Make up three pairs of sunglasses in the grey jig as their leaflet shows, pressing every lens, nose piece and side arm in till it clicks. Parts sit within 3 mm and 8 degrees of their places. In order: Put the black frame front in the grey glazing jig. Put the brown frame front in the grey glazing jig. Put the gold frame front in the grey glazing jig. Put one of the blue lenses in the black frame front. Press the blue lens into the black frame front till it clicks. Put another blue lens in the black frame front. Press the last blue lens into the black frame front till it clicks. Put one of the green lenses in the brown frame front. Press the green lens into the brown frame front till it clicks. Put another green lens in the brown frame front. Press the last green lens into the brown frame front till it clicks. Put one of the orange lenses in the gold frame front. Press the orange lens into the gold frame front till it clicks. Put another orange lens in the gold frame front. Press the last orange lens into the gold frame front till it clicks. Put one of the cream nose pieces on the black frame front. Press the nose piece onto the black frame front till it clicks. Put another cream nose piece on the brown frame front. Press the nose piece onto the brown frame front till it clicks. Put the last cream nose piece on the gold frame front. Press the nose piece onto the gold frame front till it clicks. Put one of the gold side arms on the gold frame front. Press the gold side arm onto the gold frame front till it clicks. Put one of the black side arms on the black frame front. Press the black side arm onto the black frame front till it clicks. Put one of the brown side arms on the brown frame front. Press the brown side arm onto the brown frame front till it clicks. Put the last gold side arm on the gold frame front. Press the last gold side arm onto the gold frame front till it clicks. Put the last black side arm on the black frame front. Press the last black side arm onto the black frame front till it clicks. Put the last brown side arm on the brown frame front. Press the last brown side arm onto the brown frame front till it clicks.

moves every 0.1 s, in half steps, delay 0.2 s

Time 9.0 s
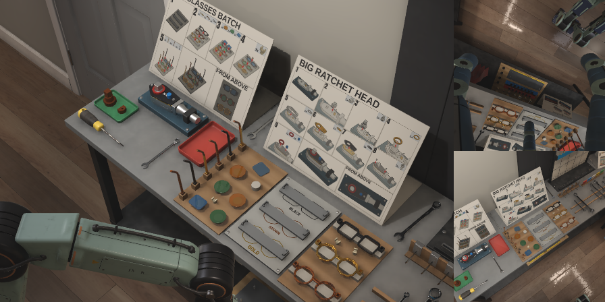C548 R487811403499600500432500573142t500418647i571541647m429541647e404727406

hold
B504501500
B514503500
B528505500
B541507500
B551509500
B558511500
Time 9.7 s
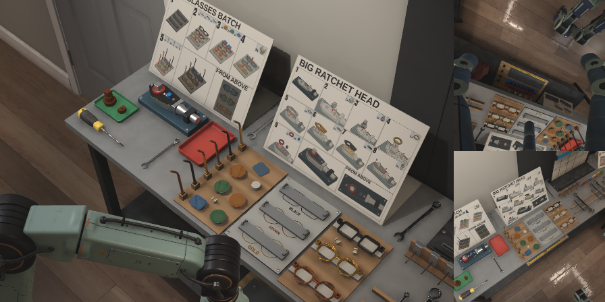C548 R492810409500600500432500573142t500418647i571541647m429541647e407727411

B560511500
B559511500
B554510500
B547509500
B536506500
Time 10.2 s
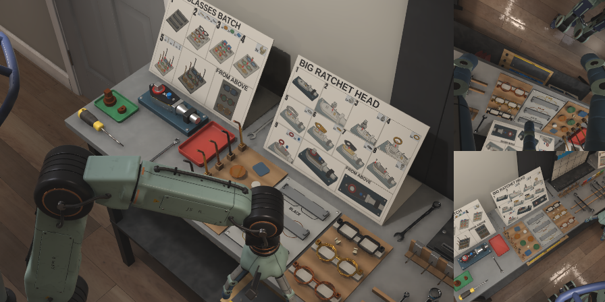C548 R511811435499600500432500573142t500418647i571541647m429541647e426727436

B523504500
B510502500
hold
hold
hold
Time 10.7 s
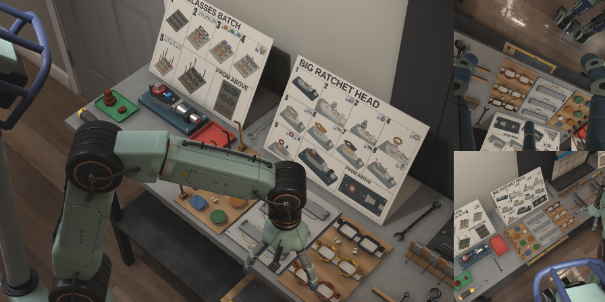C548 R520811447499600499432500573142t500418647i571541647m429541647e436727450

hold
hold
hold
hold
R517500526t500511500i491495500m509495500
R536500552t500512500i490494500m510494500
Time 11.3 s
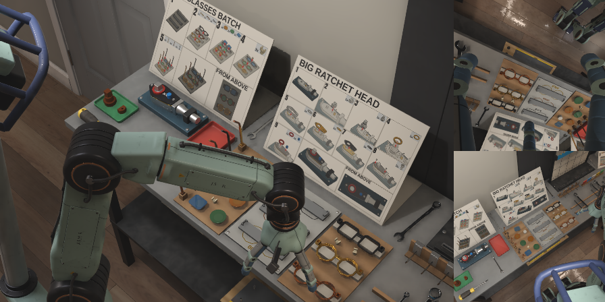C548 R520810446499600500432500573142t500418647i571541647m429541647e436727450

R548500567500502500500t500511500i490495500m510495500
R549502569500506500500t500507499i491495499m509495499
R547502569502508500500t500506500i491495500m509495500
R547502569502510498500t500505500i491494500m509494500
R549506569502512498500t500506500i490494500m510494500
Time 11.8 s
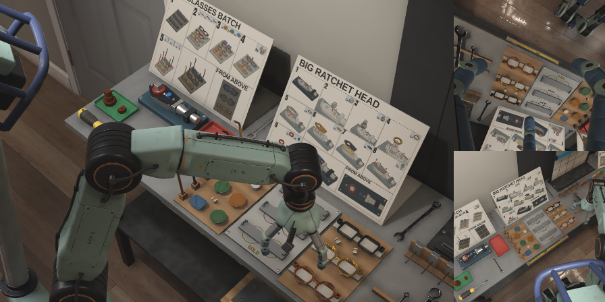C548 R529810459499600499434500575121t500431647i559534647m441534647e445730453

R547514569500512498500t500507500i490494500m510494500
R543530562500512498500t500508500i490494500m510494500
R540546555502514500500t500508500i490494500m510494500
R535560548502516500500t500508500i490494500m510494500
R532566543500516498500t500508500i490494500m510494500
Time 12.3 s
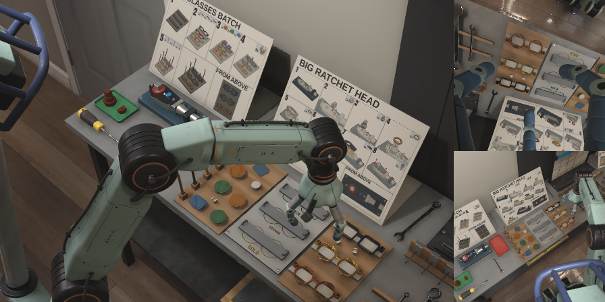C548 R542814477500600499442501581092t500441647i545526647m455526647e459738459

R529568540500516498500t500508500i495498500m505498500
R528568542502516498500t500511500i495497500m505497500
R530568543502514498500t500512500
R530568541500514498500t500503500i495497499m506497499
R529568540500514498500t500513497i481489494m519489494
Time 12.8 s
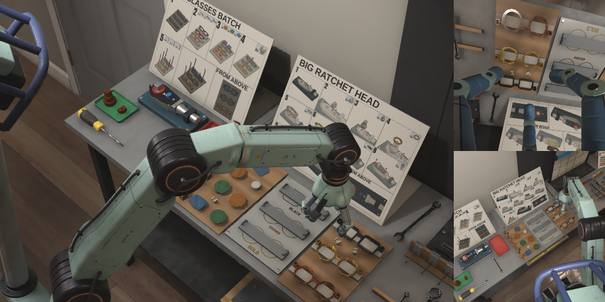C548 R551831490499600500455500589066t500454647i534519647m466519647e471749465

R528566542502514498500t500505499i494497499m506497499
R528568542502512498500t500515496i487492495m513492495
R529566540500510498500t500498502i510506503m490506503
R527560536500510500500
R523550529500508500500t500493502
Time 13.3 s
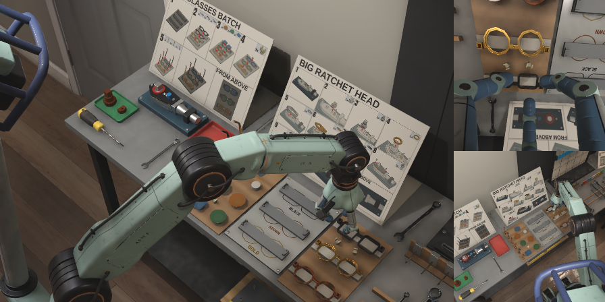C548 R559850501500600500466500594038t500468645i521512644m479512644e481763472

R513528517
R503508507i502501500
hold
hold
R504516499
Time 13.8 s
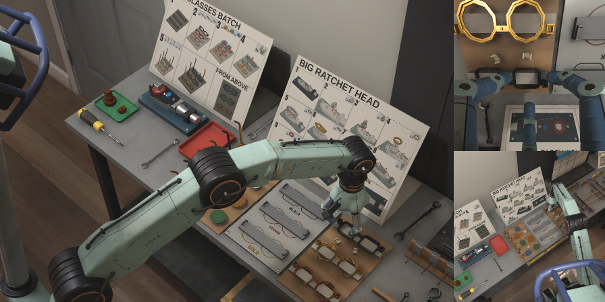C548 R564860507500600499472500596055t500464646i531518647m470518647e487774476

R509532498m499500500
R509538498
R506534499
R502520500
hold
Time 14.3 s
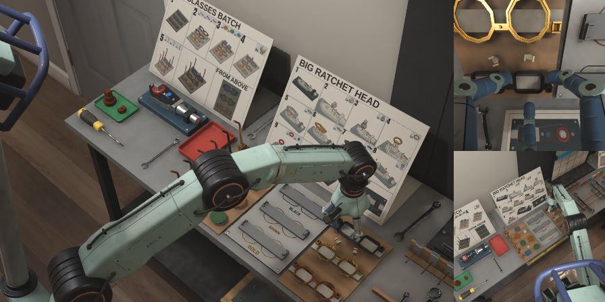C548 R565864507500600500471500596055t500464646i531518647m469518647e488777476

hold
hold
Rt500505500i495497500m505497500
hold
hold
Rt500505500i495497500m505497500
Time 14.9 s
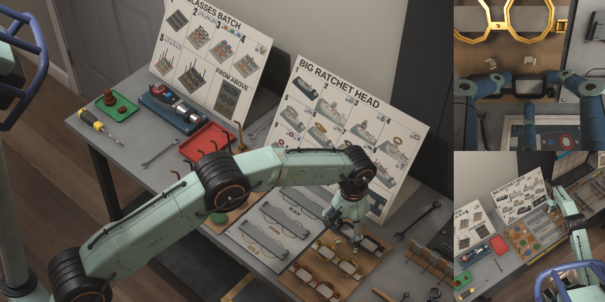C548 R565868507500600500471500596054t500465646i530518647m469517647e489778476

Ri495497500m505497500
Rt500504500m505497500
Rt500505500i495497500m505497500
Ri495497499m506497499
Rt500504500i499500499m501500499
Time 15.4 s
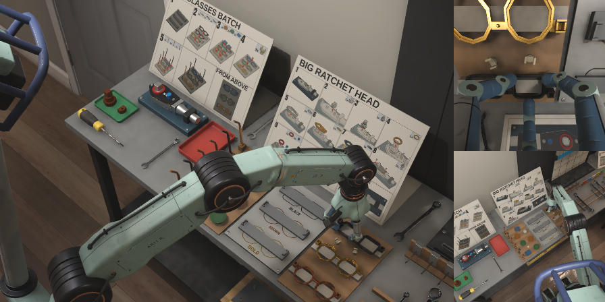C548 R565868507500600500471500596039t500472646i524514647m476513647e489778476

Rt500503499i495497498m506497498
Rt500506497i491495496m510495496
Rt500506497i490494496m511494496
hold
R500500500
R498488502
R493468507
R470464527
R440474555
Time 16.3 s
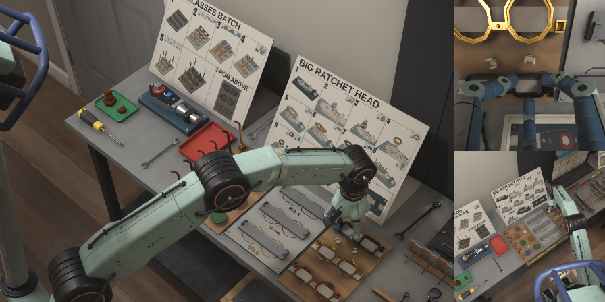C548 R565867507500600500471500596037t500474646i524513647m477513647e489777476

R419488575500500500500
R414496583
R414500581
R415500579
R423504568
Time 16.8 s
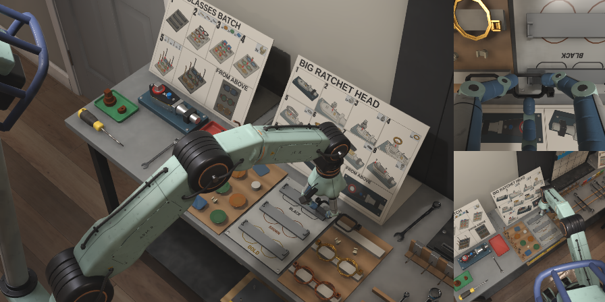C548 R549861522501600500471500596037t500474646i524513647m477513647e479767483

R447510550
R470512529
R487506512
R498500502502500500500
R500500500
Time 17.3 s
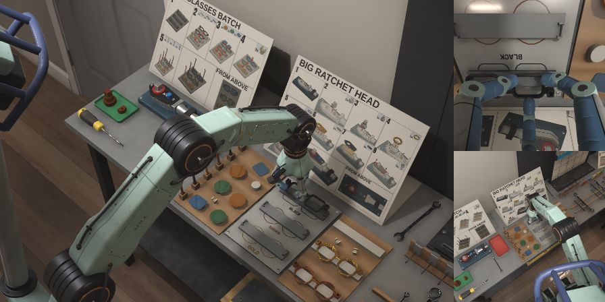C548 R532863538501600499471501596037t500474646i524513647m477513647e471763489

hold
R500506500
R498514498
R498520498
R500518500
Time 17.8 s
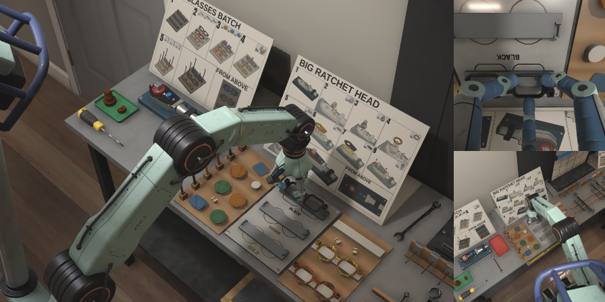C548 R532864538500600500471500596037t500474646i524513647m477513647e471763489

R500514500
R500512500
R500508500
hold
R500502500
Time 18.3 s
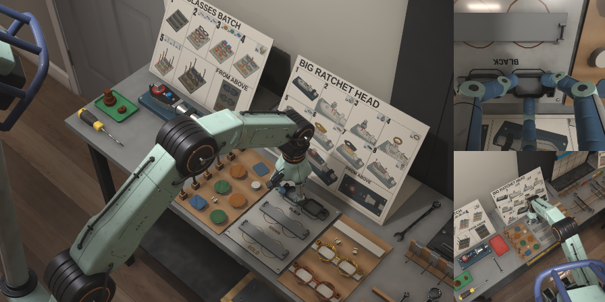C548 R532868538500600500471500596037t500474646i524513647m477513647e471765490

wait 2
Rt500505498i491496497m509495496
Rt500499499i498499498m502499498
Rt500493500i505504499m494504499
Rt500491500i508505500m492506500
Rt500490501i508506501m491506501
Ri505503501
Rt500498500m498501500
hold
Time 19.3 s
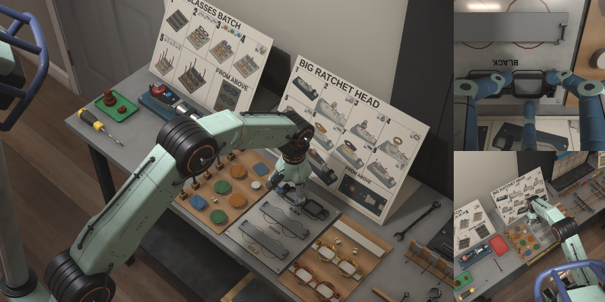C548 R532869538500600500471500596054t500464647i530517647m470518647e472765490

R501484494t500501500
R501454484
R503442456
R505450415
R509468385
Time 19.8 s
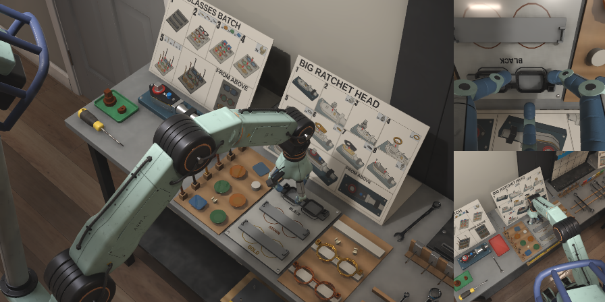C548 R532862535501600500471500596056t500464647i531518647m469518647e470762489

R509484373
R509498375
R509500373498498500500
R509502373
R509502373
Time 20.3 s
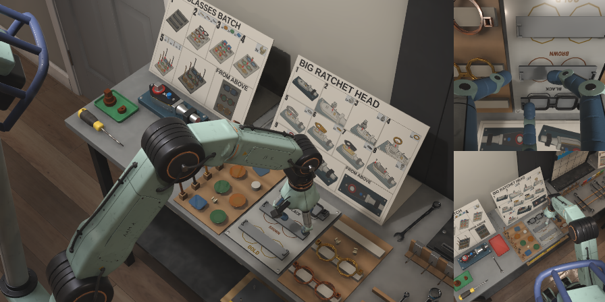C548 R534857504500600501471499596056t500464647i531518647m469518647e467749474

R508508389
R506516418
R504516450
R500510480
hold
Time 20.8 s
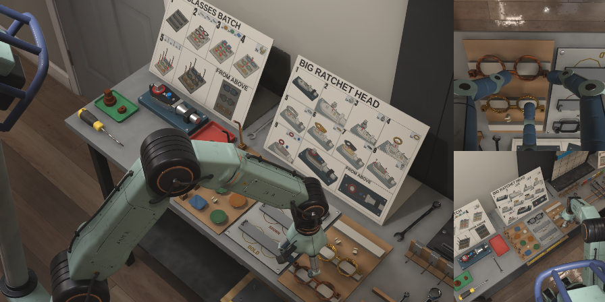C548 R536859476501600501471499596056t500464647i531518647m469518647e467744462

hold
hold
R498518502
R495536503
R495540503500502502500
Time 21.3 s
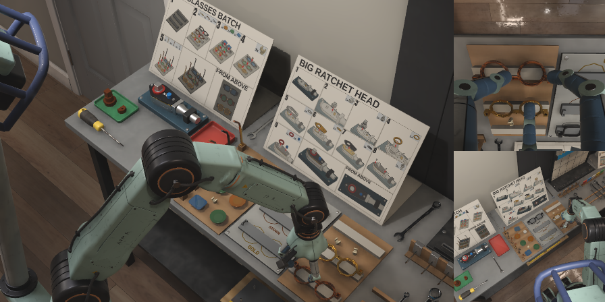C548 R535860474501600501471500596056t500464647i531518647m469518647e467744461

R497536504
R500522502
hold
hold
hold
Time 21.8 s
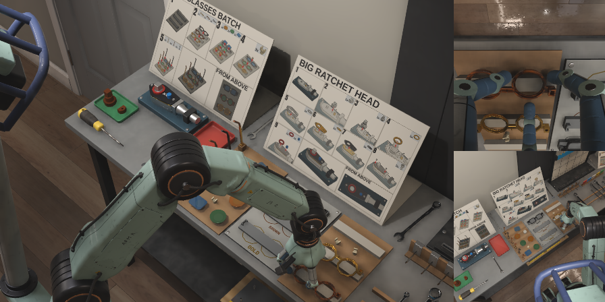C548 R535868475500600500471500596056t500464647i531518647m469518647e471748462

Rt500505500i495497500m505497500
hold
Rt500505500
Rt500505500i495497500m505497500
Rt500505500i495497500m505497500
Rt500501500i498499500
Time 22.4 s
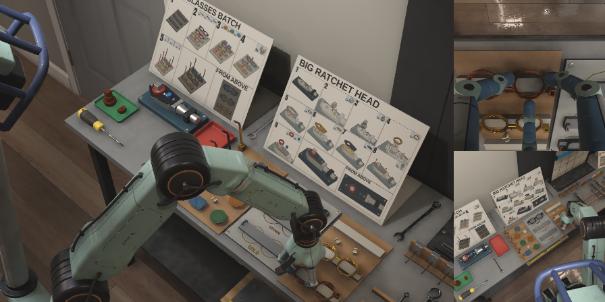C548 R535868475500600500471500596046t500469647i527515647m473516647e471748462

Rt500503499i496498498m504498498
Rt500505498i493496497m507496497
Rt500508497i490494496m509495496
R500500500t500507498m508495497
R497486504
R495464513
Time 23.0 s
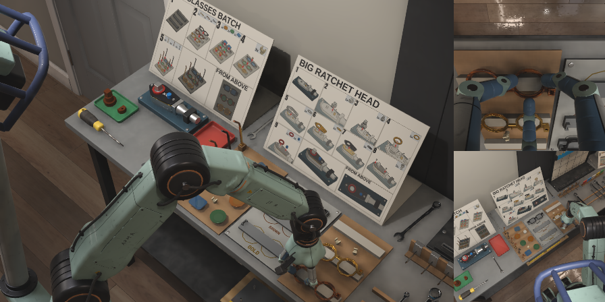C548 R535868475500600500471500596036t500474645i523513646m477513646e471748462

R485460544
R470476586
R460492614
R457498624
R457500622
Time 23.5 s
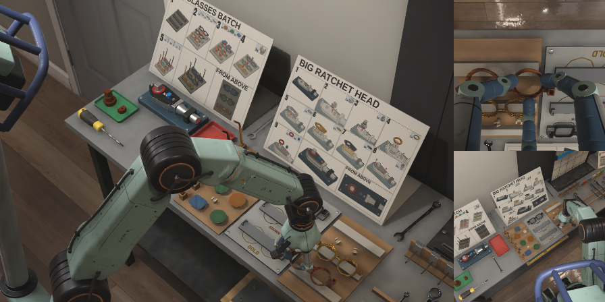C548 R531861485500600500471500596036t500474646i523512646m477512646e466745465

R457500620
R464504605
R472512580502498500500
R485512546
R494506517
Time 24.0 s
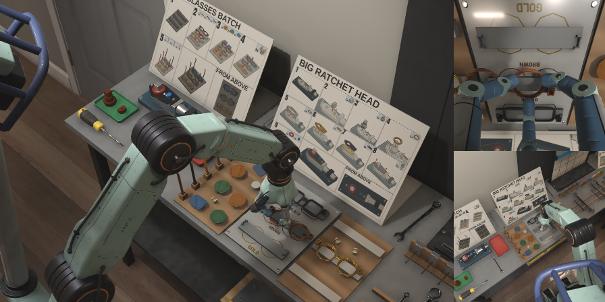C548 R520861517500600499471501596036t500474646i523512646m477512646e462748478

hold
hold
hold
R500510502
R499520504
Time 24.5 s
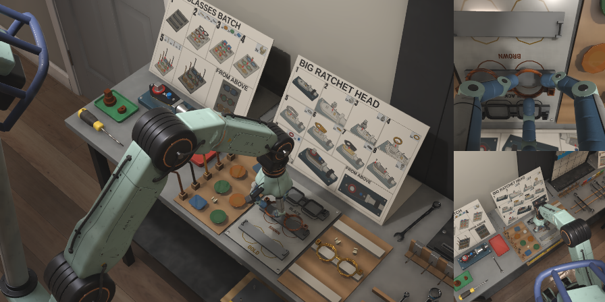C548 R518863523500600500471500596036t500474646i523512646m477512646e462749481

R500522502500498500500
R500516500
R500512500
R500510500
R500508500
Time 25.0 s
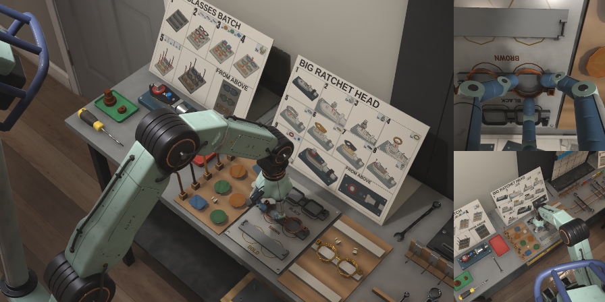C548 R518867524500600500470500595036t500474646i523512646m477512646e464751482

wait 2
Rt500504499i493497498m507497498
Rt500498500i499500499m501500499
Rt500492500i506504500m494504500
Rt500490501i508505501m492506501
Rt500489501i509506501m492506501
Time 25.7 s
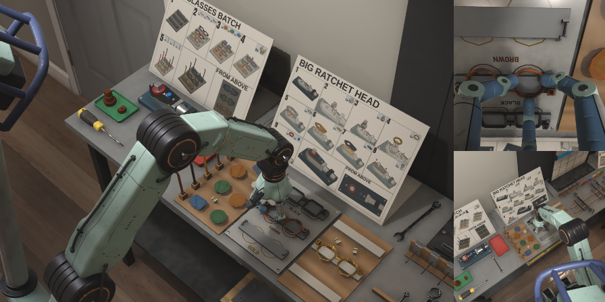C548 R518868524500600500470500595036t500474646i523513646m477512646e464752483

Ri505503501
Rt500498500m498501500
Rt500501500
R503484496
R510454490
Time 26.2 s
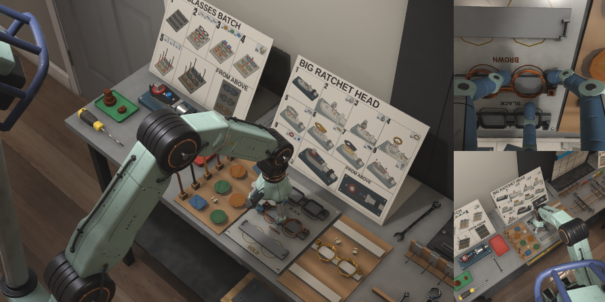C548 R518869524500600500470500595057t500463647i531518647m469518647e464752483

R533440470
R561448441
R581466421
R589486412
R591498412498502500500
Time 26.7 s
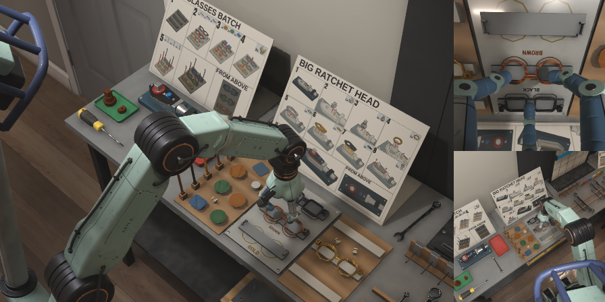C548 R527857514500600501470499595056t500464647i531518647m469518647e464748478

R591500414
R592502410
R589504414
R579510424
R559518442
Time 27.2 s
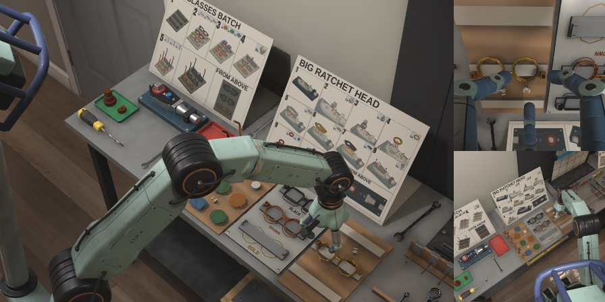C548 R552857490499600500471500596056t500464647i531518647m469518647e476755469

R535516466
R515508487
hold
hold
R496516501
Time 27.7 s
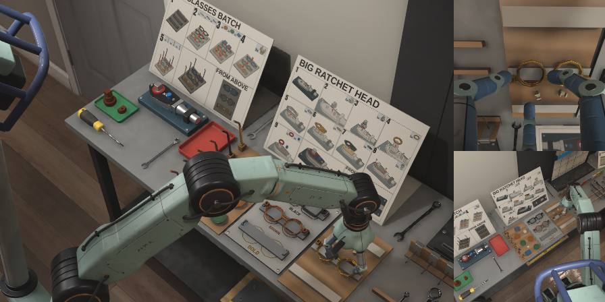C548 R563860479500600500471500596056t500464647i531518647m469518647e485763463

R493534503
R495540503
R498536502
R500522500
R500508500
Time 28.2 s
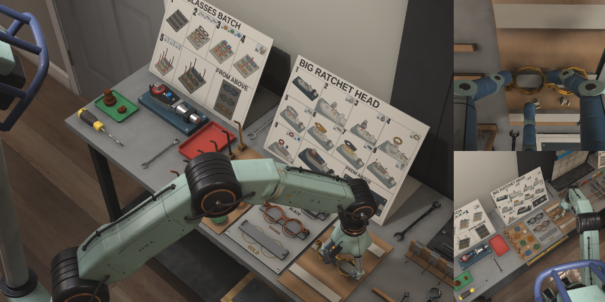C548 R562866480500600500471500596056t500464647i531518647m469518647e486765464

hold
hold
Rt500505500i495497500m505497500
R500500500500502500500
Rt500505500i495497500
Rt500505500i495497500m505497500
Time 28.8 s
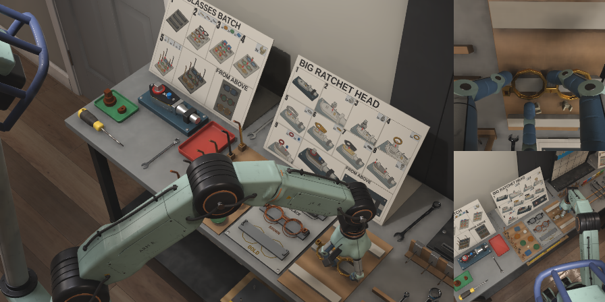C548 R562868480500600500471500596052t500466647i530517647m471517647e487766464

Rt500505500i495497500m505497500
Rt500501500i495497500m501500500
Rt500503499i495497498m505497498
Rt500507498i490495496m509495497
Ri491495496m510494496
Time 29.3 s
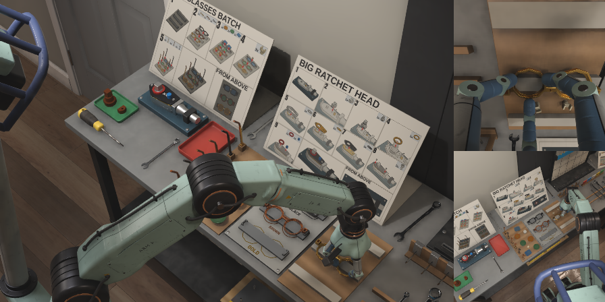C548 R562868480500600500471500596040t500472647i524513647m476514647e486766464

R500500498
R498496500
R491478502
R476460509
R438468522
R403484535
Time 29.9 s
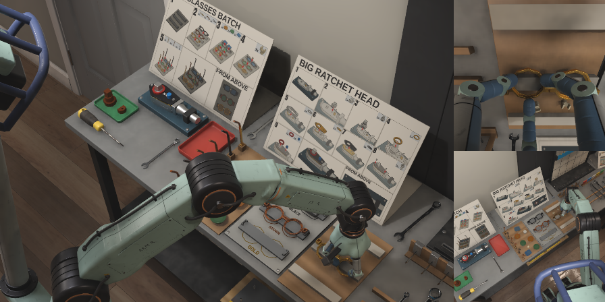C548 R561866480500600500472500596038t500473647i523512646m476514647e485764464

R385494542
R383498542
R383500542
R388500540
R410506533
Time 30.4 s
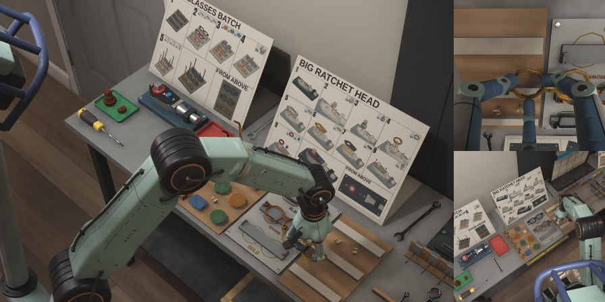C548 R537861489501600500471500596038t500473647i523512646m476514647e469748467

R441512521
R471510511
hold
hold
hold
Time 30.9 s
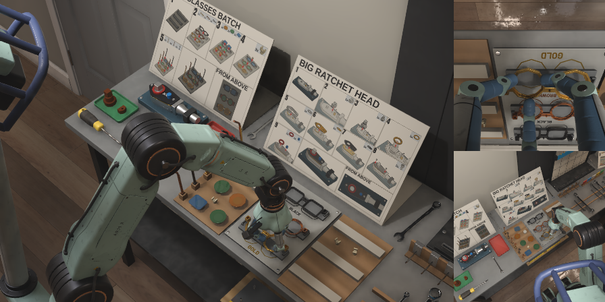C548 R516863496501600500471501596038t500473647i523512646m476514647e459741469

R498506502500498500500
R497512504500496500500
R497514505
R497512505500498500500
R498508502500498500500
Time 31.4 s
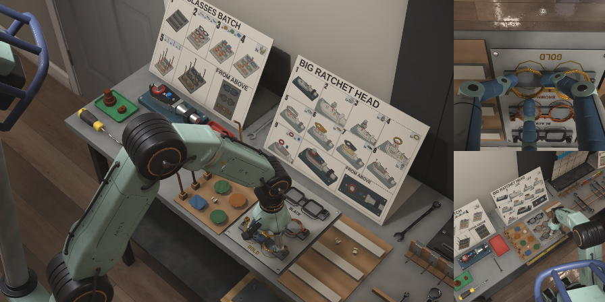C548 R516864497500600500470500595038t500473647i523512646m476514647e459742470

hold
hold
hold
R500504500
R500508500
R500510500
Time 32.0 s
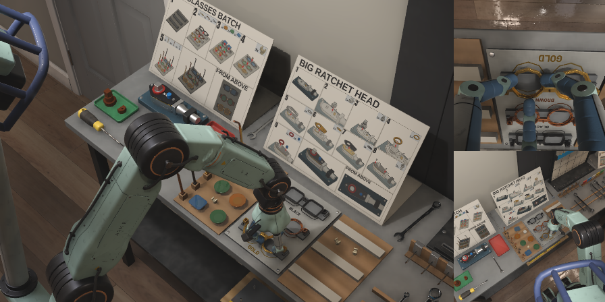C548 R515866497500600500469500595038t500473647i523512646m476514647e460742471

R500510502
R500508502
hold
hold
Rt500505498i493497497m508496497
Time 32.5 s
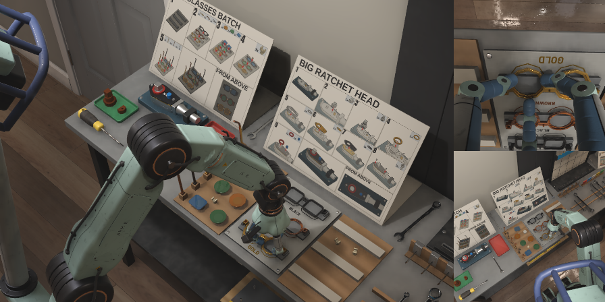C548 R515868498500600500469500595038t500473647i523512646m476514647e461743471

Rt500500499i499500499m503499499
Rt500494500i505504500m496503500
Rt500492500i508505500m494504500
Rt500491501i508505501m493505500
Rt500493500m496502500
Rt500497500i502501500
Rt500501500
R498488508
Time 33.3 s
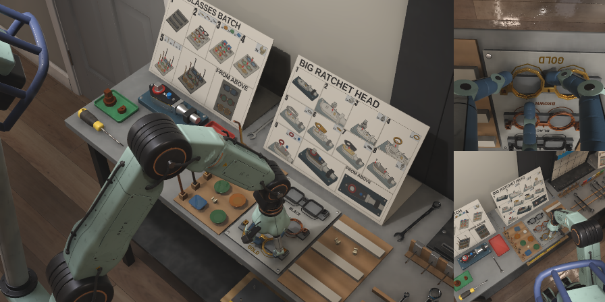C548 R515869498500600500469500595054t500464647i530517647m470518646e461744471

R497466526
R494462560500504500500
R488478598500508500500
R487494624500510500500
R486500630502510500500
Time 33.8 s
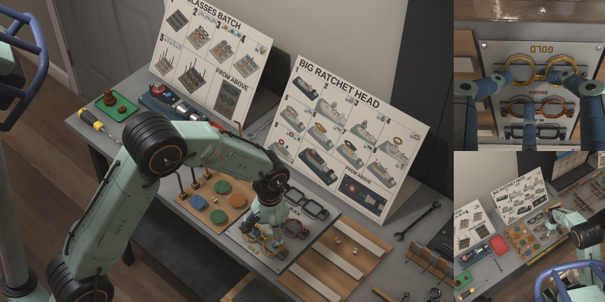C548 R515863504500600500470500595054t500465647i530517646m470517646e459742472

R486502630502512500500
R486500630502512500500
R486500628502512500500
R486502628502512500500
R486508609502510500500
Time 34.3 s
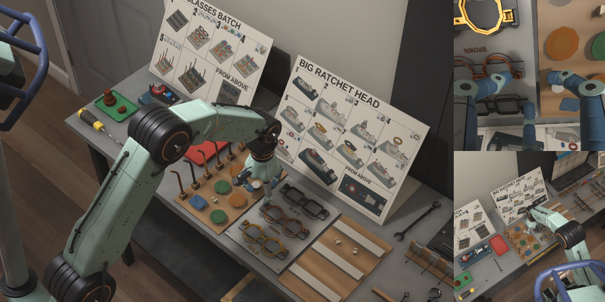C548 R511862538501600499480501598054t500465647i530517646m470517646e460752488

R490516578502508500500
R496516542502506500500
R499508516
hold
hold
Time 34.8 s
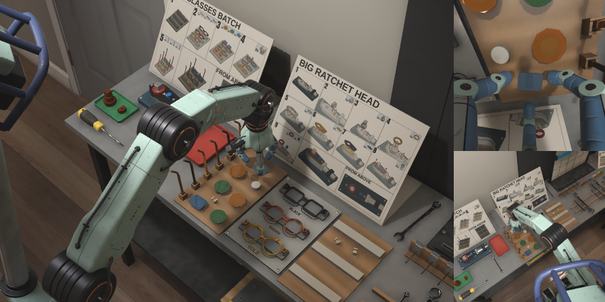C548 R509865563500600499489501599054t500465647i530517646m470517646e461766502

hold
R504514501t500501500i499499500m502499500
R506526499500498500500t500505499i494497499m506497499
R506530499t500501500i499500500m501499500
R502526500t500504499i495497499m505497499
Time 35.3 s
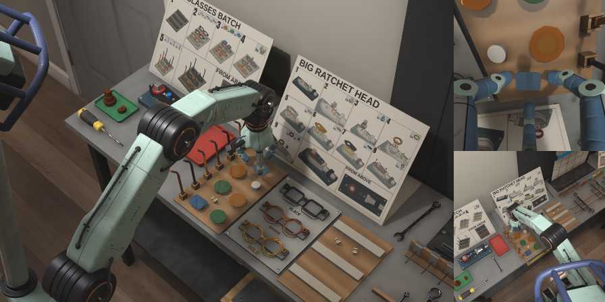C548 R509866564500600500489500599054t500465646i530517646m470517646e461766502

R500516500t500501501i499499501m501500501
Rt500502499i497498499m504498499
Rt500499501i501501501m499501501
Rt500500501i500500501m499500500
Rt500503501i497498501m503498501
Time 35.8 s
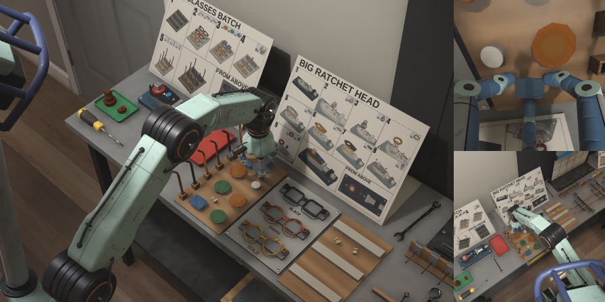C548 R510871563500600500488500599043t500470646i526515646m475515646e462769503

Rt500505500
Rt500506500i495497500
Rt500506500i495497500m505497500
Rt500505500i495497500m505497500
Rt500506500i494497500m505497500
Rt500506499i497498499m502499499
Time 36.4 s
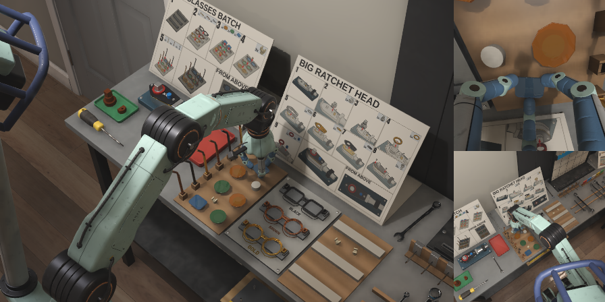C548 R510871564500600500488500599035t500475647i522513647m478513647e462769503

Rt500506500i498500499
Rt500504498i493497497m507496497
Rt500506497i489494496m511494496
hold
R500500500
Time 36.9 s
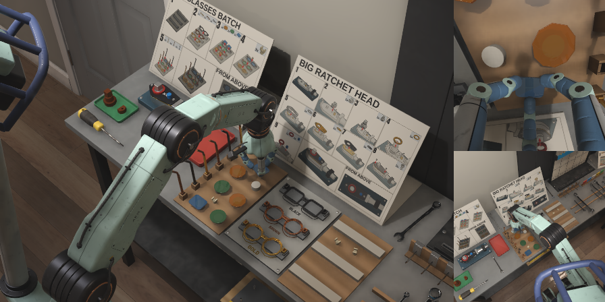C548 R510871563500600500488500599031t500480647i521513648m479513647e462769503

R500494500
R500470500500498500500
R507448493500496500500
R537458459500492500500
R573482423500488500500
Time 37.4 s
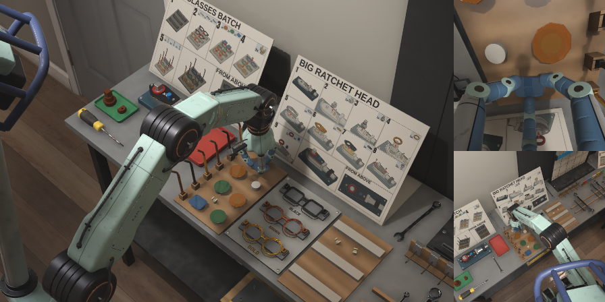C548 R510867563500600500487500599030t500479647i522511648m479512648e462767502

R591496402500484500500
R594500399500484500500
R592500400500484500500
R589502404498484500500
R570504424498486498500
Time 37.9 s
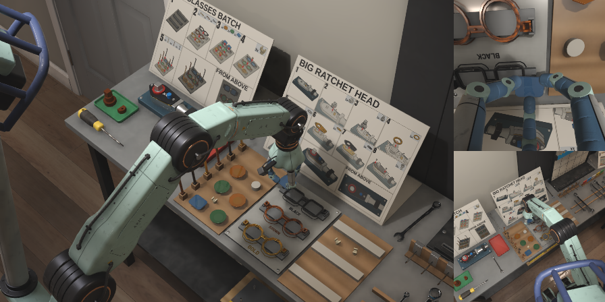C548 R527863544500600501477499597030t500479647i522511648m479512648e469763492

R550506445498490498500
R524504472
R508502491500498500500
hold
hold
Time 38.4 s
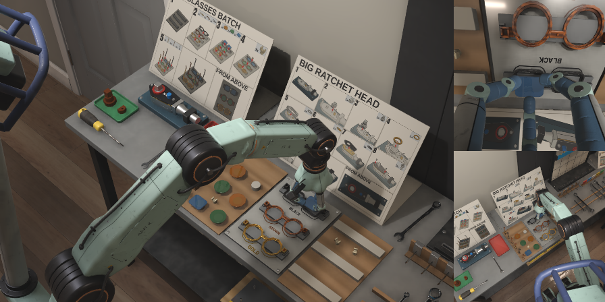C548 R544864526500600500466500594030t500479647i522511648m479512648e476765484

R500508500500504500500
R500516500500508500500
R500518500
R500512502
R500508502
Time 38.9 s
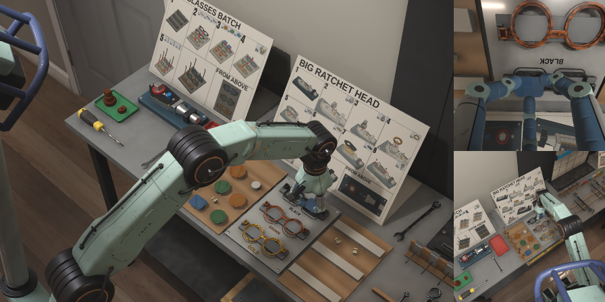C548 R544866526500600500469500595030t500479647i522511648m479512648e477766485

R500506500
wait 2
Rt500506498i490495496m509495496
Rt500502498i494498497m505497497
Rt500498499i499500498m500500498
Rt500496500i500501499m499501499
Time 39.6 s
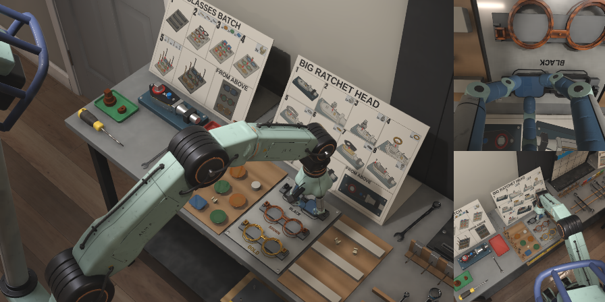C548 R544868526500600501469499595030t500479647i521511648m480512648e477767485

R500502500
Rm499501500
R500498500t500499500
R500496500
R502492502
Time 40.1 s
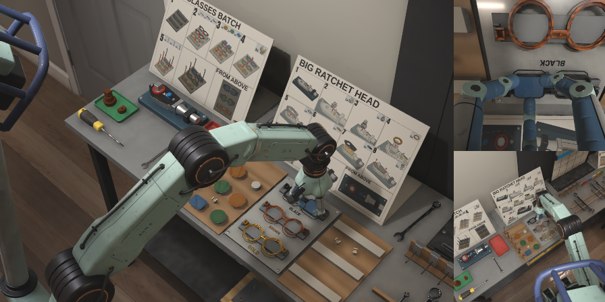C548 R544868526500600500469500595033t500475647i521512647m478513646e477767485

R503492505
R503494505
hold
hold
hold
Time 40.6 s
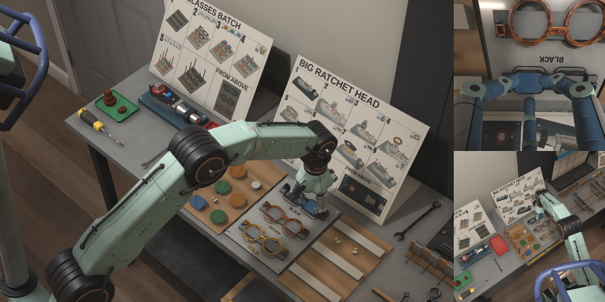C548 R544866527500600500469500595034t500475647i521512647m478513646e477767485

Rt500505500i495497500m504498500
hold
Rt500505500m504497500
Rt500505500i496497500m504497500
Rt500505500i497498500m504497500
Rt500501500i499499500m502499500
Rt500507497i490495495m509495496
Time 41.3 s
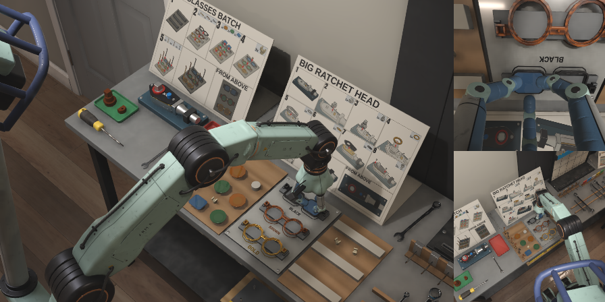C548 R544866527500600500469500595023t500481647i516509647m482510646e477767485

Rt500501500i499500500m502499500
R500504500
R500508500i504502502
R500512500
R500514500
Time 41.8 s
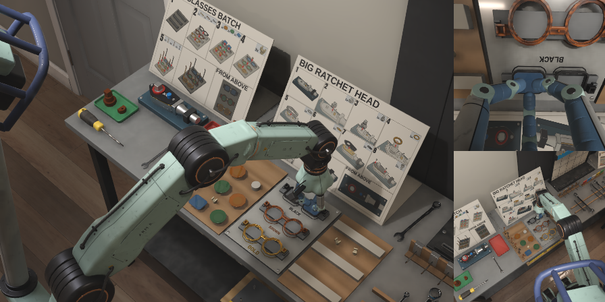C548 R544866527500600500469500595013t500485646i512507646m487507646e477768485

R500516500
R500522500t500499500
R500524500
Rm499500501
R502516500t500499501
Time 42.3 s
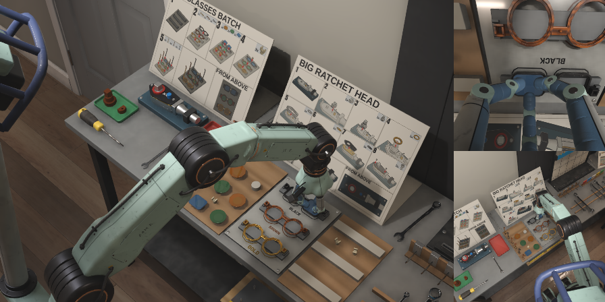C548 R544868527500600501469499595015t500485646i514508646m487508646e478768485

R500508500t500501500i497498499m503498499
R500498500t500506498i492495496m508495496
R500488500t500509496i487493493m513493493
R500482500t500498501i503502501m497502501
hold
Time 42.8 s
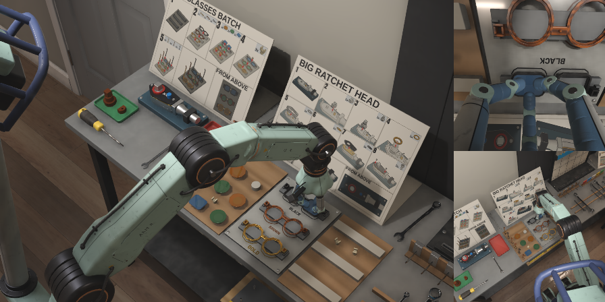C548 R544868527500600500469500595011t500486646i511506645m489506645e478768485

Ri507504504
hold
hold
R479482502500498500500t500491500i508505500m492505500
R454466503500496500500t500485500i512507500m487507500
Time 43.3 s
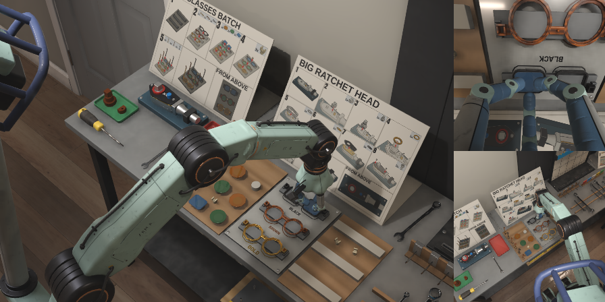C548 R544866527500600500469500595015t500484646i514508646m487508646e477767485

R419470506500492500500t500487500
R392488509500486500500
R380498510500480500500
R378500508500476502500
R378500508500474502500
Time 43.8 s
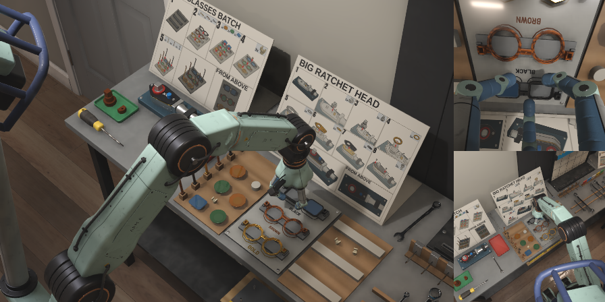C548 R528861528501600501463499593042t500470647i525514647m475514646e467755484

R376498509500474502500
R380498510500474502500
R378500510500472502500
R382500509500474502500
R384502507500478502500
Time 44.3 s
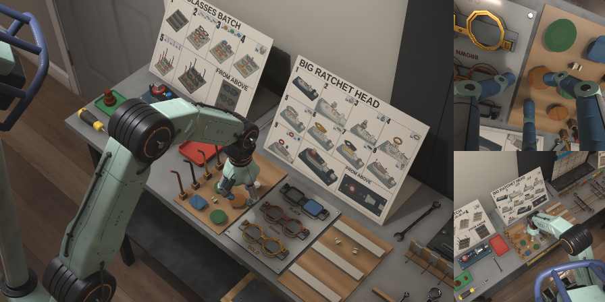C548 R495861531501600501442499581044t500470647i526515647m474515646e450742481

R407504506500482502500
R436506505500486502500
R467506503499492504500
hold
R500500500
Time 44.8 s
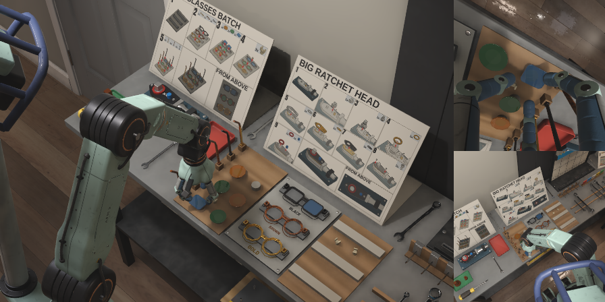C548 R468861533500600501427500569044t500470647i526515647m474515646e439736480

R500500500502500500500
hold
hold
R504512501
R505526503
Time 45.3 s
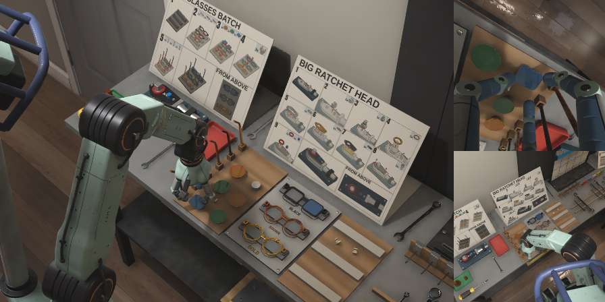C548 R467862533499600501427498568044t500470647i526515647m474515646e439736480

R504532503
R502528500
R500516500
hold
hold
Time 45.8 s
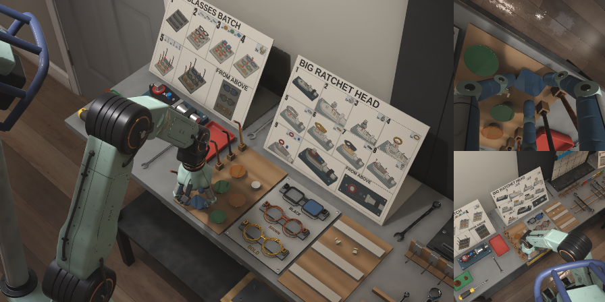C548 R467867533499600501427498568044t500470647i526515647m474515646e441739483

hold
Rt500505500i496498500m504498500
hold
Rt500505500i496498500
Rt500505500i496497500m504498500
Rt500505500i496497500
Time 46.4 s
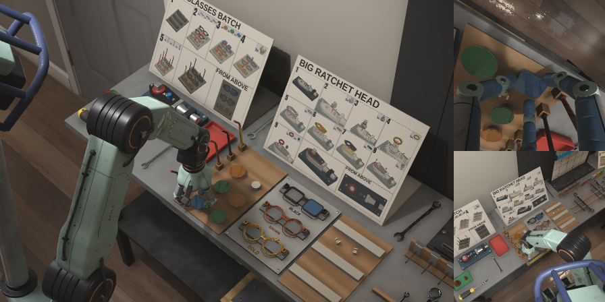C548 R467868533499600501427498568039t500473647i524514647m476514646e441739484

Rt500505500i495497500m504498500
Rt500502499i497499499m503499499
Rt500505497i493496496m507496497
R500500500
R500498500
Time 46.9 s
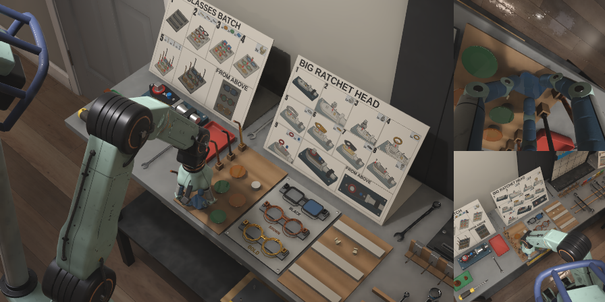C548 R467868533499600501427498568032t500477647i521512647m478513647e441739483

R506488499
R516470501t500501500i494499498m506498498
R544468503498500500500i495499498m505499498
R589484506
R622496511
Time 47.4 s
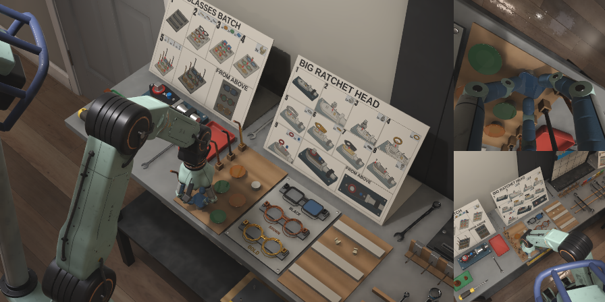C548 R468866533499600501427498568030t500480645i521510646m478511646e441738482

R632502513
R631502510i494498498m506498498
R631500510t500502499i493498498m507498498
R627500509499502496500
R629502510
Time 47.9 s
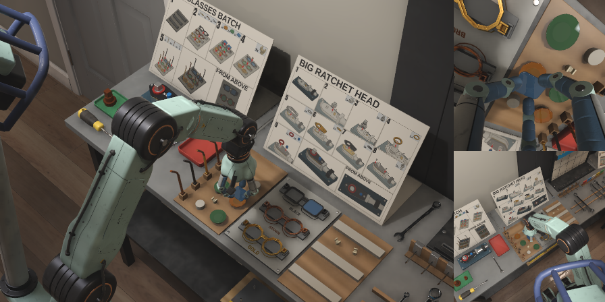C548 R499863536498600500427498568030t500480645i521510646m477511646e454746485

R611504508
R586506507
R550506504
R520504502
Rt500501500i494499498m506498498
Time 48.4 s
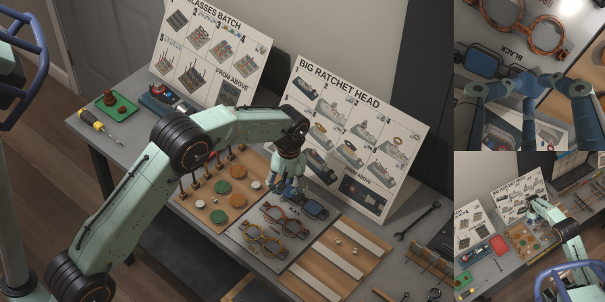C548 R530863538499600500427500568030t500480645i521510646m478511646e470762489

R500500500i495499498m505499498
hold
R500504500
R500512498500498500500
R500518498
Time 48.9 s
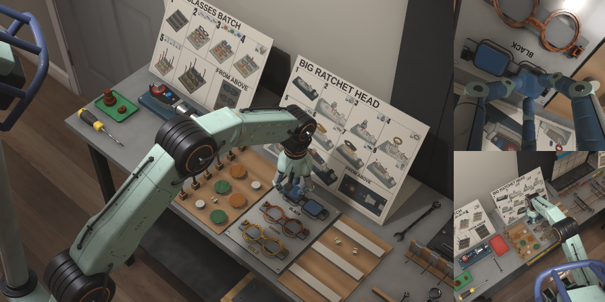C548 R533864538500600500427500569030t500480646i521510646m478511646e471764490

R500516498
R500512500
R500508500
hold
hold
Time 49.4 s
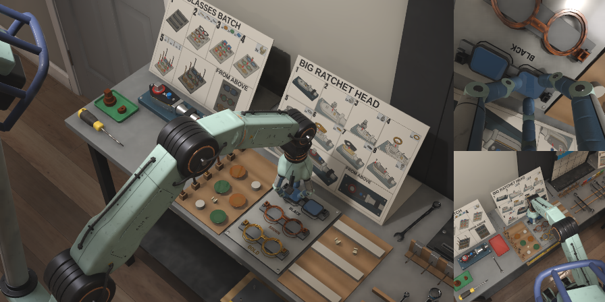C548 R533867538500600500427500568030t500480646i521510646m478512646e472765490

hold
Rt500499500i496500499m504499499
Rt500497500i498501499m503500499
Rt500494501i501503500m500501500
Rt500494501i502503500m500502500
Ri502503501
hold
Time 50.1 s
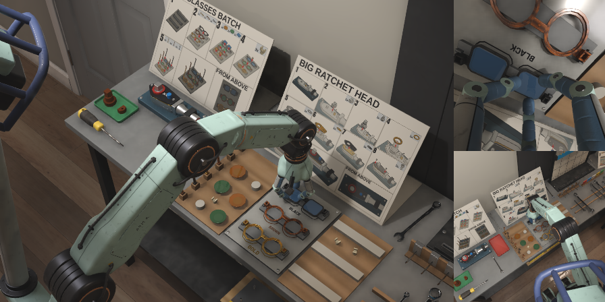C548 R533868538500600500427500568032t500478646i521511646m478512646e472766490

Ri501500500
R500496500
R500492500
R499492504
R499494504
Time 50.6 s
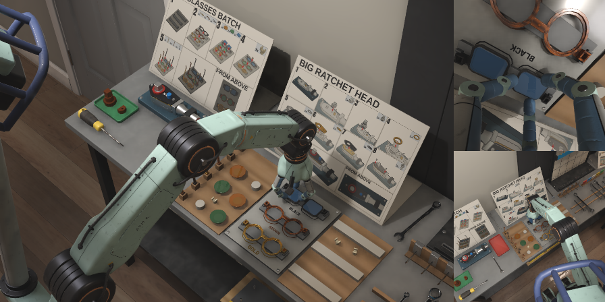C548 R533867538500600500427500568037t500474646i523513646m477513646e472765490

hold
hold
hold
Rt500510500i491495500m509495500
Rt500507498i491495497m509495497
Rt500503500i497499500m503498500
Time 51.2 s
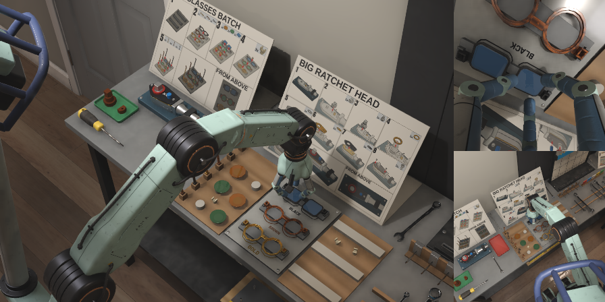C548 R533866538500600500427500568036t500474646i523513646m477513646e472765490

Rt500504500i496498500m503498500
Rt500502501i499500502
Rt500504501i497499501
Rt500508497i490495495m510494495
Rt500519490i477487485m523487485
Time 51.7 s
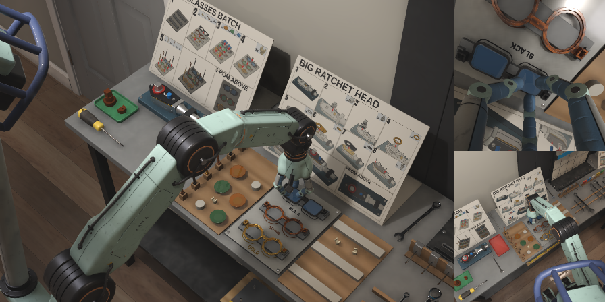C548 R533866538500600500427500568019t500482646i516509647m485509646e472765490

R500504500t500505498i494496497m505497498
R500508500t500494503i507504504m493504504
R500512500i508505505m492505505
R500514500
R500514500
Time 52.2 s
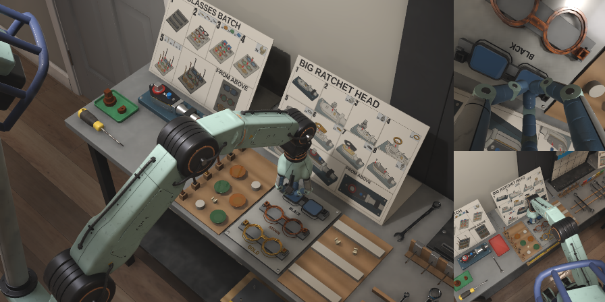C548 R533867538500600500427500568007t500488645i509505644m490505644e472765490

R500518500t500498501
R500522500t500497502m498501502
Ri503501502
R498514500t500496502i503502502
R498506500m497501502
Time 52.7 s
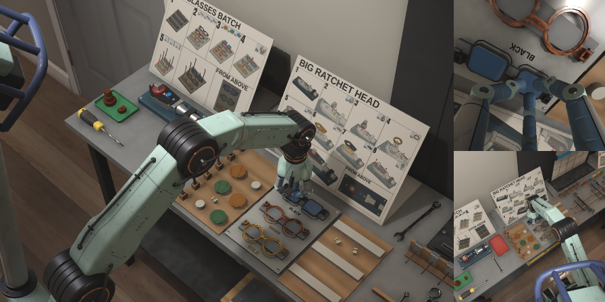C548 R533868538501600500427500568012t500486645i512507645m488507645e472766491

R500496500t500495502i504502502m497502502
R500486500i504502502m496502502
R500484500t500498501i502501501m498501501
Rt500501500i499499500m500500499
Rt500502499i498499499m501499499
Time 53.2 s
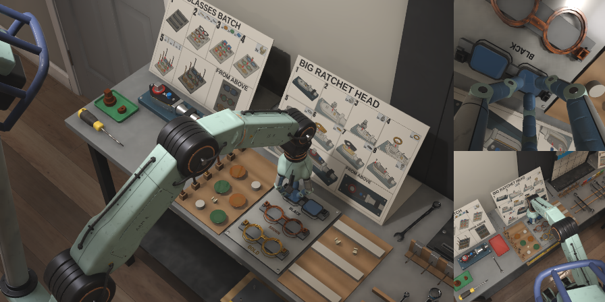C548 R533867538500600500427500568019t500482647i515509647m485508647e472765490

Rt500502499
hold
R489488496500502500500t500489500i510506500m491506500
R467470489500504500500t500486500i512507500m488507500
R435468479500508500500
R402482468500514500500
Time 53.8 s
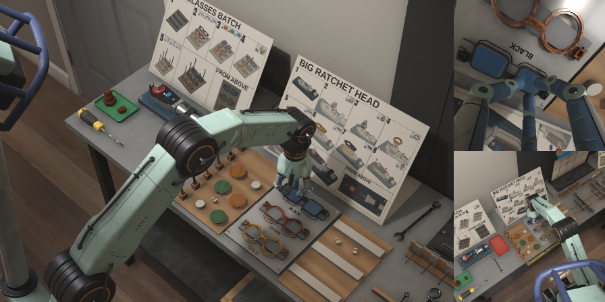C548 R532865538500600500427500568020t500482647i515509647m484508647e471764490

R384494460500518502500
R376498458500522502500m499501500
R376500458498524502500
R380500459498522502500
R393502464500520502500
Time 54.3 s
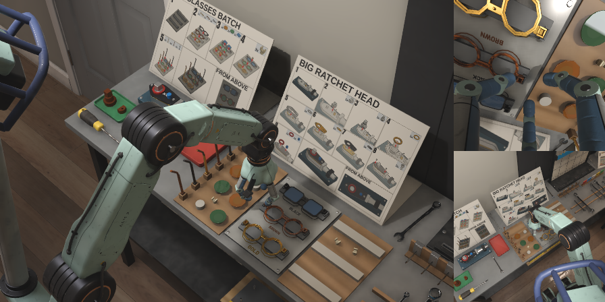C548 R506861529501600500437500578044t500470647i526515647m474515647e455745482

R418506473500518502500
R448506483500512502500
R479504494
hold
hold
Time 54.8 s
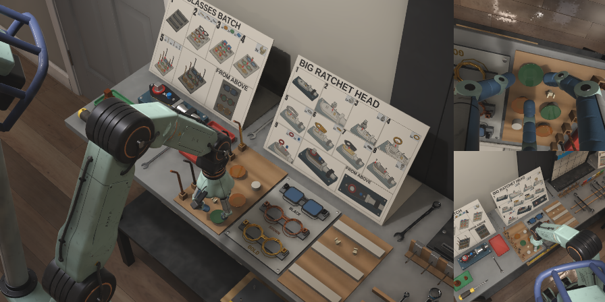C548 R481861521501600500451500587045t500470647i526515647m474515647e443735475

hold
R502514502
R504526503
R504530501
R500526500
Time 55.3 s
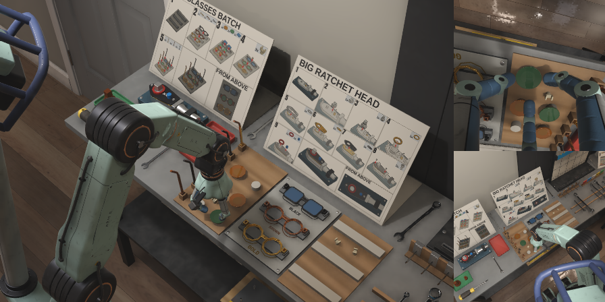C548 R480863521500600500452500587045t500470647i526515647m474515647e443736476

R498516500
hold
hold
hold
Rt500505500i495497500m505497500
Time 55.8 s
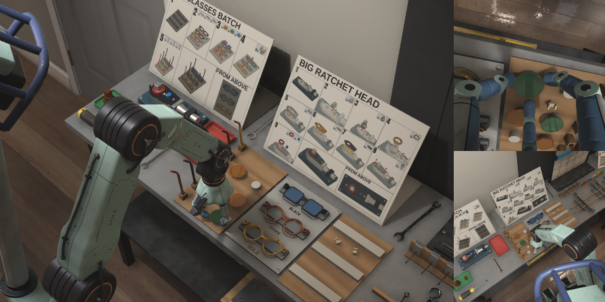C548 R480868521500600500452500587045t500470647i526515647m474515647e446738479

hold
Rt500505500
Rt500505500i495497500m505497500
Rt500505500i499500500m505497500
Rt500506500m505497500
Rt500506499m506497499
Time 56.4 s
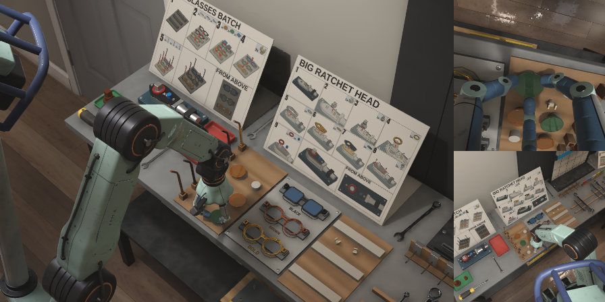C548 R480868521500600500452500587034t500476647i521512647m478513647e446738479

Rt500505500m502499499
R500504500t500503499i496497499m505497498
Rt500506497i492495497m509494496
hold
R500500500
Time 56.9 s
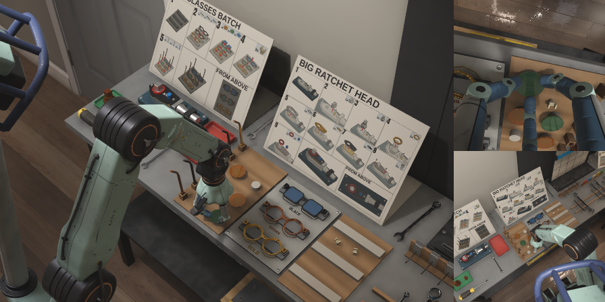C548 R481868521500600500452500587029t500480647i521512647m480512647e445738479

R504490499
R515472497t500505498i493496497m508495496
R544470493t500504498i494497498m507495497
R587484485
R617498479
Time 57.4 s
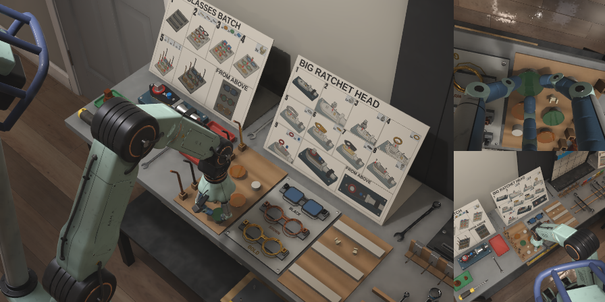C548 R483864521500600500451500587029t500479647i521512647m480512647e445737477

R627500477
R625500476t500505498i494497497
R623500476t500506498i493496497m508495496
R608504481i492496497m509495496
R582508486
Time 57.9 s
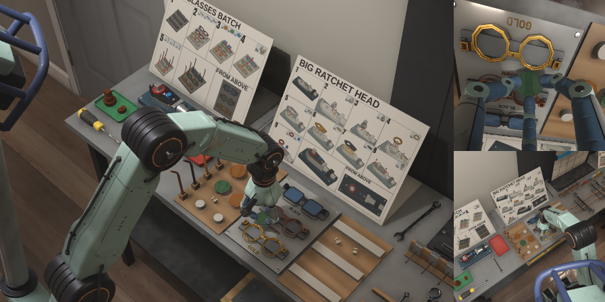C548 R515863515499600500452500587029t500479647i520512647m480511647e458744477

R551508492
R521504496
hold
hold
hold
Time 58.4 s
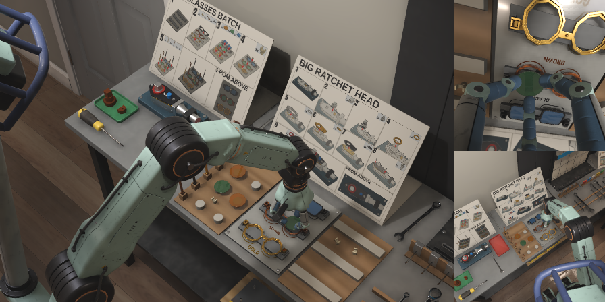C548 R530864512499600500452500587029t500479647i520512647m480511647e468752477

R500508502
R500516502
R500518502
R500512500
R500508500
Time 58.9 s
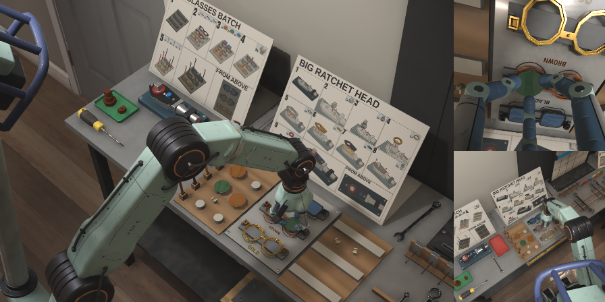C548 R530866512500600500452500588029t500479647i520512647m480511647e469753478

R500506500
R500504500
hold
hold
Ri493496497m508495497
Rt500502499i496498498m504498498
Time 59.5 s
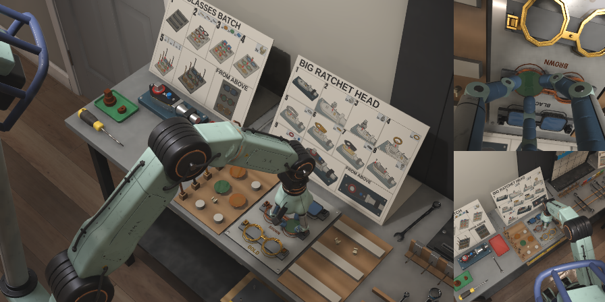C548 R530868512500600500452500588029t500479647i521512647m480511647e470754478

Rt500498499i500500499m500500499
Rt500496500i501501500m498501499
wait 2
R500498500i501502500
R500496500
R500494500i501501500
R500492498
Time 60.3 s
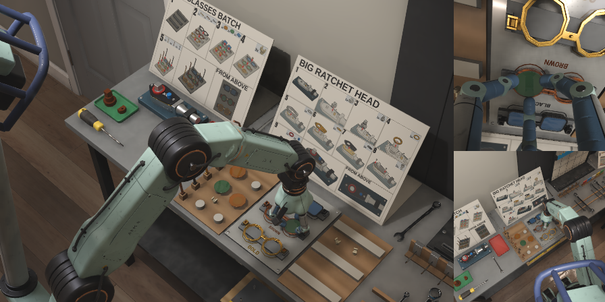C548 R530868512500600500452500588034t500475647i521513647m478512646e470754478

R500494498i500499500
hold
hold
Rt500505500i496498500m504498500
Ri496498500
Rt500505500i496498500
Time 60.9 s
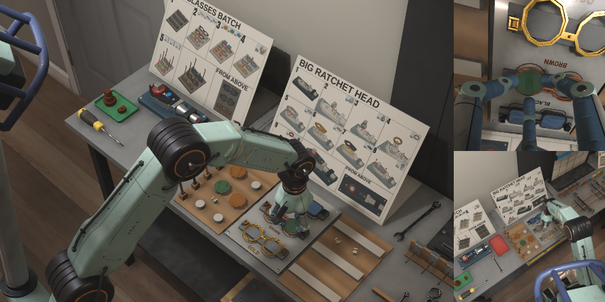C548 R530867512500600500452500588034t500475647i522512646m478512646e469753478

Rt500505500i496498500m504498500
Rt500505500i496498500m504498500
Ri496498500m504498500
Rt500507497i491495496m508495496
Rt500501500i499499500m501499500
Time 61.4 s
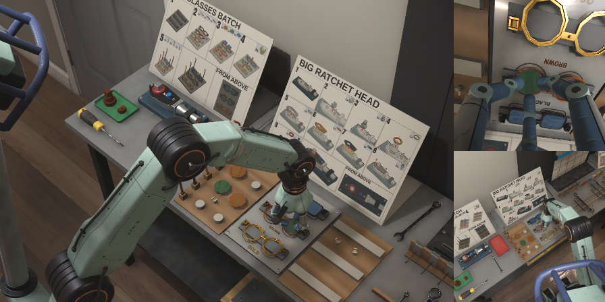C548 R530866512500600500452500588020t500483647i516509647m484509646e469753478

Rt500499501m500500501
R500504500t500497501
R500510500
R500514500
R500514500
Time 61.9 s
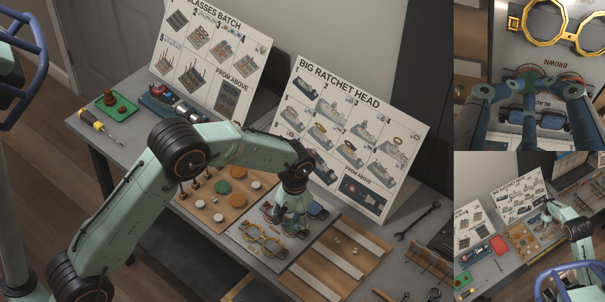C548 R530867512500600500452500588016t500484647i514508646m486508647e469753478

R498518500
R498522500t500500501
R498524500
R500520500t500502500i497499499m503498499
R500512500t500505497i492496496m508495496
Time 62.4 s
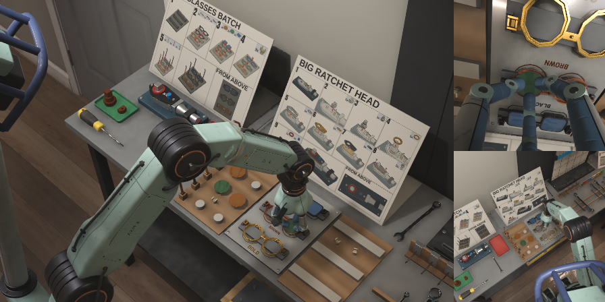C548 R530868512501600500452500588016t500484646i514508646m487508646e470754478

R500502500t500508496i488493494m512493494
R498492500500500502500i491495496m509494495
R498482500t500495502i506503503m494503503
R500486500t500493503i507505504m492505504
Rt500494503
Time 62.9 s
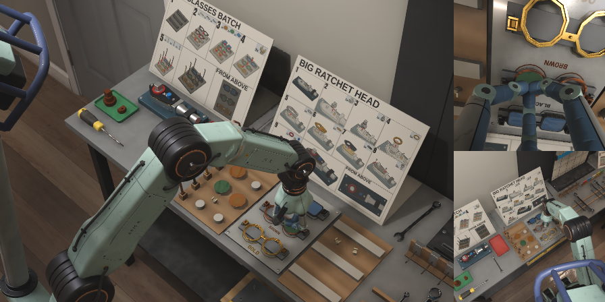C548 R530867512500600500452500588000t500491643i507503643m494503643e469753478

Ri503502502
Rt500497501i504502501m496502501
R491486506t500486500i513507500m487508500
R476468518t500486500
R450470535i510506500m490506500
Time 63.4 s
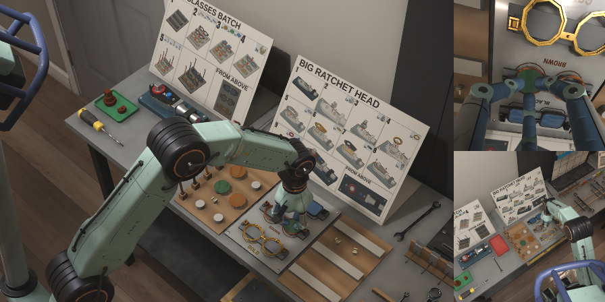C548 R530866512499600500452500588018t500483647i515508647m485508647e469753478

R424484554
R409496565
R407500567
R409500565
R407500565
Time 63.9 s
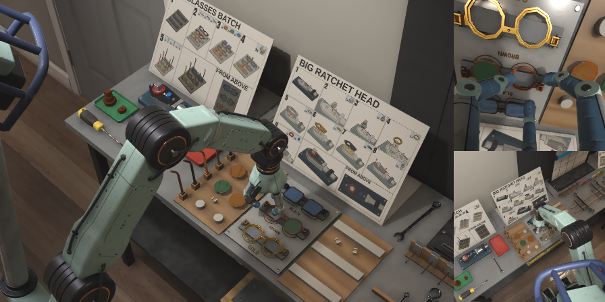C548 R512861525500600499452501588044t500470647i526515646m474515647e459747480

R407500565
R412500562
R426502554
R445506540
R469506522
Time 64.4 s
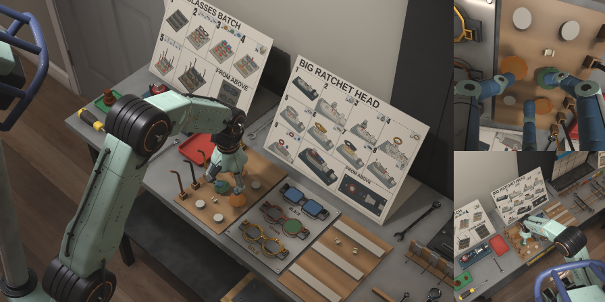C548 R488861542500600499452501588045t500470647i526515647m474515647e449744487

R488504508
hold
hold
R504512501502500500500
R506526499
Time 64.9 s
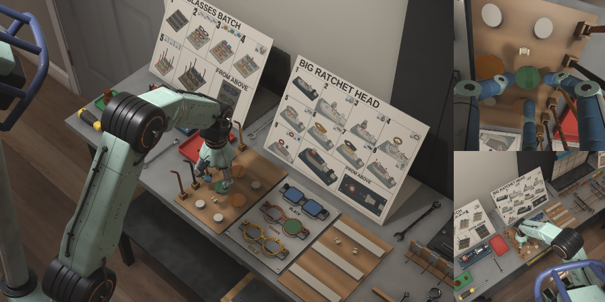C548 R482862546500600500452500588045t500470647i526515647m474515647e447745489

R504530499
R502526500
R500516500
hold
hold
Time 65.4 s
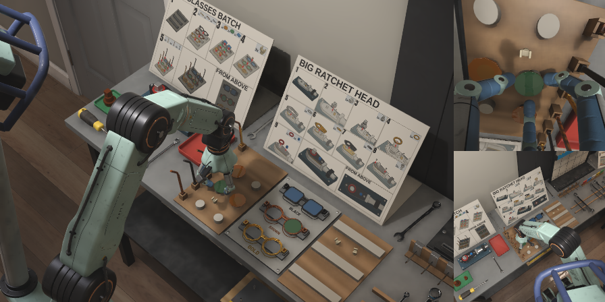C548 R483868546500600500452500588045t500470647i526515647m474515647e448747491

hold
Rt500505500i496498500m504497500
hold
Rt500505500i496498500m505497500
Rt500505500i496497500m505498500
Rt500505500i496497500m505498500
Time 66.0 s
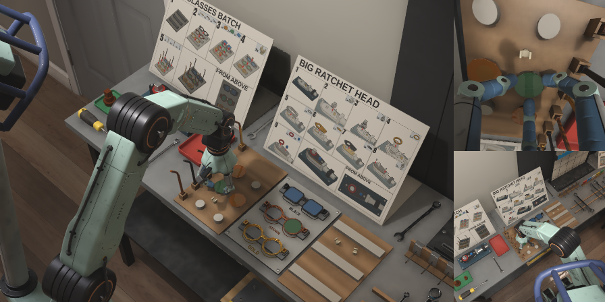C548 R483868546500600500452500588037t500474647i523514647m477513647e449748492

Rt500505500i500499500m505497500
Rt500505500i501500500m501499500
Rt500505500i501501500
Rt500502499i496498499m505497498
Rt500505497i492496497m509494496
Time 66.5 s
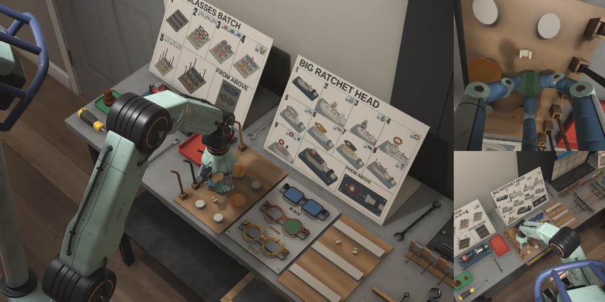C548 R483868546500600500452500588030t500479647i522512647m480512647e449747492

R500502500i492495497
R500500500
R502488498
R505472497t500504498i494497498m507496497
R526470483
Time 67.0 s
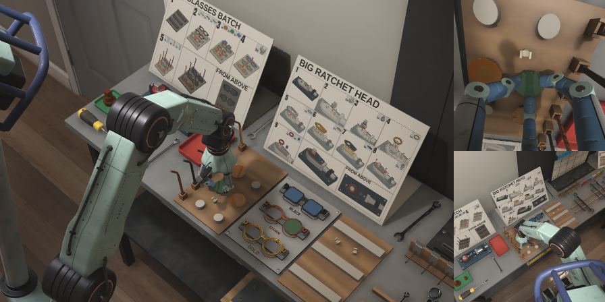C548 R483868546500600500452500587029t500479647i521511646m480512647e449747492

R561482459t500504499
R585496444
R594500439
R594500439
R590500441
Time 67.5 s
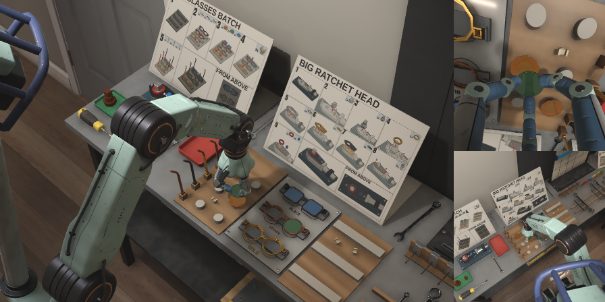C548 R497863537499600501452499588029t500479647i521511647m480512647e452746486

R578502448
R559506461
R535508477t500505498
Rt500504498
hold
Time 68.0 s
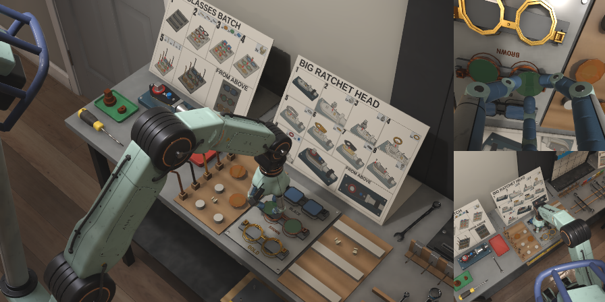C548 R517864524499600501452499588029t500479647i521511647m480512647e462749482

hold
R500500500
R500502500
R502508500
R502516502
R502518502
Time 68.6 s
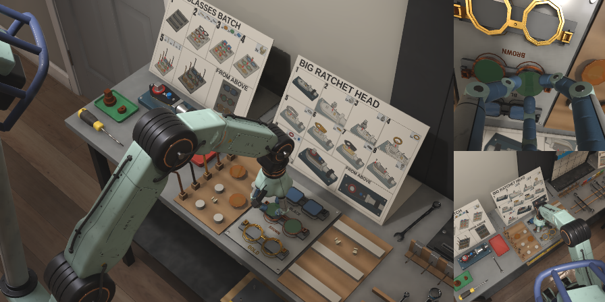C548 R518864523500600500452499588029t500479647i521511647m480512647e462750481

R500514500
R500508500
R500506500
hold
hold
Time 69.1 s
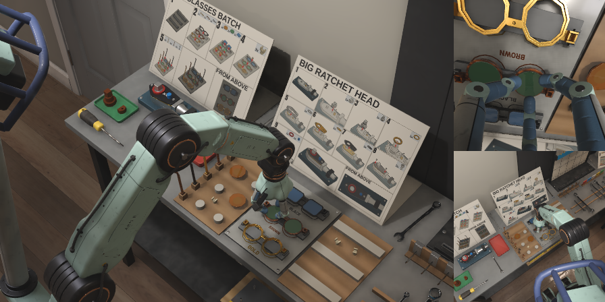C548 R518868523500600500452499588029t500479646i521511647m480512647e464751482

hold
Rt500502499i495498498m505497498
Rt500499500i498500499m501499499
Rt500497500i500501500m498501499
Rt500496500i501502500
Rt500496500
hold
R500498500
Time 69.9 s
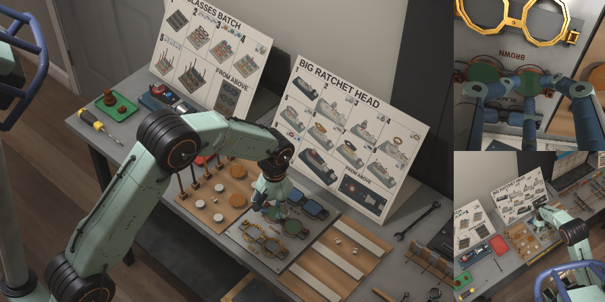C548 R518868523500600500452499588031t500477646i521512646m479512646e464752482

R500494500t500501500
R500492500t500501500
R500492500
hold
hold
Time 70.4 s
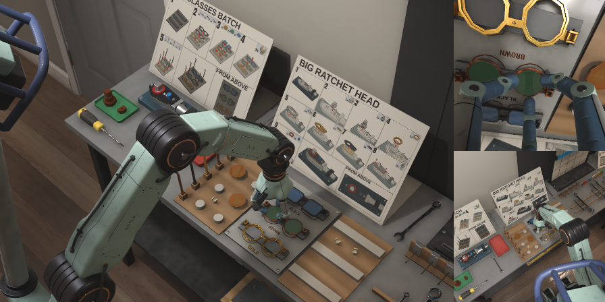C548 R518867523500600500452499588034t500475646i522513647m478512646e464751482

hold
Rt500504500i496498500m508496500
hold
Rt500505500i496497500m504498500
Rt500504500i496497500m503498500
Rt500504500i496497500
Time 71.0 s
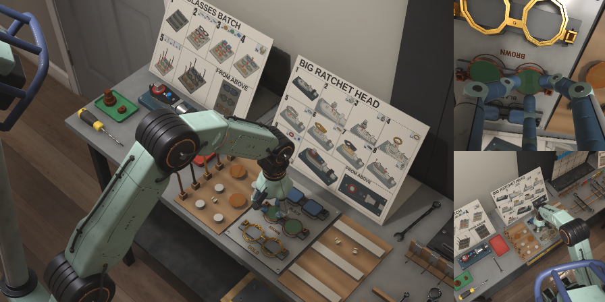C548 R518866523500600500452499588025t500478646i519511647m484510646e463751482

Rt500502499i496498498m504498498
Rt500512494i484491491m516491491
Rt500504498i494497497m506497497
Rt500512495i486492492m513492492
Rt500515492i481489487m518490487
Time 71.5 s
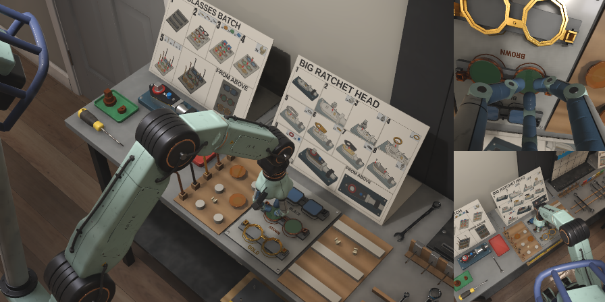C548 R518866523500600500452499588005t500487643i509505643m493505642e463751482

R500502500t500497502i502502502m498501502
R498508500t500492504i508506505m491506505
R498512500t500492504
R500514500
R500514500
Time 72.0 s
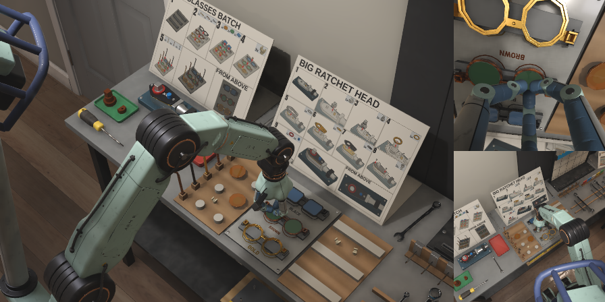C548 R518868523500600500452499588008t500487645i510506644m491505644e464751482

R500520500t500498502i502501502m498501502
R500522500t500500501i499499500m502499500
Rt500505498i493495496m507495496
R500516502t500510495i487492492m513492492
R500506502t500508497i489493494m511493494
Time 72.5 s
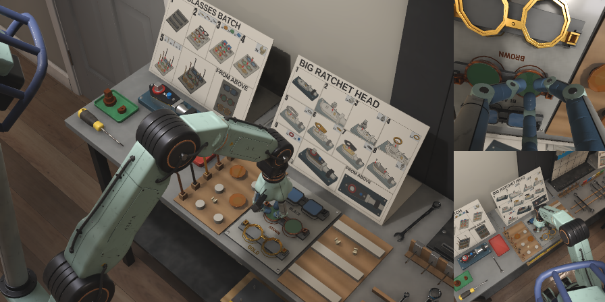C548 R518868523500600501452500588012t500486645i512508645m488508645e464752483

R499492504t500494503i507504504m493504504
R500482502t500491505
R500482500t500493503
Rt500498501
Rm499501501
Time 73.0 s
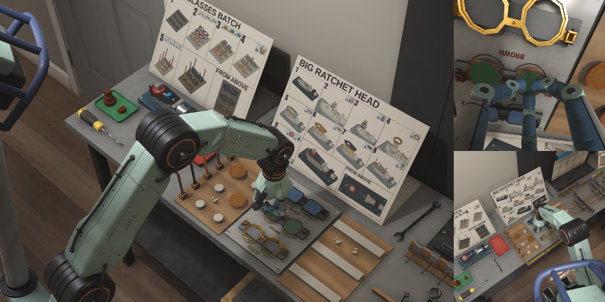C548 R518867523500600500452500588012t500484646i512506645m488507645e464751482

Rt500498500i503502501m498502501
R484486507t500486500i513508500m487508500
R464466515m488507500
R433468529i510506500
R401486543500502500500
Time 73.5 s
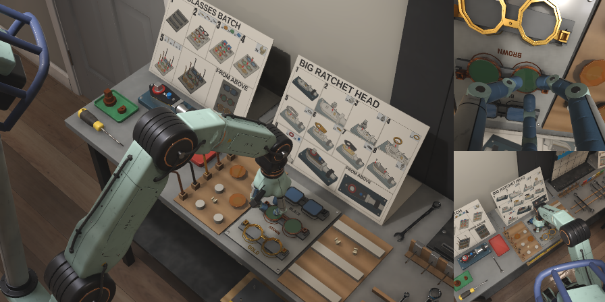C548 R516864524500600500452499587029t500477647i519511646m481511647e462750482

R401500543
R422504533
R456506518
R482502507
R498500502
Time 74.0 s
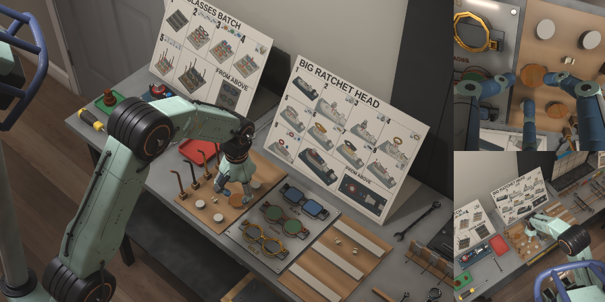C548 R494861534500600500452500588044t500470647i526515646m474515647e451743483

hold
hold
R502510500498506500500
R504524501498512500500
R504532501500512500500
R502530498500510500500
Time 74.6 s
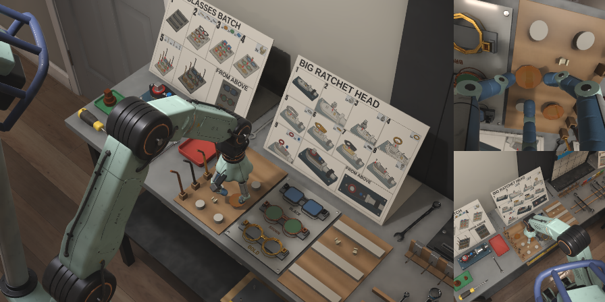C548 R493862534500600500454500589044t500470647i526515647m474515647e451744484

R500518500
R500508500
R500502500
hold
Rt500503500i498499500m502499500
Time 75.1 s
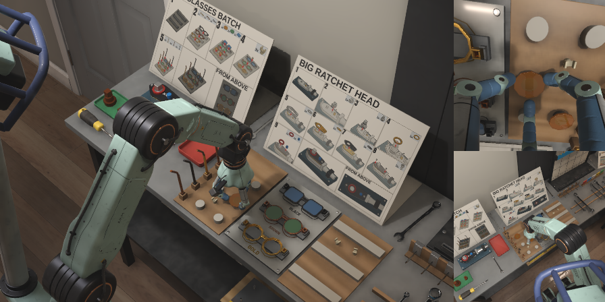C548 R494868534500600499460501592044t500470647i526515647m474515647e453746487

Rt500505500i496498500m505497500
Rt500505500
Rt500505500i496498500m505497500
Rt500502499i498499499m502499499
Rt500504498i494497498m506496497
Rt500507498i492495497m509495497
R500500500
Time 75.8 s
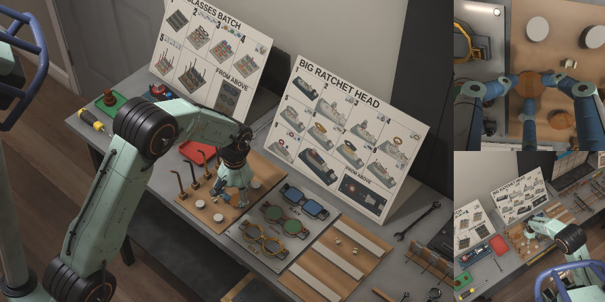C548 R494868534500600500460501592036t500475647i523514647m477513647e453746486

R500498500
R501486496
R504468493
R521470466
R543486429
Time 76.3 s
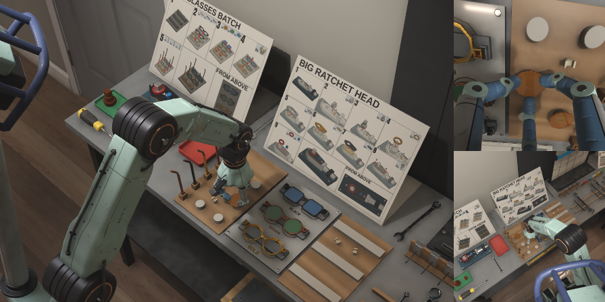C548 R494867534500600500460501592031t500478646i522512646m479512647e452746486

R556498407
R561500400500502500500
R558500404
R556500403
R545502421
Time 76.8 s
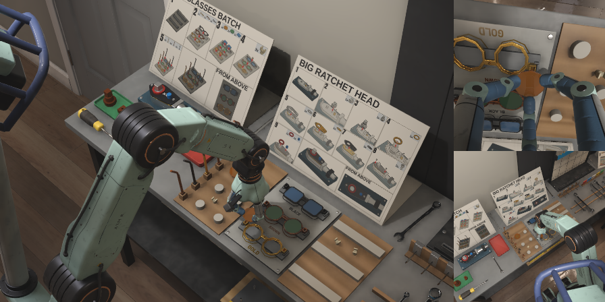C548 R505863516500600500461500592031t500478646i522512646m480512647e454742476

R534506442
R521506468
R509504487
hold
hold
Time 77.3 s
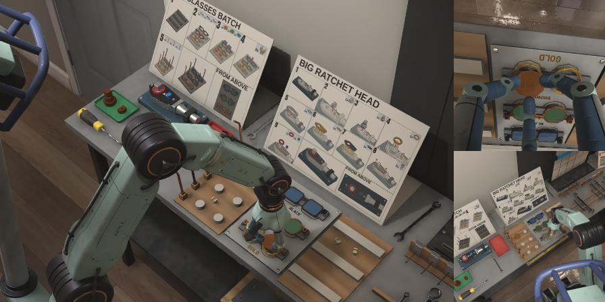C548 R516864497500600500461500592031t500478646i522512646m480512647e459741470

R500508502
R502516502500498500500
R502518500
R500514500
R500508500
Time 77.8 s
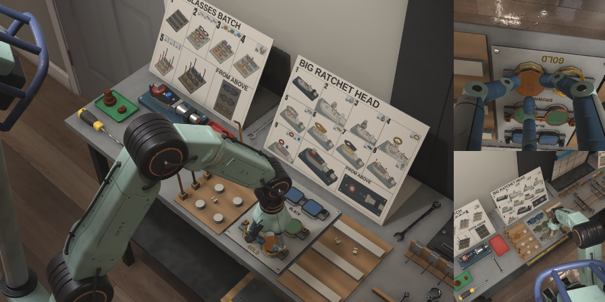C548 R516866497500600500460500592031t500478646i522512646m480512647e460742470

R500506500
hold
hold
hold
Rt500503498i494497498m506497497
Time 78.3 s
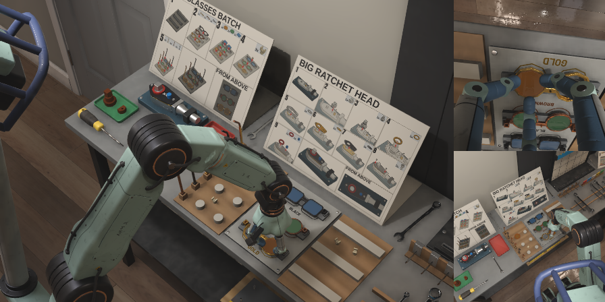C548 R516868497500600500460500592031t500478646i522512646m480512647e461743471

Rt500500499i497499499m502499498
Rt500497500i500501500m499501499
Rt500496500i501502500m498502500
R500498500t500496501m497502501
R500494500t500498501m498501501
R500492500
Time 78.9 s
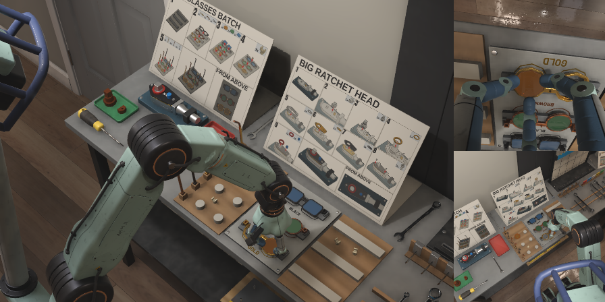C548 R516868497500600500460500592033t500475646i522512646m479512646e461743471

R498494500500498500500
R498496500
hold
R500498500
hold
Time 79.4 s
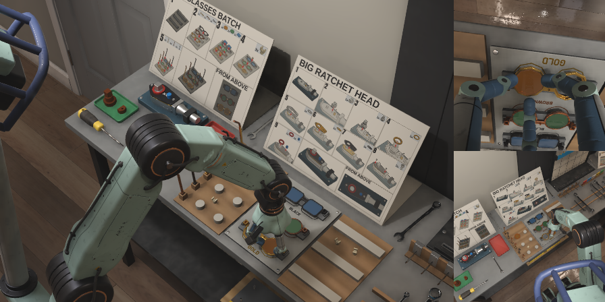C548 R516867497500600500459500591037t500473647i523514646m477513647e460743470

hold
Rt500506500i491494501m509495500
hold
Rt500506500i496497500m505497500
Rt500506499i496498499m504498499
Ri494497498m505497498
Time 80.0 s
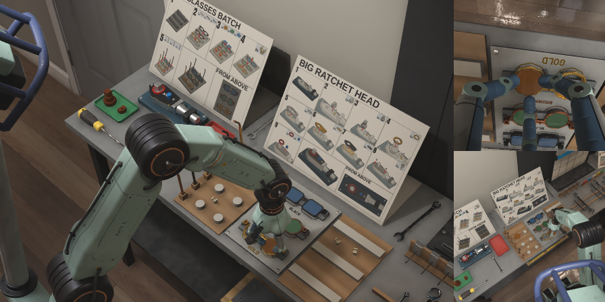C548 R516866497500600500459500591027t500477647i518510647m482510647e460743470

Rt500511495i484491492m515491492
Rt500504499i495497498m505497498
Rt500511495i488493493m512493493
R500504500t500496503i507505504m493504504
R500508500
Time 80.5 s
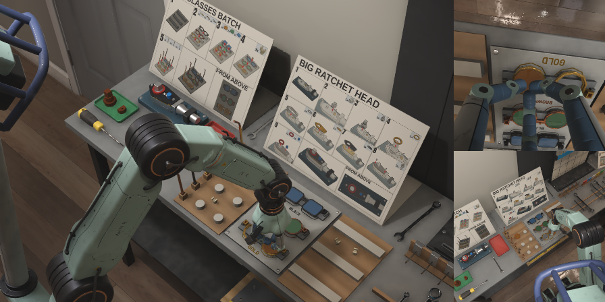C548 R516866497500600500459500591002t500488644i506503643m493504643e460743470

R500512500
R500514500
R500514500
R500520500t500498501i502501501
R500522500i503501501m498501501
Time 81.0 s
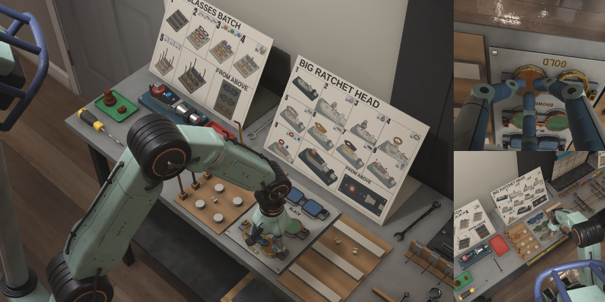C548 R516868497500600500459500591013t500485646i512507646m487507646e461743471

Rm498501501
R500516500t500497502
R500506500i504500502m497501502
R500496500t500496502
R500488500m497502502
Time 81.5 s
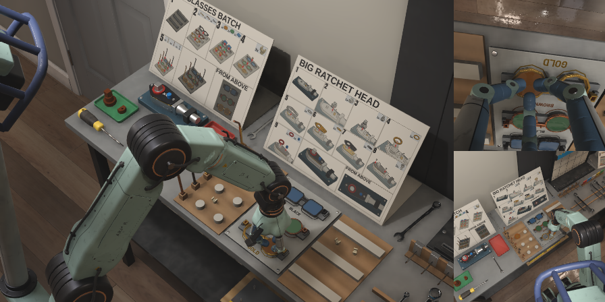C548 R516868497500600500459500591013t500486646i512508645m487508646e461743471

R500484500m499501501
Rt500501500i499500500m501500500
Rm501499499
Rt500502499
hold
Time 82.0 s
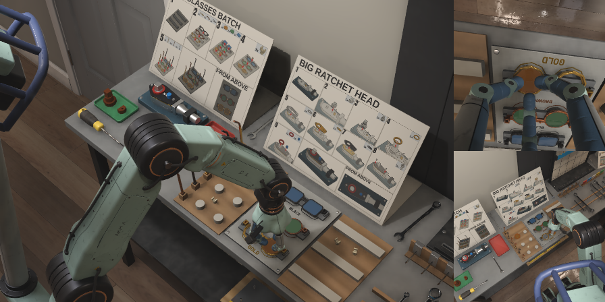C548 R516866497500600500459500591018t500483647i515508647m485509647e460742470

R496490511t500489500i509506500m491506500
R490472531500498500500t500485500i512507500m488507500
R477468561500494500500t500487500
R465482593500488500500
R459494612500482500500
R455500620500478502500
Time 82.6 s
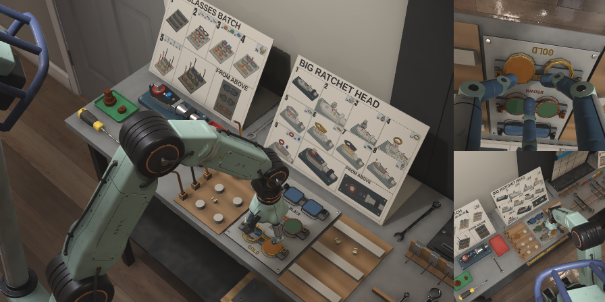C548 R514862501500600500458500591036t500473647i522513647m478513647e457741472

R455500621502476500500
R455500620502474500500
R456500618502474500500
R458502616502476500500
R463504603502480500500
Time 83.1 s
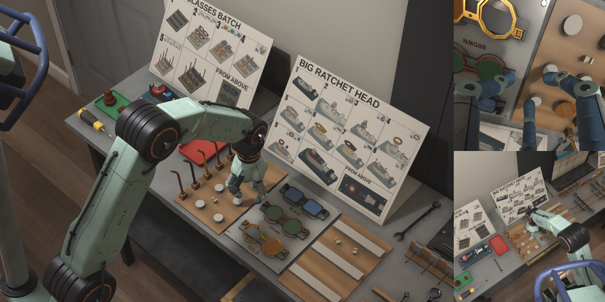C548 R502860536500600499440501580045t500470647i526515647m474515647e454746485

R470506580502484500500
R482506549502488500500
R494504521
hold
hold
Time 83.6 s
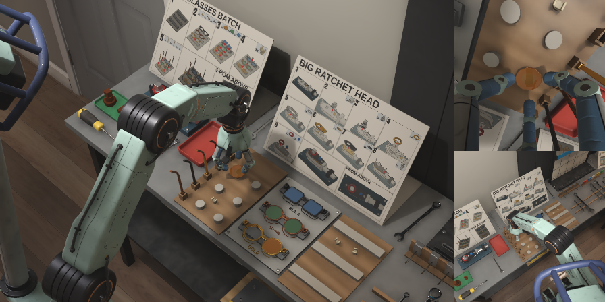C548 R493861560500600499427501568045t500470647i526515647m474515647e452755497

hold
hold
R502512498500502500500
R506526499
R506532501500502500500
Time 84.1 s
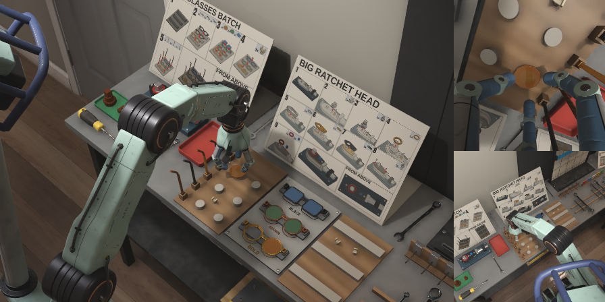C548 R493862560500600500427500568045t500470647i526515647m474515647e452755498

R502526500
R500516500
hold
hold
hold
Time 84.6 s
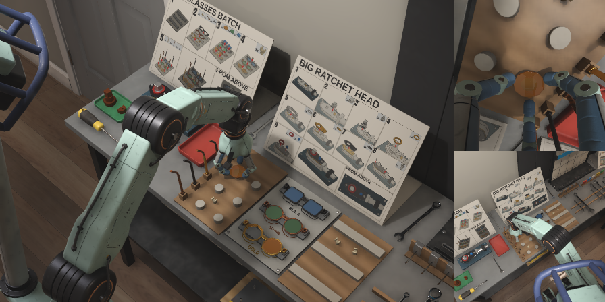C548 R494868560500600500428500569045t500470647i526515647m474515647e454758500

Rt500505500i494497500m505497500
hold
Rt500505500
Rt500505500i498499499m505497500
Rt500500499m505497500
Rt500499500m505497500
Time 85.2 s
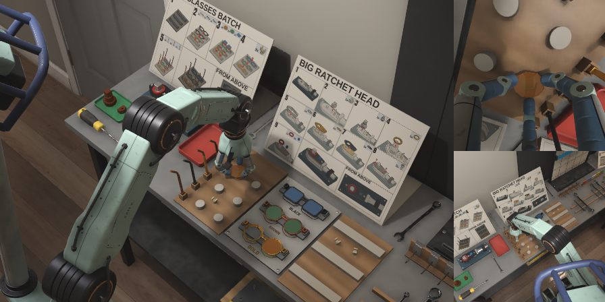C548 R494868560500600500428500569036t500474647i522513648m477513647e454758500

Rm506497499
Ri499500500m502499499
Rt500504499i494498498m506497497
Rt500506498i492496497m508496496
hold
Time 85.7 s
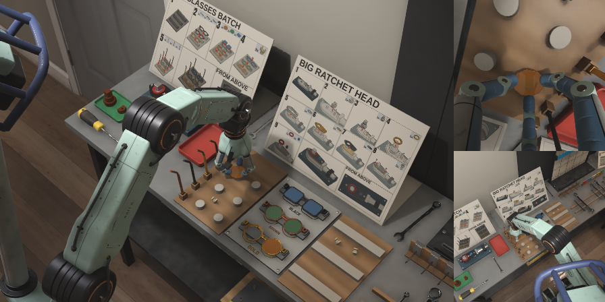C548 R494868560500600500428500569033t500474647i522512647m481511647e454758500

R500500500
R501488494
R504470482t500503499i493497498m507497497
R510468451t500502499i494498498m506498498
R516484409
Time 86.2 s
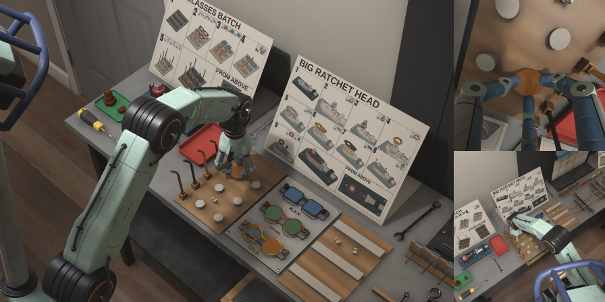C548 R494866559500600500428500569031t500476646i522512646m481510647e454757499

R524496380
R527500369
R524500370t500503499i493497498m507497497
R523500374498498500500t500504499i492497497m508497497
R523502386
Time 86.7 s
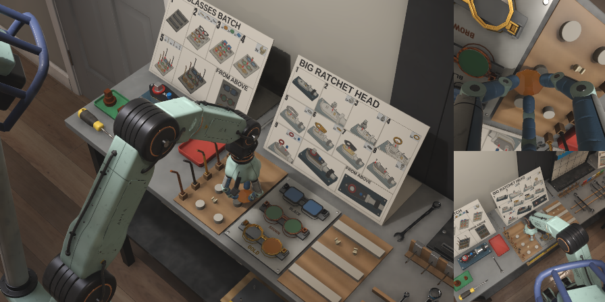C548 R499863531500600501428499569031t500476646i522512647m481510647e453746485

R517506414
R511506447
R505504476t500503499i493497498m507497497
Ri494498498m506497498
Rt500502499m506498498
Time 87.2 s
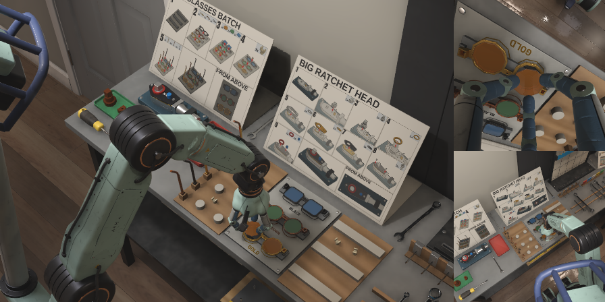C548 R503864508500600501427499568031t500476646i522512647m481510647e453740473

hold
R500504502
R501512504
R501518506
R501516504
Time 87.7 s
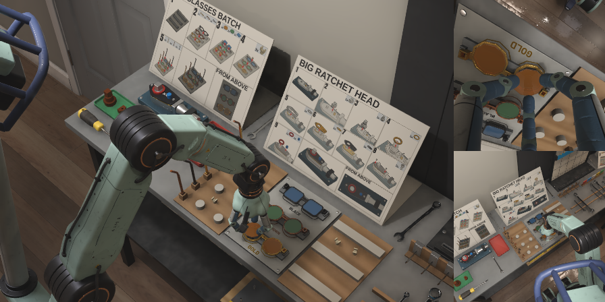C548 R503865508500600500427500568031t500476646i522512647m481510647e454740473

R500512500
R500508498
R500504500
hold
hold
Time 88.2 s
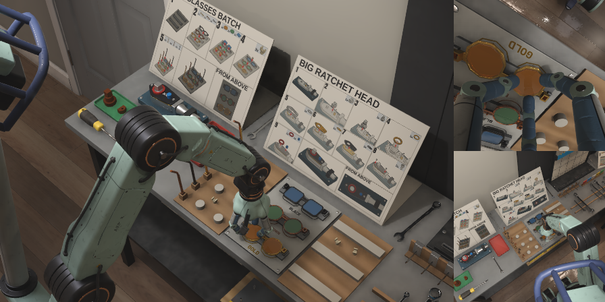C548 R504868509500600500427500568031t500476646i522511647m481510647e456742475

hold
Rt500501499i496499498m503499498
Rt500499500i499501499m499501499
Rt500498501i501502500m497503500
Rm496503500
R500498500
R500494498t500499500
R501492496
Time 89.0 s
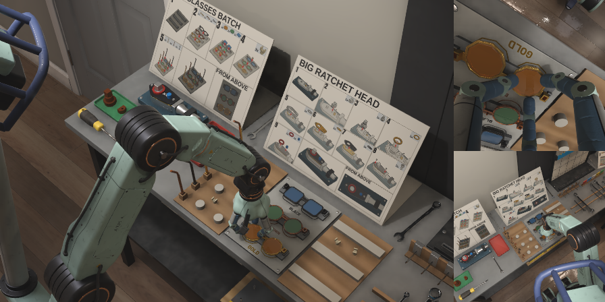C548 R504868509500600500427500568035t500474647i522513646m478512647e456742475

R501492494
R501496496
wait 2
Rt500506500i495497500m505497500
Rt500504499i496498499m504498499
Rt500513495i484491493m516491493
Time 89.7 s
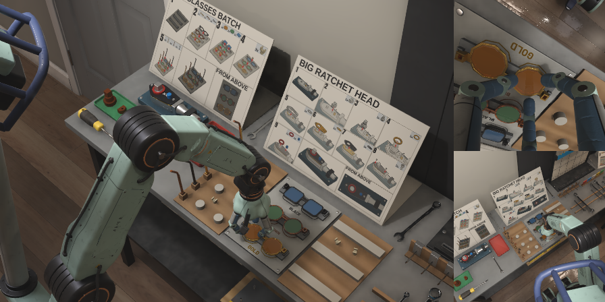C548 R504866508500600500427500568037t500474647i523513647m477513646e455741474

Rt500505500i496498500m504498500
Rt500502501i498499501
Rt500499503i502501504m498501504
Rt500502499i497498499m503498499
Rt500516492i481489488m520489488
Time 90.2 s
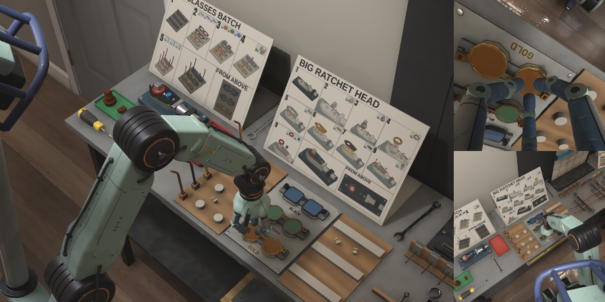C548 R504866508500600500427500568018t500483645i514508645m485508645e455741474

Rt500505498i493496497m507496497
R500506500t500511495i486492492m514492492
R500510500t500494504i505503504m495503504
R500512500t500494504i507505505m493505505
R500514500i508505504
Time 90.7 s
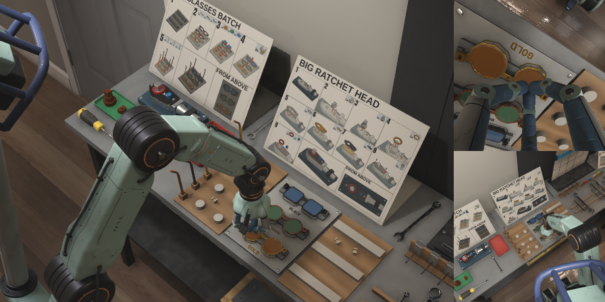C548 R504867508500600500427500568000t500490643i506503642m493503642e455741474

R500514500t500496502
R500520500t500494502i506503502m495503502
Rt500494503i506504503m494504503
Rt500492503i506504503m493504503
R500508500t500492504i507504504m492504504
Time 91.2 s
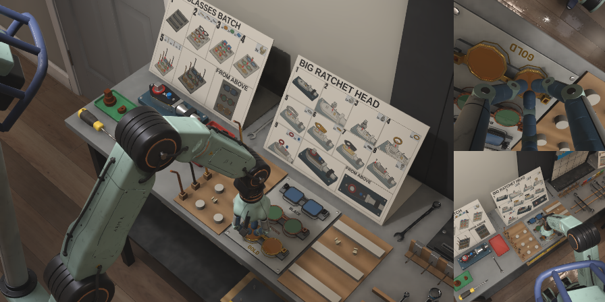C548 R504869508500600500427500568007t500489644i510506644m490506644e456742475

R500498500t500490505i508504505
R500490500t500490505i508505505m491505504
R498484500i507504503
R500488500t500499500i502501500m501500500
R500494500t500504498i497498498m504498498
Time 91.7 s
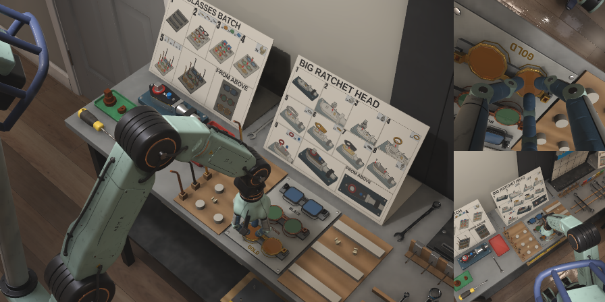C548 R504867508500600500427500568021t500481648i516509648m484509648e455741475

Rt500505498
R500500500i496498499
R498498502t500500499i500500499m499500500
R490486510500492500500
R479474522500482500500
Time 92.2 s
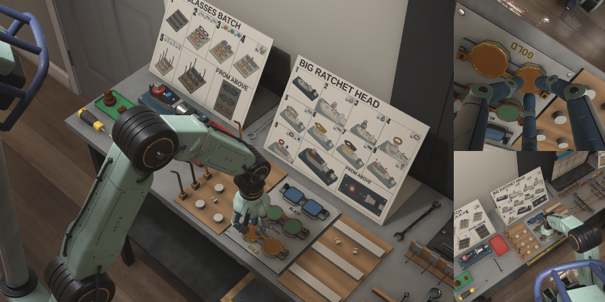C548 R504866508500600500427500568018t500483647i515509647m486508646e454741474

R459478543500462500500m499501500
R440490563500440500500
R430498574500426500500
R432500574500420500500
R432500572500420500500
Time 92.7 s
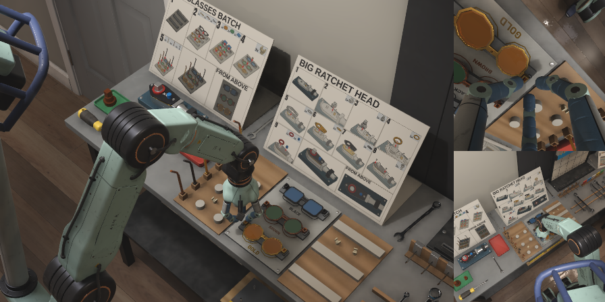C548 R495862517500600500411500545021t500482646i516509646m484509647e449738476

R435504567500422500500
R451510551502432502500
R473516531502450502500
R489512512502472500500
hold
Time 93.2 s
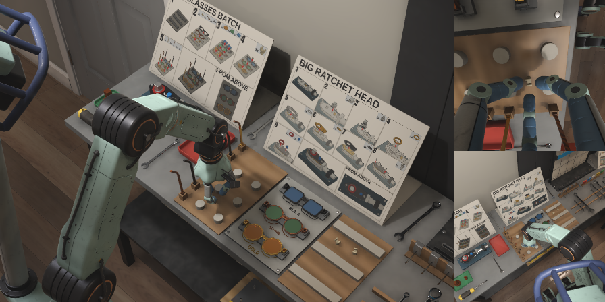C548 R479863535500600499403500475021t500482646i516509646m484509647e444740483

R500500500
R500500500
R500502500i499500500m501499500
R500514500500504500500t500505498i494497497m506496497
R502526500500506500500t500501500i499500500m501500500
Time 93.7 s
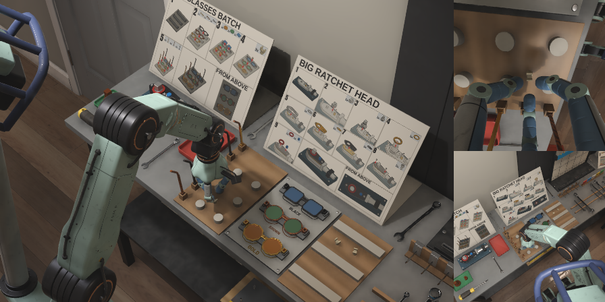C548 R477864537500600500407500463021t500482646i516509646m484509647e444741484

R502530500t500506498i493496497m507496497
R500528500t500509496i488493494m512493494
R500516500t500499501i502501501m498501501
Rt500495502
Rt500493503i508504504m491505504
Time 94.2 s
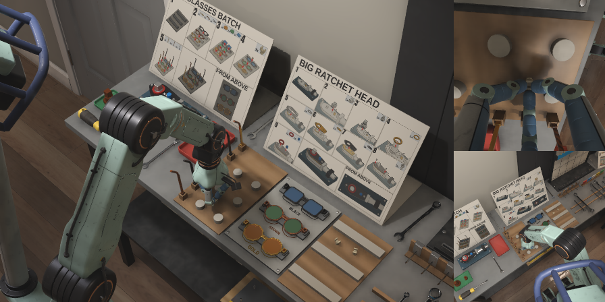C548 R477870537500600500406500465004t500488644i508505643m493504643e446743487

Rt500496501i505502502m496502502
Rt500504501i497498501m503498501
Rt500505500
Rt500506500m505497500
Rt500506499i495497499m505497499
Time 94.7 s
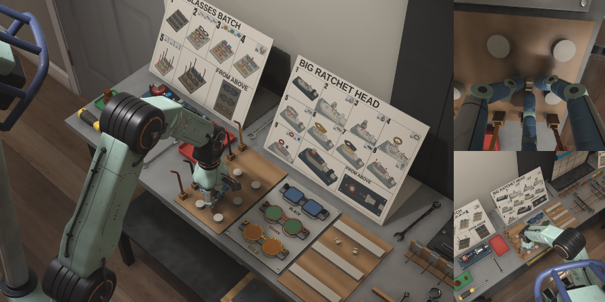C548 R477871537500600500406500465016t500484647i514508647m486508647e446744488

Rt500506500i495497500m505497500
Rt500506500i499499500m505497500
Rt500500499i500499499m505497500
Rt500504498i495496497m503498498
Rt500507496i490493494m507496495
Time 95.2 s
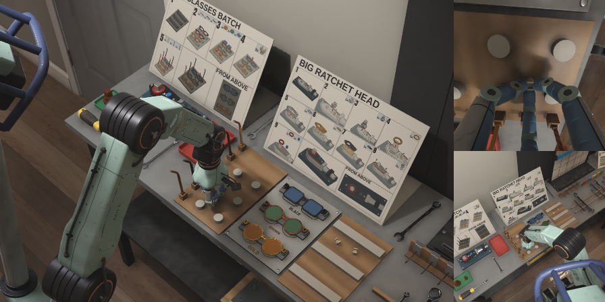C548 R477870537500600500406500465005t500490648i511507648m492504648e446744488

Rt500509496i488493494m507496494
Rm508496495
hold
R500498500
R500490500t500506497i493495496m505497497
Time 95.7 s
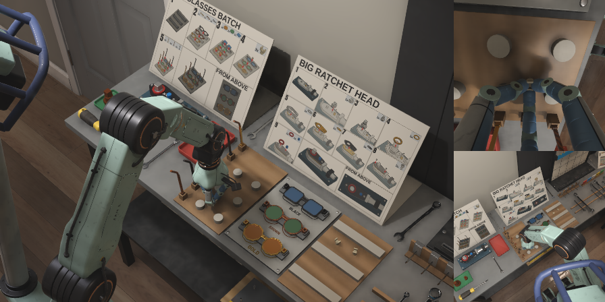C548 R477871537500600500406500465003t500490647i509506647m493504646e446744488

R500482500500502500500
R500472500500508500500
R506464499500518500500
R521466498498530502500
R537472497498542502500
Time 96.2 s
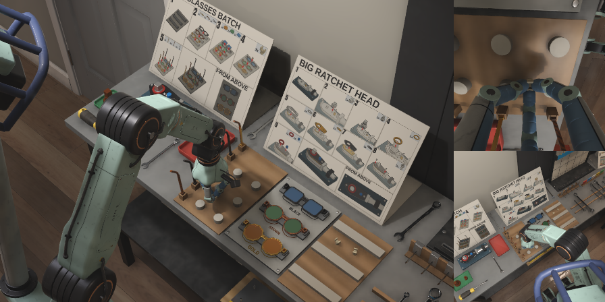C548 R477867537500600500405500468004t500490647i509507647m493504646e445742486

R551482498498552502500
R558492497498558502500
R558500497500564502500
R558502495500570502500t500507497i492493496m507496496
R560500496498574502500t500508496i491493495m508496495
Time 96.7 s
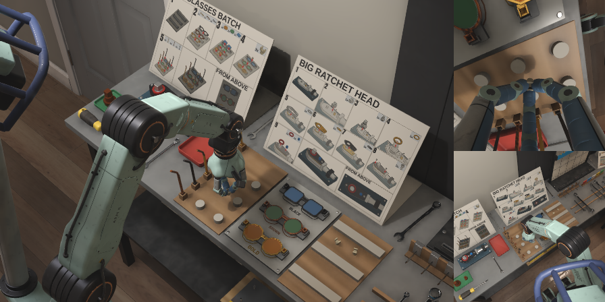C548 R489860536498600499401499514004t500490647i509507647m493504646e448742484

R560500496498578502500m508495495
R560500498498580502500
R558500495498584502500
R558500495498586502500
R560500498498586502500
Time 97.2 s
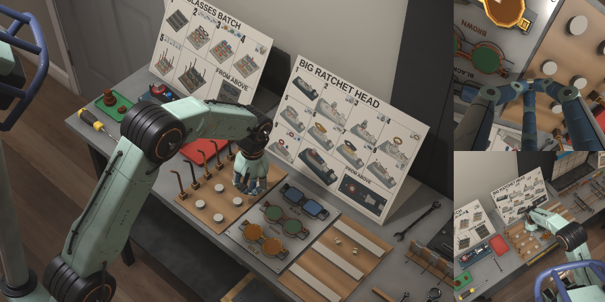C548 R505860535496600499436498577003t500490647i509506647m493504646e456748485

R560502498500586502500
R560502496500588502500
R560500496498586502500
R558500495498582502500
R556500497500578502500
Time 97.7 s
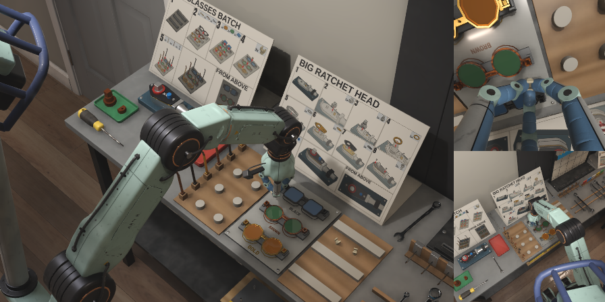C548 R521861534494600501513500599003t500490647i509506647m493504646e465755486

R558500495500576502500
R554504497498570502500
R550506496498566502500
R537510497500560500500
R523514498500554500500
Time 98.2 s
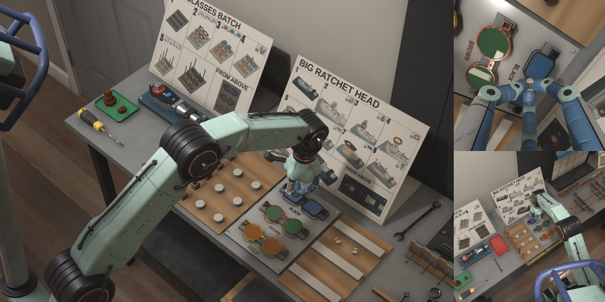C548 R537861533494600503574502567003t500491647i509506647m493504646e474764486

R510516500500544500500
R504514501500536500500
R500508500500520500500t500507497i492493495m506497497
Rt500506498i493494496m505498498
R500500500500502500500t500506497
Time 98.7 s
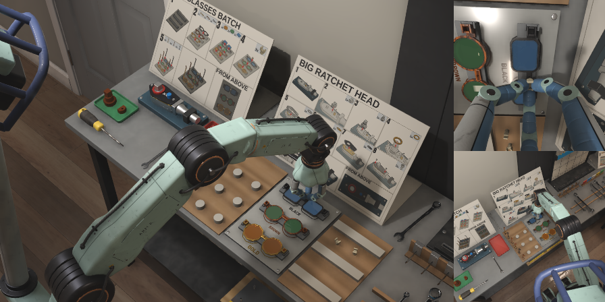C548 R541864533495600505595503530003t500490647i509506647m493504646e477768486

Rm505497497
hold
R498500500
R495502503496498497500
R493502505495498495500
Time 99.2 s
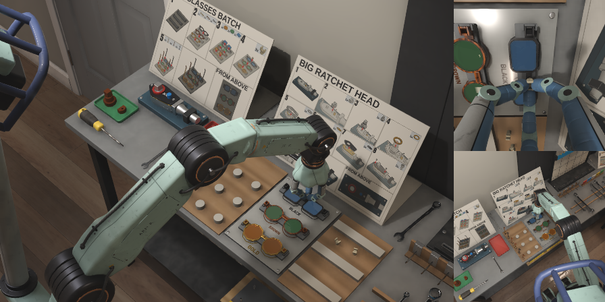C548 R541865533495600505596503529004t500490647i510506648m493504646e477768486

R495502503496500497500
R500504498
hold
R502504498
R502504500
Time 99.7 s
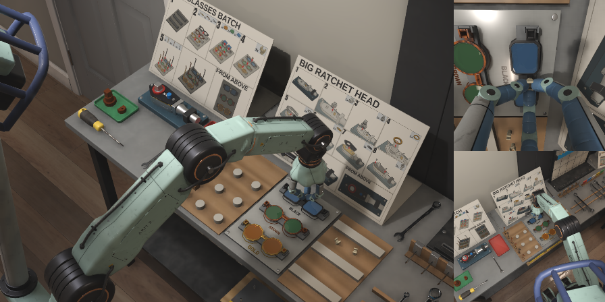C548 R540865533497600503596502529004t500490647i510506648m493504646e476768487

R500506500
hold
hold
hold
Rt500503499i496497498m503499499
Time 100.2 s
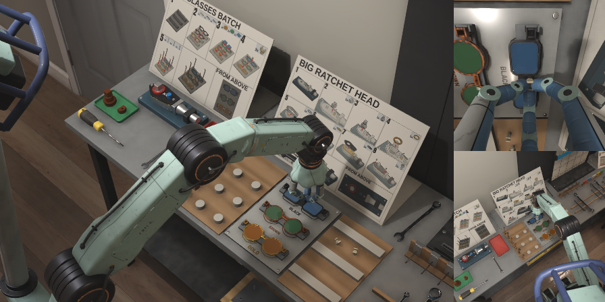C548 R540866533497600503596502529004t500490647i510506648m493504646e476768487

Rt500499500i499500500m501500500
Rt500498500i502501500m498501500
Rt500496500i504502500m496502500
Rt500492499i507503499m492505499
hold
Rt500496499i503501499m495503500
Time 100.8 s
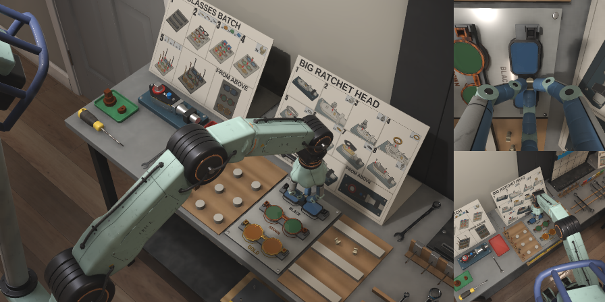C548 R540866533497600503596502529009t500487647i512508648m491505647e476768487

Rt500499500
R500496500
R500490500
R498484502500486498500
R493480503498462498500
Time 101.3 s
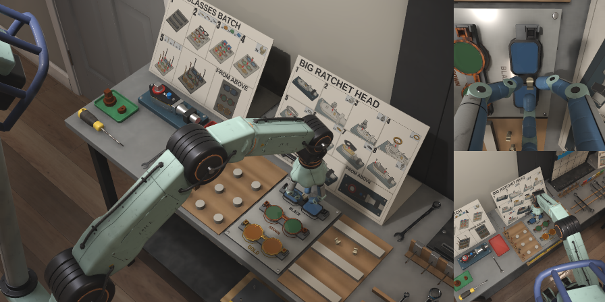C548 R540866533497600503596502529020t500482647i516510647m485509646e476768487

R491482502497440495500
R491490502497428495500
R493498503496442497500
R498500502498474498500
hold
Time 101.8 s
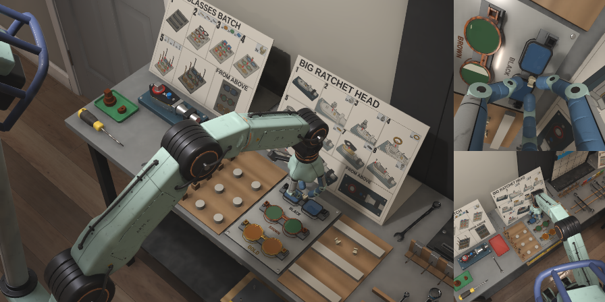C548 R539862533500600500573500568020t500482647i516510647m485509646e474765487

hold
Rt500505500i496497500m504498500
hold
Rt500505500i496497500m504497500
Rt500505500i495497500m504497500
Rt500505500i495498500m504497500
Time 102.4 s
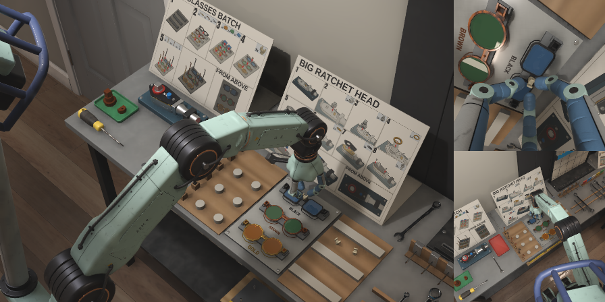C548 R539862533500600500568500573015t500485647i514508647m487508647e474765487

Rt500505500i495497500m504498500
Rt500505500i495497500m504498500
Rt500505500i495497500m504498500
R500502500t500503500i497498500
R500508500t500505497i494496496m506496497
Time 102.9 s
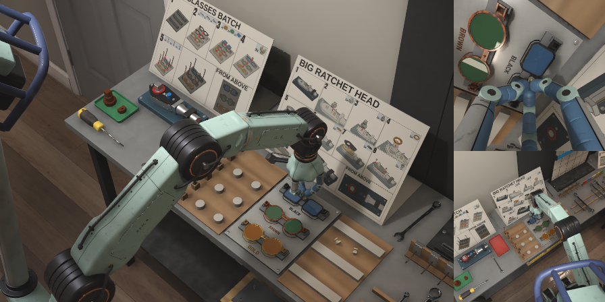C548 R539862533500600500568500573002t500492647i508504647m492505647e474765487

R500512500t500506497i493496496m507496496
R498512500i493496496
R498512500
R500514500
R500518500
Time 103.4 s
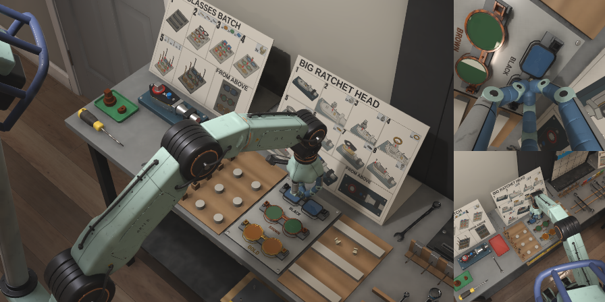C548 R539864533500600500568500573000t500493647i506504647m493504647e474765488

Rm506497497
Rt500505497
R498508498i494497497
R498502498
R500492500t500504498
R500486500m505497497
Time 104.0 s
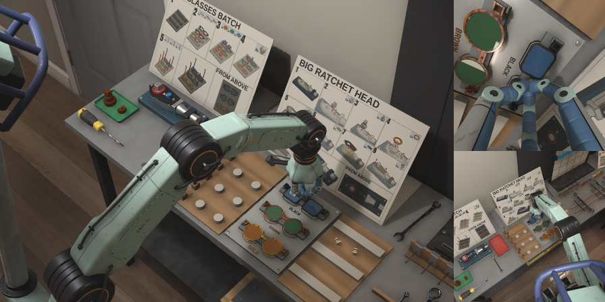C548 R539864533501600500568499573000t500493647i506504647m493504647e474765488

R500488500i494497497
R500494500
hold
hold
R516500473500508500500i495497497
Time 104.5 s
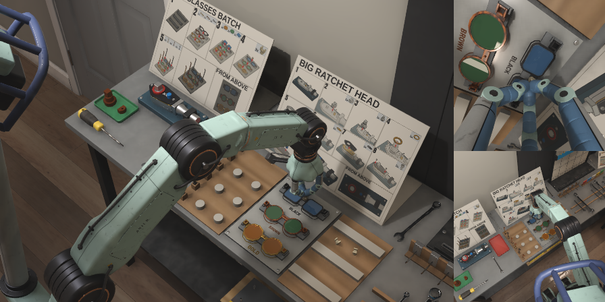C548 R539862533500600500568500573000t500493647i506504647m493504647e474765487

R534500442500518500500t500500499i498499498m502499498
R552500417500534500500t500492499i505504499m495503499
R561500402500550502500t500488500i510506500m491505500
R562500396500558502500t500489500i510506500m491505500
R561502398500560500500
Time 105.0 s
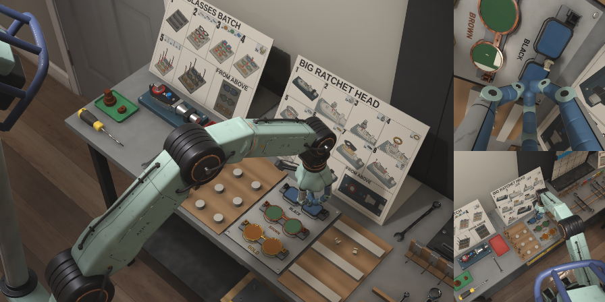C548 R545862522500600500578500562001t500491647i507505647m493505646e476764482

R546510422500552498500t500498500i503502500
R528518451500540500500i501500500
R515514478498524500500
R506504493t500501500
hold
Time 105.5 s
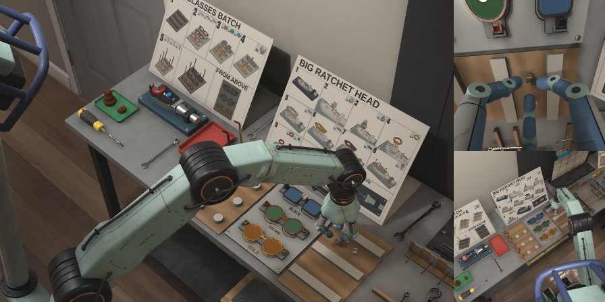C548 R558864500499600501598500518022t500481647i516510647m484509646e484767472

hold
R500514502500498500500i499499500
R499528504500496500500t500505498i493496497m506496497
R500532502t500501500i499499500m500499500
R500526500t500507497i492495496m508495496
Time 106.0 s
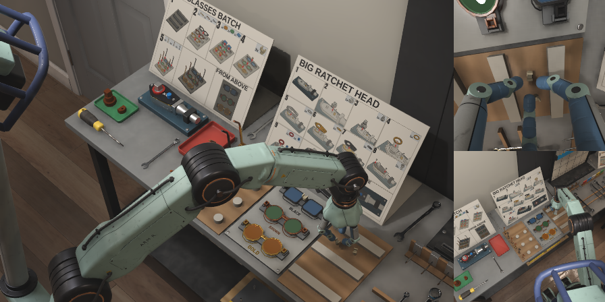C548 R559865499500600500599500515022t500481647i516510647m484510646e484767472

R500514500t500498501i502501501m498501501
Rt500499501m499501502
hold
hold
Rt500505500i497498501m504498500
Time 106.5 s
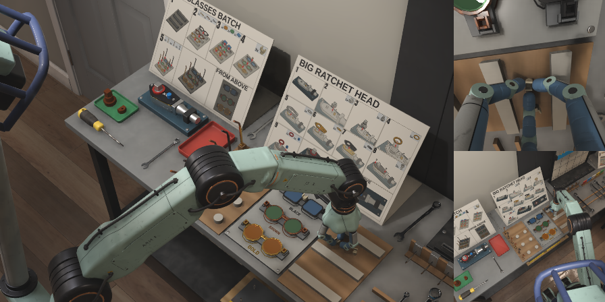C548 R559871499500600500599500516015t500484646i513507645m487507645e486770473

Rm505497500
Rt500505500i496498500m505497500
Rt500505500i495497500m505497500
Rt500500499i499499500m505497500
Rt500499499i500499499m505497499
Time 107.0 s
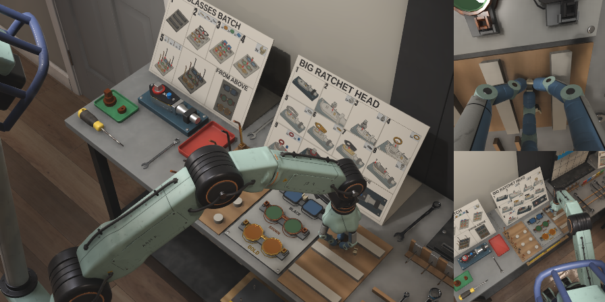C548 R559871499500600500599500516010t500487647i512507647m489506647e486770473

Rt500503499i496497498m503498498
Rt500507498i491495496m506497496
Ri492495496
hold
R500496500
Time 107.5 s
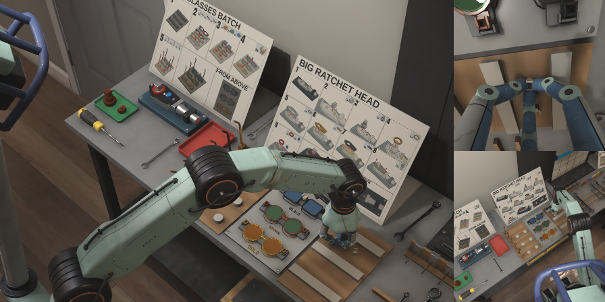C548 R559871499500600500599500516004t500489647i510506647m493504646e486770473

R500476500502498500500
R493456503
R463452521502496502500
R430464541502492502500
R412480552504492503500
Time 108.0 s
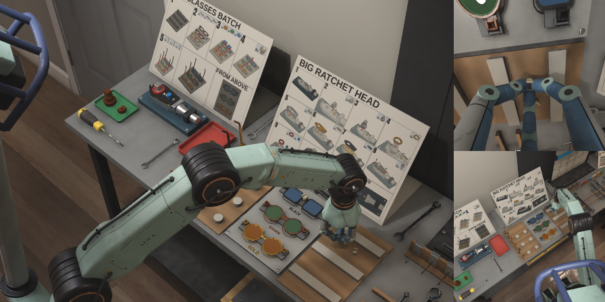C548 R557864500500600501599500517004t500489647i510506647m493504646e484767472

R403492556503492505500
R403500556503490505500t500507497i492495496m506496496
R412506552503490505500i491495495m507496495
R440516533503494505500i492495496m506497496
R468526518503494505500t500505497i493495496m505497497
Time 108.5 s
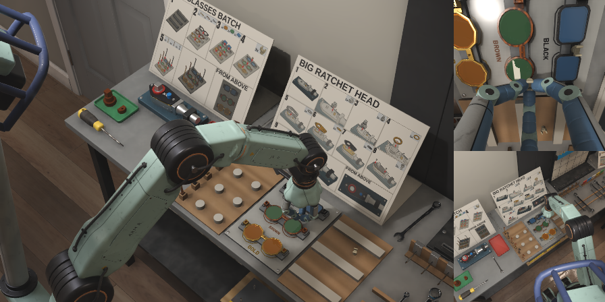C548 R533861514497600503597502525004t500490647i510506647m493504646e471754477

R491520506
hold
hold
hold
R498502500502500500500
R496504501
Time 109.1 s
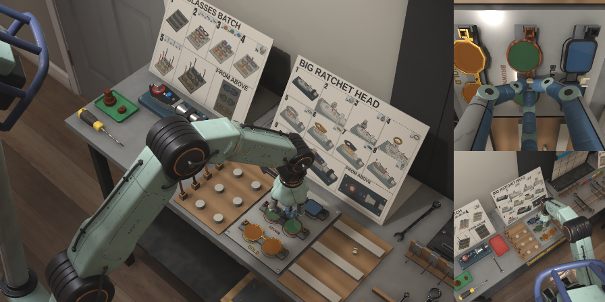C548 R527865518495600505596504529004t500490646i510507647m493504646e468753479

R498504500
hold
R502504498
R502504498m505498498
R502506500
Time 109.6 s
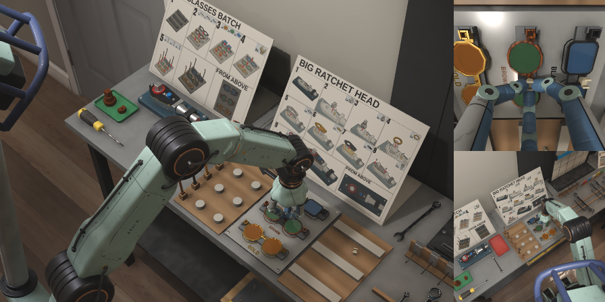C548 R526865518494600506596504529004t500490646i510507647m493504646e469753479

hold
R500502500
hold
hold
Rt499504498i495497497m504498498
Rt500501499i498499499m501499499
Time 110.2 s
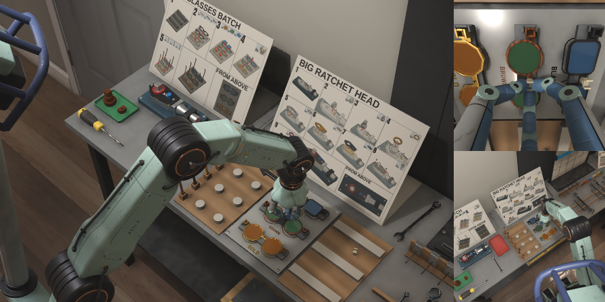C548 R526866518494600506596504529004t500490646i510507647m493504646e469754479

Rt500499500i501501500m499501500
Rt500497500i503501500m497502500
Rt500495500i504502500m495503500
Rt500492500i506503499m492504500
Rt500495500i504501500
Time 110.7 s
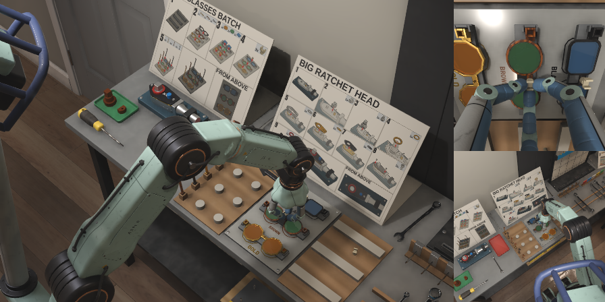C548 R526866518495600506596504529008t500488646i511508647m491505646e469754479

Rm496502500
hold
R500494500
R498486500500494500500
R493480503499472496500
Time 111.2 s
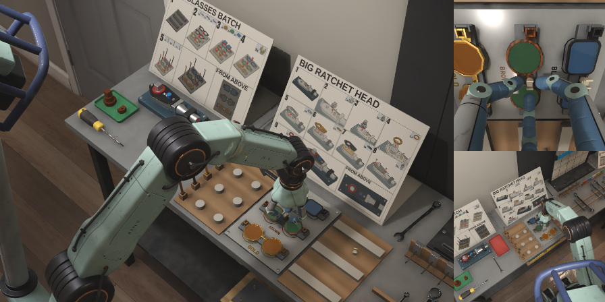C548 R526866518494600506596504529020t500482646i516509647m485509646e469754479

R489480504495450493500
R489488504494434491500
R494496501494432491500
R498498502497456495500
hold
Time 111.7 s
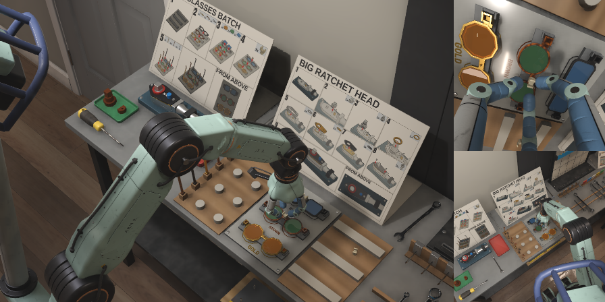C548 R525862518499600501577500564020t500482646i516509647m485509646e466751479

hold
hold
Rt500504500i495497499m504498500
hold
Rt500504500i495497500m504498500
Rt500504500i496498500m504498500
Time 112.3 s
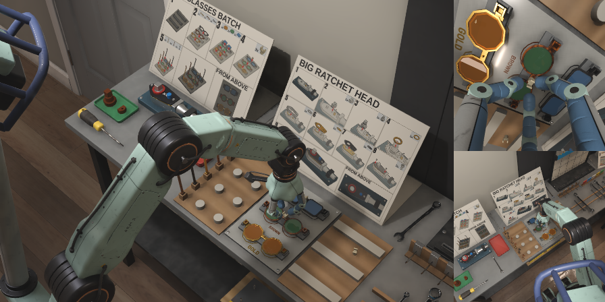C548 R525862518500600500568500573017t500484646i514508647m486508647e465750479

Rt500504500i496498500m504498500
Rt500504500i496498500m504498500
Rt500504500i496498500m504497500
Rt500504500i496498500m504497500
Rt500504500i496497500m504497500
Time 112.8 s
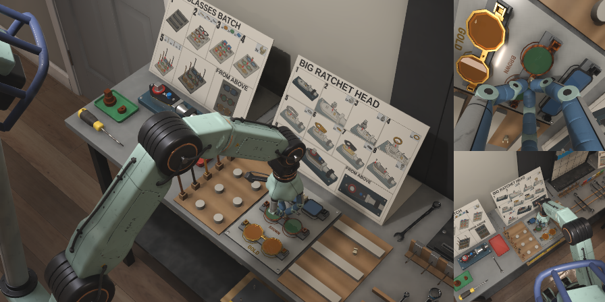C548 R525862518500600500568500573004t500490646i508505647m492505647e465750479

Rt500505500
R500504500t500504498i494497497m506497497
R500510498t500505497i493496496m507496496
R500514498t500505497i493496496m508496496
R500512500
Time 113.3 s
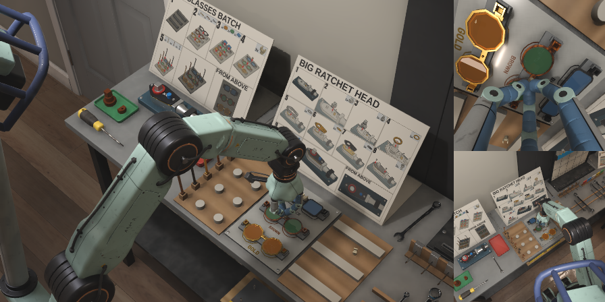C548 R525863518500600500568500573000t500492647i506504648m493504648e465751479

R498514500
R498518500
R500520500
Ri493497497m507497497
R498514500
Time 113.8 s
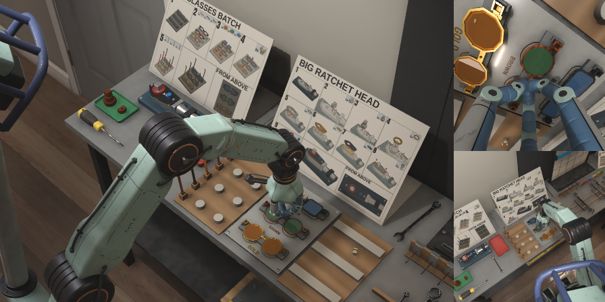C548 R525864518500600501568499573000t500492647i506502647m494502647e466751480

R498506500i493498497m507498497
R498498500
R498490500t500505498m506498497
R500486500
Ri494497497
hold
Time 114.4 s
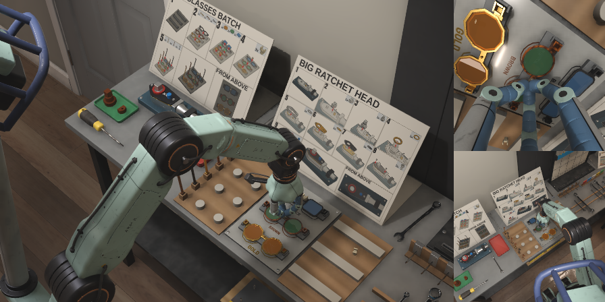C548 R524863518500600500568500573000t500492647i506503648m494503648e465751479

hold
R512498490500502500500t500503498i496498497m505498497
R526498481500506500500t500497499i502501498m498501498
R542500474500522500500t500491499i508505499m492505499
R551500468500538500500t500489500i510506500m490506500
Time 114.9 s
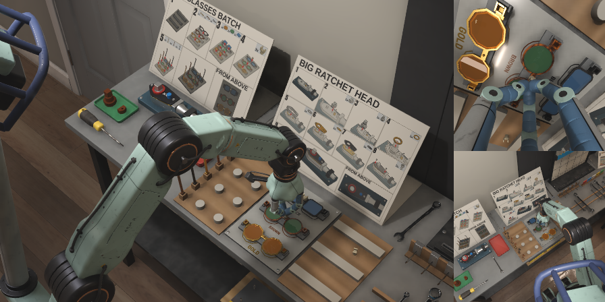C548 R525862518500600500569500573000t500492647i506504648m494504648e465750479

R559500463500552500500
R563500460500562500500i505503500m495503500
R563500462500568500500t500499500i502501500
R565500460500576500500
R563502460500578500500
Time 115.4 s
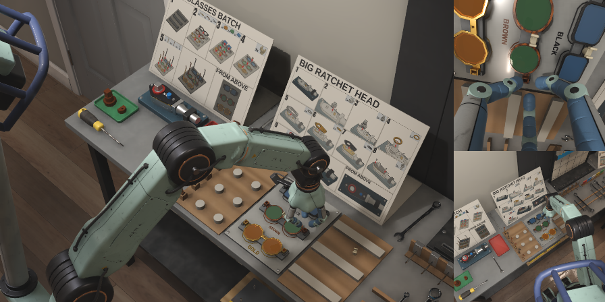C548 R539862509499600500591500542021t500481647i516509647m484509647e473755476

R563500460500580500500
R563500460500578498500
R563502460498574498500
R556504464500568500500
R549504469500564500500m501500500
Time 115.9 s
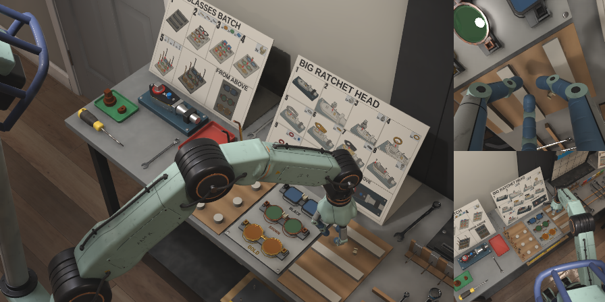C548 R557861498500600501595500470022t500481647i516510647m483510646e482764471

R533510480500552500500
R517516489500540498500
R505510497500522498500
R500504500
hold
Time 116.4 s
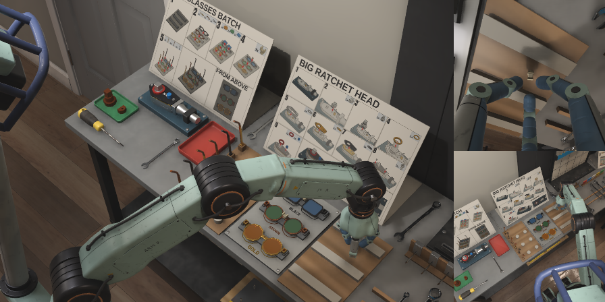C548 R568864491500600500566500425022t500481647i516510647m484510646e489772468

hold
R500514500500502500500t500503499i496498499m503498499
R500528502500504500500t500508496i490494495m509494495
R500532502500504500500t500504499i495497498m504497499
R500526502t500508497i490494495m510494495
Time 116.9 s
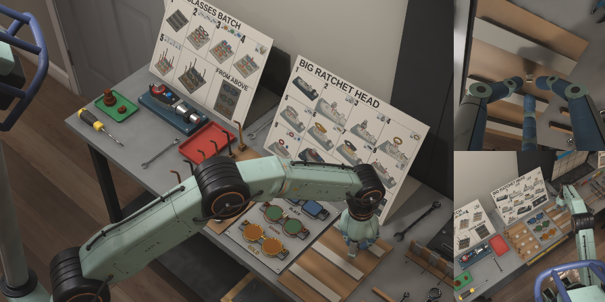C548 R568866491500600500563500422019t500482646i515509646m485509646e489773468

R500516500t500498501i501500501m499501501
Rt500496502i506503503m495503503
Rt500494503i508504504m492505504
Ri507504503
Rt500504501i498499501m503498501
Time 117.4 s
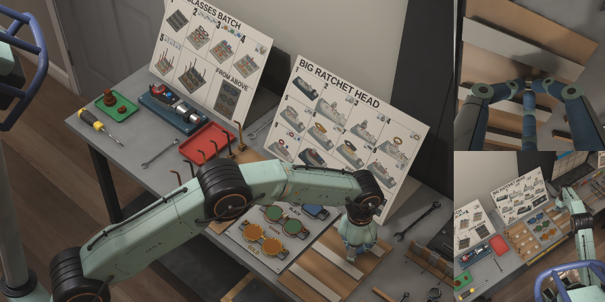C548 R568871491500600500562500422012t500485646i512507645m489507645e490775469

Rt500506500m504498500
Rt500506500i495497500m505497500
Rt500506499i495497499m505497499
Rt500506500i495497500m505497500
Rt500501499i499499499
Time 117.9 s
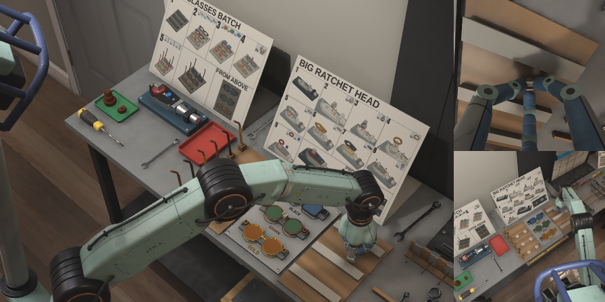C548 R568871491500600500562500422009t500488647i512507647m489506647e490775469

Rm504497500
Rt500505498i495496497m503498498
Rt500509497i490494496m506497496
Rt500511496i488493495m507496495
Rt500509496i489493494
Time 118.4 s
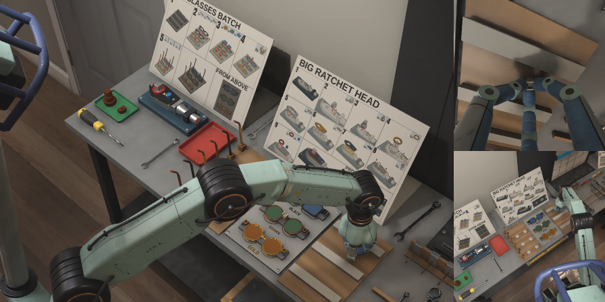C548 R568871491500600500562500422005t500490647i511507647m493504647e490775469

R500500500m508495495
R500496500
R498472502500496500500
R487448502500488500500
R449450510500470500500
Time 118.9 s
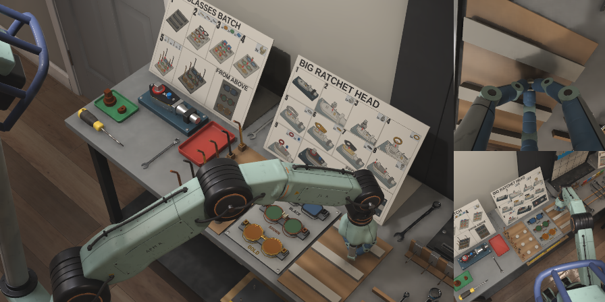C548 R568870491500600500562500422003t500491647i510507647m493504647e490775469

R406468520502454500500
R383482525504442501500
R377494524504434503500
R375500524504428503500
R375500524504424503500
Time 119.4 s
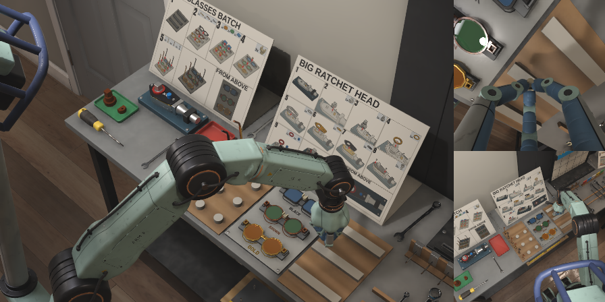C548 R547860495500600503587501451003t500491647i510507647m493504646e478757469

R379500524504428503500
R389506522504434503500
R425518515502446502500
R462526509502458502500
R485520503502476502500
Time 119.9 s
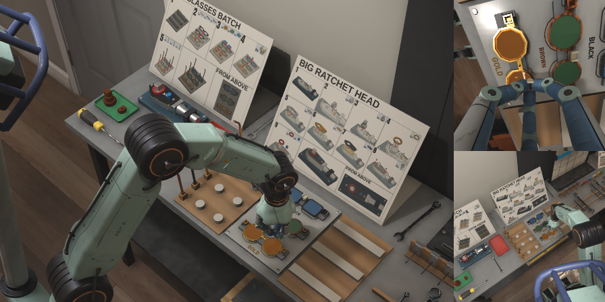C548 R516861502497600505599502514003t500491647i510507647m493504646e460742470

R496508501
hold
Ri491492494
hold
R498502502
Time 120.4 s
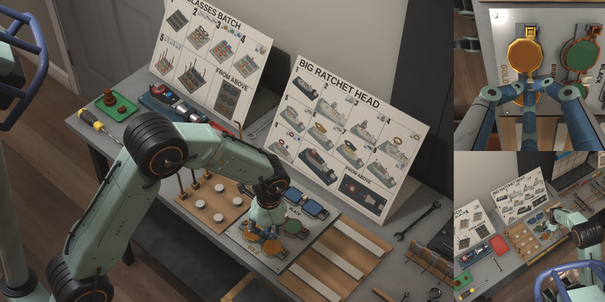C548 R512865502495600505596503529003t500491647i510507647m493504646e460742471

R496502501500502500500
R496502501
R500504500
hold
R502504498
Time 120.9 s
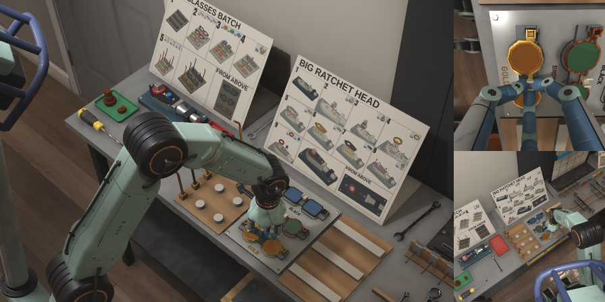C548 R512865503495600505596503528003t500491647i510506647m493504646e459742471

R500504498
R500506500
hold
hold
hold
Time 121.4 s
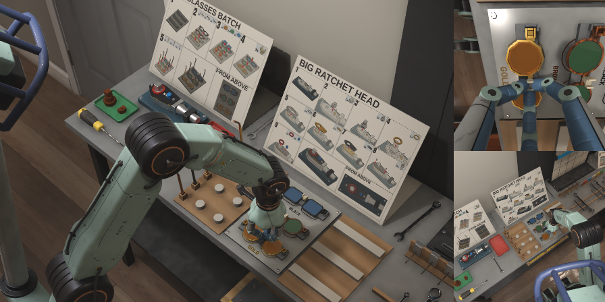C548 R512867502495600505596503528003t500491647i510506647m493504646e460743471

Rt500506497i493494496m506496496
Rt500502499i498498499m502499499
Rt500499500i501501500m499501500
Rt500497500i503502500m497502500
Rt500495500i504502500m495503500
Rt500491499i507503499m492504500
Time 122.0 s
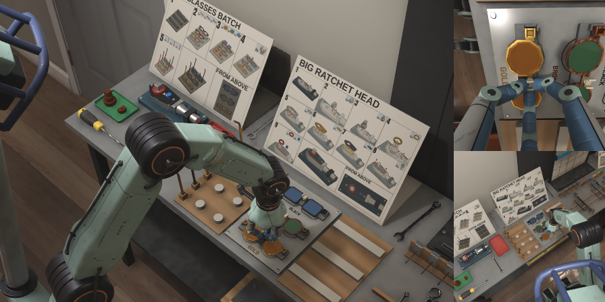C548 R512867502495600505596503528004t500490647i511507648m493504646e460743471

Rt500493499i504502499
Rt500496499i502500499
hold
Rt500501500i499499500
R500498500
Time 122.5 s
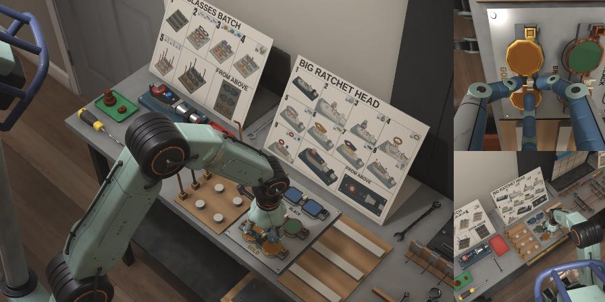C548 R512867503495600505596503528021t500481647i516510647m485509646e460743471

R500492500
R500486500500496498500
R496482501499474496500
R489482504495448495500
R491486504493432493500
R493494503495432493500
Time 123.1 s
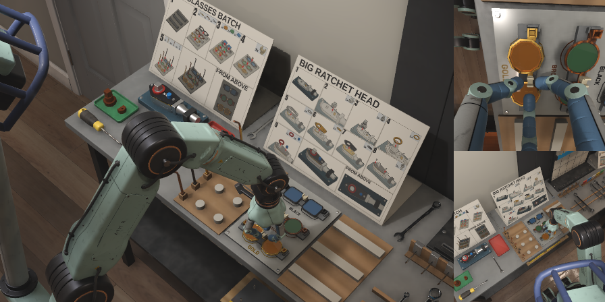C548 R512864503496600504593502536020t500482646i516509647m484509647e458742471

R496498501497456495500
hold
hold
hold
Rt500505500i496498500m504498500
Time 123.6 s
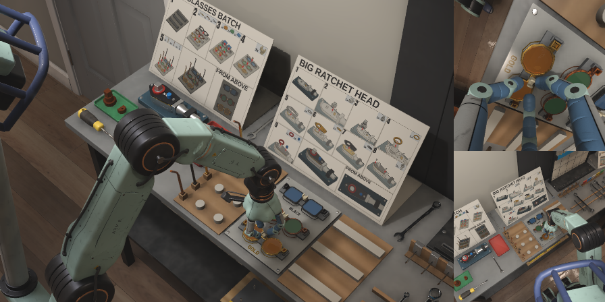C548 R510862503500600500568500573020t500482646i516509647m484509647e455740471

hold
Rt500505500i495497500m504497500
Rt500505500i495497500m505497500
Rt500505500i495497500
Rt500505500i495497500m505497500
Rt500505500i495497500m505497500
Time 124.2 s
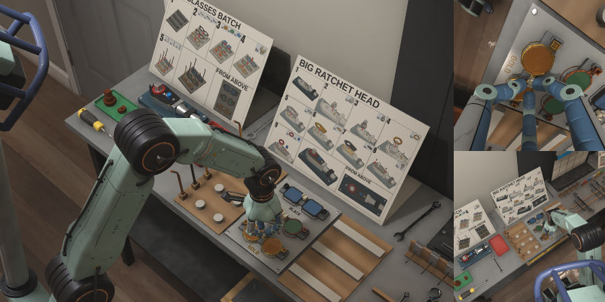C548 R510862503500600500569500573009t500488647i511506647m488506647e456740471

Rt500505500i495497500m505497500
R500504500t500504498i494497497m505497497
R500510500t500505497i493496496m507496496
R500514500t500506497
R500514500i493496497
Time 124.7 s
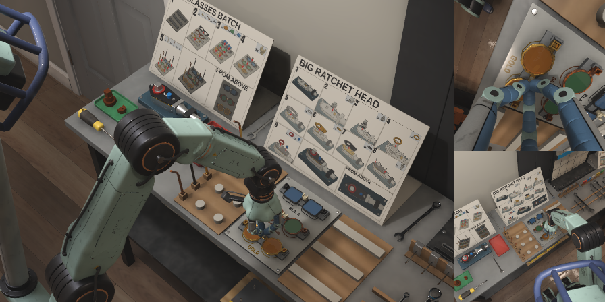C548 R510862503500600500569500573000t500493648i507504648m493504648e456740471

R500514500i493496497
R500518500
R500518498
Rt500506497i494497497
R498514498t500505497i494498497
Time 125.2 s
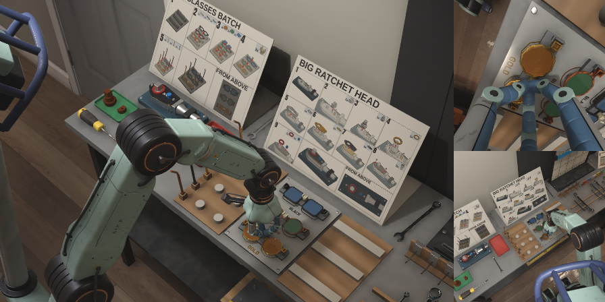C548 R510864503501600500569499573000t500493648i506503647m493503647e457741472

R498506498
R500498500
R500490500m506497497
R500486500i494497497
hold
R500498500t500504498
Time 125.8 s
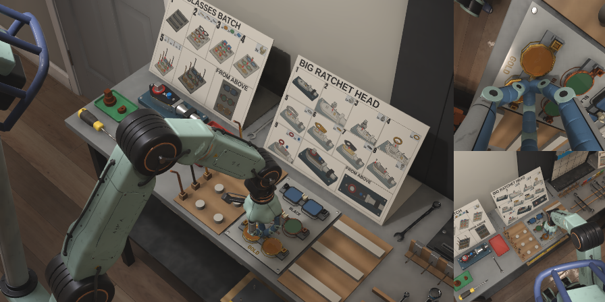C548 R510863503500600500569500573000t500493647i506504647m493504647e456740471

Ri494497497m506497497
hold
R498484508t500502498i496498497m504498497
R496454522t500495499i502502499m498501499
R490432547500494500500t500488499i510506499m491505499
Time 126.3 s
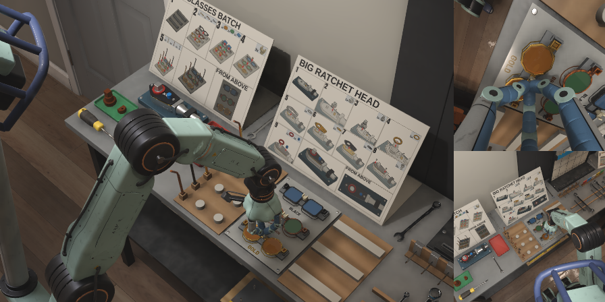C548 R510862503500600500569500573000t500493647i506504647m493504647e455740471

R486422581500484500500t500487500i512508500m490507500
R483418605500476500500i510506500
R482420609500472500500
R480426610502468498500t500499500m498501500
R479432616502462498500
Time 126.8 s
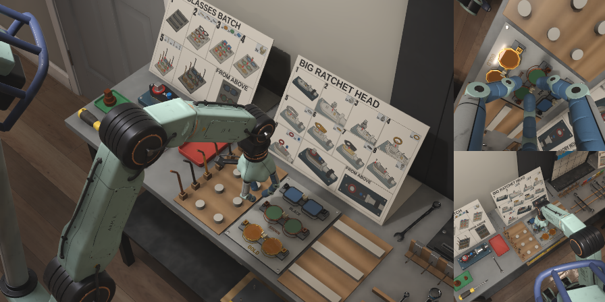C548 R507842522501600500558500581024t500479646i517511646m484510646e449737473

R478450620502458498500i500499500
R476476628502456498500t500501500
R473494631500458498500
R473500635500456498500
R477516626502458498500
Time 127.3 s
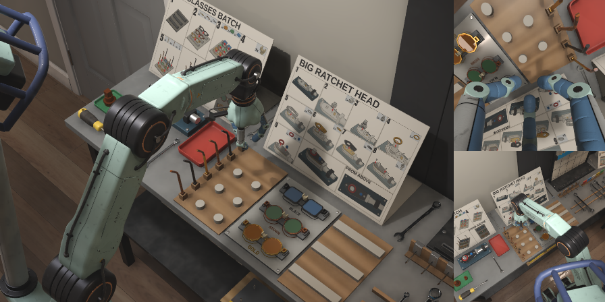C548 R501829555503600501525498597025t500479646i518511646m483510646e449743485

R480542608502460498500
R488576579502462498500
R498610542503464496500
R504612511505470497500
R504594501504474499500
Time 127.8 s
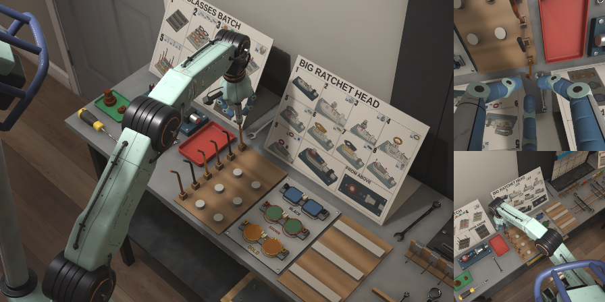C548 R496840583503600502487499599024t500480646i518510646m483510646e452764507

R504558499502484498500
R502526498500492500500
R500506500500498500500
hold
hold
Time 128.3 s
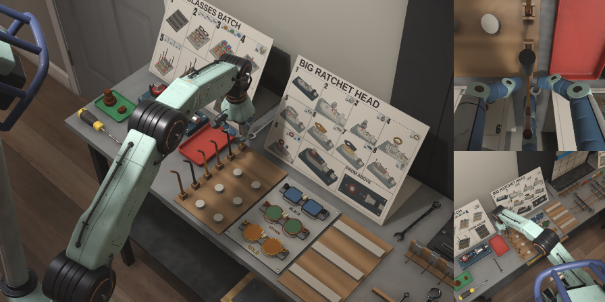C548 R497857584503600504470497596024t500480646i518510646m483510646e454770510

Rt500504500i496498500m504497500
hold
Rt500504500i496498500
Rt500504500i496497500m504498500
Rt500504500i496498500m504498500
Rt500504500i496497500m504498500
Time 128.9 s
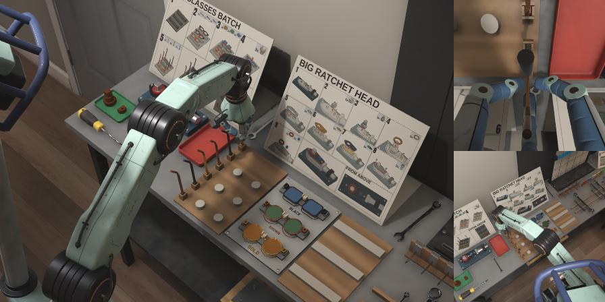C548 R497857584504600504471497596016t500484646i514508646m486508646e454770510

Rt500504500i496498500m504497500
Rt500504500i496497500m504497500
Rt500504500i496497500m504497500
Ri498499500m505497500
Rt500503498i495497497m505498497
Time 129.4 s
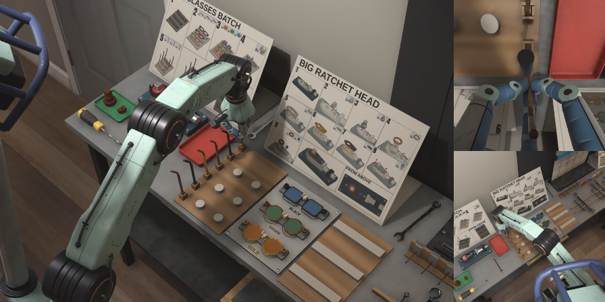C548 R497857584504600504471497596004t500490647i509505647m491505647e454770510

Rt500507496i489494493m510494493
Rt500511494i485491490m514492490
Rt500508495i489493492m510494493
R502482498i490494493m509495494
R503450496
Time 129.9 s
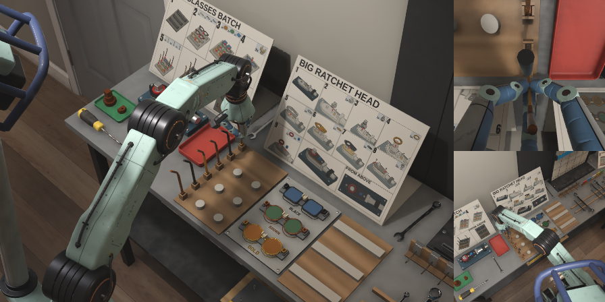C548 R497857584504600504471497596000t500491646i507504646m494503646e454770510

R510438471t500508496
R523448429
R532466392
R538482373498500502500i490492494
R539496369495498503500t500510495i489491492m511494493
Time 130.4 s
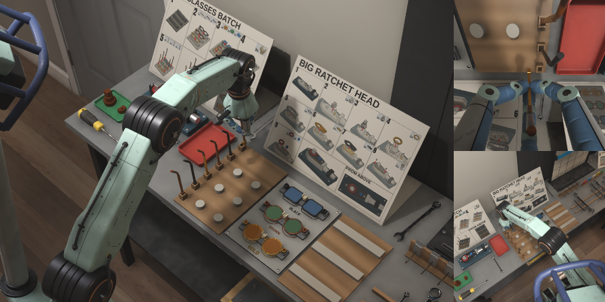C548 R501845574504600504471497596000t500491646i507505646m494503645e453761503

R541500369495498505500t500511494i487490491m512493492
R541498368493498505500t500512494m513493492
R541498368493498505500
R541500368493498505500
R542500364493498505500
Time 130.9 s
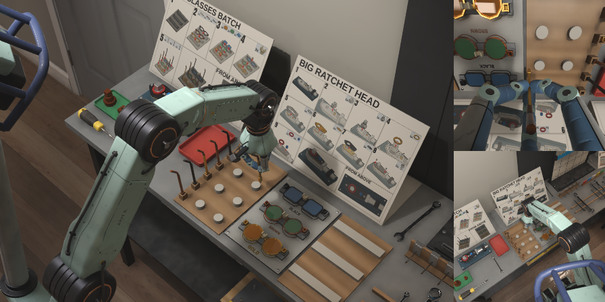C548 R511844538501600502470499595000t500492646i507504646m495503645e454745484

R541498368493498503500
R538498373493498503500i487489491
R535500389
R527500418
R516500450
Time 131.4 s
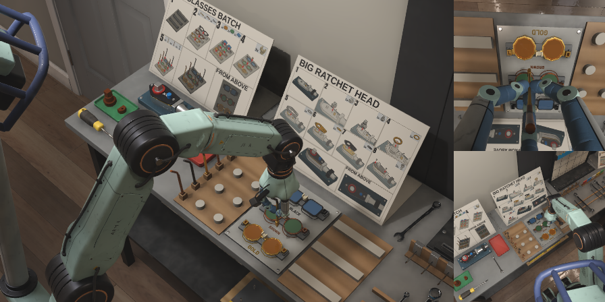C548 R521844502497600498468501595000t500492646i507504646m495503645e455739470

R506500479
hold
hold
hold
hold
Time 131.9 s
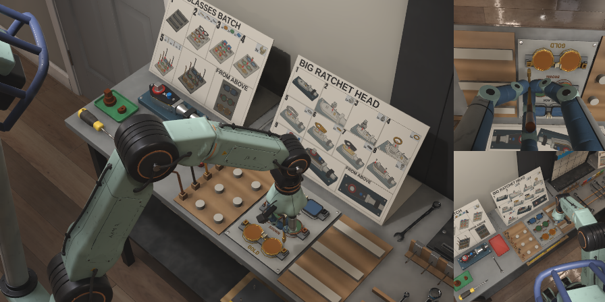C548 R523844493497600497468502595000t500491646i507504646m495503645e456738466

R500514500
R500528500
R500532500t501512493i487488490m511494492
R500528500
R498522500
R498516500
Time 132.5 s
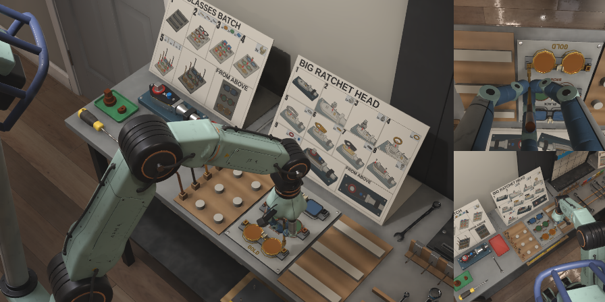C548 R524848493497600497468502595000t500491646i507504646m495503645e458740467

R500510500
R500508500
R498508500
R498506500
Rt501512493m510494494
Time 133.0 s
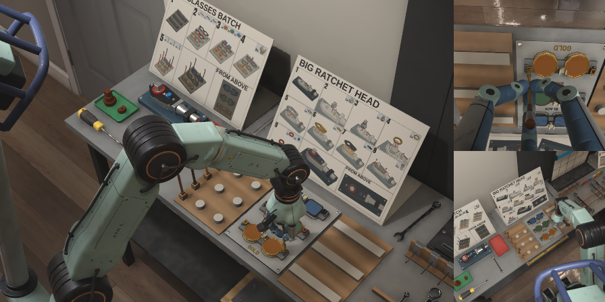C548 R523852493497600497468502595000t500492646i508504646m495503645e459741467

hold
R500500498
hold
R500500500t501509495i490491493m508495495
Rt500503499i496497498m503498499
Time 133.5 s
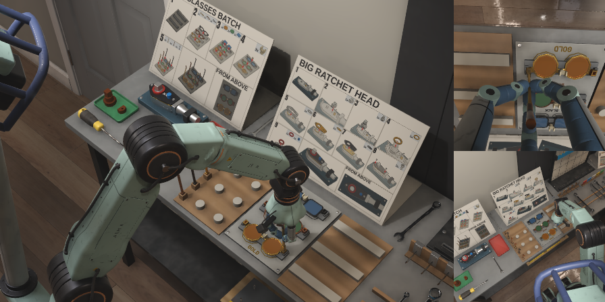C548 R523853493497600497468502595000t500492646i507504646m495503645e460741467

Rt500499500i501501500m499501500
Rt500497500i503502500m497502500
Rt500495499i504502499m496503499
Rt500489500i510505500m489507500
Rt500491500i508505500m490506501
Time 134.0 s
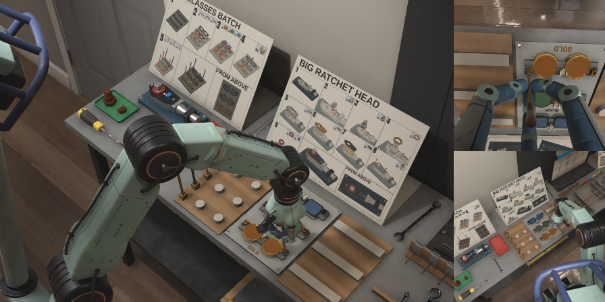C548 R523853493497600497468502595004t500489646i509506646m493504646e460741467

Rt500494501i506503501
hold
hold
hold
R497494495500502498500
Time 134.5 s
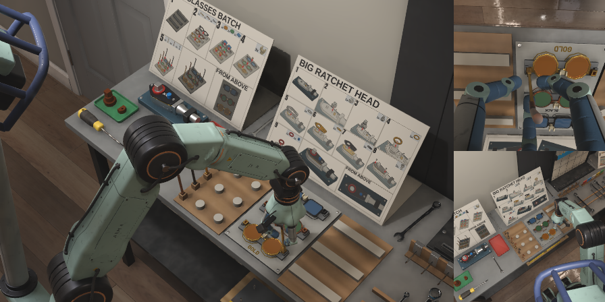C548 R523853493497600497468502595025t500479647i518510646m483510646e460741467

R493488493
R493474493502502498500
R493462493
R493450493502502498500
R493440493502502498500
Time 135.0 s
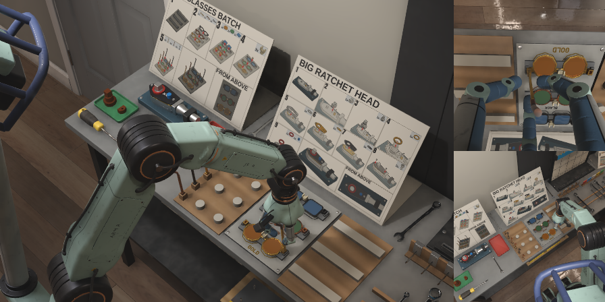C548 R522849491498600498469502595025t500479647i518510647m483510646e457739466

R492436490502502498500
R490440488
R492450490
R493462494502500500500
R496480497
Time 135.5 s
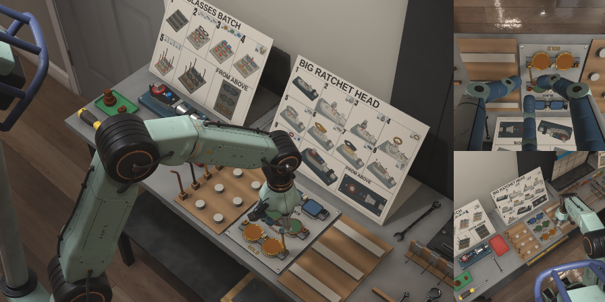C548 R520833489500600500471500596025t500479647i518510647m483510646e448733461

R500494498500500500500
R502500500
hold
R498500502500506500500t500505500i495498500m504498500
R493502503500538500500
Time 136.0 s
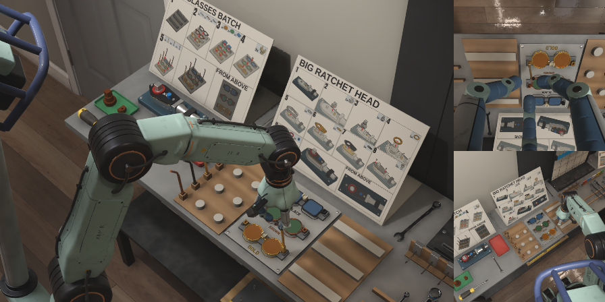C548 R519830488500600500471500596025t500479647i518510647m483510646e445732460

R491502506500574500500t500505500i495498500
R493504505500594500500t500505500i495497500m504498500
R498504502500602502500t500505500i496497500m504498500
R500506500502594502500t500505500i495497500m504498500
R502508500502580500500t500505500i495497500m504497500
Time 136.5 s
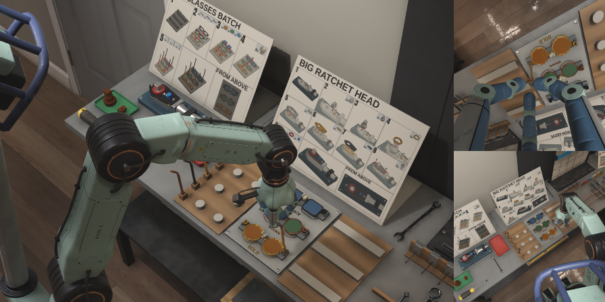C548 R518830489500600500527500596013t500486647i512507647m487508646e445731460

R500508500500546500500t500505500i495497500m504497500
R500508500500516500500t500505500i495497500m504497500
R500510500t500505500m504497500
R502512498500500500500m505497500
R505510497t500505498i494496497m505497498
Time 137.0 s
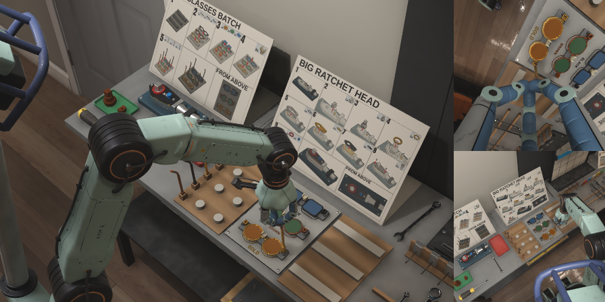C548 R518832489500600500568500573001t500492647i507504648m492505647e445732460

R507508497t500506497i492495496m506496497
R505510497t500507496i490494494m507496495
R504512499
R502516498i492495495
R502518500i493495496
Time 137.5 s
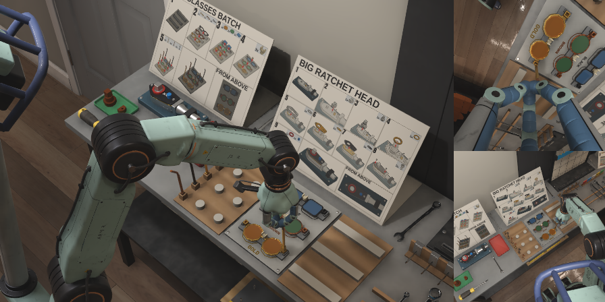C548 R519834488500600500568500573000t500495647i504503647m495503647e447732461

hold
Ri492494495
R502506500
R502496500
R502486502
R500476500
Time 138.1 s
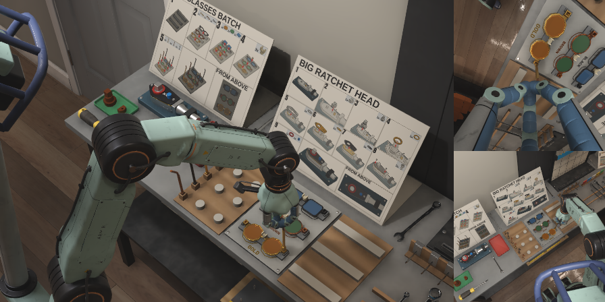C548 R519834488500600500568500573000t500496646i504503647m495503646e447732461

R498480500m508495496
R500492500t500508496i489494493m510494494
Rt500509495i488493492m511493493
Rt500510494i487492491m512493492
R497500505m512492492
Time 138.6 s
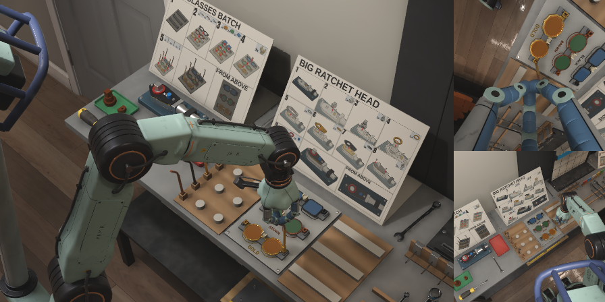C548 R519830488500600500568500573000t500494647i505503648m493504647e446732460

R487500532t500504497i492495494m507495495
R475498564500498500500t500494499i503501497m497501498
R464498595500490500500t500486500i511506499m490506500
R456498616500482498500t500487500i511507500m489506500
R455498623500474498500m491505501
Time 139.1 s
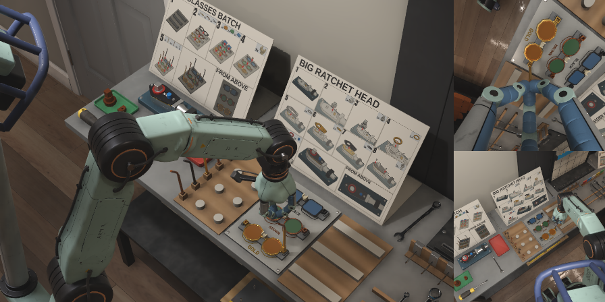C548 R517830495500600500568500574000t500493646i506504647m493504646e445732462

R452498627502468500500i504503500
R452498627502464498500
R452498627502460498500
R451496629502458498500
R452498627502456498500
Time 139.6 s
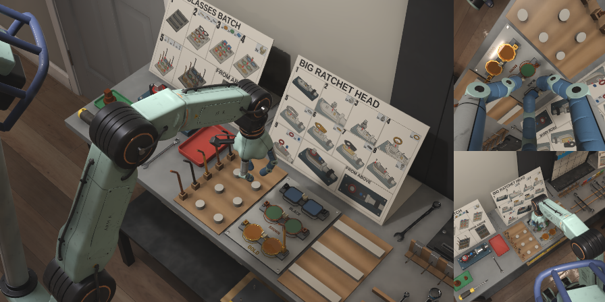C548 R505829528502600500548500588024t500480646i517510646m483510646e445735473

R454498625502456498500
R455502621502456498500
R462530607504458499500
R470562588504460499500
R485596552502464498500
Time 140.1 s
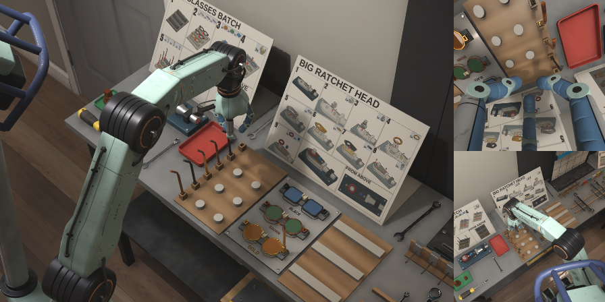C548 R492829562503600501509499600024t500480646i517510646m482510646e446745490

R500614520502466498500
R505600503502472498500
R504572499502478498500
R502538500502488498500
hold
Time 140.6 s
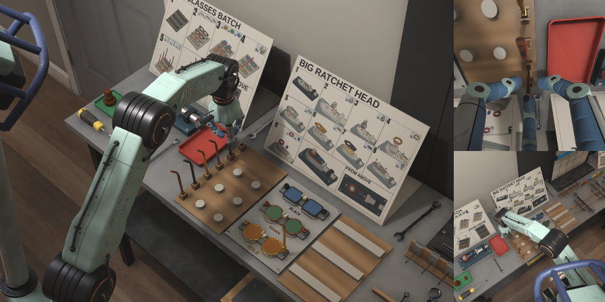C548 R489852575503600503476498597024t500480646i517510646m482510646e449757502

R500502498
hold
Rt500505500i497498500m504498500
hold
Rt500505500i497498500m504498500
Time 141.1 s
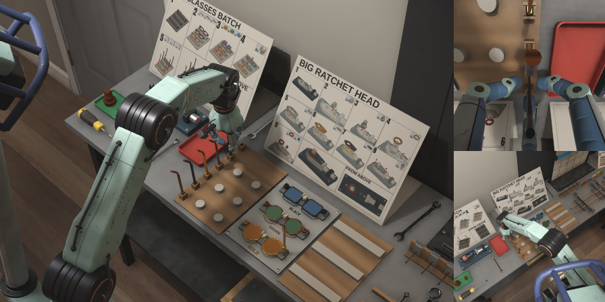C548 R489857575504600504471497596024t500480646i517510646m482510646e449758503

Rt500505500i497497500m504498500
Rt500505500i497498500m504498500
Rt500505500i496498500m504498500
Rt500505500i496498500m504497500
Rt500505500i496498500m504497500
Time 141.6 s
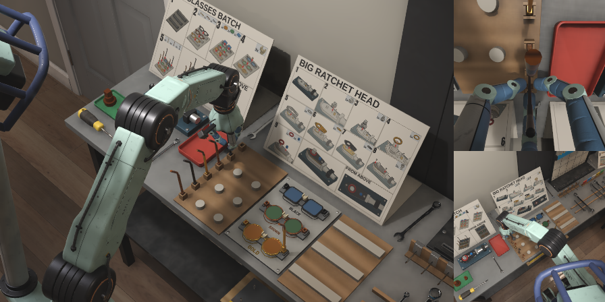C548 R489857575504600504471497596012t500487647i513507646m488507647e449758503

Rt500505500i496498500m504497500
Rt500499500i501500500m505498500
Rt500503498i497497498m504498498
Rt500508496i490493494m509495494
Rt500513493i484491490m513492490
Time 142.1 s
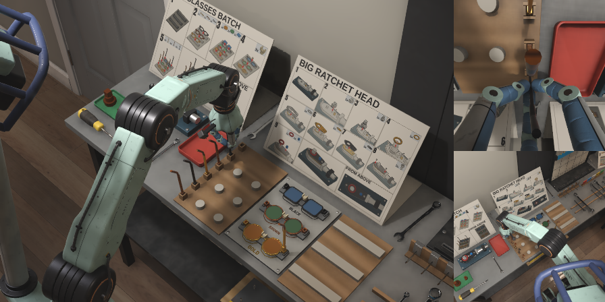C548 R489857575504600504471497596003t500492647i510506647m492505648e449758503

Rt500510495i488493493m510494493
R500494500
R500466500
R507440495
R541440468
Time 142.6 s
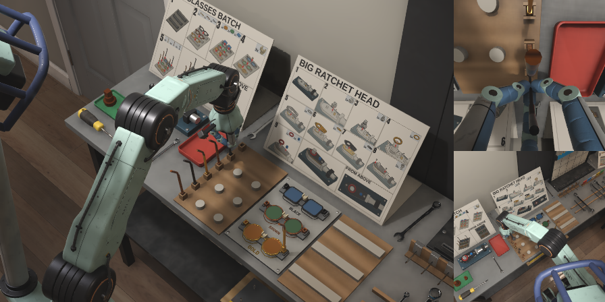C548 R489857575504600504471497596000t500493646i508506646m494504646e449758503

R578456438
R602476419498498502500
R610492412495498503500
R610498412493498505500t500510495i489492493m510493494
R612498410493498505500t500510494i488491492m510492493
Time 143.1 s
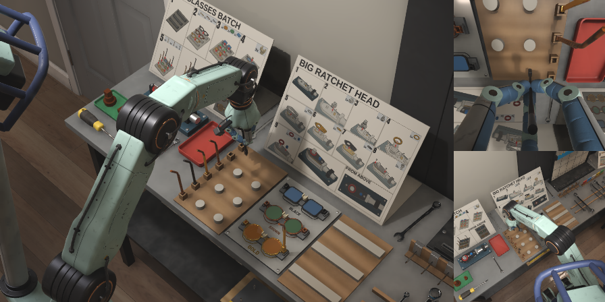C548 R504844563503600504470497595000t500493646i508506646m494504646e453753495

R612500412493498505500t500512493i487490491m512491491
R612498412493498503500t500513493i485489490m513490491
R607500414493498503500
R601500416495498503500m513491491
R583500431
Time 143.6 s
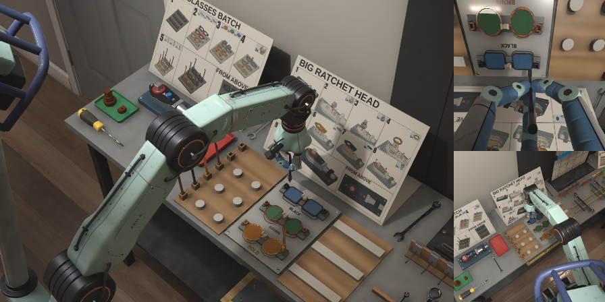C548 R533844539498600499469501595000t500493646i508505646m494504646e469760488

R558500455
R527500479
R507500493
R500500500
hold
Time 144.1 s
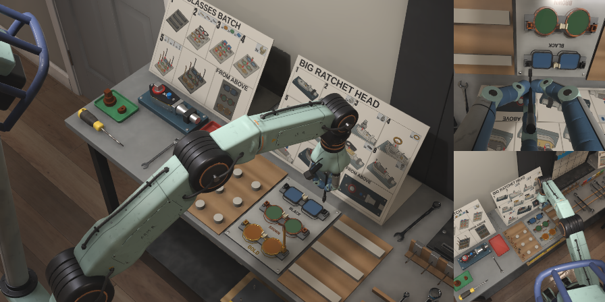C548 R552843523496600497468502595000t500493646i508505646m494504646e480769483

R500502500
R500514498498504498500
R498526498501506496500
R498530498501504496500
R500526498500502498500
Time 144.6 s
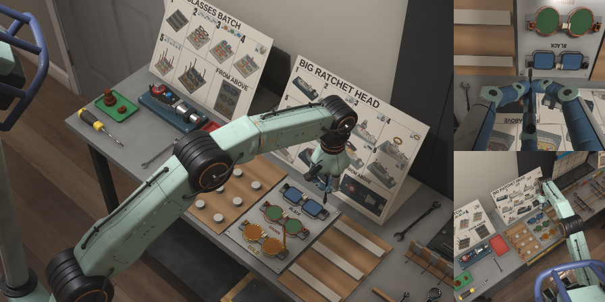C548 R552846523497600496470503595000t500493646i508505646m494504646e480769483

R500522500
R500516500
R500512500i486489490m512490491
R500508500
R498506500
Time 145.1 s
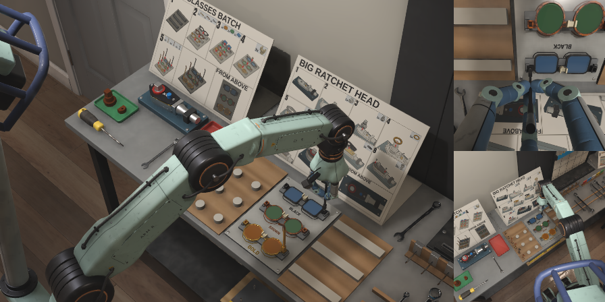C548 R552851523499600497471503596000t500493646i508505646m494504646e480769483

R498506498
hold
hold
hold
Rt500507497i493494496m506495496
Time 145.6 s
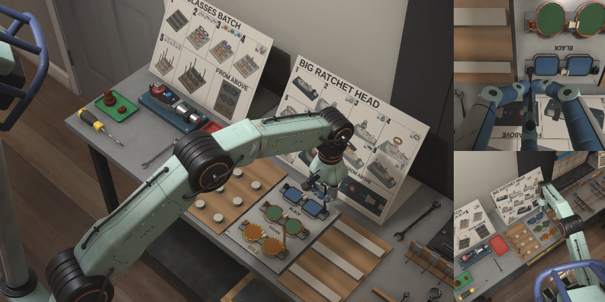C548 R552853522499600497471503596000t500493646i508505646m494503646e480769483

Rt500501500i499500500m501500500
Rt500498500i502501500m498501500
Rt500496500i503502500m496502500
Rt500488499i509505499m491505499
Rt500487499i511506499m490506500
Rt500491500i506503500
Rt500497500
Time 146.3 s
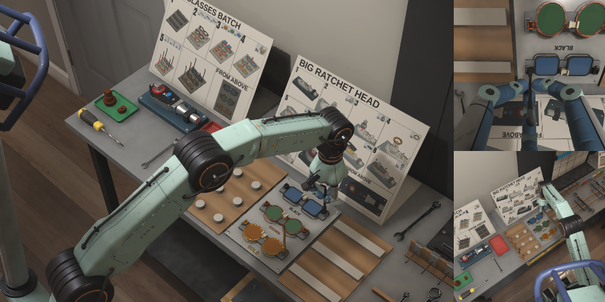C548 R552853522499600497471503596006t500490647i511507646m491505646e480769483

R498498500
R495492497
R491482494
R491470492502500498500
R493454493
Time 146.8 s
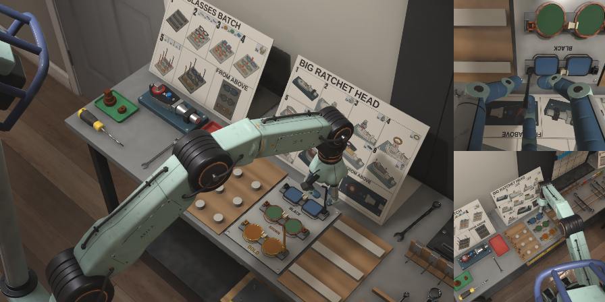C548 R552852522499600497471503596026t500479647i518511646m482510646e479768483

R493442494502500500500
R493438493502500500500
R490436488502500500500
R490442488
R491456492
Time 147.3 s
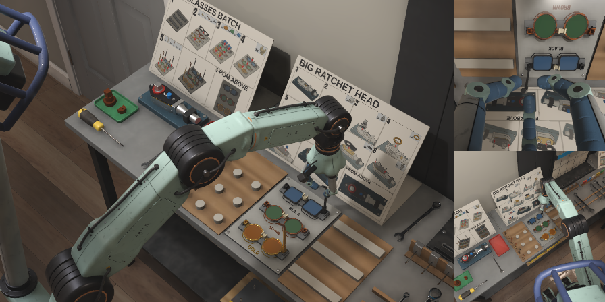C548 R550840520500600499471501596026t500479647i518511646m482510646e475761480

R497472495500500500500
R498488498
hold
hold
hold
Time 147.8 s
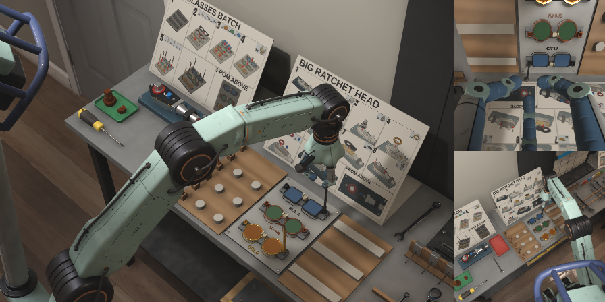C548 R548829518500600500471500596026t500479647i518511646m482510646e472756477

R505502497500538500500t500505500i496498500m504498500
R508502491502578500500
R506504493502598500500t500505500i496498500
R500504498500602500500t500505500i496497500m504498500
R500506502500596500500t500505500i496497500m504498500
R500506500500580500500t500505500i496497500
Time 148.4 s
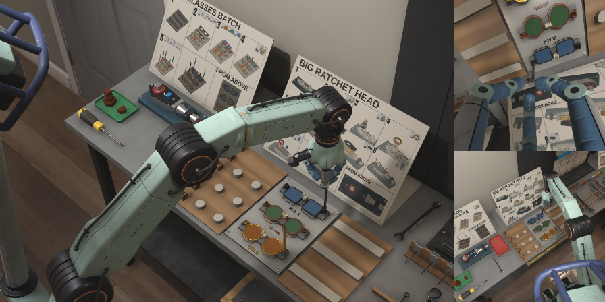C548 R549830517500600500518500598018t500484647i515509646m485509646e473756477

R500508500500546500500t500505500i496497500m504498500
R500510500500516500500t500505500i496498500m504498500
R500510500t500505500i496498500m504498500
R500510502t500505500i495498500m504497500
R497510504i495497500m504497500
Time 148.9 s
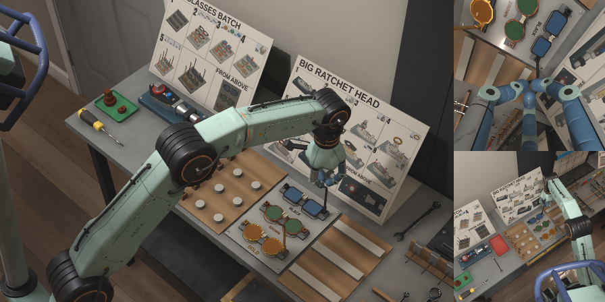C548 R549832517500600500568500573005t500491647i509505647m490506646e473756477

R497510505m504497500
R497508505t500507496i492495494m508495495
R497512504i493496495
R500514502
R500516502i495496497m505496497
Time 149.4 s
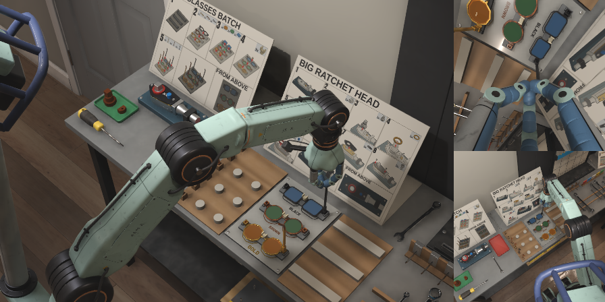C548 R548834518501600500568500573000t500495647i505504647m493504647e473756478

hold
hold
R502504500
R502494500
R502482500
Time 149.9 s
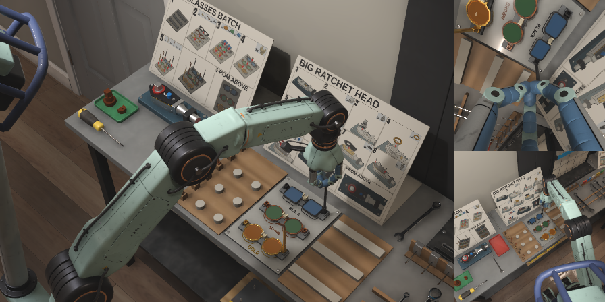C548 R548834519501600500568500573000t500496646i505504646m494504646e473756478

R500476500i494497496
R500482500i492495495m507496495
Rt500507497m508495495
Rt500508496i490494494m509494494
Rt500509495i488493493m511493493
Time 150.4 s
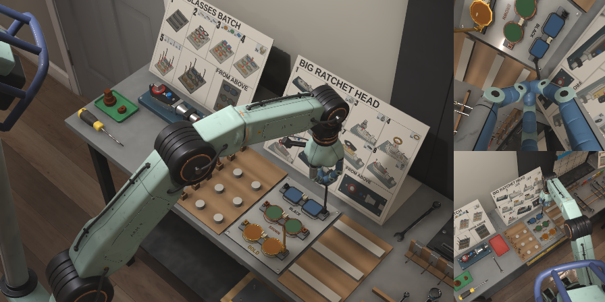C548 R548830519500600500568500573000t500495646i506504647m494504647e472756478

R495500503i488492492
R469498520t500504497i493495495m506496495
R439498541500496500500t500493499i503501498m497501498
R408496561500486500500t500486500i511506500m490505500
R394496572500478500500t500486500i511506500m490506501
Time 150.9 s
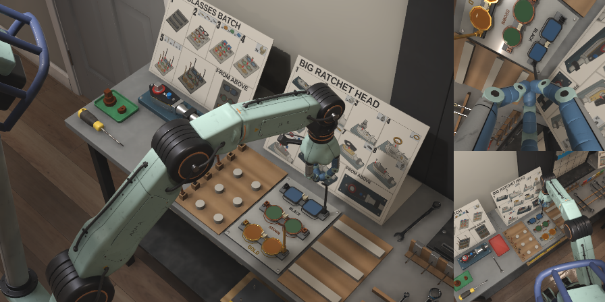C548 R543830522500600500568500573000t500494646i506504647m493504646e471755478

R384496579500468498500t500491501
R384496579502462498500m496502501
R382496580502456500500
R384496579500454500500
R382498580500452498500
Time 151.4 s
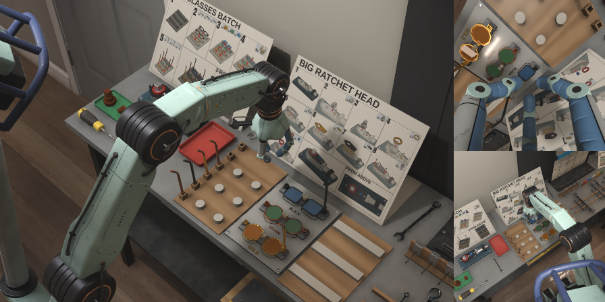C548 R514829542502600501546498589023t500480647i517510646m483510647e455745482

R384500579502450498500
R394522572502450498500
R414550562502454498500
R454590538500458500500
R489614516500462500500
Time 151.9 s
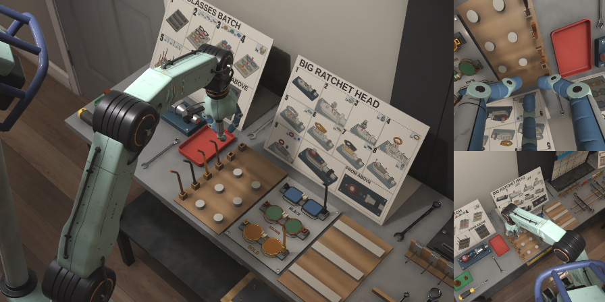C548 R484832563504600502501498600024t500480647i518510646m483510647e443742488

R503608505502468498500
R506578501502476498500
R502542498502486498500
hold
R500500500500500500500
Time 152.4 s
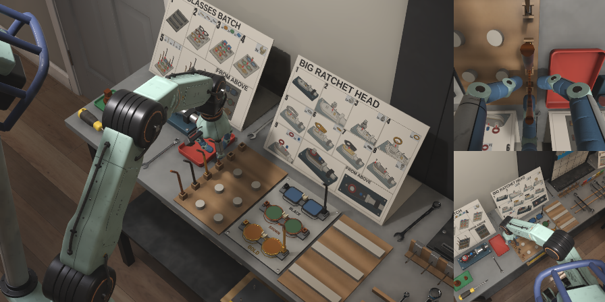C548 R481856566504600504472498596024t500480647i518510646m483510647e445750497

hold
hold
Rt500505500i496498500m505497500
hold
Rt500505500i496498500m505497500
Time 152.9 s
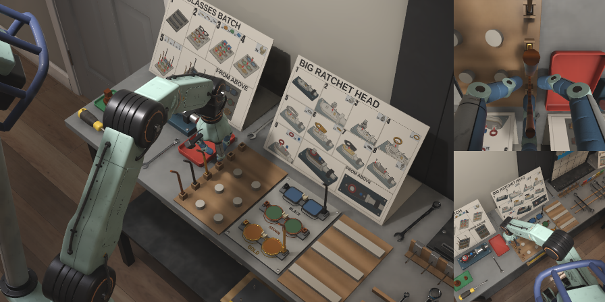C548 R481857567504600504471497596024t500480647i518510646m483510647e445750497

Rt500506500i496497500m505497500
Rt500505500i496497500m505497500
Rt500505500i496497500m505497500
Rt500506500i495498500m506497500
Rt500505500i495498500m505497500
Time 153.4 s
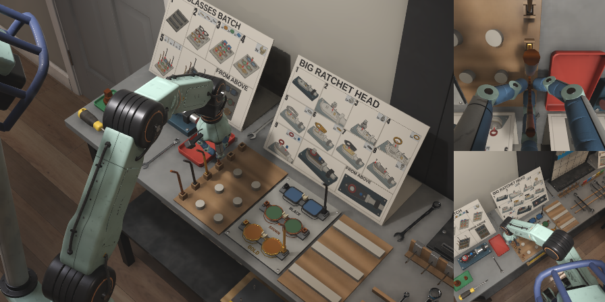C548 R481857567504600504471497596008t500489647i512507647m490505647e445750497

Rt500501499i498499499m503499498
Rt500505496i493495495m508495494
Rt500510493i487491490m514492489
Rt500513492i484490489m516490488
R500494500i485491490m515492490
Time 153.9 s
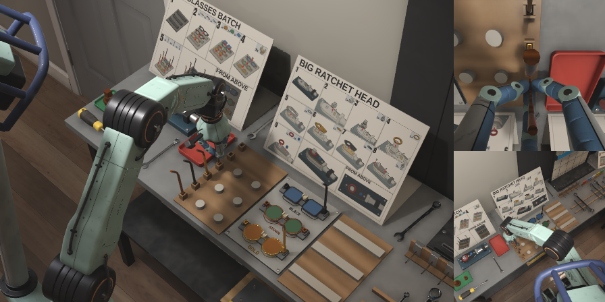C548 R481857567504600504471497596001t500492646i509505646m494503646e445750497

R500470500m514492491
R500440502
R500408502
R503388496
R518392479
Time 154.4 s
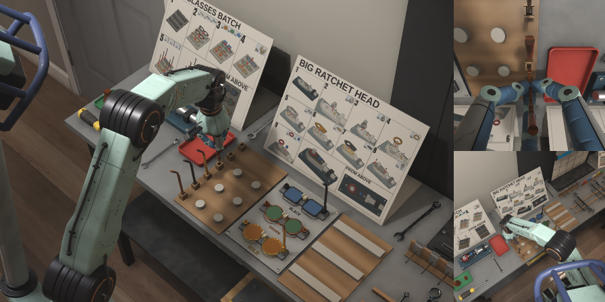C548 R481848567504600504471497596000t500493646i508505646m495503645e444748495

R539416459
R566452436498498502500
R586484417497498504500
R592500410495498503500
R592502410495498503500i486490490m513492491
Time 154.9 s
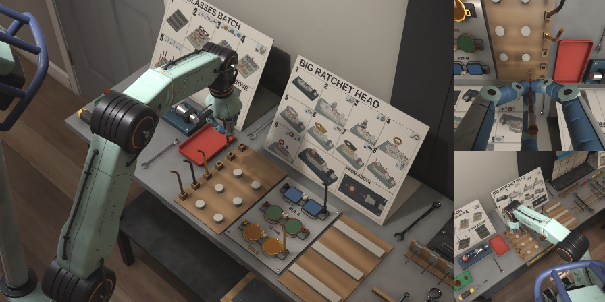C548 R492826556503600504470497595000t500493646i508505646m495503645e443740485

R592500410495498503500
R592500410493498503500
R592502408493498503500
R590502408
R592500408496498501500
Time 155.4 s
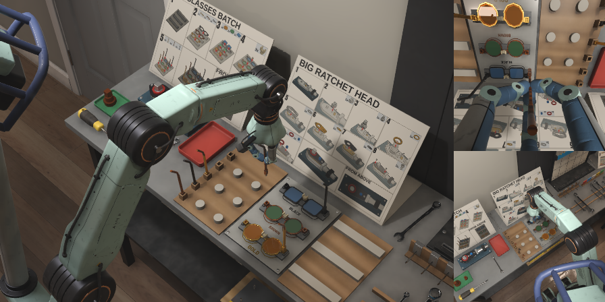C548 R516826531499600500469500595000t500493646i508505646m495503645e452741477

R587508412495498503500
R564544437
R538580465496500499500
R515580487496500499500
R503560496i486489490
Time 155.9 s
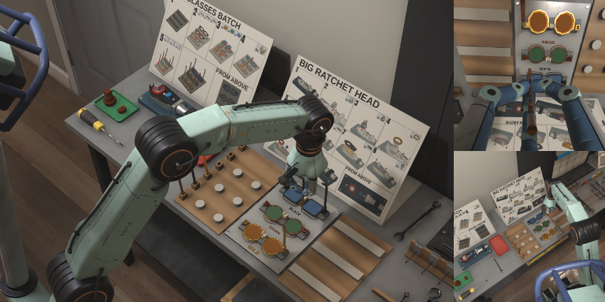C548 R536830510496600498467501595000t500493646i508505646m495503645e464746473

R500530500
R498510500
hold
hold
R500514500502506498500
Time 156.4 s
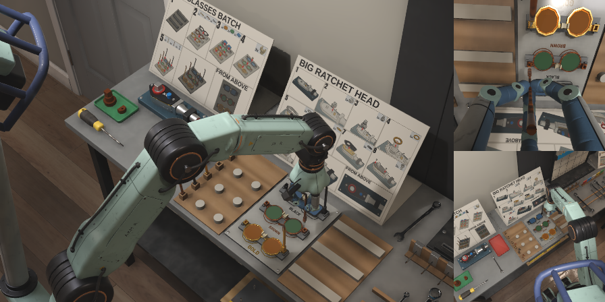C548 R538844508496600496467502594000t500493646i508505646m495503645e468750474

R500526498505512497500
R500530498505510497500
R500528498
R498522500
R500516500i486488490m512493492
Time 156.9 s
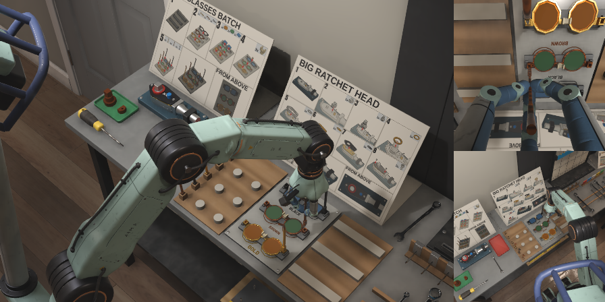C548 R538849508498600499473500596000t500493646i508505646m495503645e468750474

R500510500
R500508500
R498508500
R498506498
R498504498
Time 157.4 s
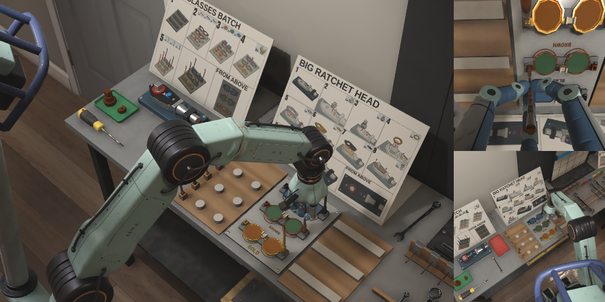C548 R538852508498600499473500596000t500493646i509504646m495503645e469751474

hold
R500500500
hold
Rt501509495i489491492m509494494
Rt500503499i496497498m503498499
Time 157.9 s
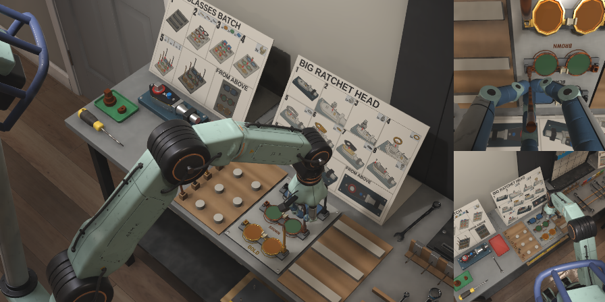C548 R538853508498600499473500596000t500493646i509504646m495503645e469751474

Rt500499500i501501500m499501500
Rt500497500i503502500m497502500
Rt500495499i504502499m496503499
Rt500488500i510506500m488507500
Ri508505501
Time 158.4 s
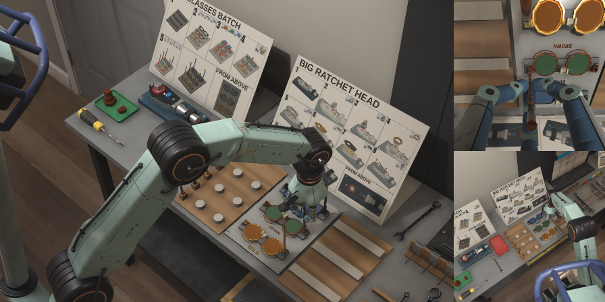C548 R538853508498600499473500596004t500490646i511506646m493504646e469751474

Rt500493501i505503501m492505501
hold
hold
hold
R496494497
R493488494
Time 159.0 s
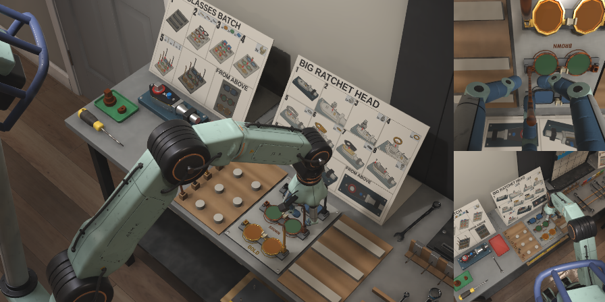C548 R538853508498600499473500596025t500479647i518510646m483510646e469751474

R493474494
R493462494500498498500
R493450493
R493440493
R492436490500498498500
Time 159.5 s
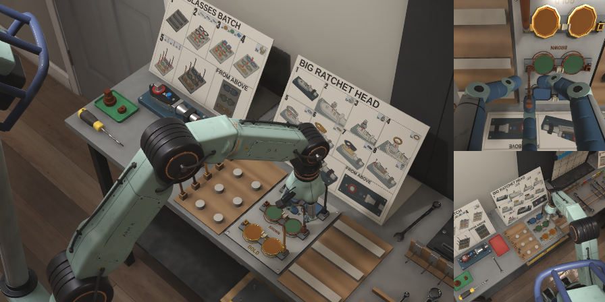C548 R536847506499600499472500596025t500479647i518510646m483510646e467748473

R490438488
R490446490
R493462494
R498482498
hold
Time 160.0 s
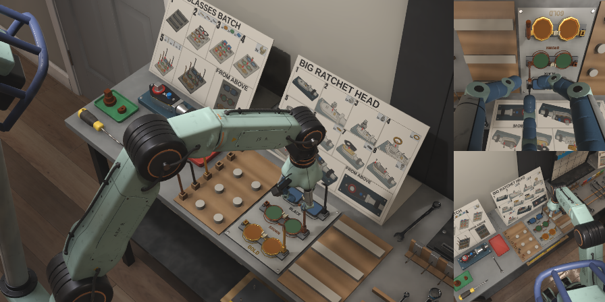C548 R534831504500600500471500596025t500479647i518510646m483510646e460742469

R500500500
hold
R498500500502506500500t500505500i496498500m503498500
R498502500502538500500
R498502500500574500500t500505500i496498500m503498500
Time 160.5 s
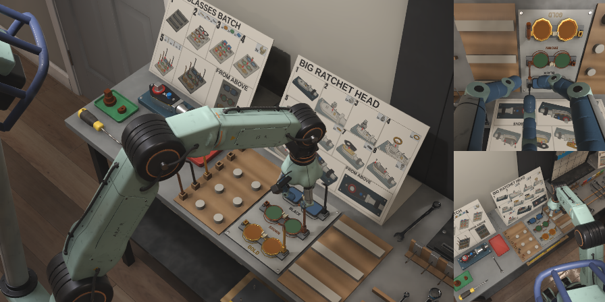C548 R533830504500600500472500596025t500479647i518510646m483510646e459741468

R498502500500596500500t500505500i496498500m504498500
R500504500500602500500t500505500i496498500m504498500
R500506500502596502500t500505500i496498500m504498500
R500508500502576502500t500505500i496498500m504498500
R500508498500546500500t500505500i496497500m504497500
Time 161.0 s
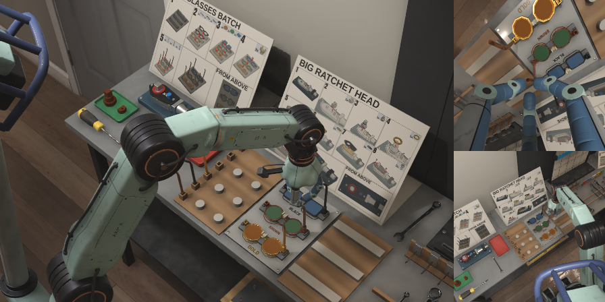C548 R533830504500600500545500589011t500488647i512507647m488507646e459741468

R500510500t500505500i496497500m504497500
R500510500500502500500t500505500i495497500m504497500
R500510500i495497500m504497500
R502510500t500502499i498499499m501499499
R502510502t500506497i494496496m506496497
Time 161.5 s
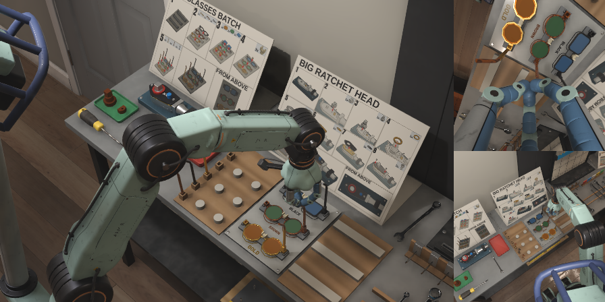C548 R533833503500600500569500573001t500493648i508505648m492505647e459741468

R502510502t500508496i492495495m508495495
R502512502m508496496
R502514500
R502516500
hold
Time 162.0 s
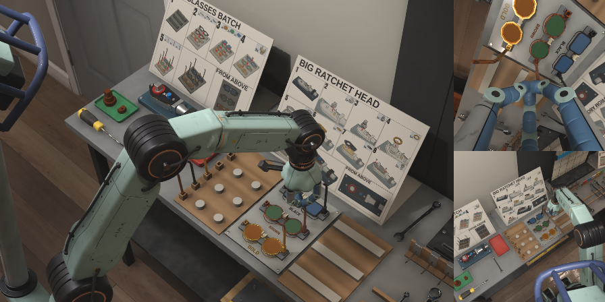C548 R533834504500600500568500573000t500495647i505504647m495504646e460742469

hold
R502506502
R502496502
R500486500t500506497m506494496
R500476500m506495496
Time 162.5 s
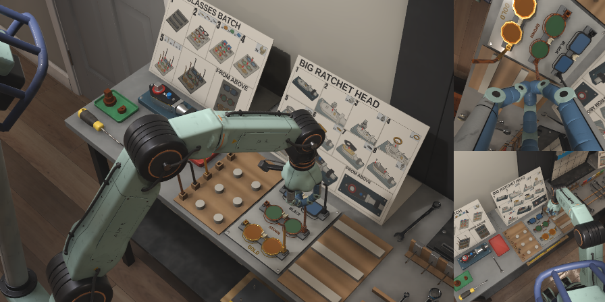C548 R534834504500600500568500573000t500496647i505504647m495504646e460742469

R500480500i492494495m507494496
R500492500t500508496i491494494m508494495
Rt500509495i489493493m510493494
Rt500510494i488492492m511492492
R495500503
R473498523t500505496i493495494m506495495
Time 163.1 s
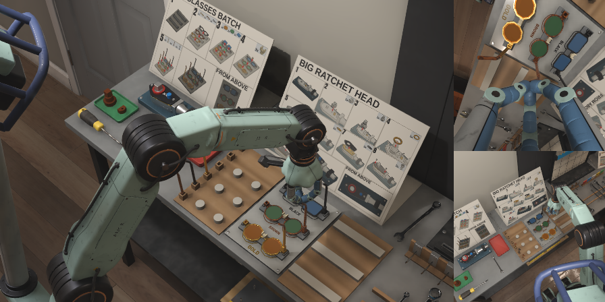C548 R534830504500600500568500573000t500494647i506504647m494505647e459741468

R445498548500496500500t500494499i503501498m496501499
R417498569500486498500t500487500i510505500m490505500
R402496582500476498500t500487500i511506500m489506500
R394496589500468500500i509505501m491505501
R392496590500462500500
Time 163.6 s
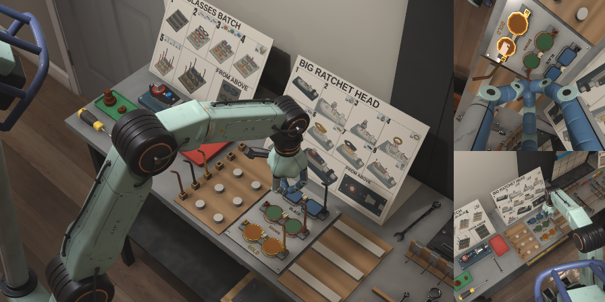C548 R523830513501600500565500576004t500489646i509505646m491505645e453738470

R391496592502456498500
R392498590502454498500
R390498590502452500500
R395500587502452500500
R404522583502450498500
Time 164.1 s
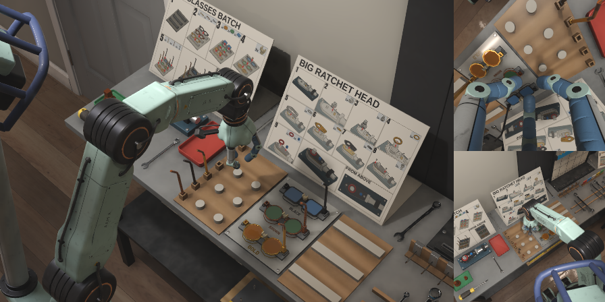C548 R494829538503600501533498594024t500480646i517510647m483510646e441735475

R423552568502452498500
R459592543500458498500
R490618518502462500500
R503604505502468500500
R504578501502474498500
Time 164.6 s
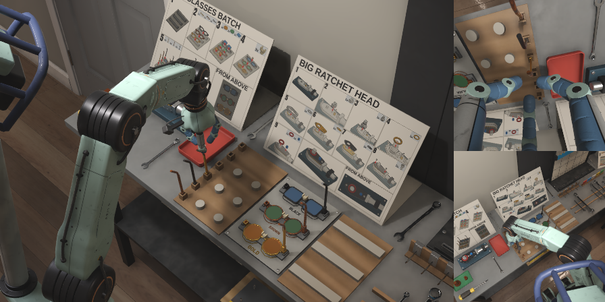C548 R472840557504600502489498599024t500480646i517510647m483510646e438739485

R502542500502486498500
R502514498
R502502498500500500500
hold
Rt500505500i496498500m504498500
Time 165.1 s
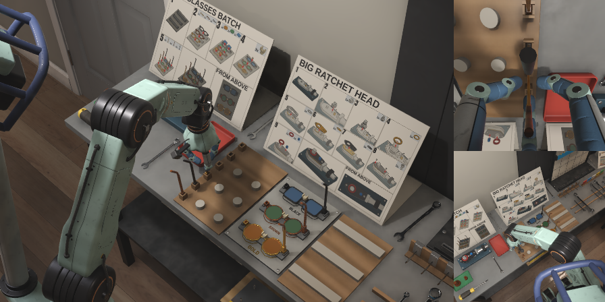C548 R473857558504600504471497596024t500480646i517510647m483510646e441744491

hold
Rt500505500i496498500m504498500
Rt500505500i496497500m504498500
Rt500505500i496497500m504498500
Rt500505500i496497500m504498500
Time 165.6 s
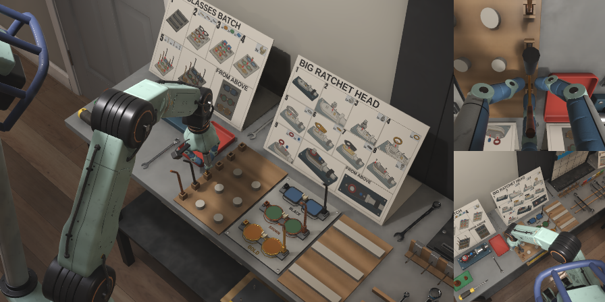C548 R473857558504600504471497596016t500485646i514508647m486508646e441744491

Rt500505500i495498500m504497500
Rt500505500i495498500m504497500
Rt500500499i499500500m504497500
Rt500499500m505497500
Rt500504498i494496497m504498498
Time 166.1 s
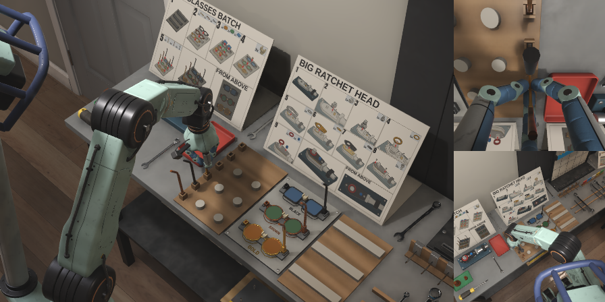C548 R473857558504600504471497596004t500491647i509506647m491505647e441744491

Rt500510496i488492493m508496494
R500494500t500512495i486491492m509495493
R500468500
R504442493i488491492
R527438458498498502500i489490492
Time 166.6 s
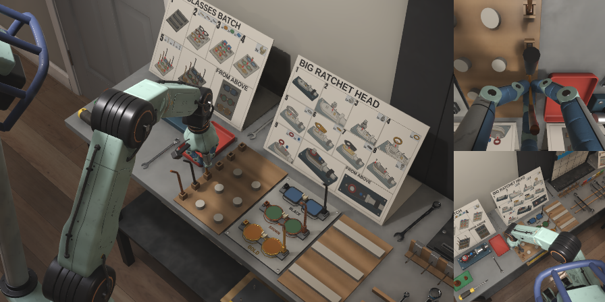C548 R473857558504600504471497596000t500493646i507506647m494503646e441744491

R553456421495498503500
R568476397495498505500t500510495i488489492
R574490386493496507500t500511493i487488490m510494493
R574496384491496506500t500512493i485487489m512493492
R572498388491498506500t500513492i484487488
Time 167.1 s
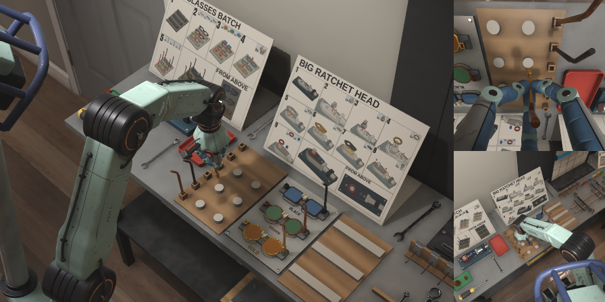C548 R482844543502600502470498595000t500493647i507506647m494503645e441737479

R559500410493498505500
R544500435
R521500468
R506500489t500511494i487487490m509495494
Rt500509495i490488492m506496496
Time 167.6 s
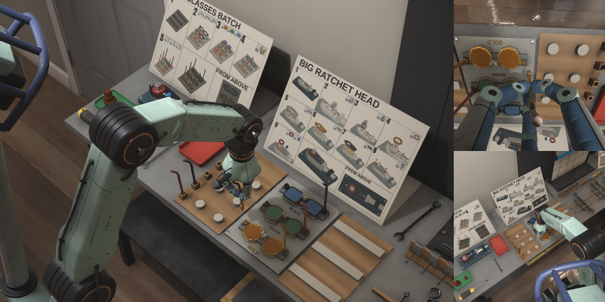C548 R498844517496600497468501595000t500493646i507506647m495503645e445735471

R500500500498500500500
hold
R502502500
R504514501499500504500
R508526502498500508500
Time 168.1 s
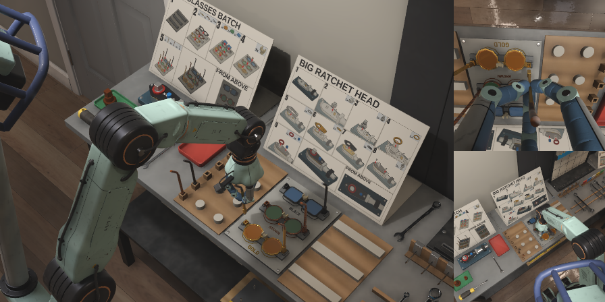C548 R499844515497600496468502595000t500493646i508505647m495503645e445735471

R506532499498500508500
R502530498i489488492m506497497
R500522500500500500500
R500516500
R500512500
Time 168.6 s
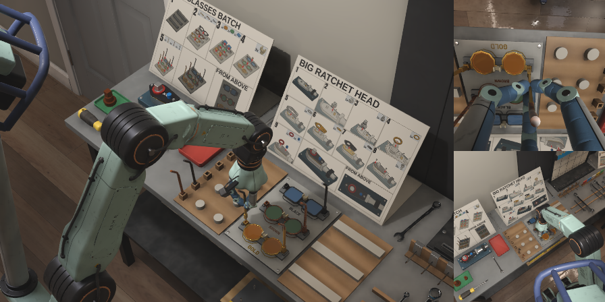C548 R500850515492600495467502594000t500493646i508505647m495503645e450738474

R500508500t501511494i489487491
R498506500
R498506498t501511494i488487490m507496496
R498504498t501512494
Rt501512494i487486490
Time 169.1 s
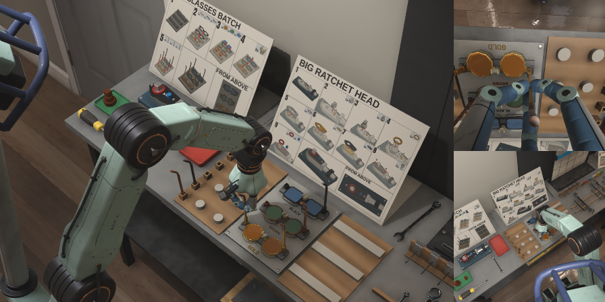C548 R500853515492600495467502594000t500493646i508505647m495503645e451739474

Rt501512493
Rt501513493
Rt501510495i489490493m506497497
Rt500503499i496496498m502499499
Rt500499500i501500500m499500500
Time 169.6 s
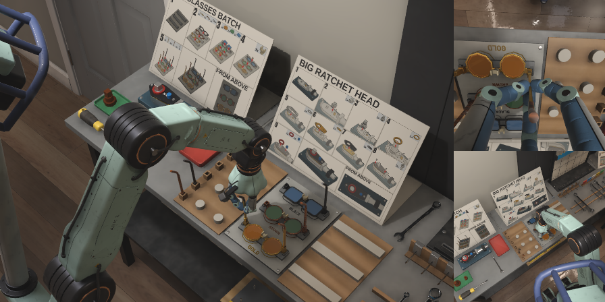C548 R500853515492600495467502594000t500493646i508505647m495503645e451739474

Rt500497500i503501500m497502500
Rt500495499i504502499m495503499
Rt500487499i510505499m489507500
Rm490506501
Rt500493500i506503500
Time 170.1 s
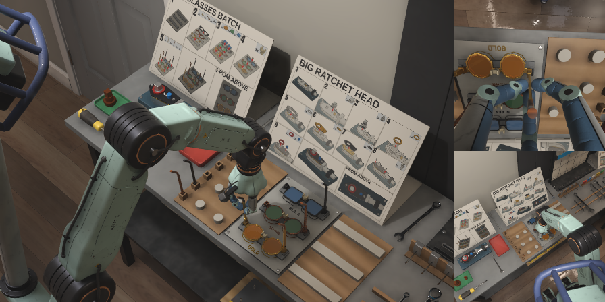C548 R500853515492600495467502594007t500488646i511507647m491505645e451739474

hold
hold
hold
R495494497
R491488494500500498500
R491474492503502495500
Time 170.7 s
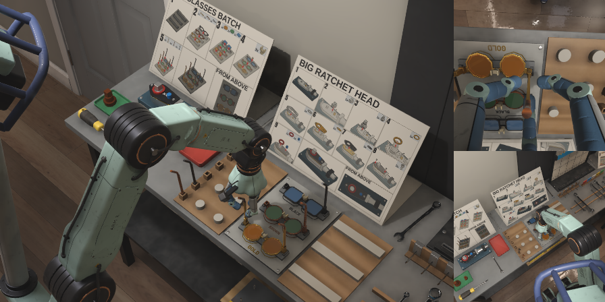C548 R500853515492600495467502594025t500479646i518510647m483510646e451739474

R493460493503502495500
R493450493503502495500
R493442493503504495500
R490436490503504495500
R488438487503502496500
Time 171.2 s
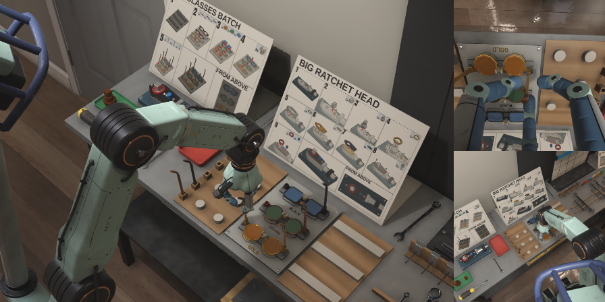C548 R498845513496600498469501595025t500479646i518510647m483510646e445734469

R490450490
R495462493500500498500
R498480498
hold
hold
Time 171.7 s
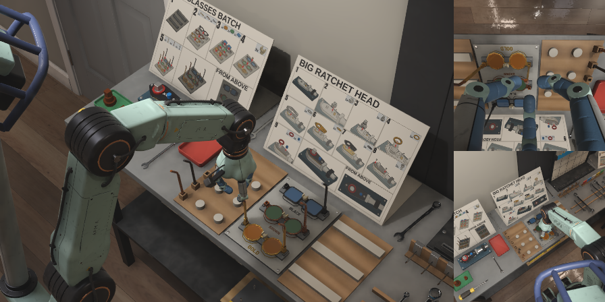C548 R495830511500600500471500596025t500479646i518510647m483510646e436729462

hold
R503502496500540500500t500504500i496498500m504498500
R506502493500578500500
R506504493500598500500t500504500i496497500
R503504496502604500500t500504500i496497500m504498500
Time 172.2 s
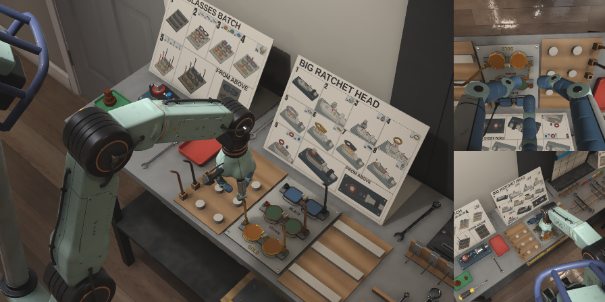C548 R496830511500600500482500598024t500480646i518510647m483510646e435729462

R500506500502594500500t500504500i496497500m504498500
R500506500500578502500t500504500i495498500m504498500
R500508500500548502500t500504500i495498500m504497500
R500510500t500504500i495498500m504497500
R500512502t500504500i495497500m504497500
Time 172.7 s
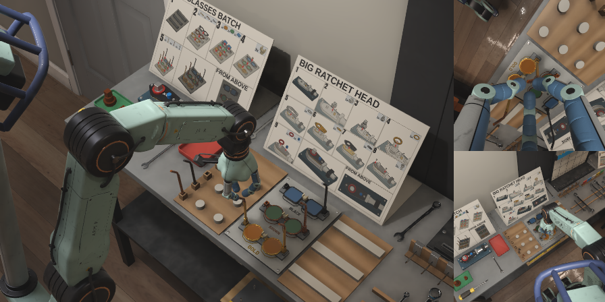C548 R496831510500600500563500578010t500486646i511506647m489507646e436729462

R500510502t500504500i495497500m504497500
R497510504t500504500m504498500
R497508505t500505500
R497508505t500502499i495497497m504498498
R497510504t500505497i491495495m508495495
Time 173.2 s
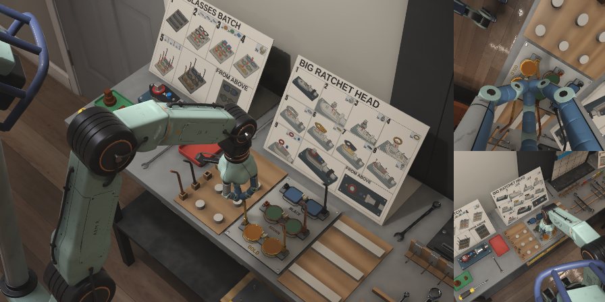C548 R496834510500600500568500573000t500491647i506504648m493504647e437729463

R500514502
R502516502i493495496m506496496
hold
R502512500
R502504500
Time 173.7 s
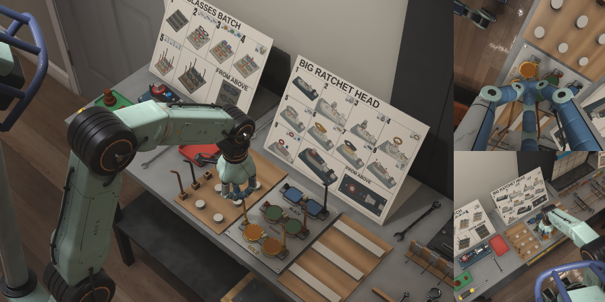C548 R495835511500600500568500573000t500493646i504503647m495503646e437730463

R502494500
R500482500
R500474500i492496495m507497496
R500482500t500504498m508497496
R500494500t500505497i490495494m509496495
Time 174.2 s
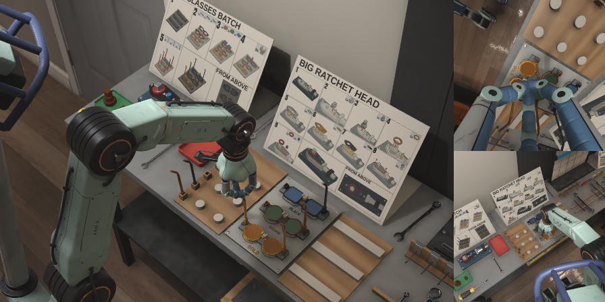C548 R495832511500600500568500573000t500494646i505502647m494502646e437729463

Rt500507497i488494493m511495494
Rt500508496i487493492m512494493
R497498504
R478498526500496500500t500503497i492496494m507497495
R455498552500488498500t500494499i503502497m497502498
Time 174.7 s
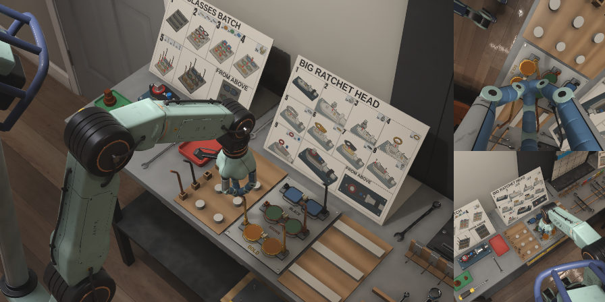C548 R495830511500600500568500573000t500493646i506503648m494503647e436729462

R431496578500474498500t500488501i511507499m490506500
R416494593500462498500t500488501i511507500m489507501
R408494600502448498500
R410500600502440498500
R420524592502436498500
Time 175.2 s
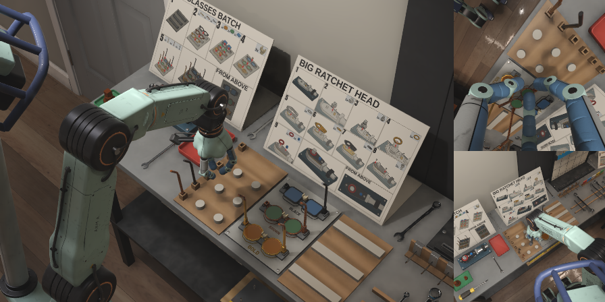C548 R480829529502600500550499587019t500482647i515508646m485508646e433729465

R435554577502436498500
R464590548502436498500
R492612519503442496500
R505602505503452496500
R506576501502464498500
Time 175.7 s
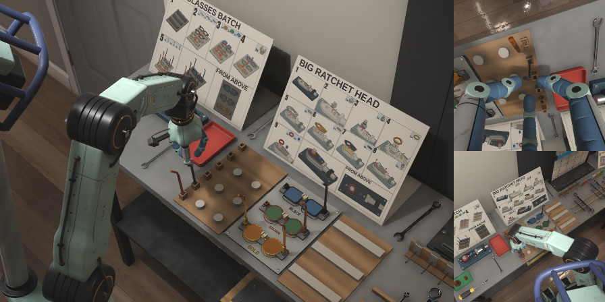C548 R464843549503600502493498600024t500480646i517510647m482510647e434734478

R502542500502480500500
R500514500502492500500
R500502498
hold
hold
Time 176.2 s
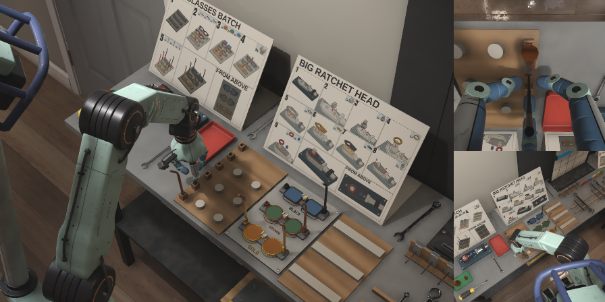C548 R464857549504600504471497596024t500480646i517510647m482510647e437739485

hold
Rt500505500i495497499m505497499
hold
Ri495497500m505497500
Rt500505500i496498500m504498500
Rt500505500i496498500m504498500
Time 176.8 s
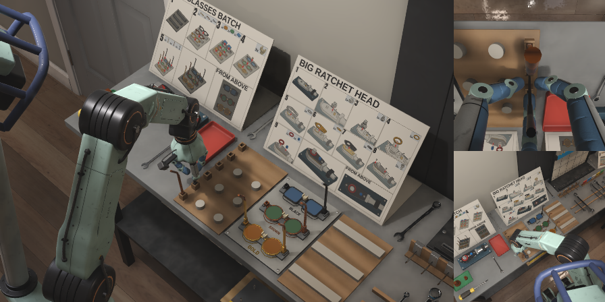C548 R464857549504600504471497596016t500484646i514508646m486508646e437739485

Ri496498500m505497500
Rt500505500i496498500
Rt500505500i496498500m504497500
Rt500503500i498498500m505497500
Rt500501499i498498499m502499499
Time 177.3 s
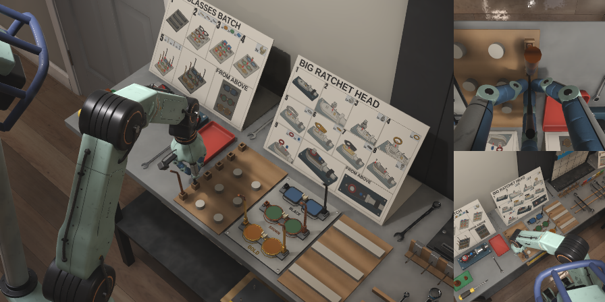C548 R464857549504600504471497596004t500490647i509506647m492505647e437739485

Rt500506497i492494495m507496495
Rt500511494i486491491m513493491
Rt500514492i483490488m516491489
Rm515491490
R500482500t500512493m514492491
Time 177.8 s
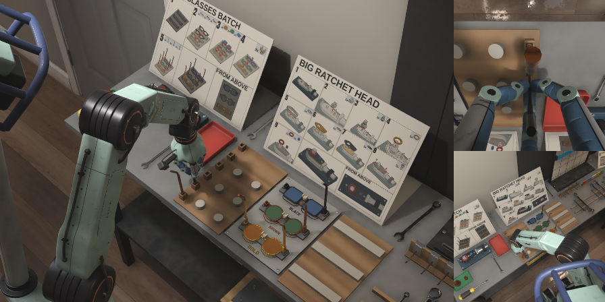C548 R464857549504600504471497596000t500492646i508505647m494504646e437739485

R500452500
R525438499t500508495i490492493m509495494
R570446498498500500500
R609466496496500501500t500509495i488491492m510494493
R629484496495498505500t500511494i486491491m512493492
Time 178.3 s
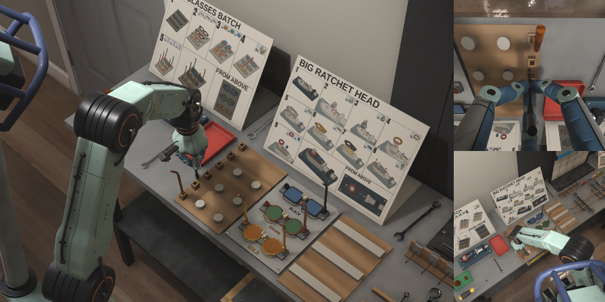C548 R468847549504600504471497596000t500492646i507505646m494503646e436736481

R638496493495498505500t500512493i485490489m513493491
R638500493493498505500
R638500495493496505500
R631500496495496503500
R613500494496498501500
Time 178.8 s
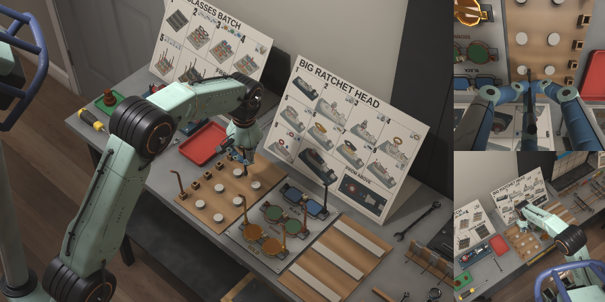C548 R500844547499600500470500595000t500492646i507505646m495503645e451745486

R587500495
R556500497498500500500
R523500498
hold
hold
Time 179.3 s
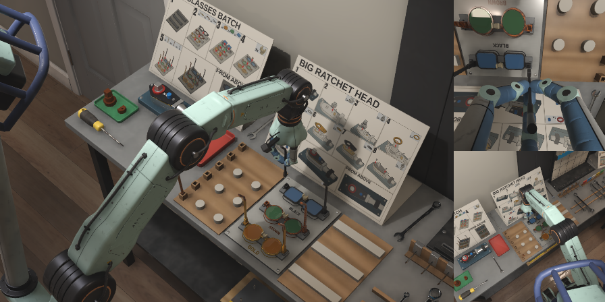C548 R528843546496600496468503595000t500492646i507505646m495503645e467761492

Ri486489490m512493492
hold
R500508500502502498500
R502520500504504499500
R502528500
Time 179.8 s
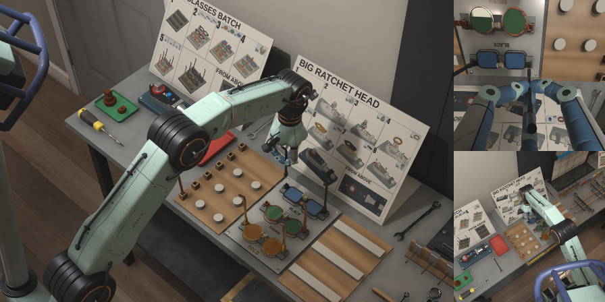C548 R528844546497600496468503595000t500492646i507504646m495503645e467762492

R502532500
R500526500
R500518498
R500512498
R500510500
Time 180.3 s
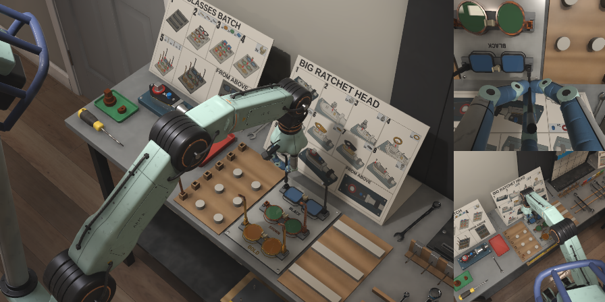C548 R528851546497600498469501595000t500492646i507504646m495503645e468763492

R498508500
R498506500
R498504498t501513493i486488489
hold
hold
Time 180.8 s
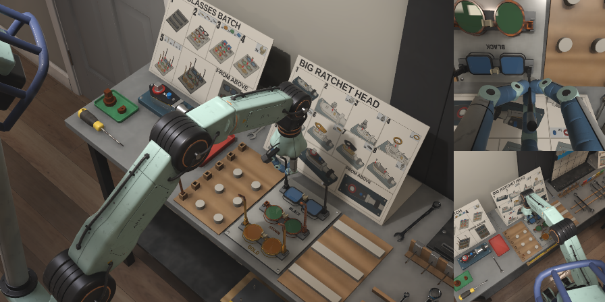C548 R528853546497600498469501595000t500492646i507504646m495503645e468763492

hold
Rt500507497i493494495m506497497
Rt500501500i499500500m501500500
Rt500498500i502501500m498501500
Rt500496500i503502500m496502500
Rt500489499i509505499m490506499
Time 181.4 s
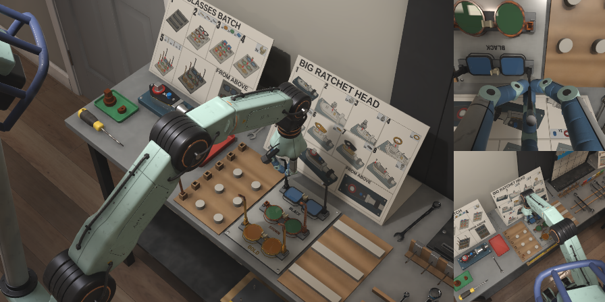C548 R528853545497600498469501595001t500491647i508505647m494504646e468763492

Rt500488500i510505500m489506501
Rt500493500i507504500
hold
R498498500
R496492497500502498500
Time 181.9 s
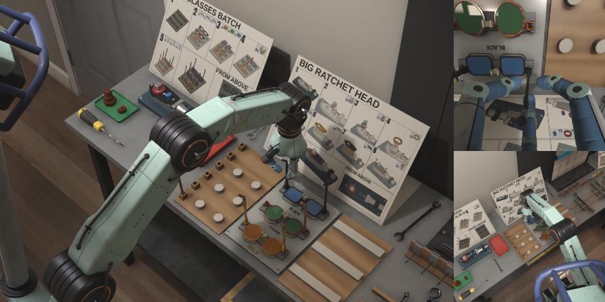C548 R528853545497600498469501595024t500479646i518510646m483509646e468763492

R495482495
R493468493502500498500
R493456493502500498500
R493444493
R491438492500502498500
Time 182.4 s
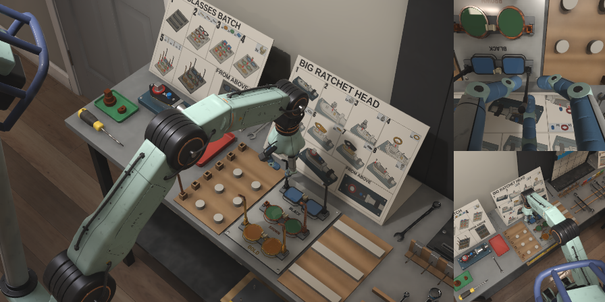C548 R526848544498600499470500595025t500479646i518510646m482510647e466760490

R490434490
R490442488500500498500
R492456490
R495472495
hold
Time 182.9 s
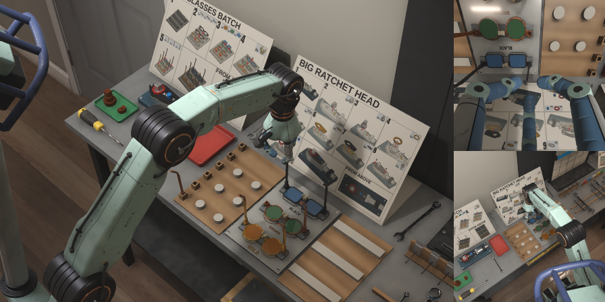C548 R524832542500600500471500596025t500479646i518510646m482510647e461752486

R500498500
hold
hold
R505502497502538500500t500504500i497498500m504498500
R509502494502578500500
R507502493500598500500t500504500m504498500
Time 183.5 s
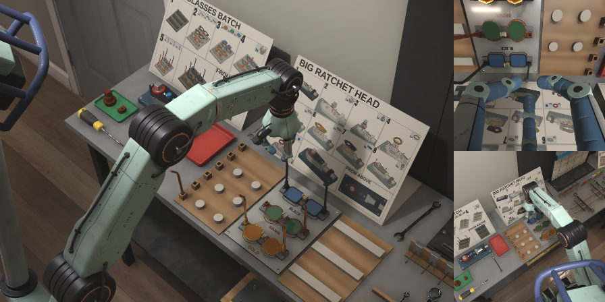C548 R524829541500600500471500596025t500479646i518510646m482510647e460750485

R502504498500602502500t500504500i497498500m505498500
R500506500500594502500t500504500i497498500m504498500
R500508500500580500500t500504500i497498500m504497500
R500508500500546500500t500504500i496498500m505497500
R498508500500514500500t500504500
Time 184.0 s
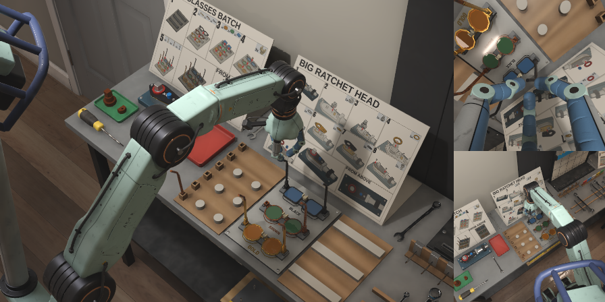C548 R525830540500600500552500586014t500486646i514508646m488507647e461751485

R498512500t500504500i496498500m505497499
R498512502t500504500i496498500m505497499
R497510505t500505500i496498500m504498500
R497508505t500505500i496498500m503498500
R497508504t500500499i496497500m501500500
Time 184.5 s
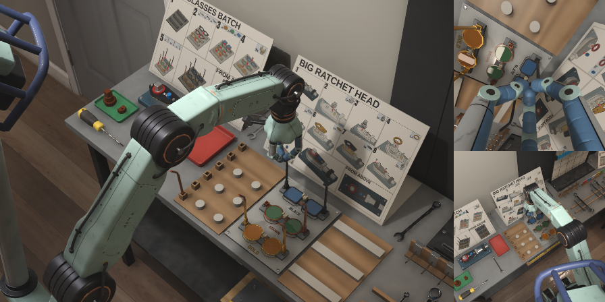C548 R525833540500600500568500573002t500491647i509505646m493504647e461751485

R497510504t500505497i493496496m508495495
R499514504t500506497i492495495
R500514502i494497496
R500514500i496497497
R502512500m506494496
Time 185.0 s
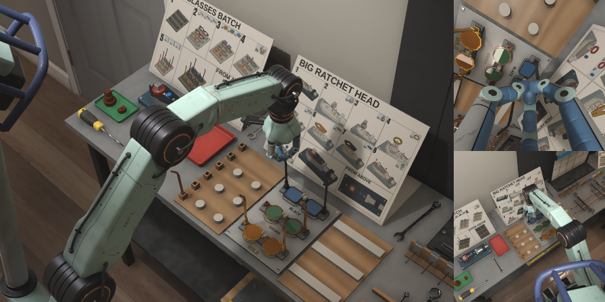C548 R524834541500600500568500573000t500494646i506503646m496503646e461751486

R502504500
R502494500
R500482500
R500474500i494497496m507496496
R500482500t500506497i493496496m508496495
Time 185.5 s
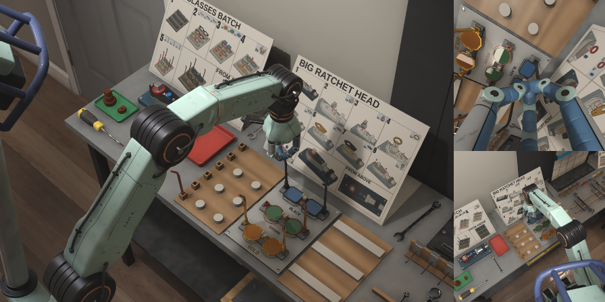C548 R524833541500600500568500573000t500495646i507503646m496502646e461751485

R500494500t500507496i491495495m510495494
Rt500508495i490494494m511493493
Rt500509495i489494493m512492492
R494500499i489494493
R470500498t500504497i494497496m507496495
R439498498500496500500t500494499i503502499m496502498
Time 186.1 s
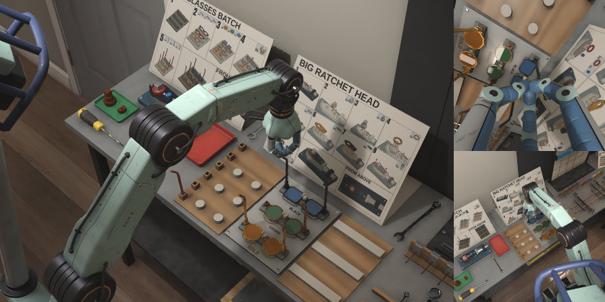C548 R524830541500600500568500573000t500493647i507504646m495503647e460750485

R407496497500486500500t500487500i510506501m488507500
R386496497500476498500t500487501i510506501
R376496495500468498500m490506501
R374494495500462500500t500497500m496502500
R376494495500458500500m498501500
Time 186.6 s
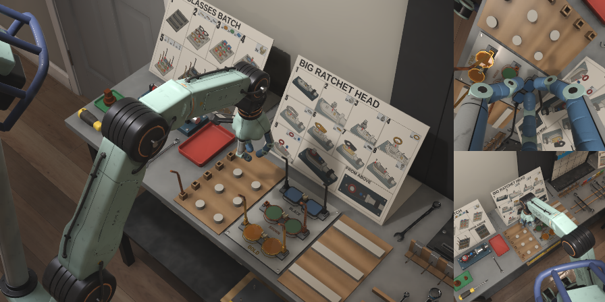C548 R502830541502600500558499581019t500481647i515508647m485509646e449741480

R376496495500454498500
R374496495500452498500
R378502496500450500500
R402534499500450500500
R434572501500454500500
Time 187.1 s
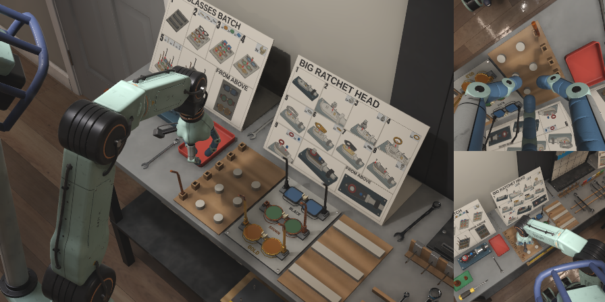C548 R468829539504600502520497598024t500480647i518510647m483510646e432730469

R466600505500458500500
R491608506500462500500
R503588505502468500500
R504564501502474498500
R502532500
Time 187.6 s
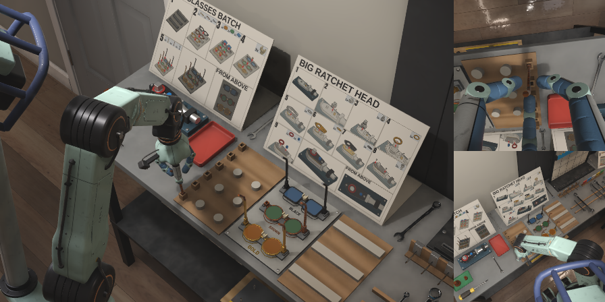C548 R456851540504600503479498598024t500480647i518510647m483510646e431732474

R500512500500496500500
hold
hold
Rt500505500i495498500m504498500
hold
Rt500505500i495497500m504498500
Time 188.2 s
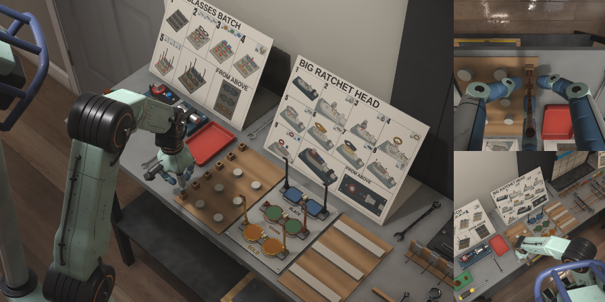C548 R456857540504600504471497596024t500480647i518510647m483510646e433734479

Rt500505500i495497500m504497500
Rt500505500i495497500m504497500
Rt500505500i495497500m504497500
Rt500505500i495497499m504498500
Rt500505500i495497499m504498500
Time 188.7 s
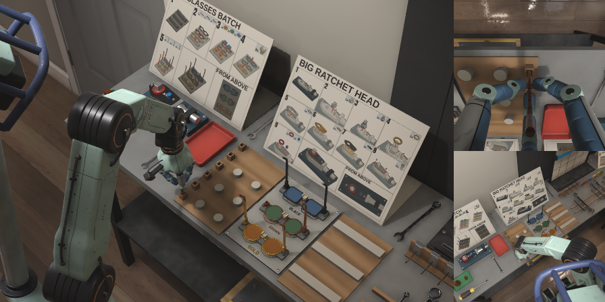C548 R456857540504600504471497596010t500487647i511506647m488507647e433734479

Rt500500499i499499499m504498500
Rt500499499m504497500
Rt500502499i498498498m501499499
Rt500509497i491495495m506497496
Rt500513495i485492492m511494493
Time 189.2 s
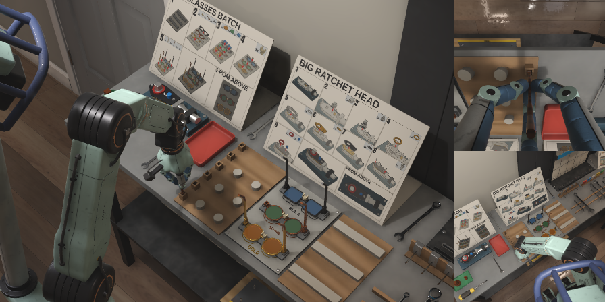C548 R456857540504600504471497596003t500490647i509505647m493504647e433734479

Ri487492492
R500494500i488491492
R500468500t500509495i488490492
R500436500
R498404500
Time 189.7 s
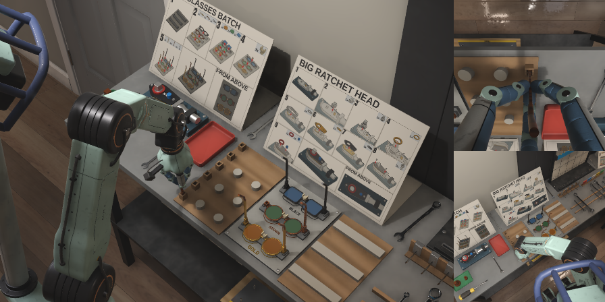C548 R456857540504600504471497596000t500493647i507506647m494504646e433734479

R504384499t500510494m510494493
R532392494t500512493i486489490m512494492
R567420489498498502500t500513493i485488489m513493491
R603456486495498503500i484487489m513493491
R628486483493498505500
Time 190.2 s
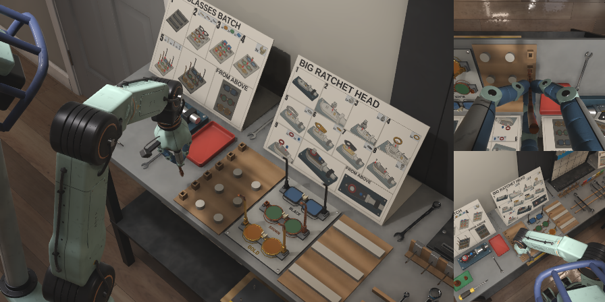C548 R459832540504600505471497596000t500492646i507505647m494503646e429728466

R637500481493498505500
R639504479495498503500
R635504478495498503500
R631510478493498503500
R599542485
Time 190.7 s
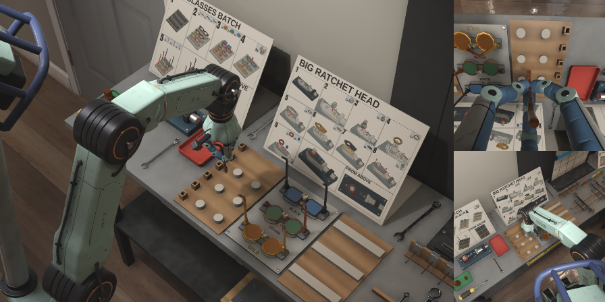C548 R491826535499600500469499595000t500492647i507505647m495503645e440733472

R563576490496500499500
R529582496498500500500
R508566500
R500536500
R498512500t501512494i487488490m510495494
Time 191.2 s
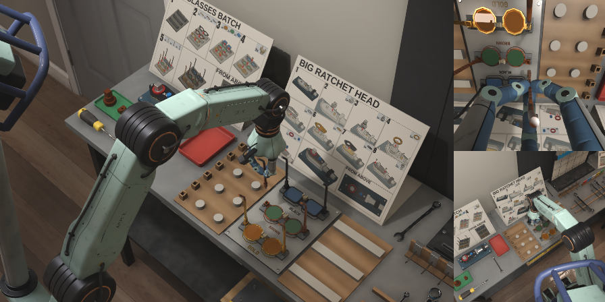C548 R514839531496600496468502595000t500492647i507505647m495503645e455744480

Rt501510495i489489492m508496496
R500500500t501510495
R502502500m508496495
R504514501497500504500
R504526501495500505500
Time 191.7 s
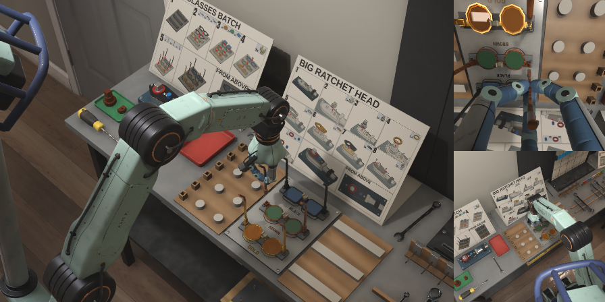C548 R513844531497600497468502595000t500492647i507505647m494503646e456745481

R504532501
R502530500500500502500
R498522500
R500514500
R500510500
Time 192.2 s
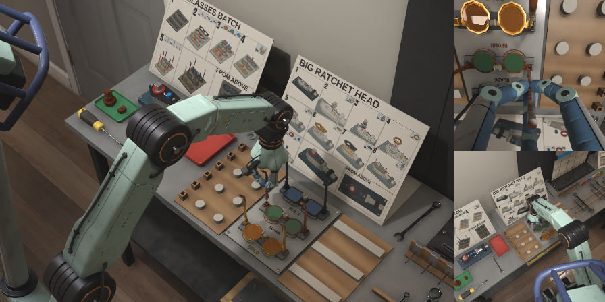C548 R514850531494600494468503595000t500492647i507505647m494503646e460749484

R500510498
R498508498t501511494i489488492m507496496
R498506498
R498504500
hold
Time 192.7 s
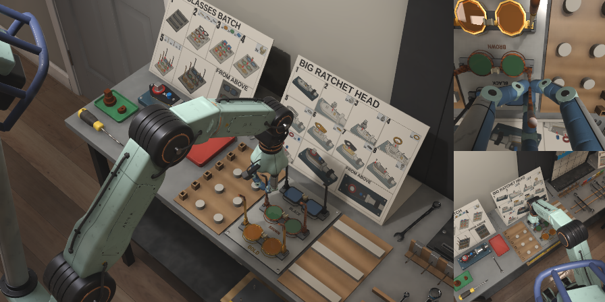C548 R514853531494600495468503595000t500492647i507505647m494503646e460750484

hold
hold
Rt500506497i494494496m503498498
Rt500500501i499500500m501500500
Rt500498500i502501500m498501500
Rt500496500i504502500m496502500
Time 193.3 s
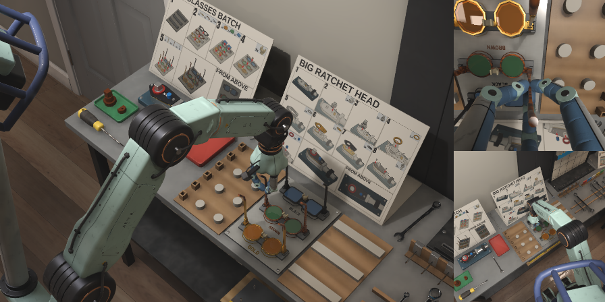C548 R514853531494600495468503595000t500492647i507505647m494503646e460750484

Rt500490499i509505499m491506500
Rt500488499i511505499m490506500
Rt500492499i508504499
Rt500497500i504501500
Rm498501501
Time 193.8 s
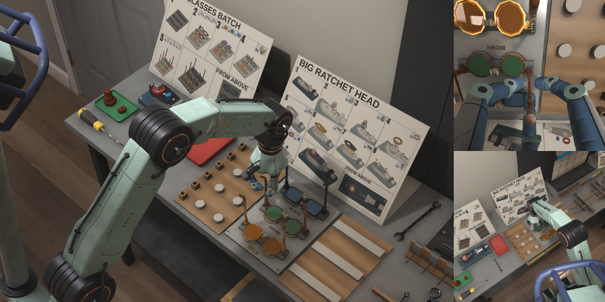C548 R514853531494600495468503595021t500481647i516510647m486508646e460750484

Ri499500500
R498496498i499500500
R495492495
R491480492502502498500
R491468492503502495500
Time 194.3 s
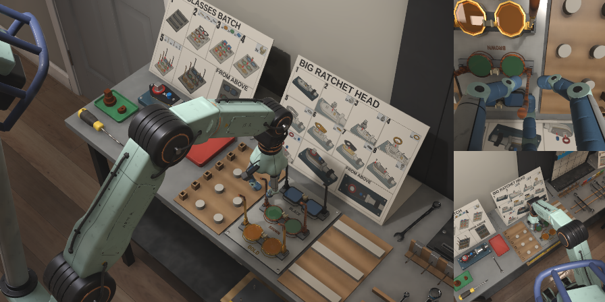C548 R514853531494600495468503595025t500479647i518511647m482510647e460750484

R493456493503502495500
R493444493505504495500
R492438490
R488434487503502496500
R490442490503502496500
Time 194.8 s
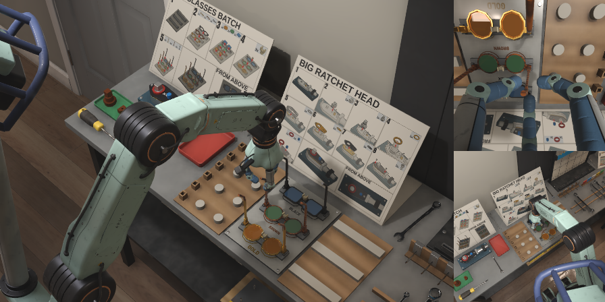C548 R512842528498600498471501596025t500479647i518510647m482510647e454743479

R491456492
R497472495
R498488498500500500500
hold
hold
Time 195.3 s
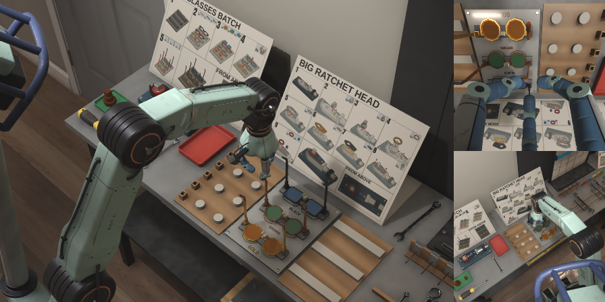C548 R510829526500600500471500596025t500479647i518510647m482510647e448737473

hold
R505502497500538500500t500506500i496497500m505497500
R508502491500578500500
R506502493500598500500t500506500i496497500m505497500
R501504496500604500500t500506500i495498500m505497500
R500506500500592502500t500505500i495498500m505497500
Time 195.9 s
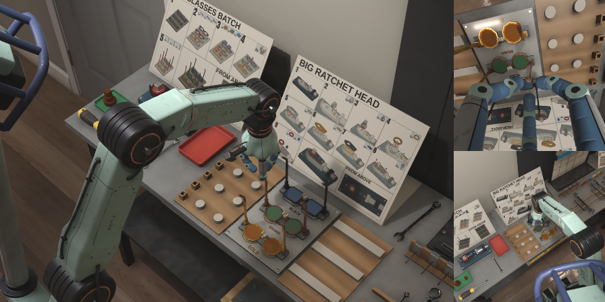C548 R510830525500600500499500600018t500484647i515509647m485509647e448737473

R500506500502578502500t500506500i495498500m505497500
R500508500500546500500t500506500i495497500m505497500
R500510500t500506500i495497500m505497500
R500512502500502500500i495497500m505497500
R500512502t500503499i498498499m503498498
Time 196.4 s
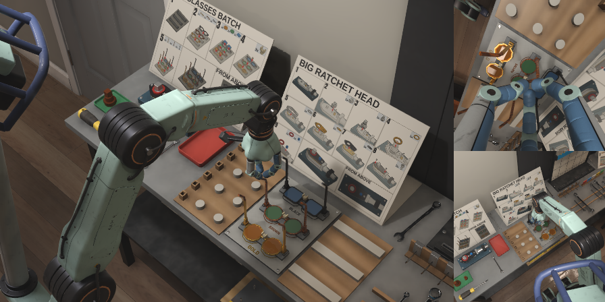C548 R511831525500600500568500573003t500492647i509506647m492505647e449737473

R497510504t500506497i494496497m507495496
R495508505t500509496i491494495m510494494
R497510505i491494495
R499512506i494496496
R499516504i493496496m507495496
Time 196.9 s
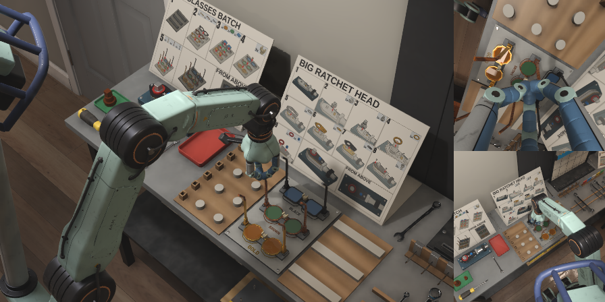C548 R510834526500600500569500572000t500495647i505503647m496503647e449738474

R500518502
hold
hold
R502508502
R502498502
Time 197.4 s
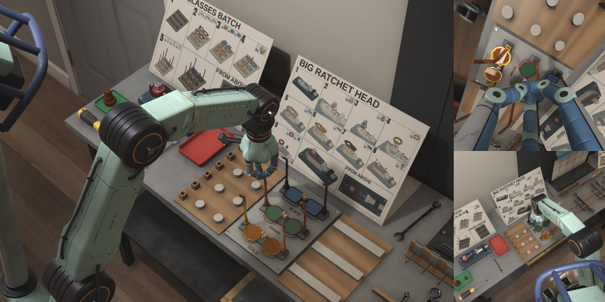C548 R510834526500600500569500572000t500496647i505504647m496504647e449738474

R500486502
R500476500m508496495
R500482500t500503498i495496497m506497497
Rm507496496
R500500500t500505497i493495496
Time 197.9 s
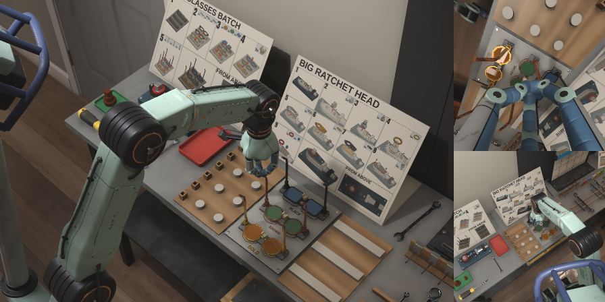C548 R510831527500600500569500572000t500496647i506504647m495503648e449737474

Rt500508496i490494494m510494494
Rt500509495i489493493m512493493
Rt500510495i488493493m513492492
Rt500511494i487492492m514492491
R498488500t500508495i490494493m511493492
R496466497t500498497i499499496m502499496
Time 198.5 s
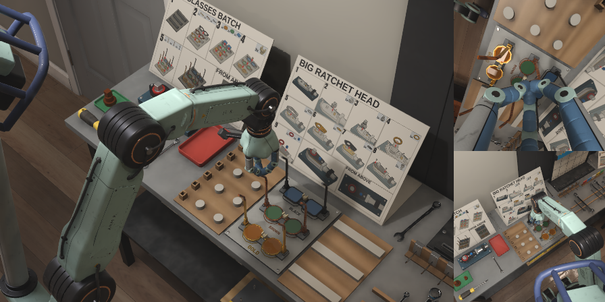C548 R510830526500600500569500573000t500494647i506504647m494504648e448737474

R488446487t500486499i510505499m490506499
R472434468t500482500i514508500m485509500
R462438458m487508501
R463452460
R477472475t500498500
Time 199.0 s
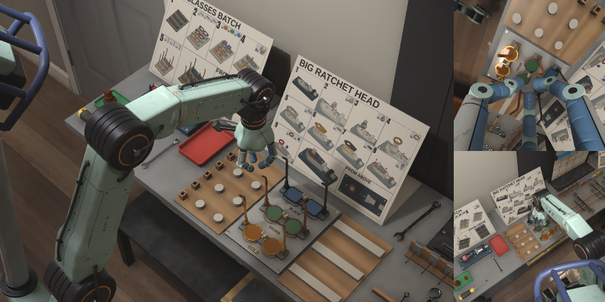C548 R505818522500600500569500573021t500480646i515509646m485509647e443733469

R490488490
Rt500501500i500499500
Ri500499500m500499500
hold
hold
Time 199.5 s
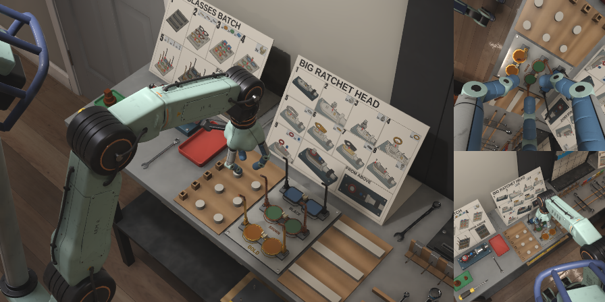C548 R501813517500600500569500572031t500476647i520512647m480512647e437729463

hold
hold
hold
hold
hold
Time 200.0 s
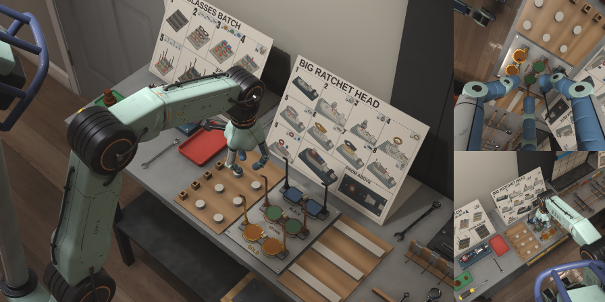C548 R501813517500600500569500572030t500477647i520511647m480511647e437729463

hold
hold
hold
hold
hold
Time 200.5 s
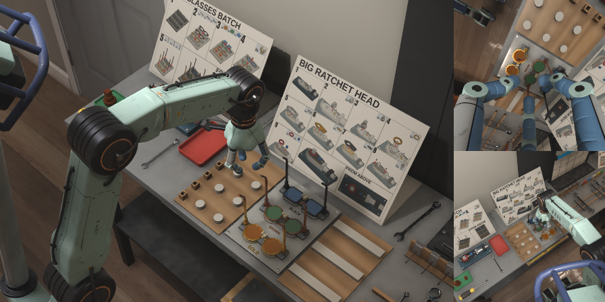C548 R501813517500600500569500572030t500477647i520511647m480511647e437729463

done
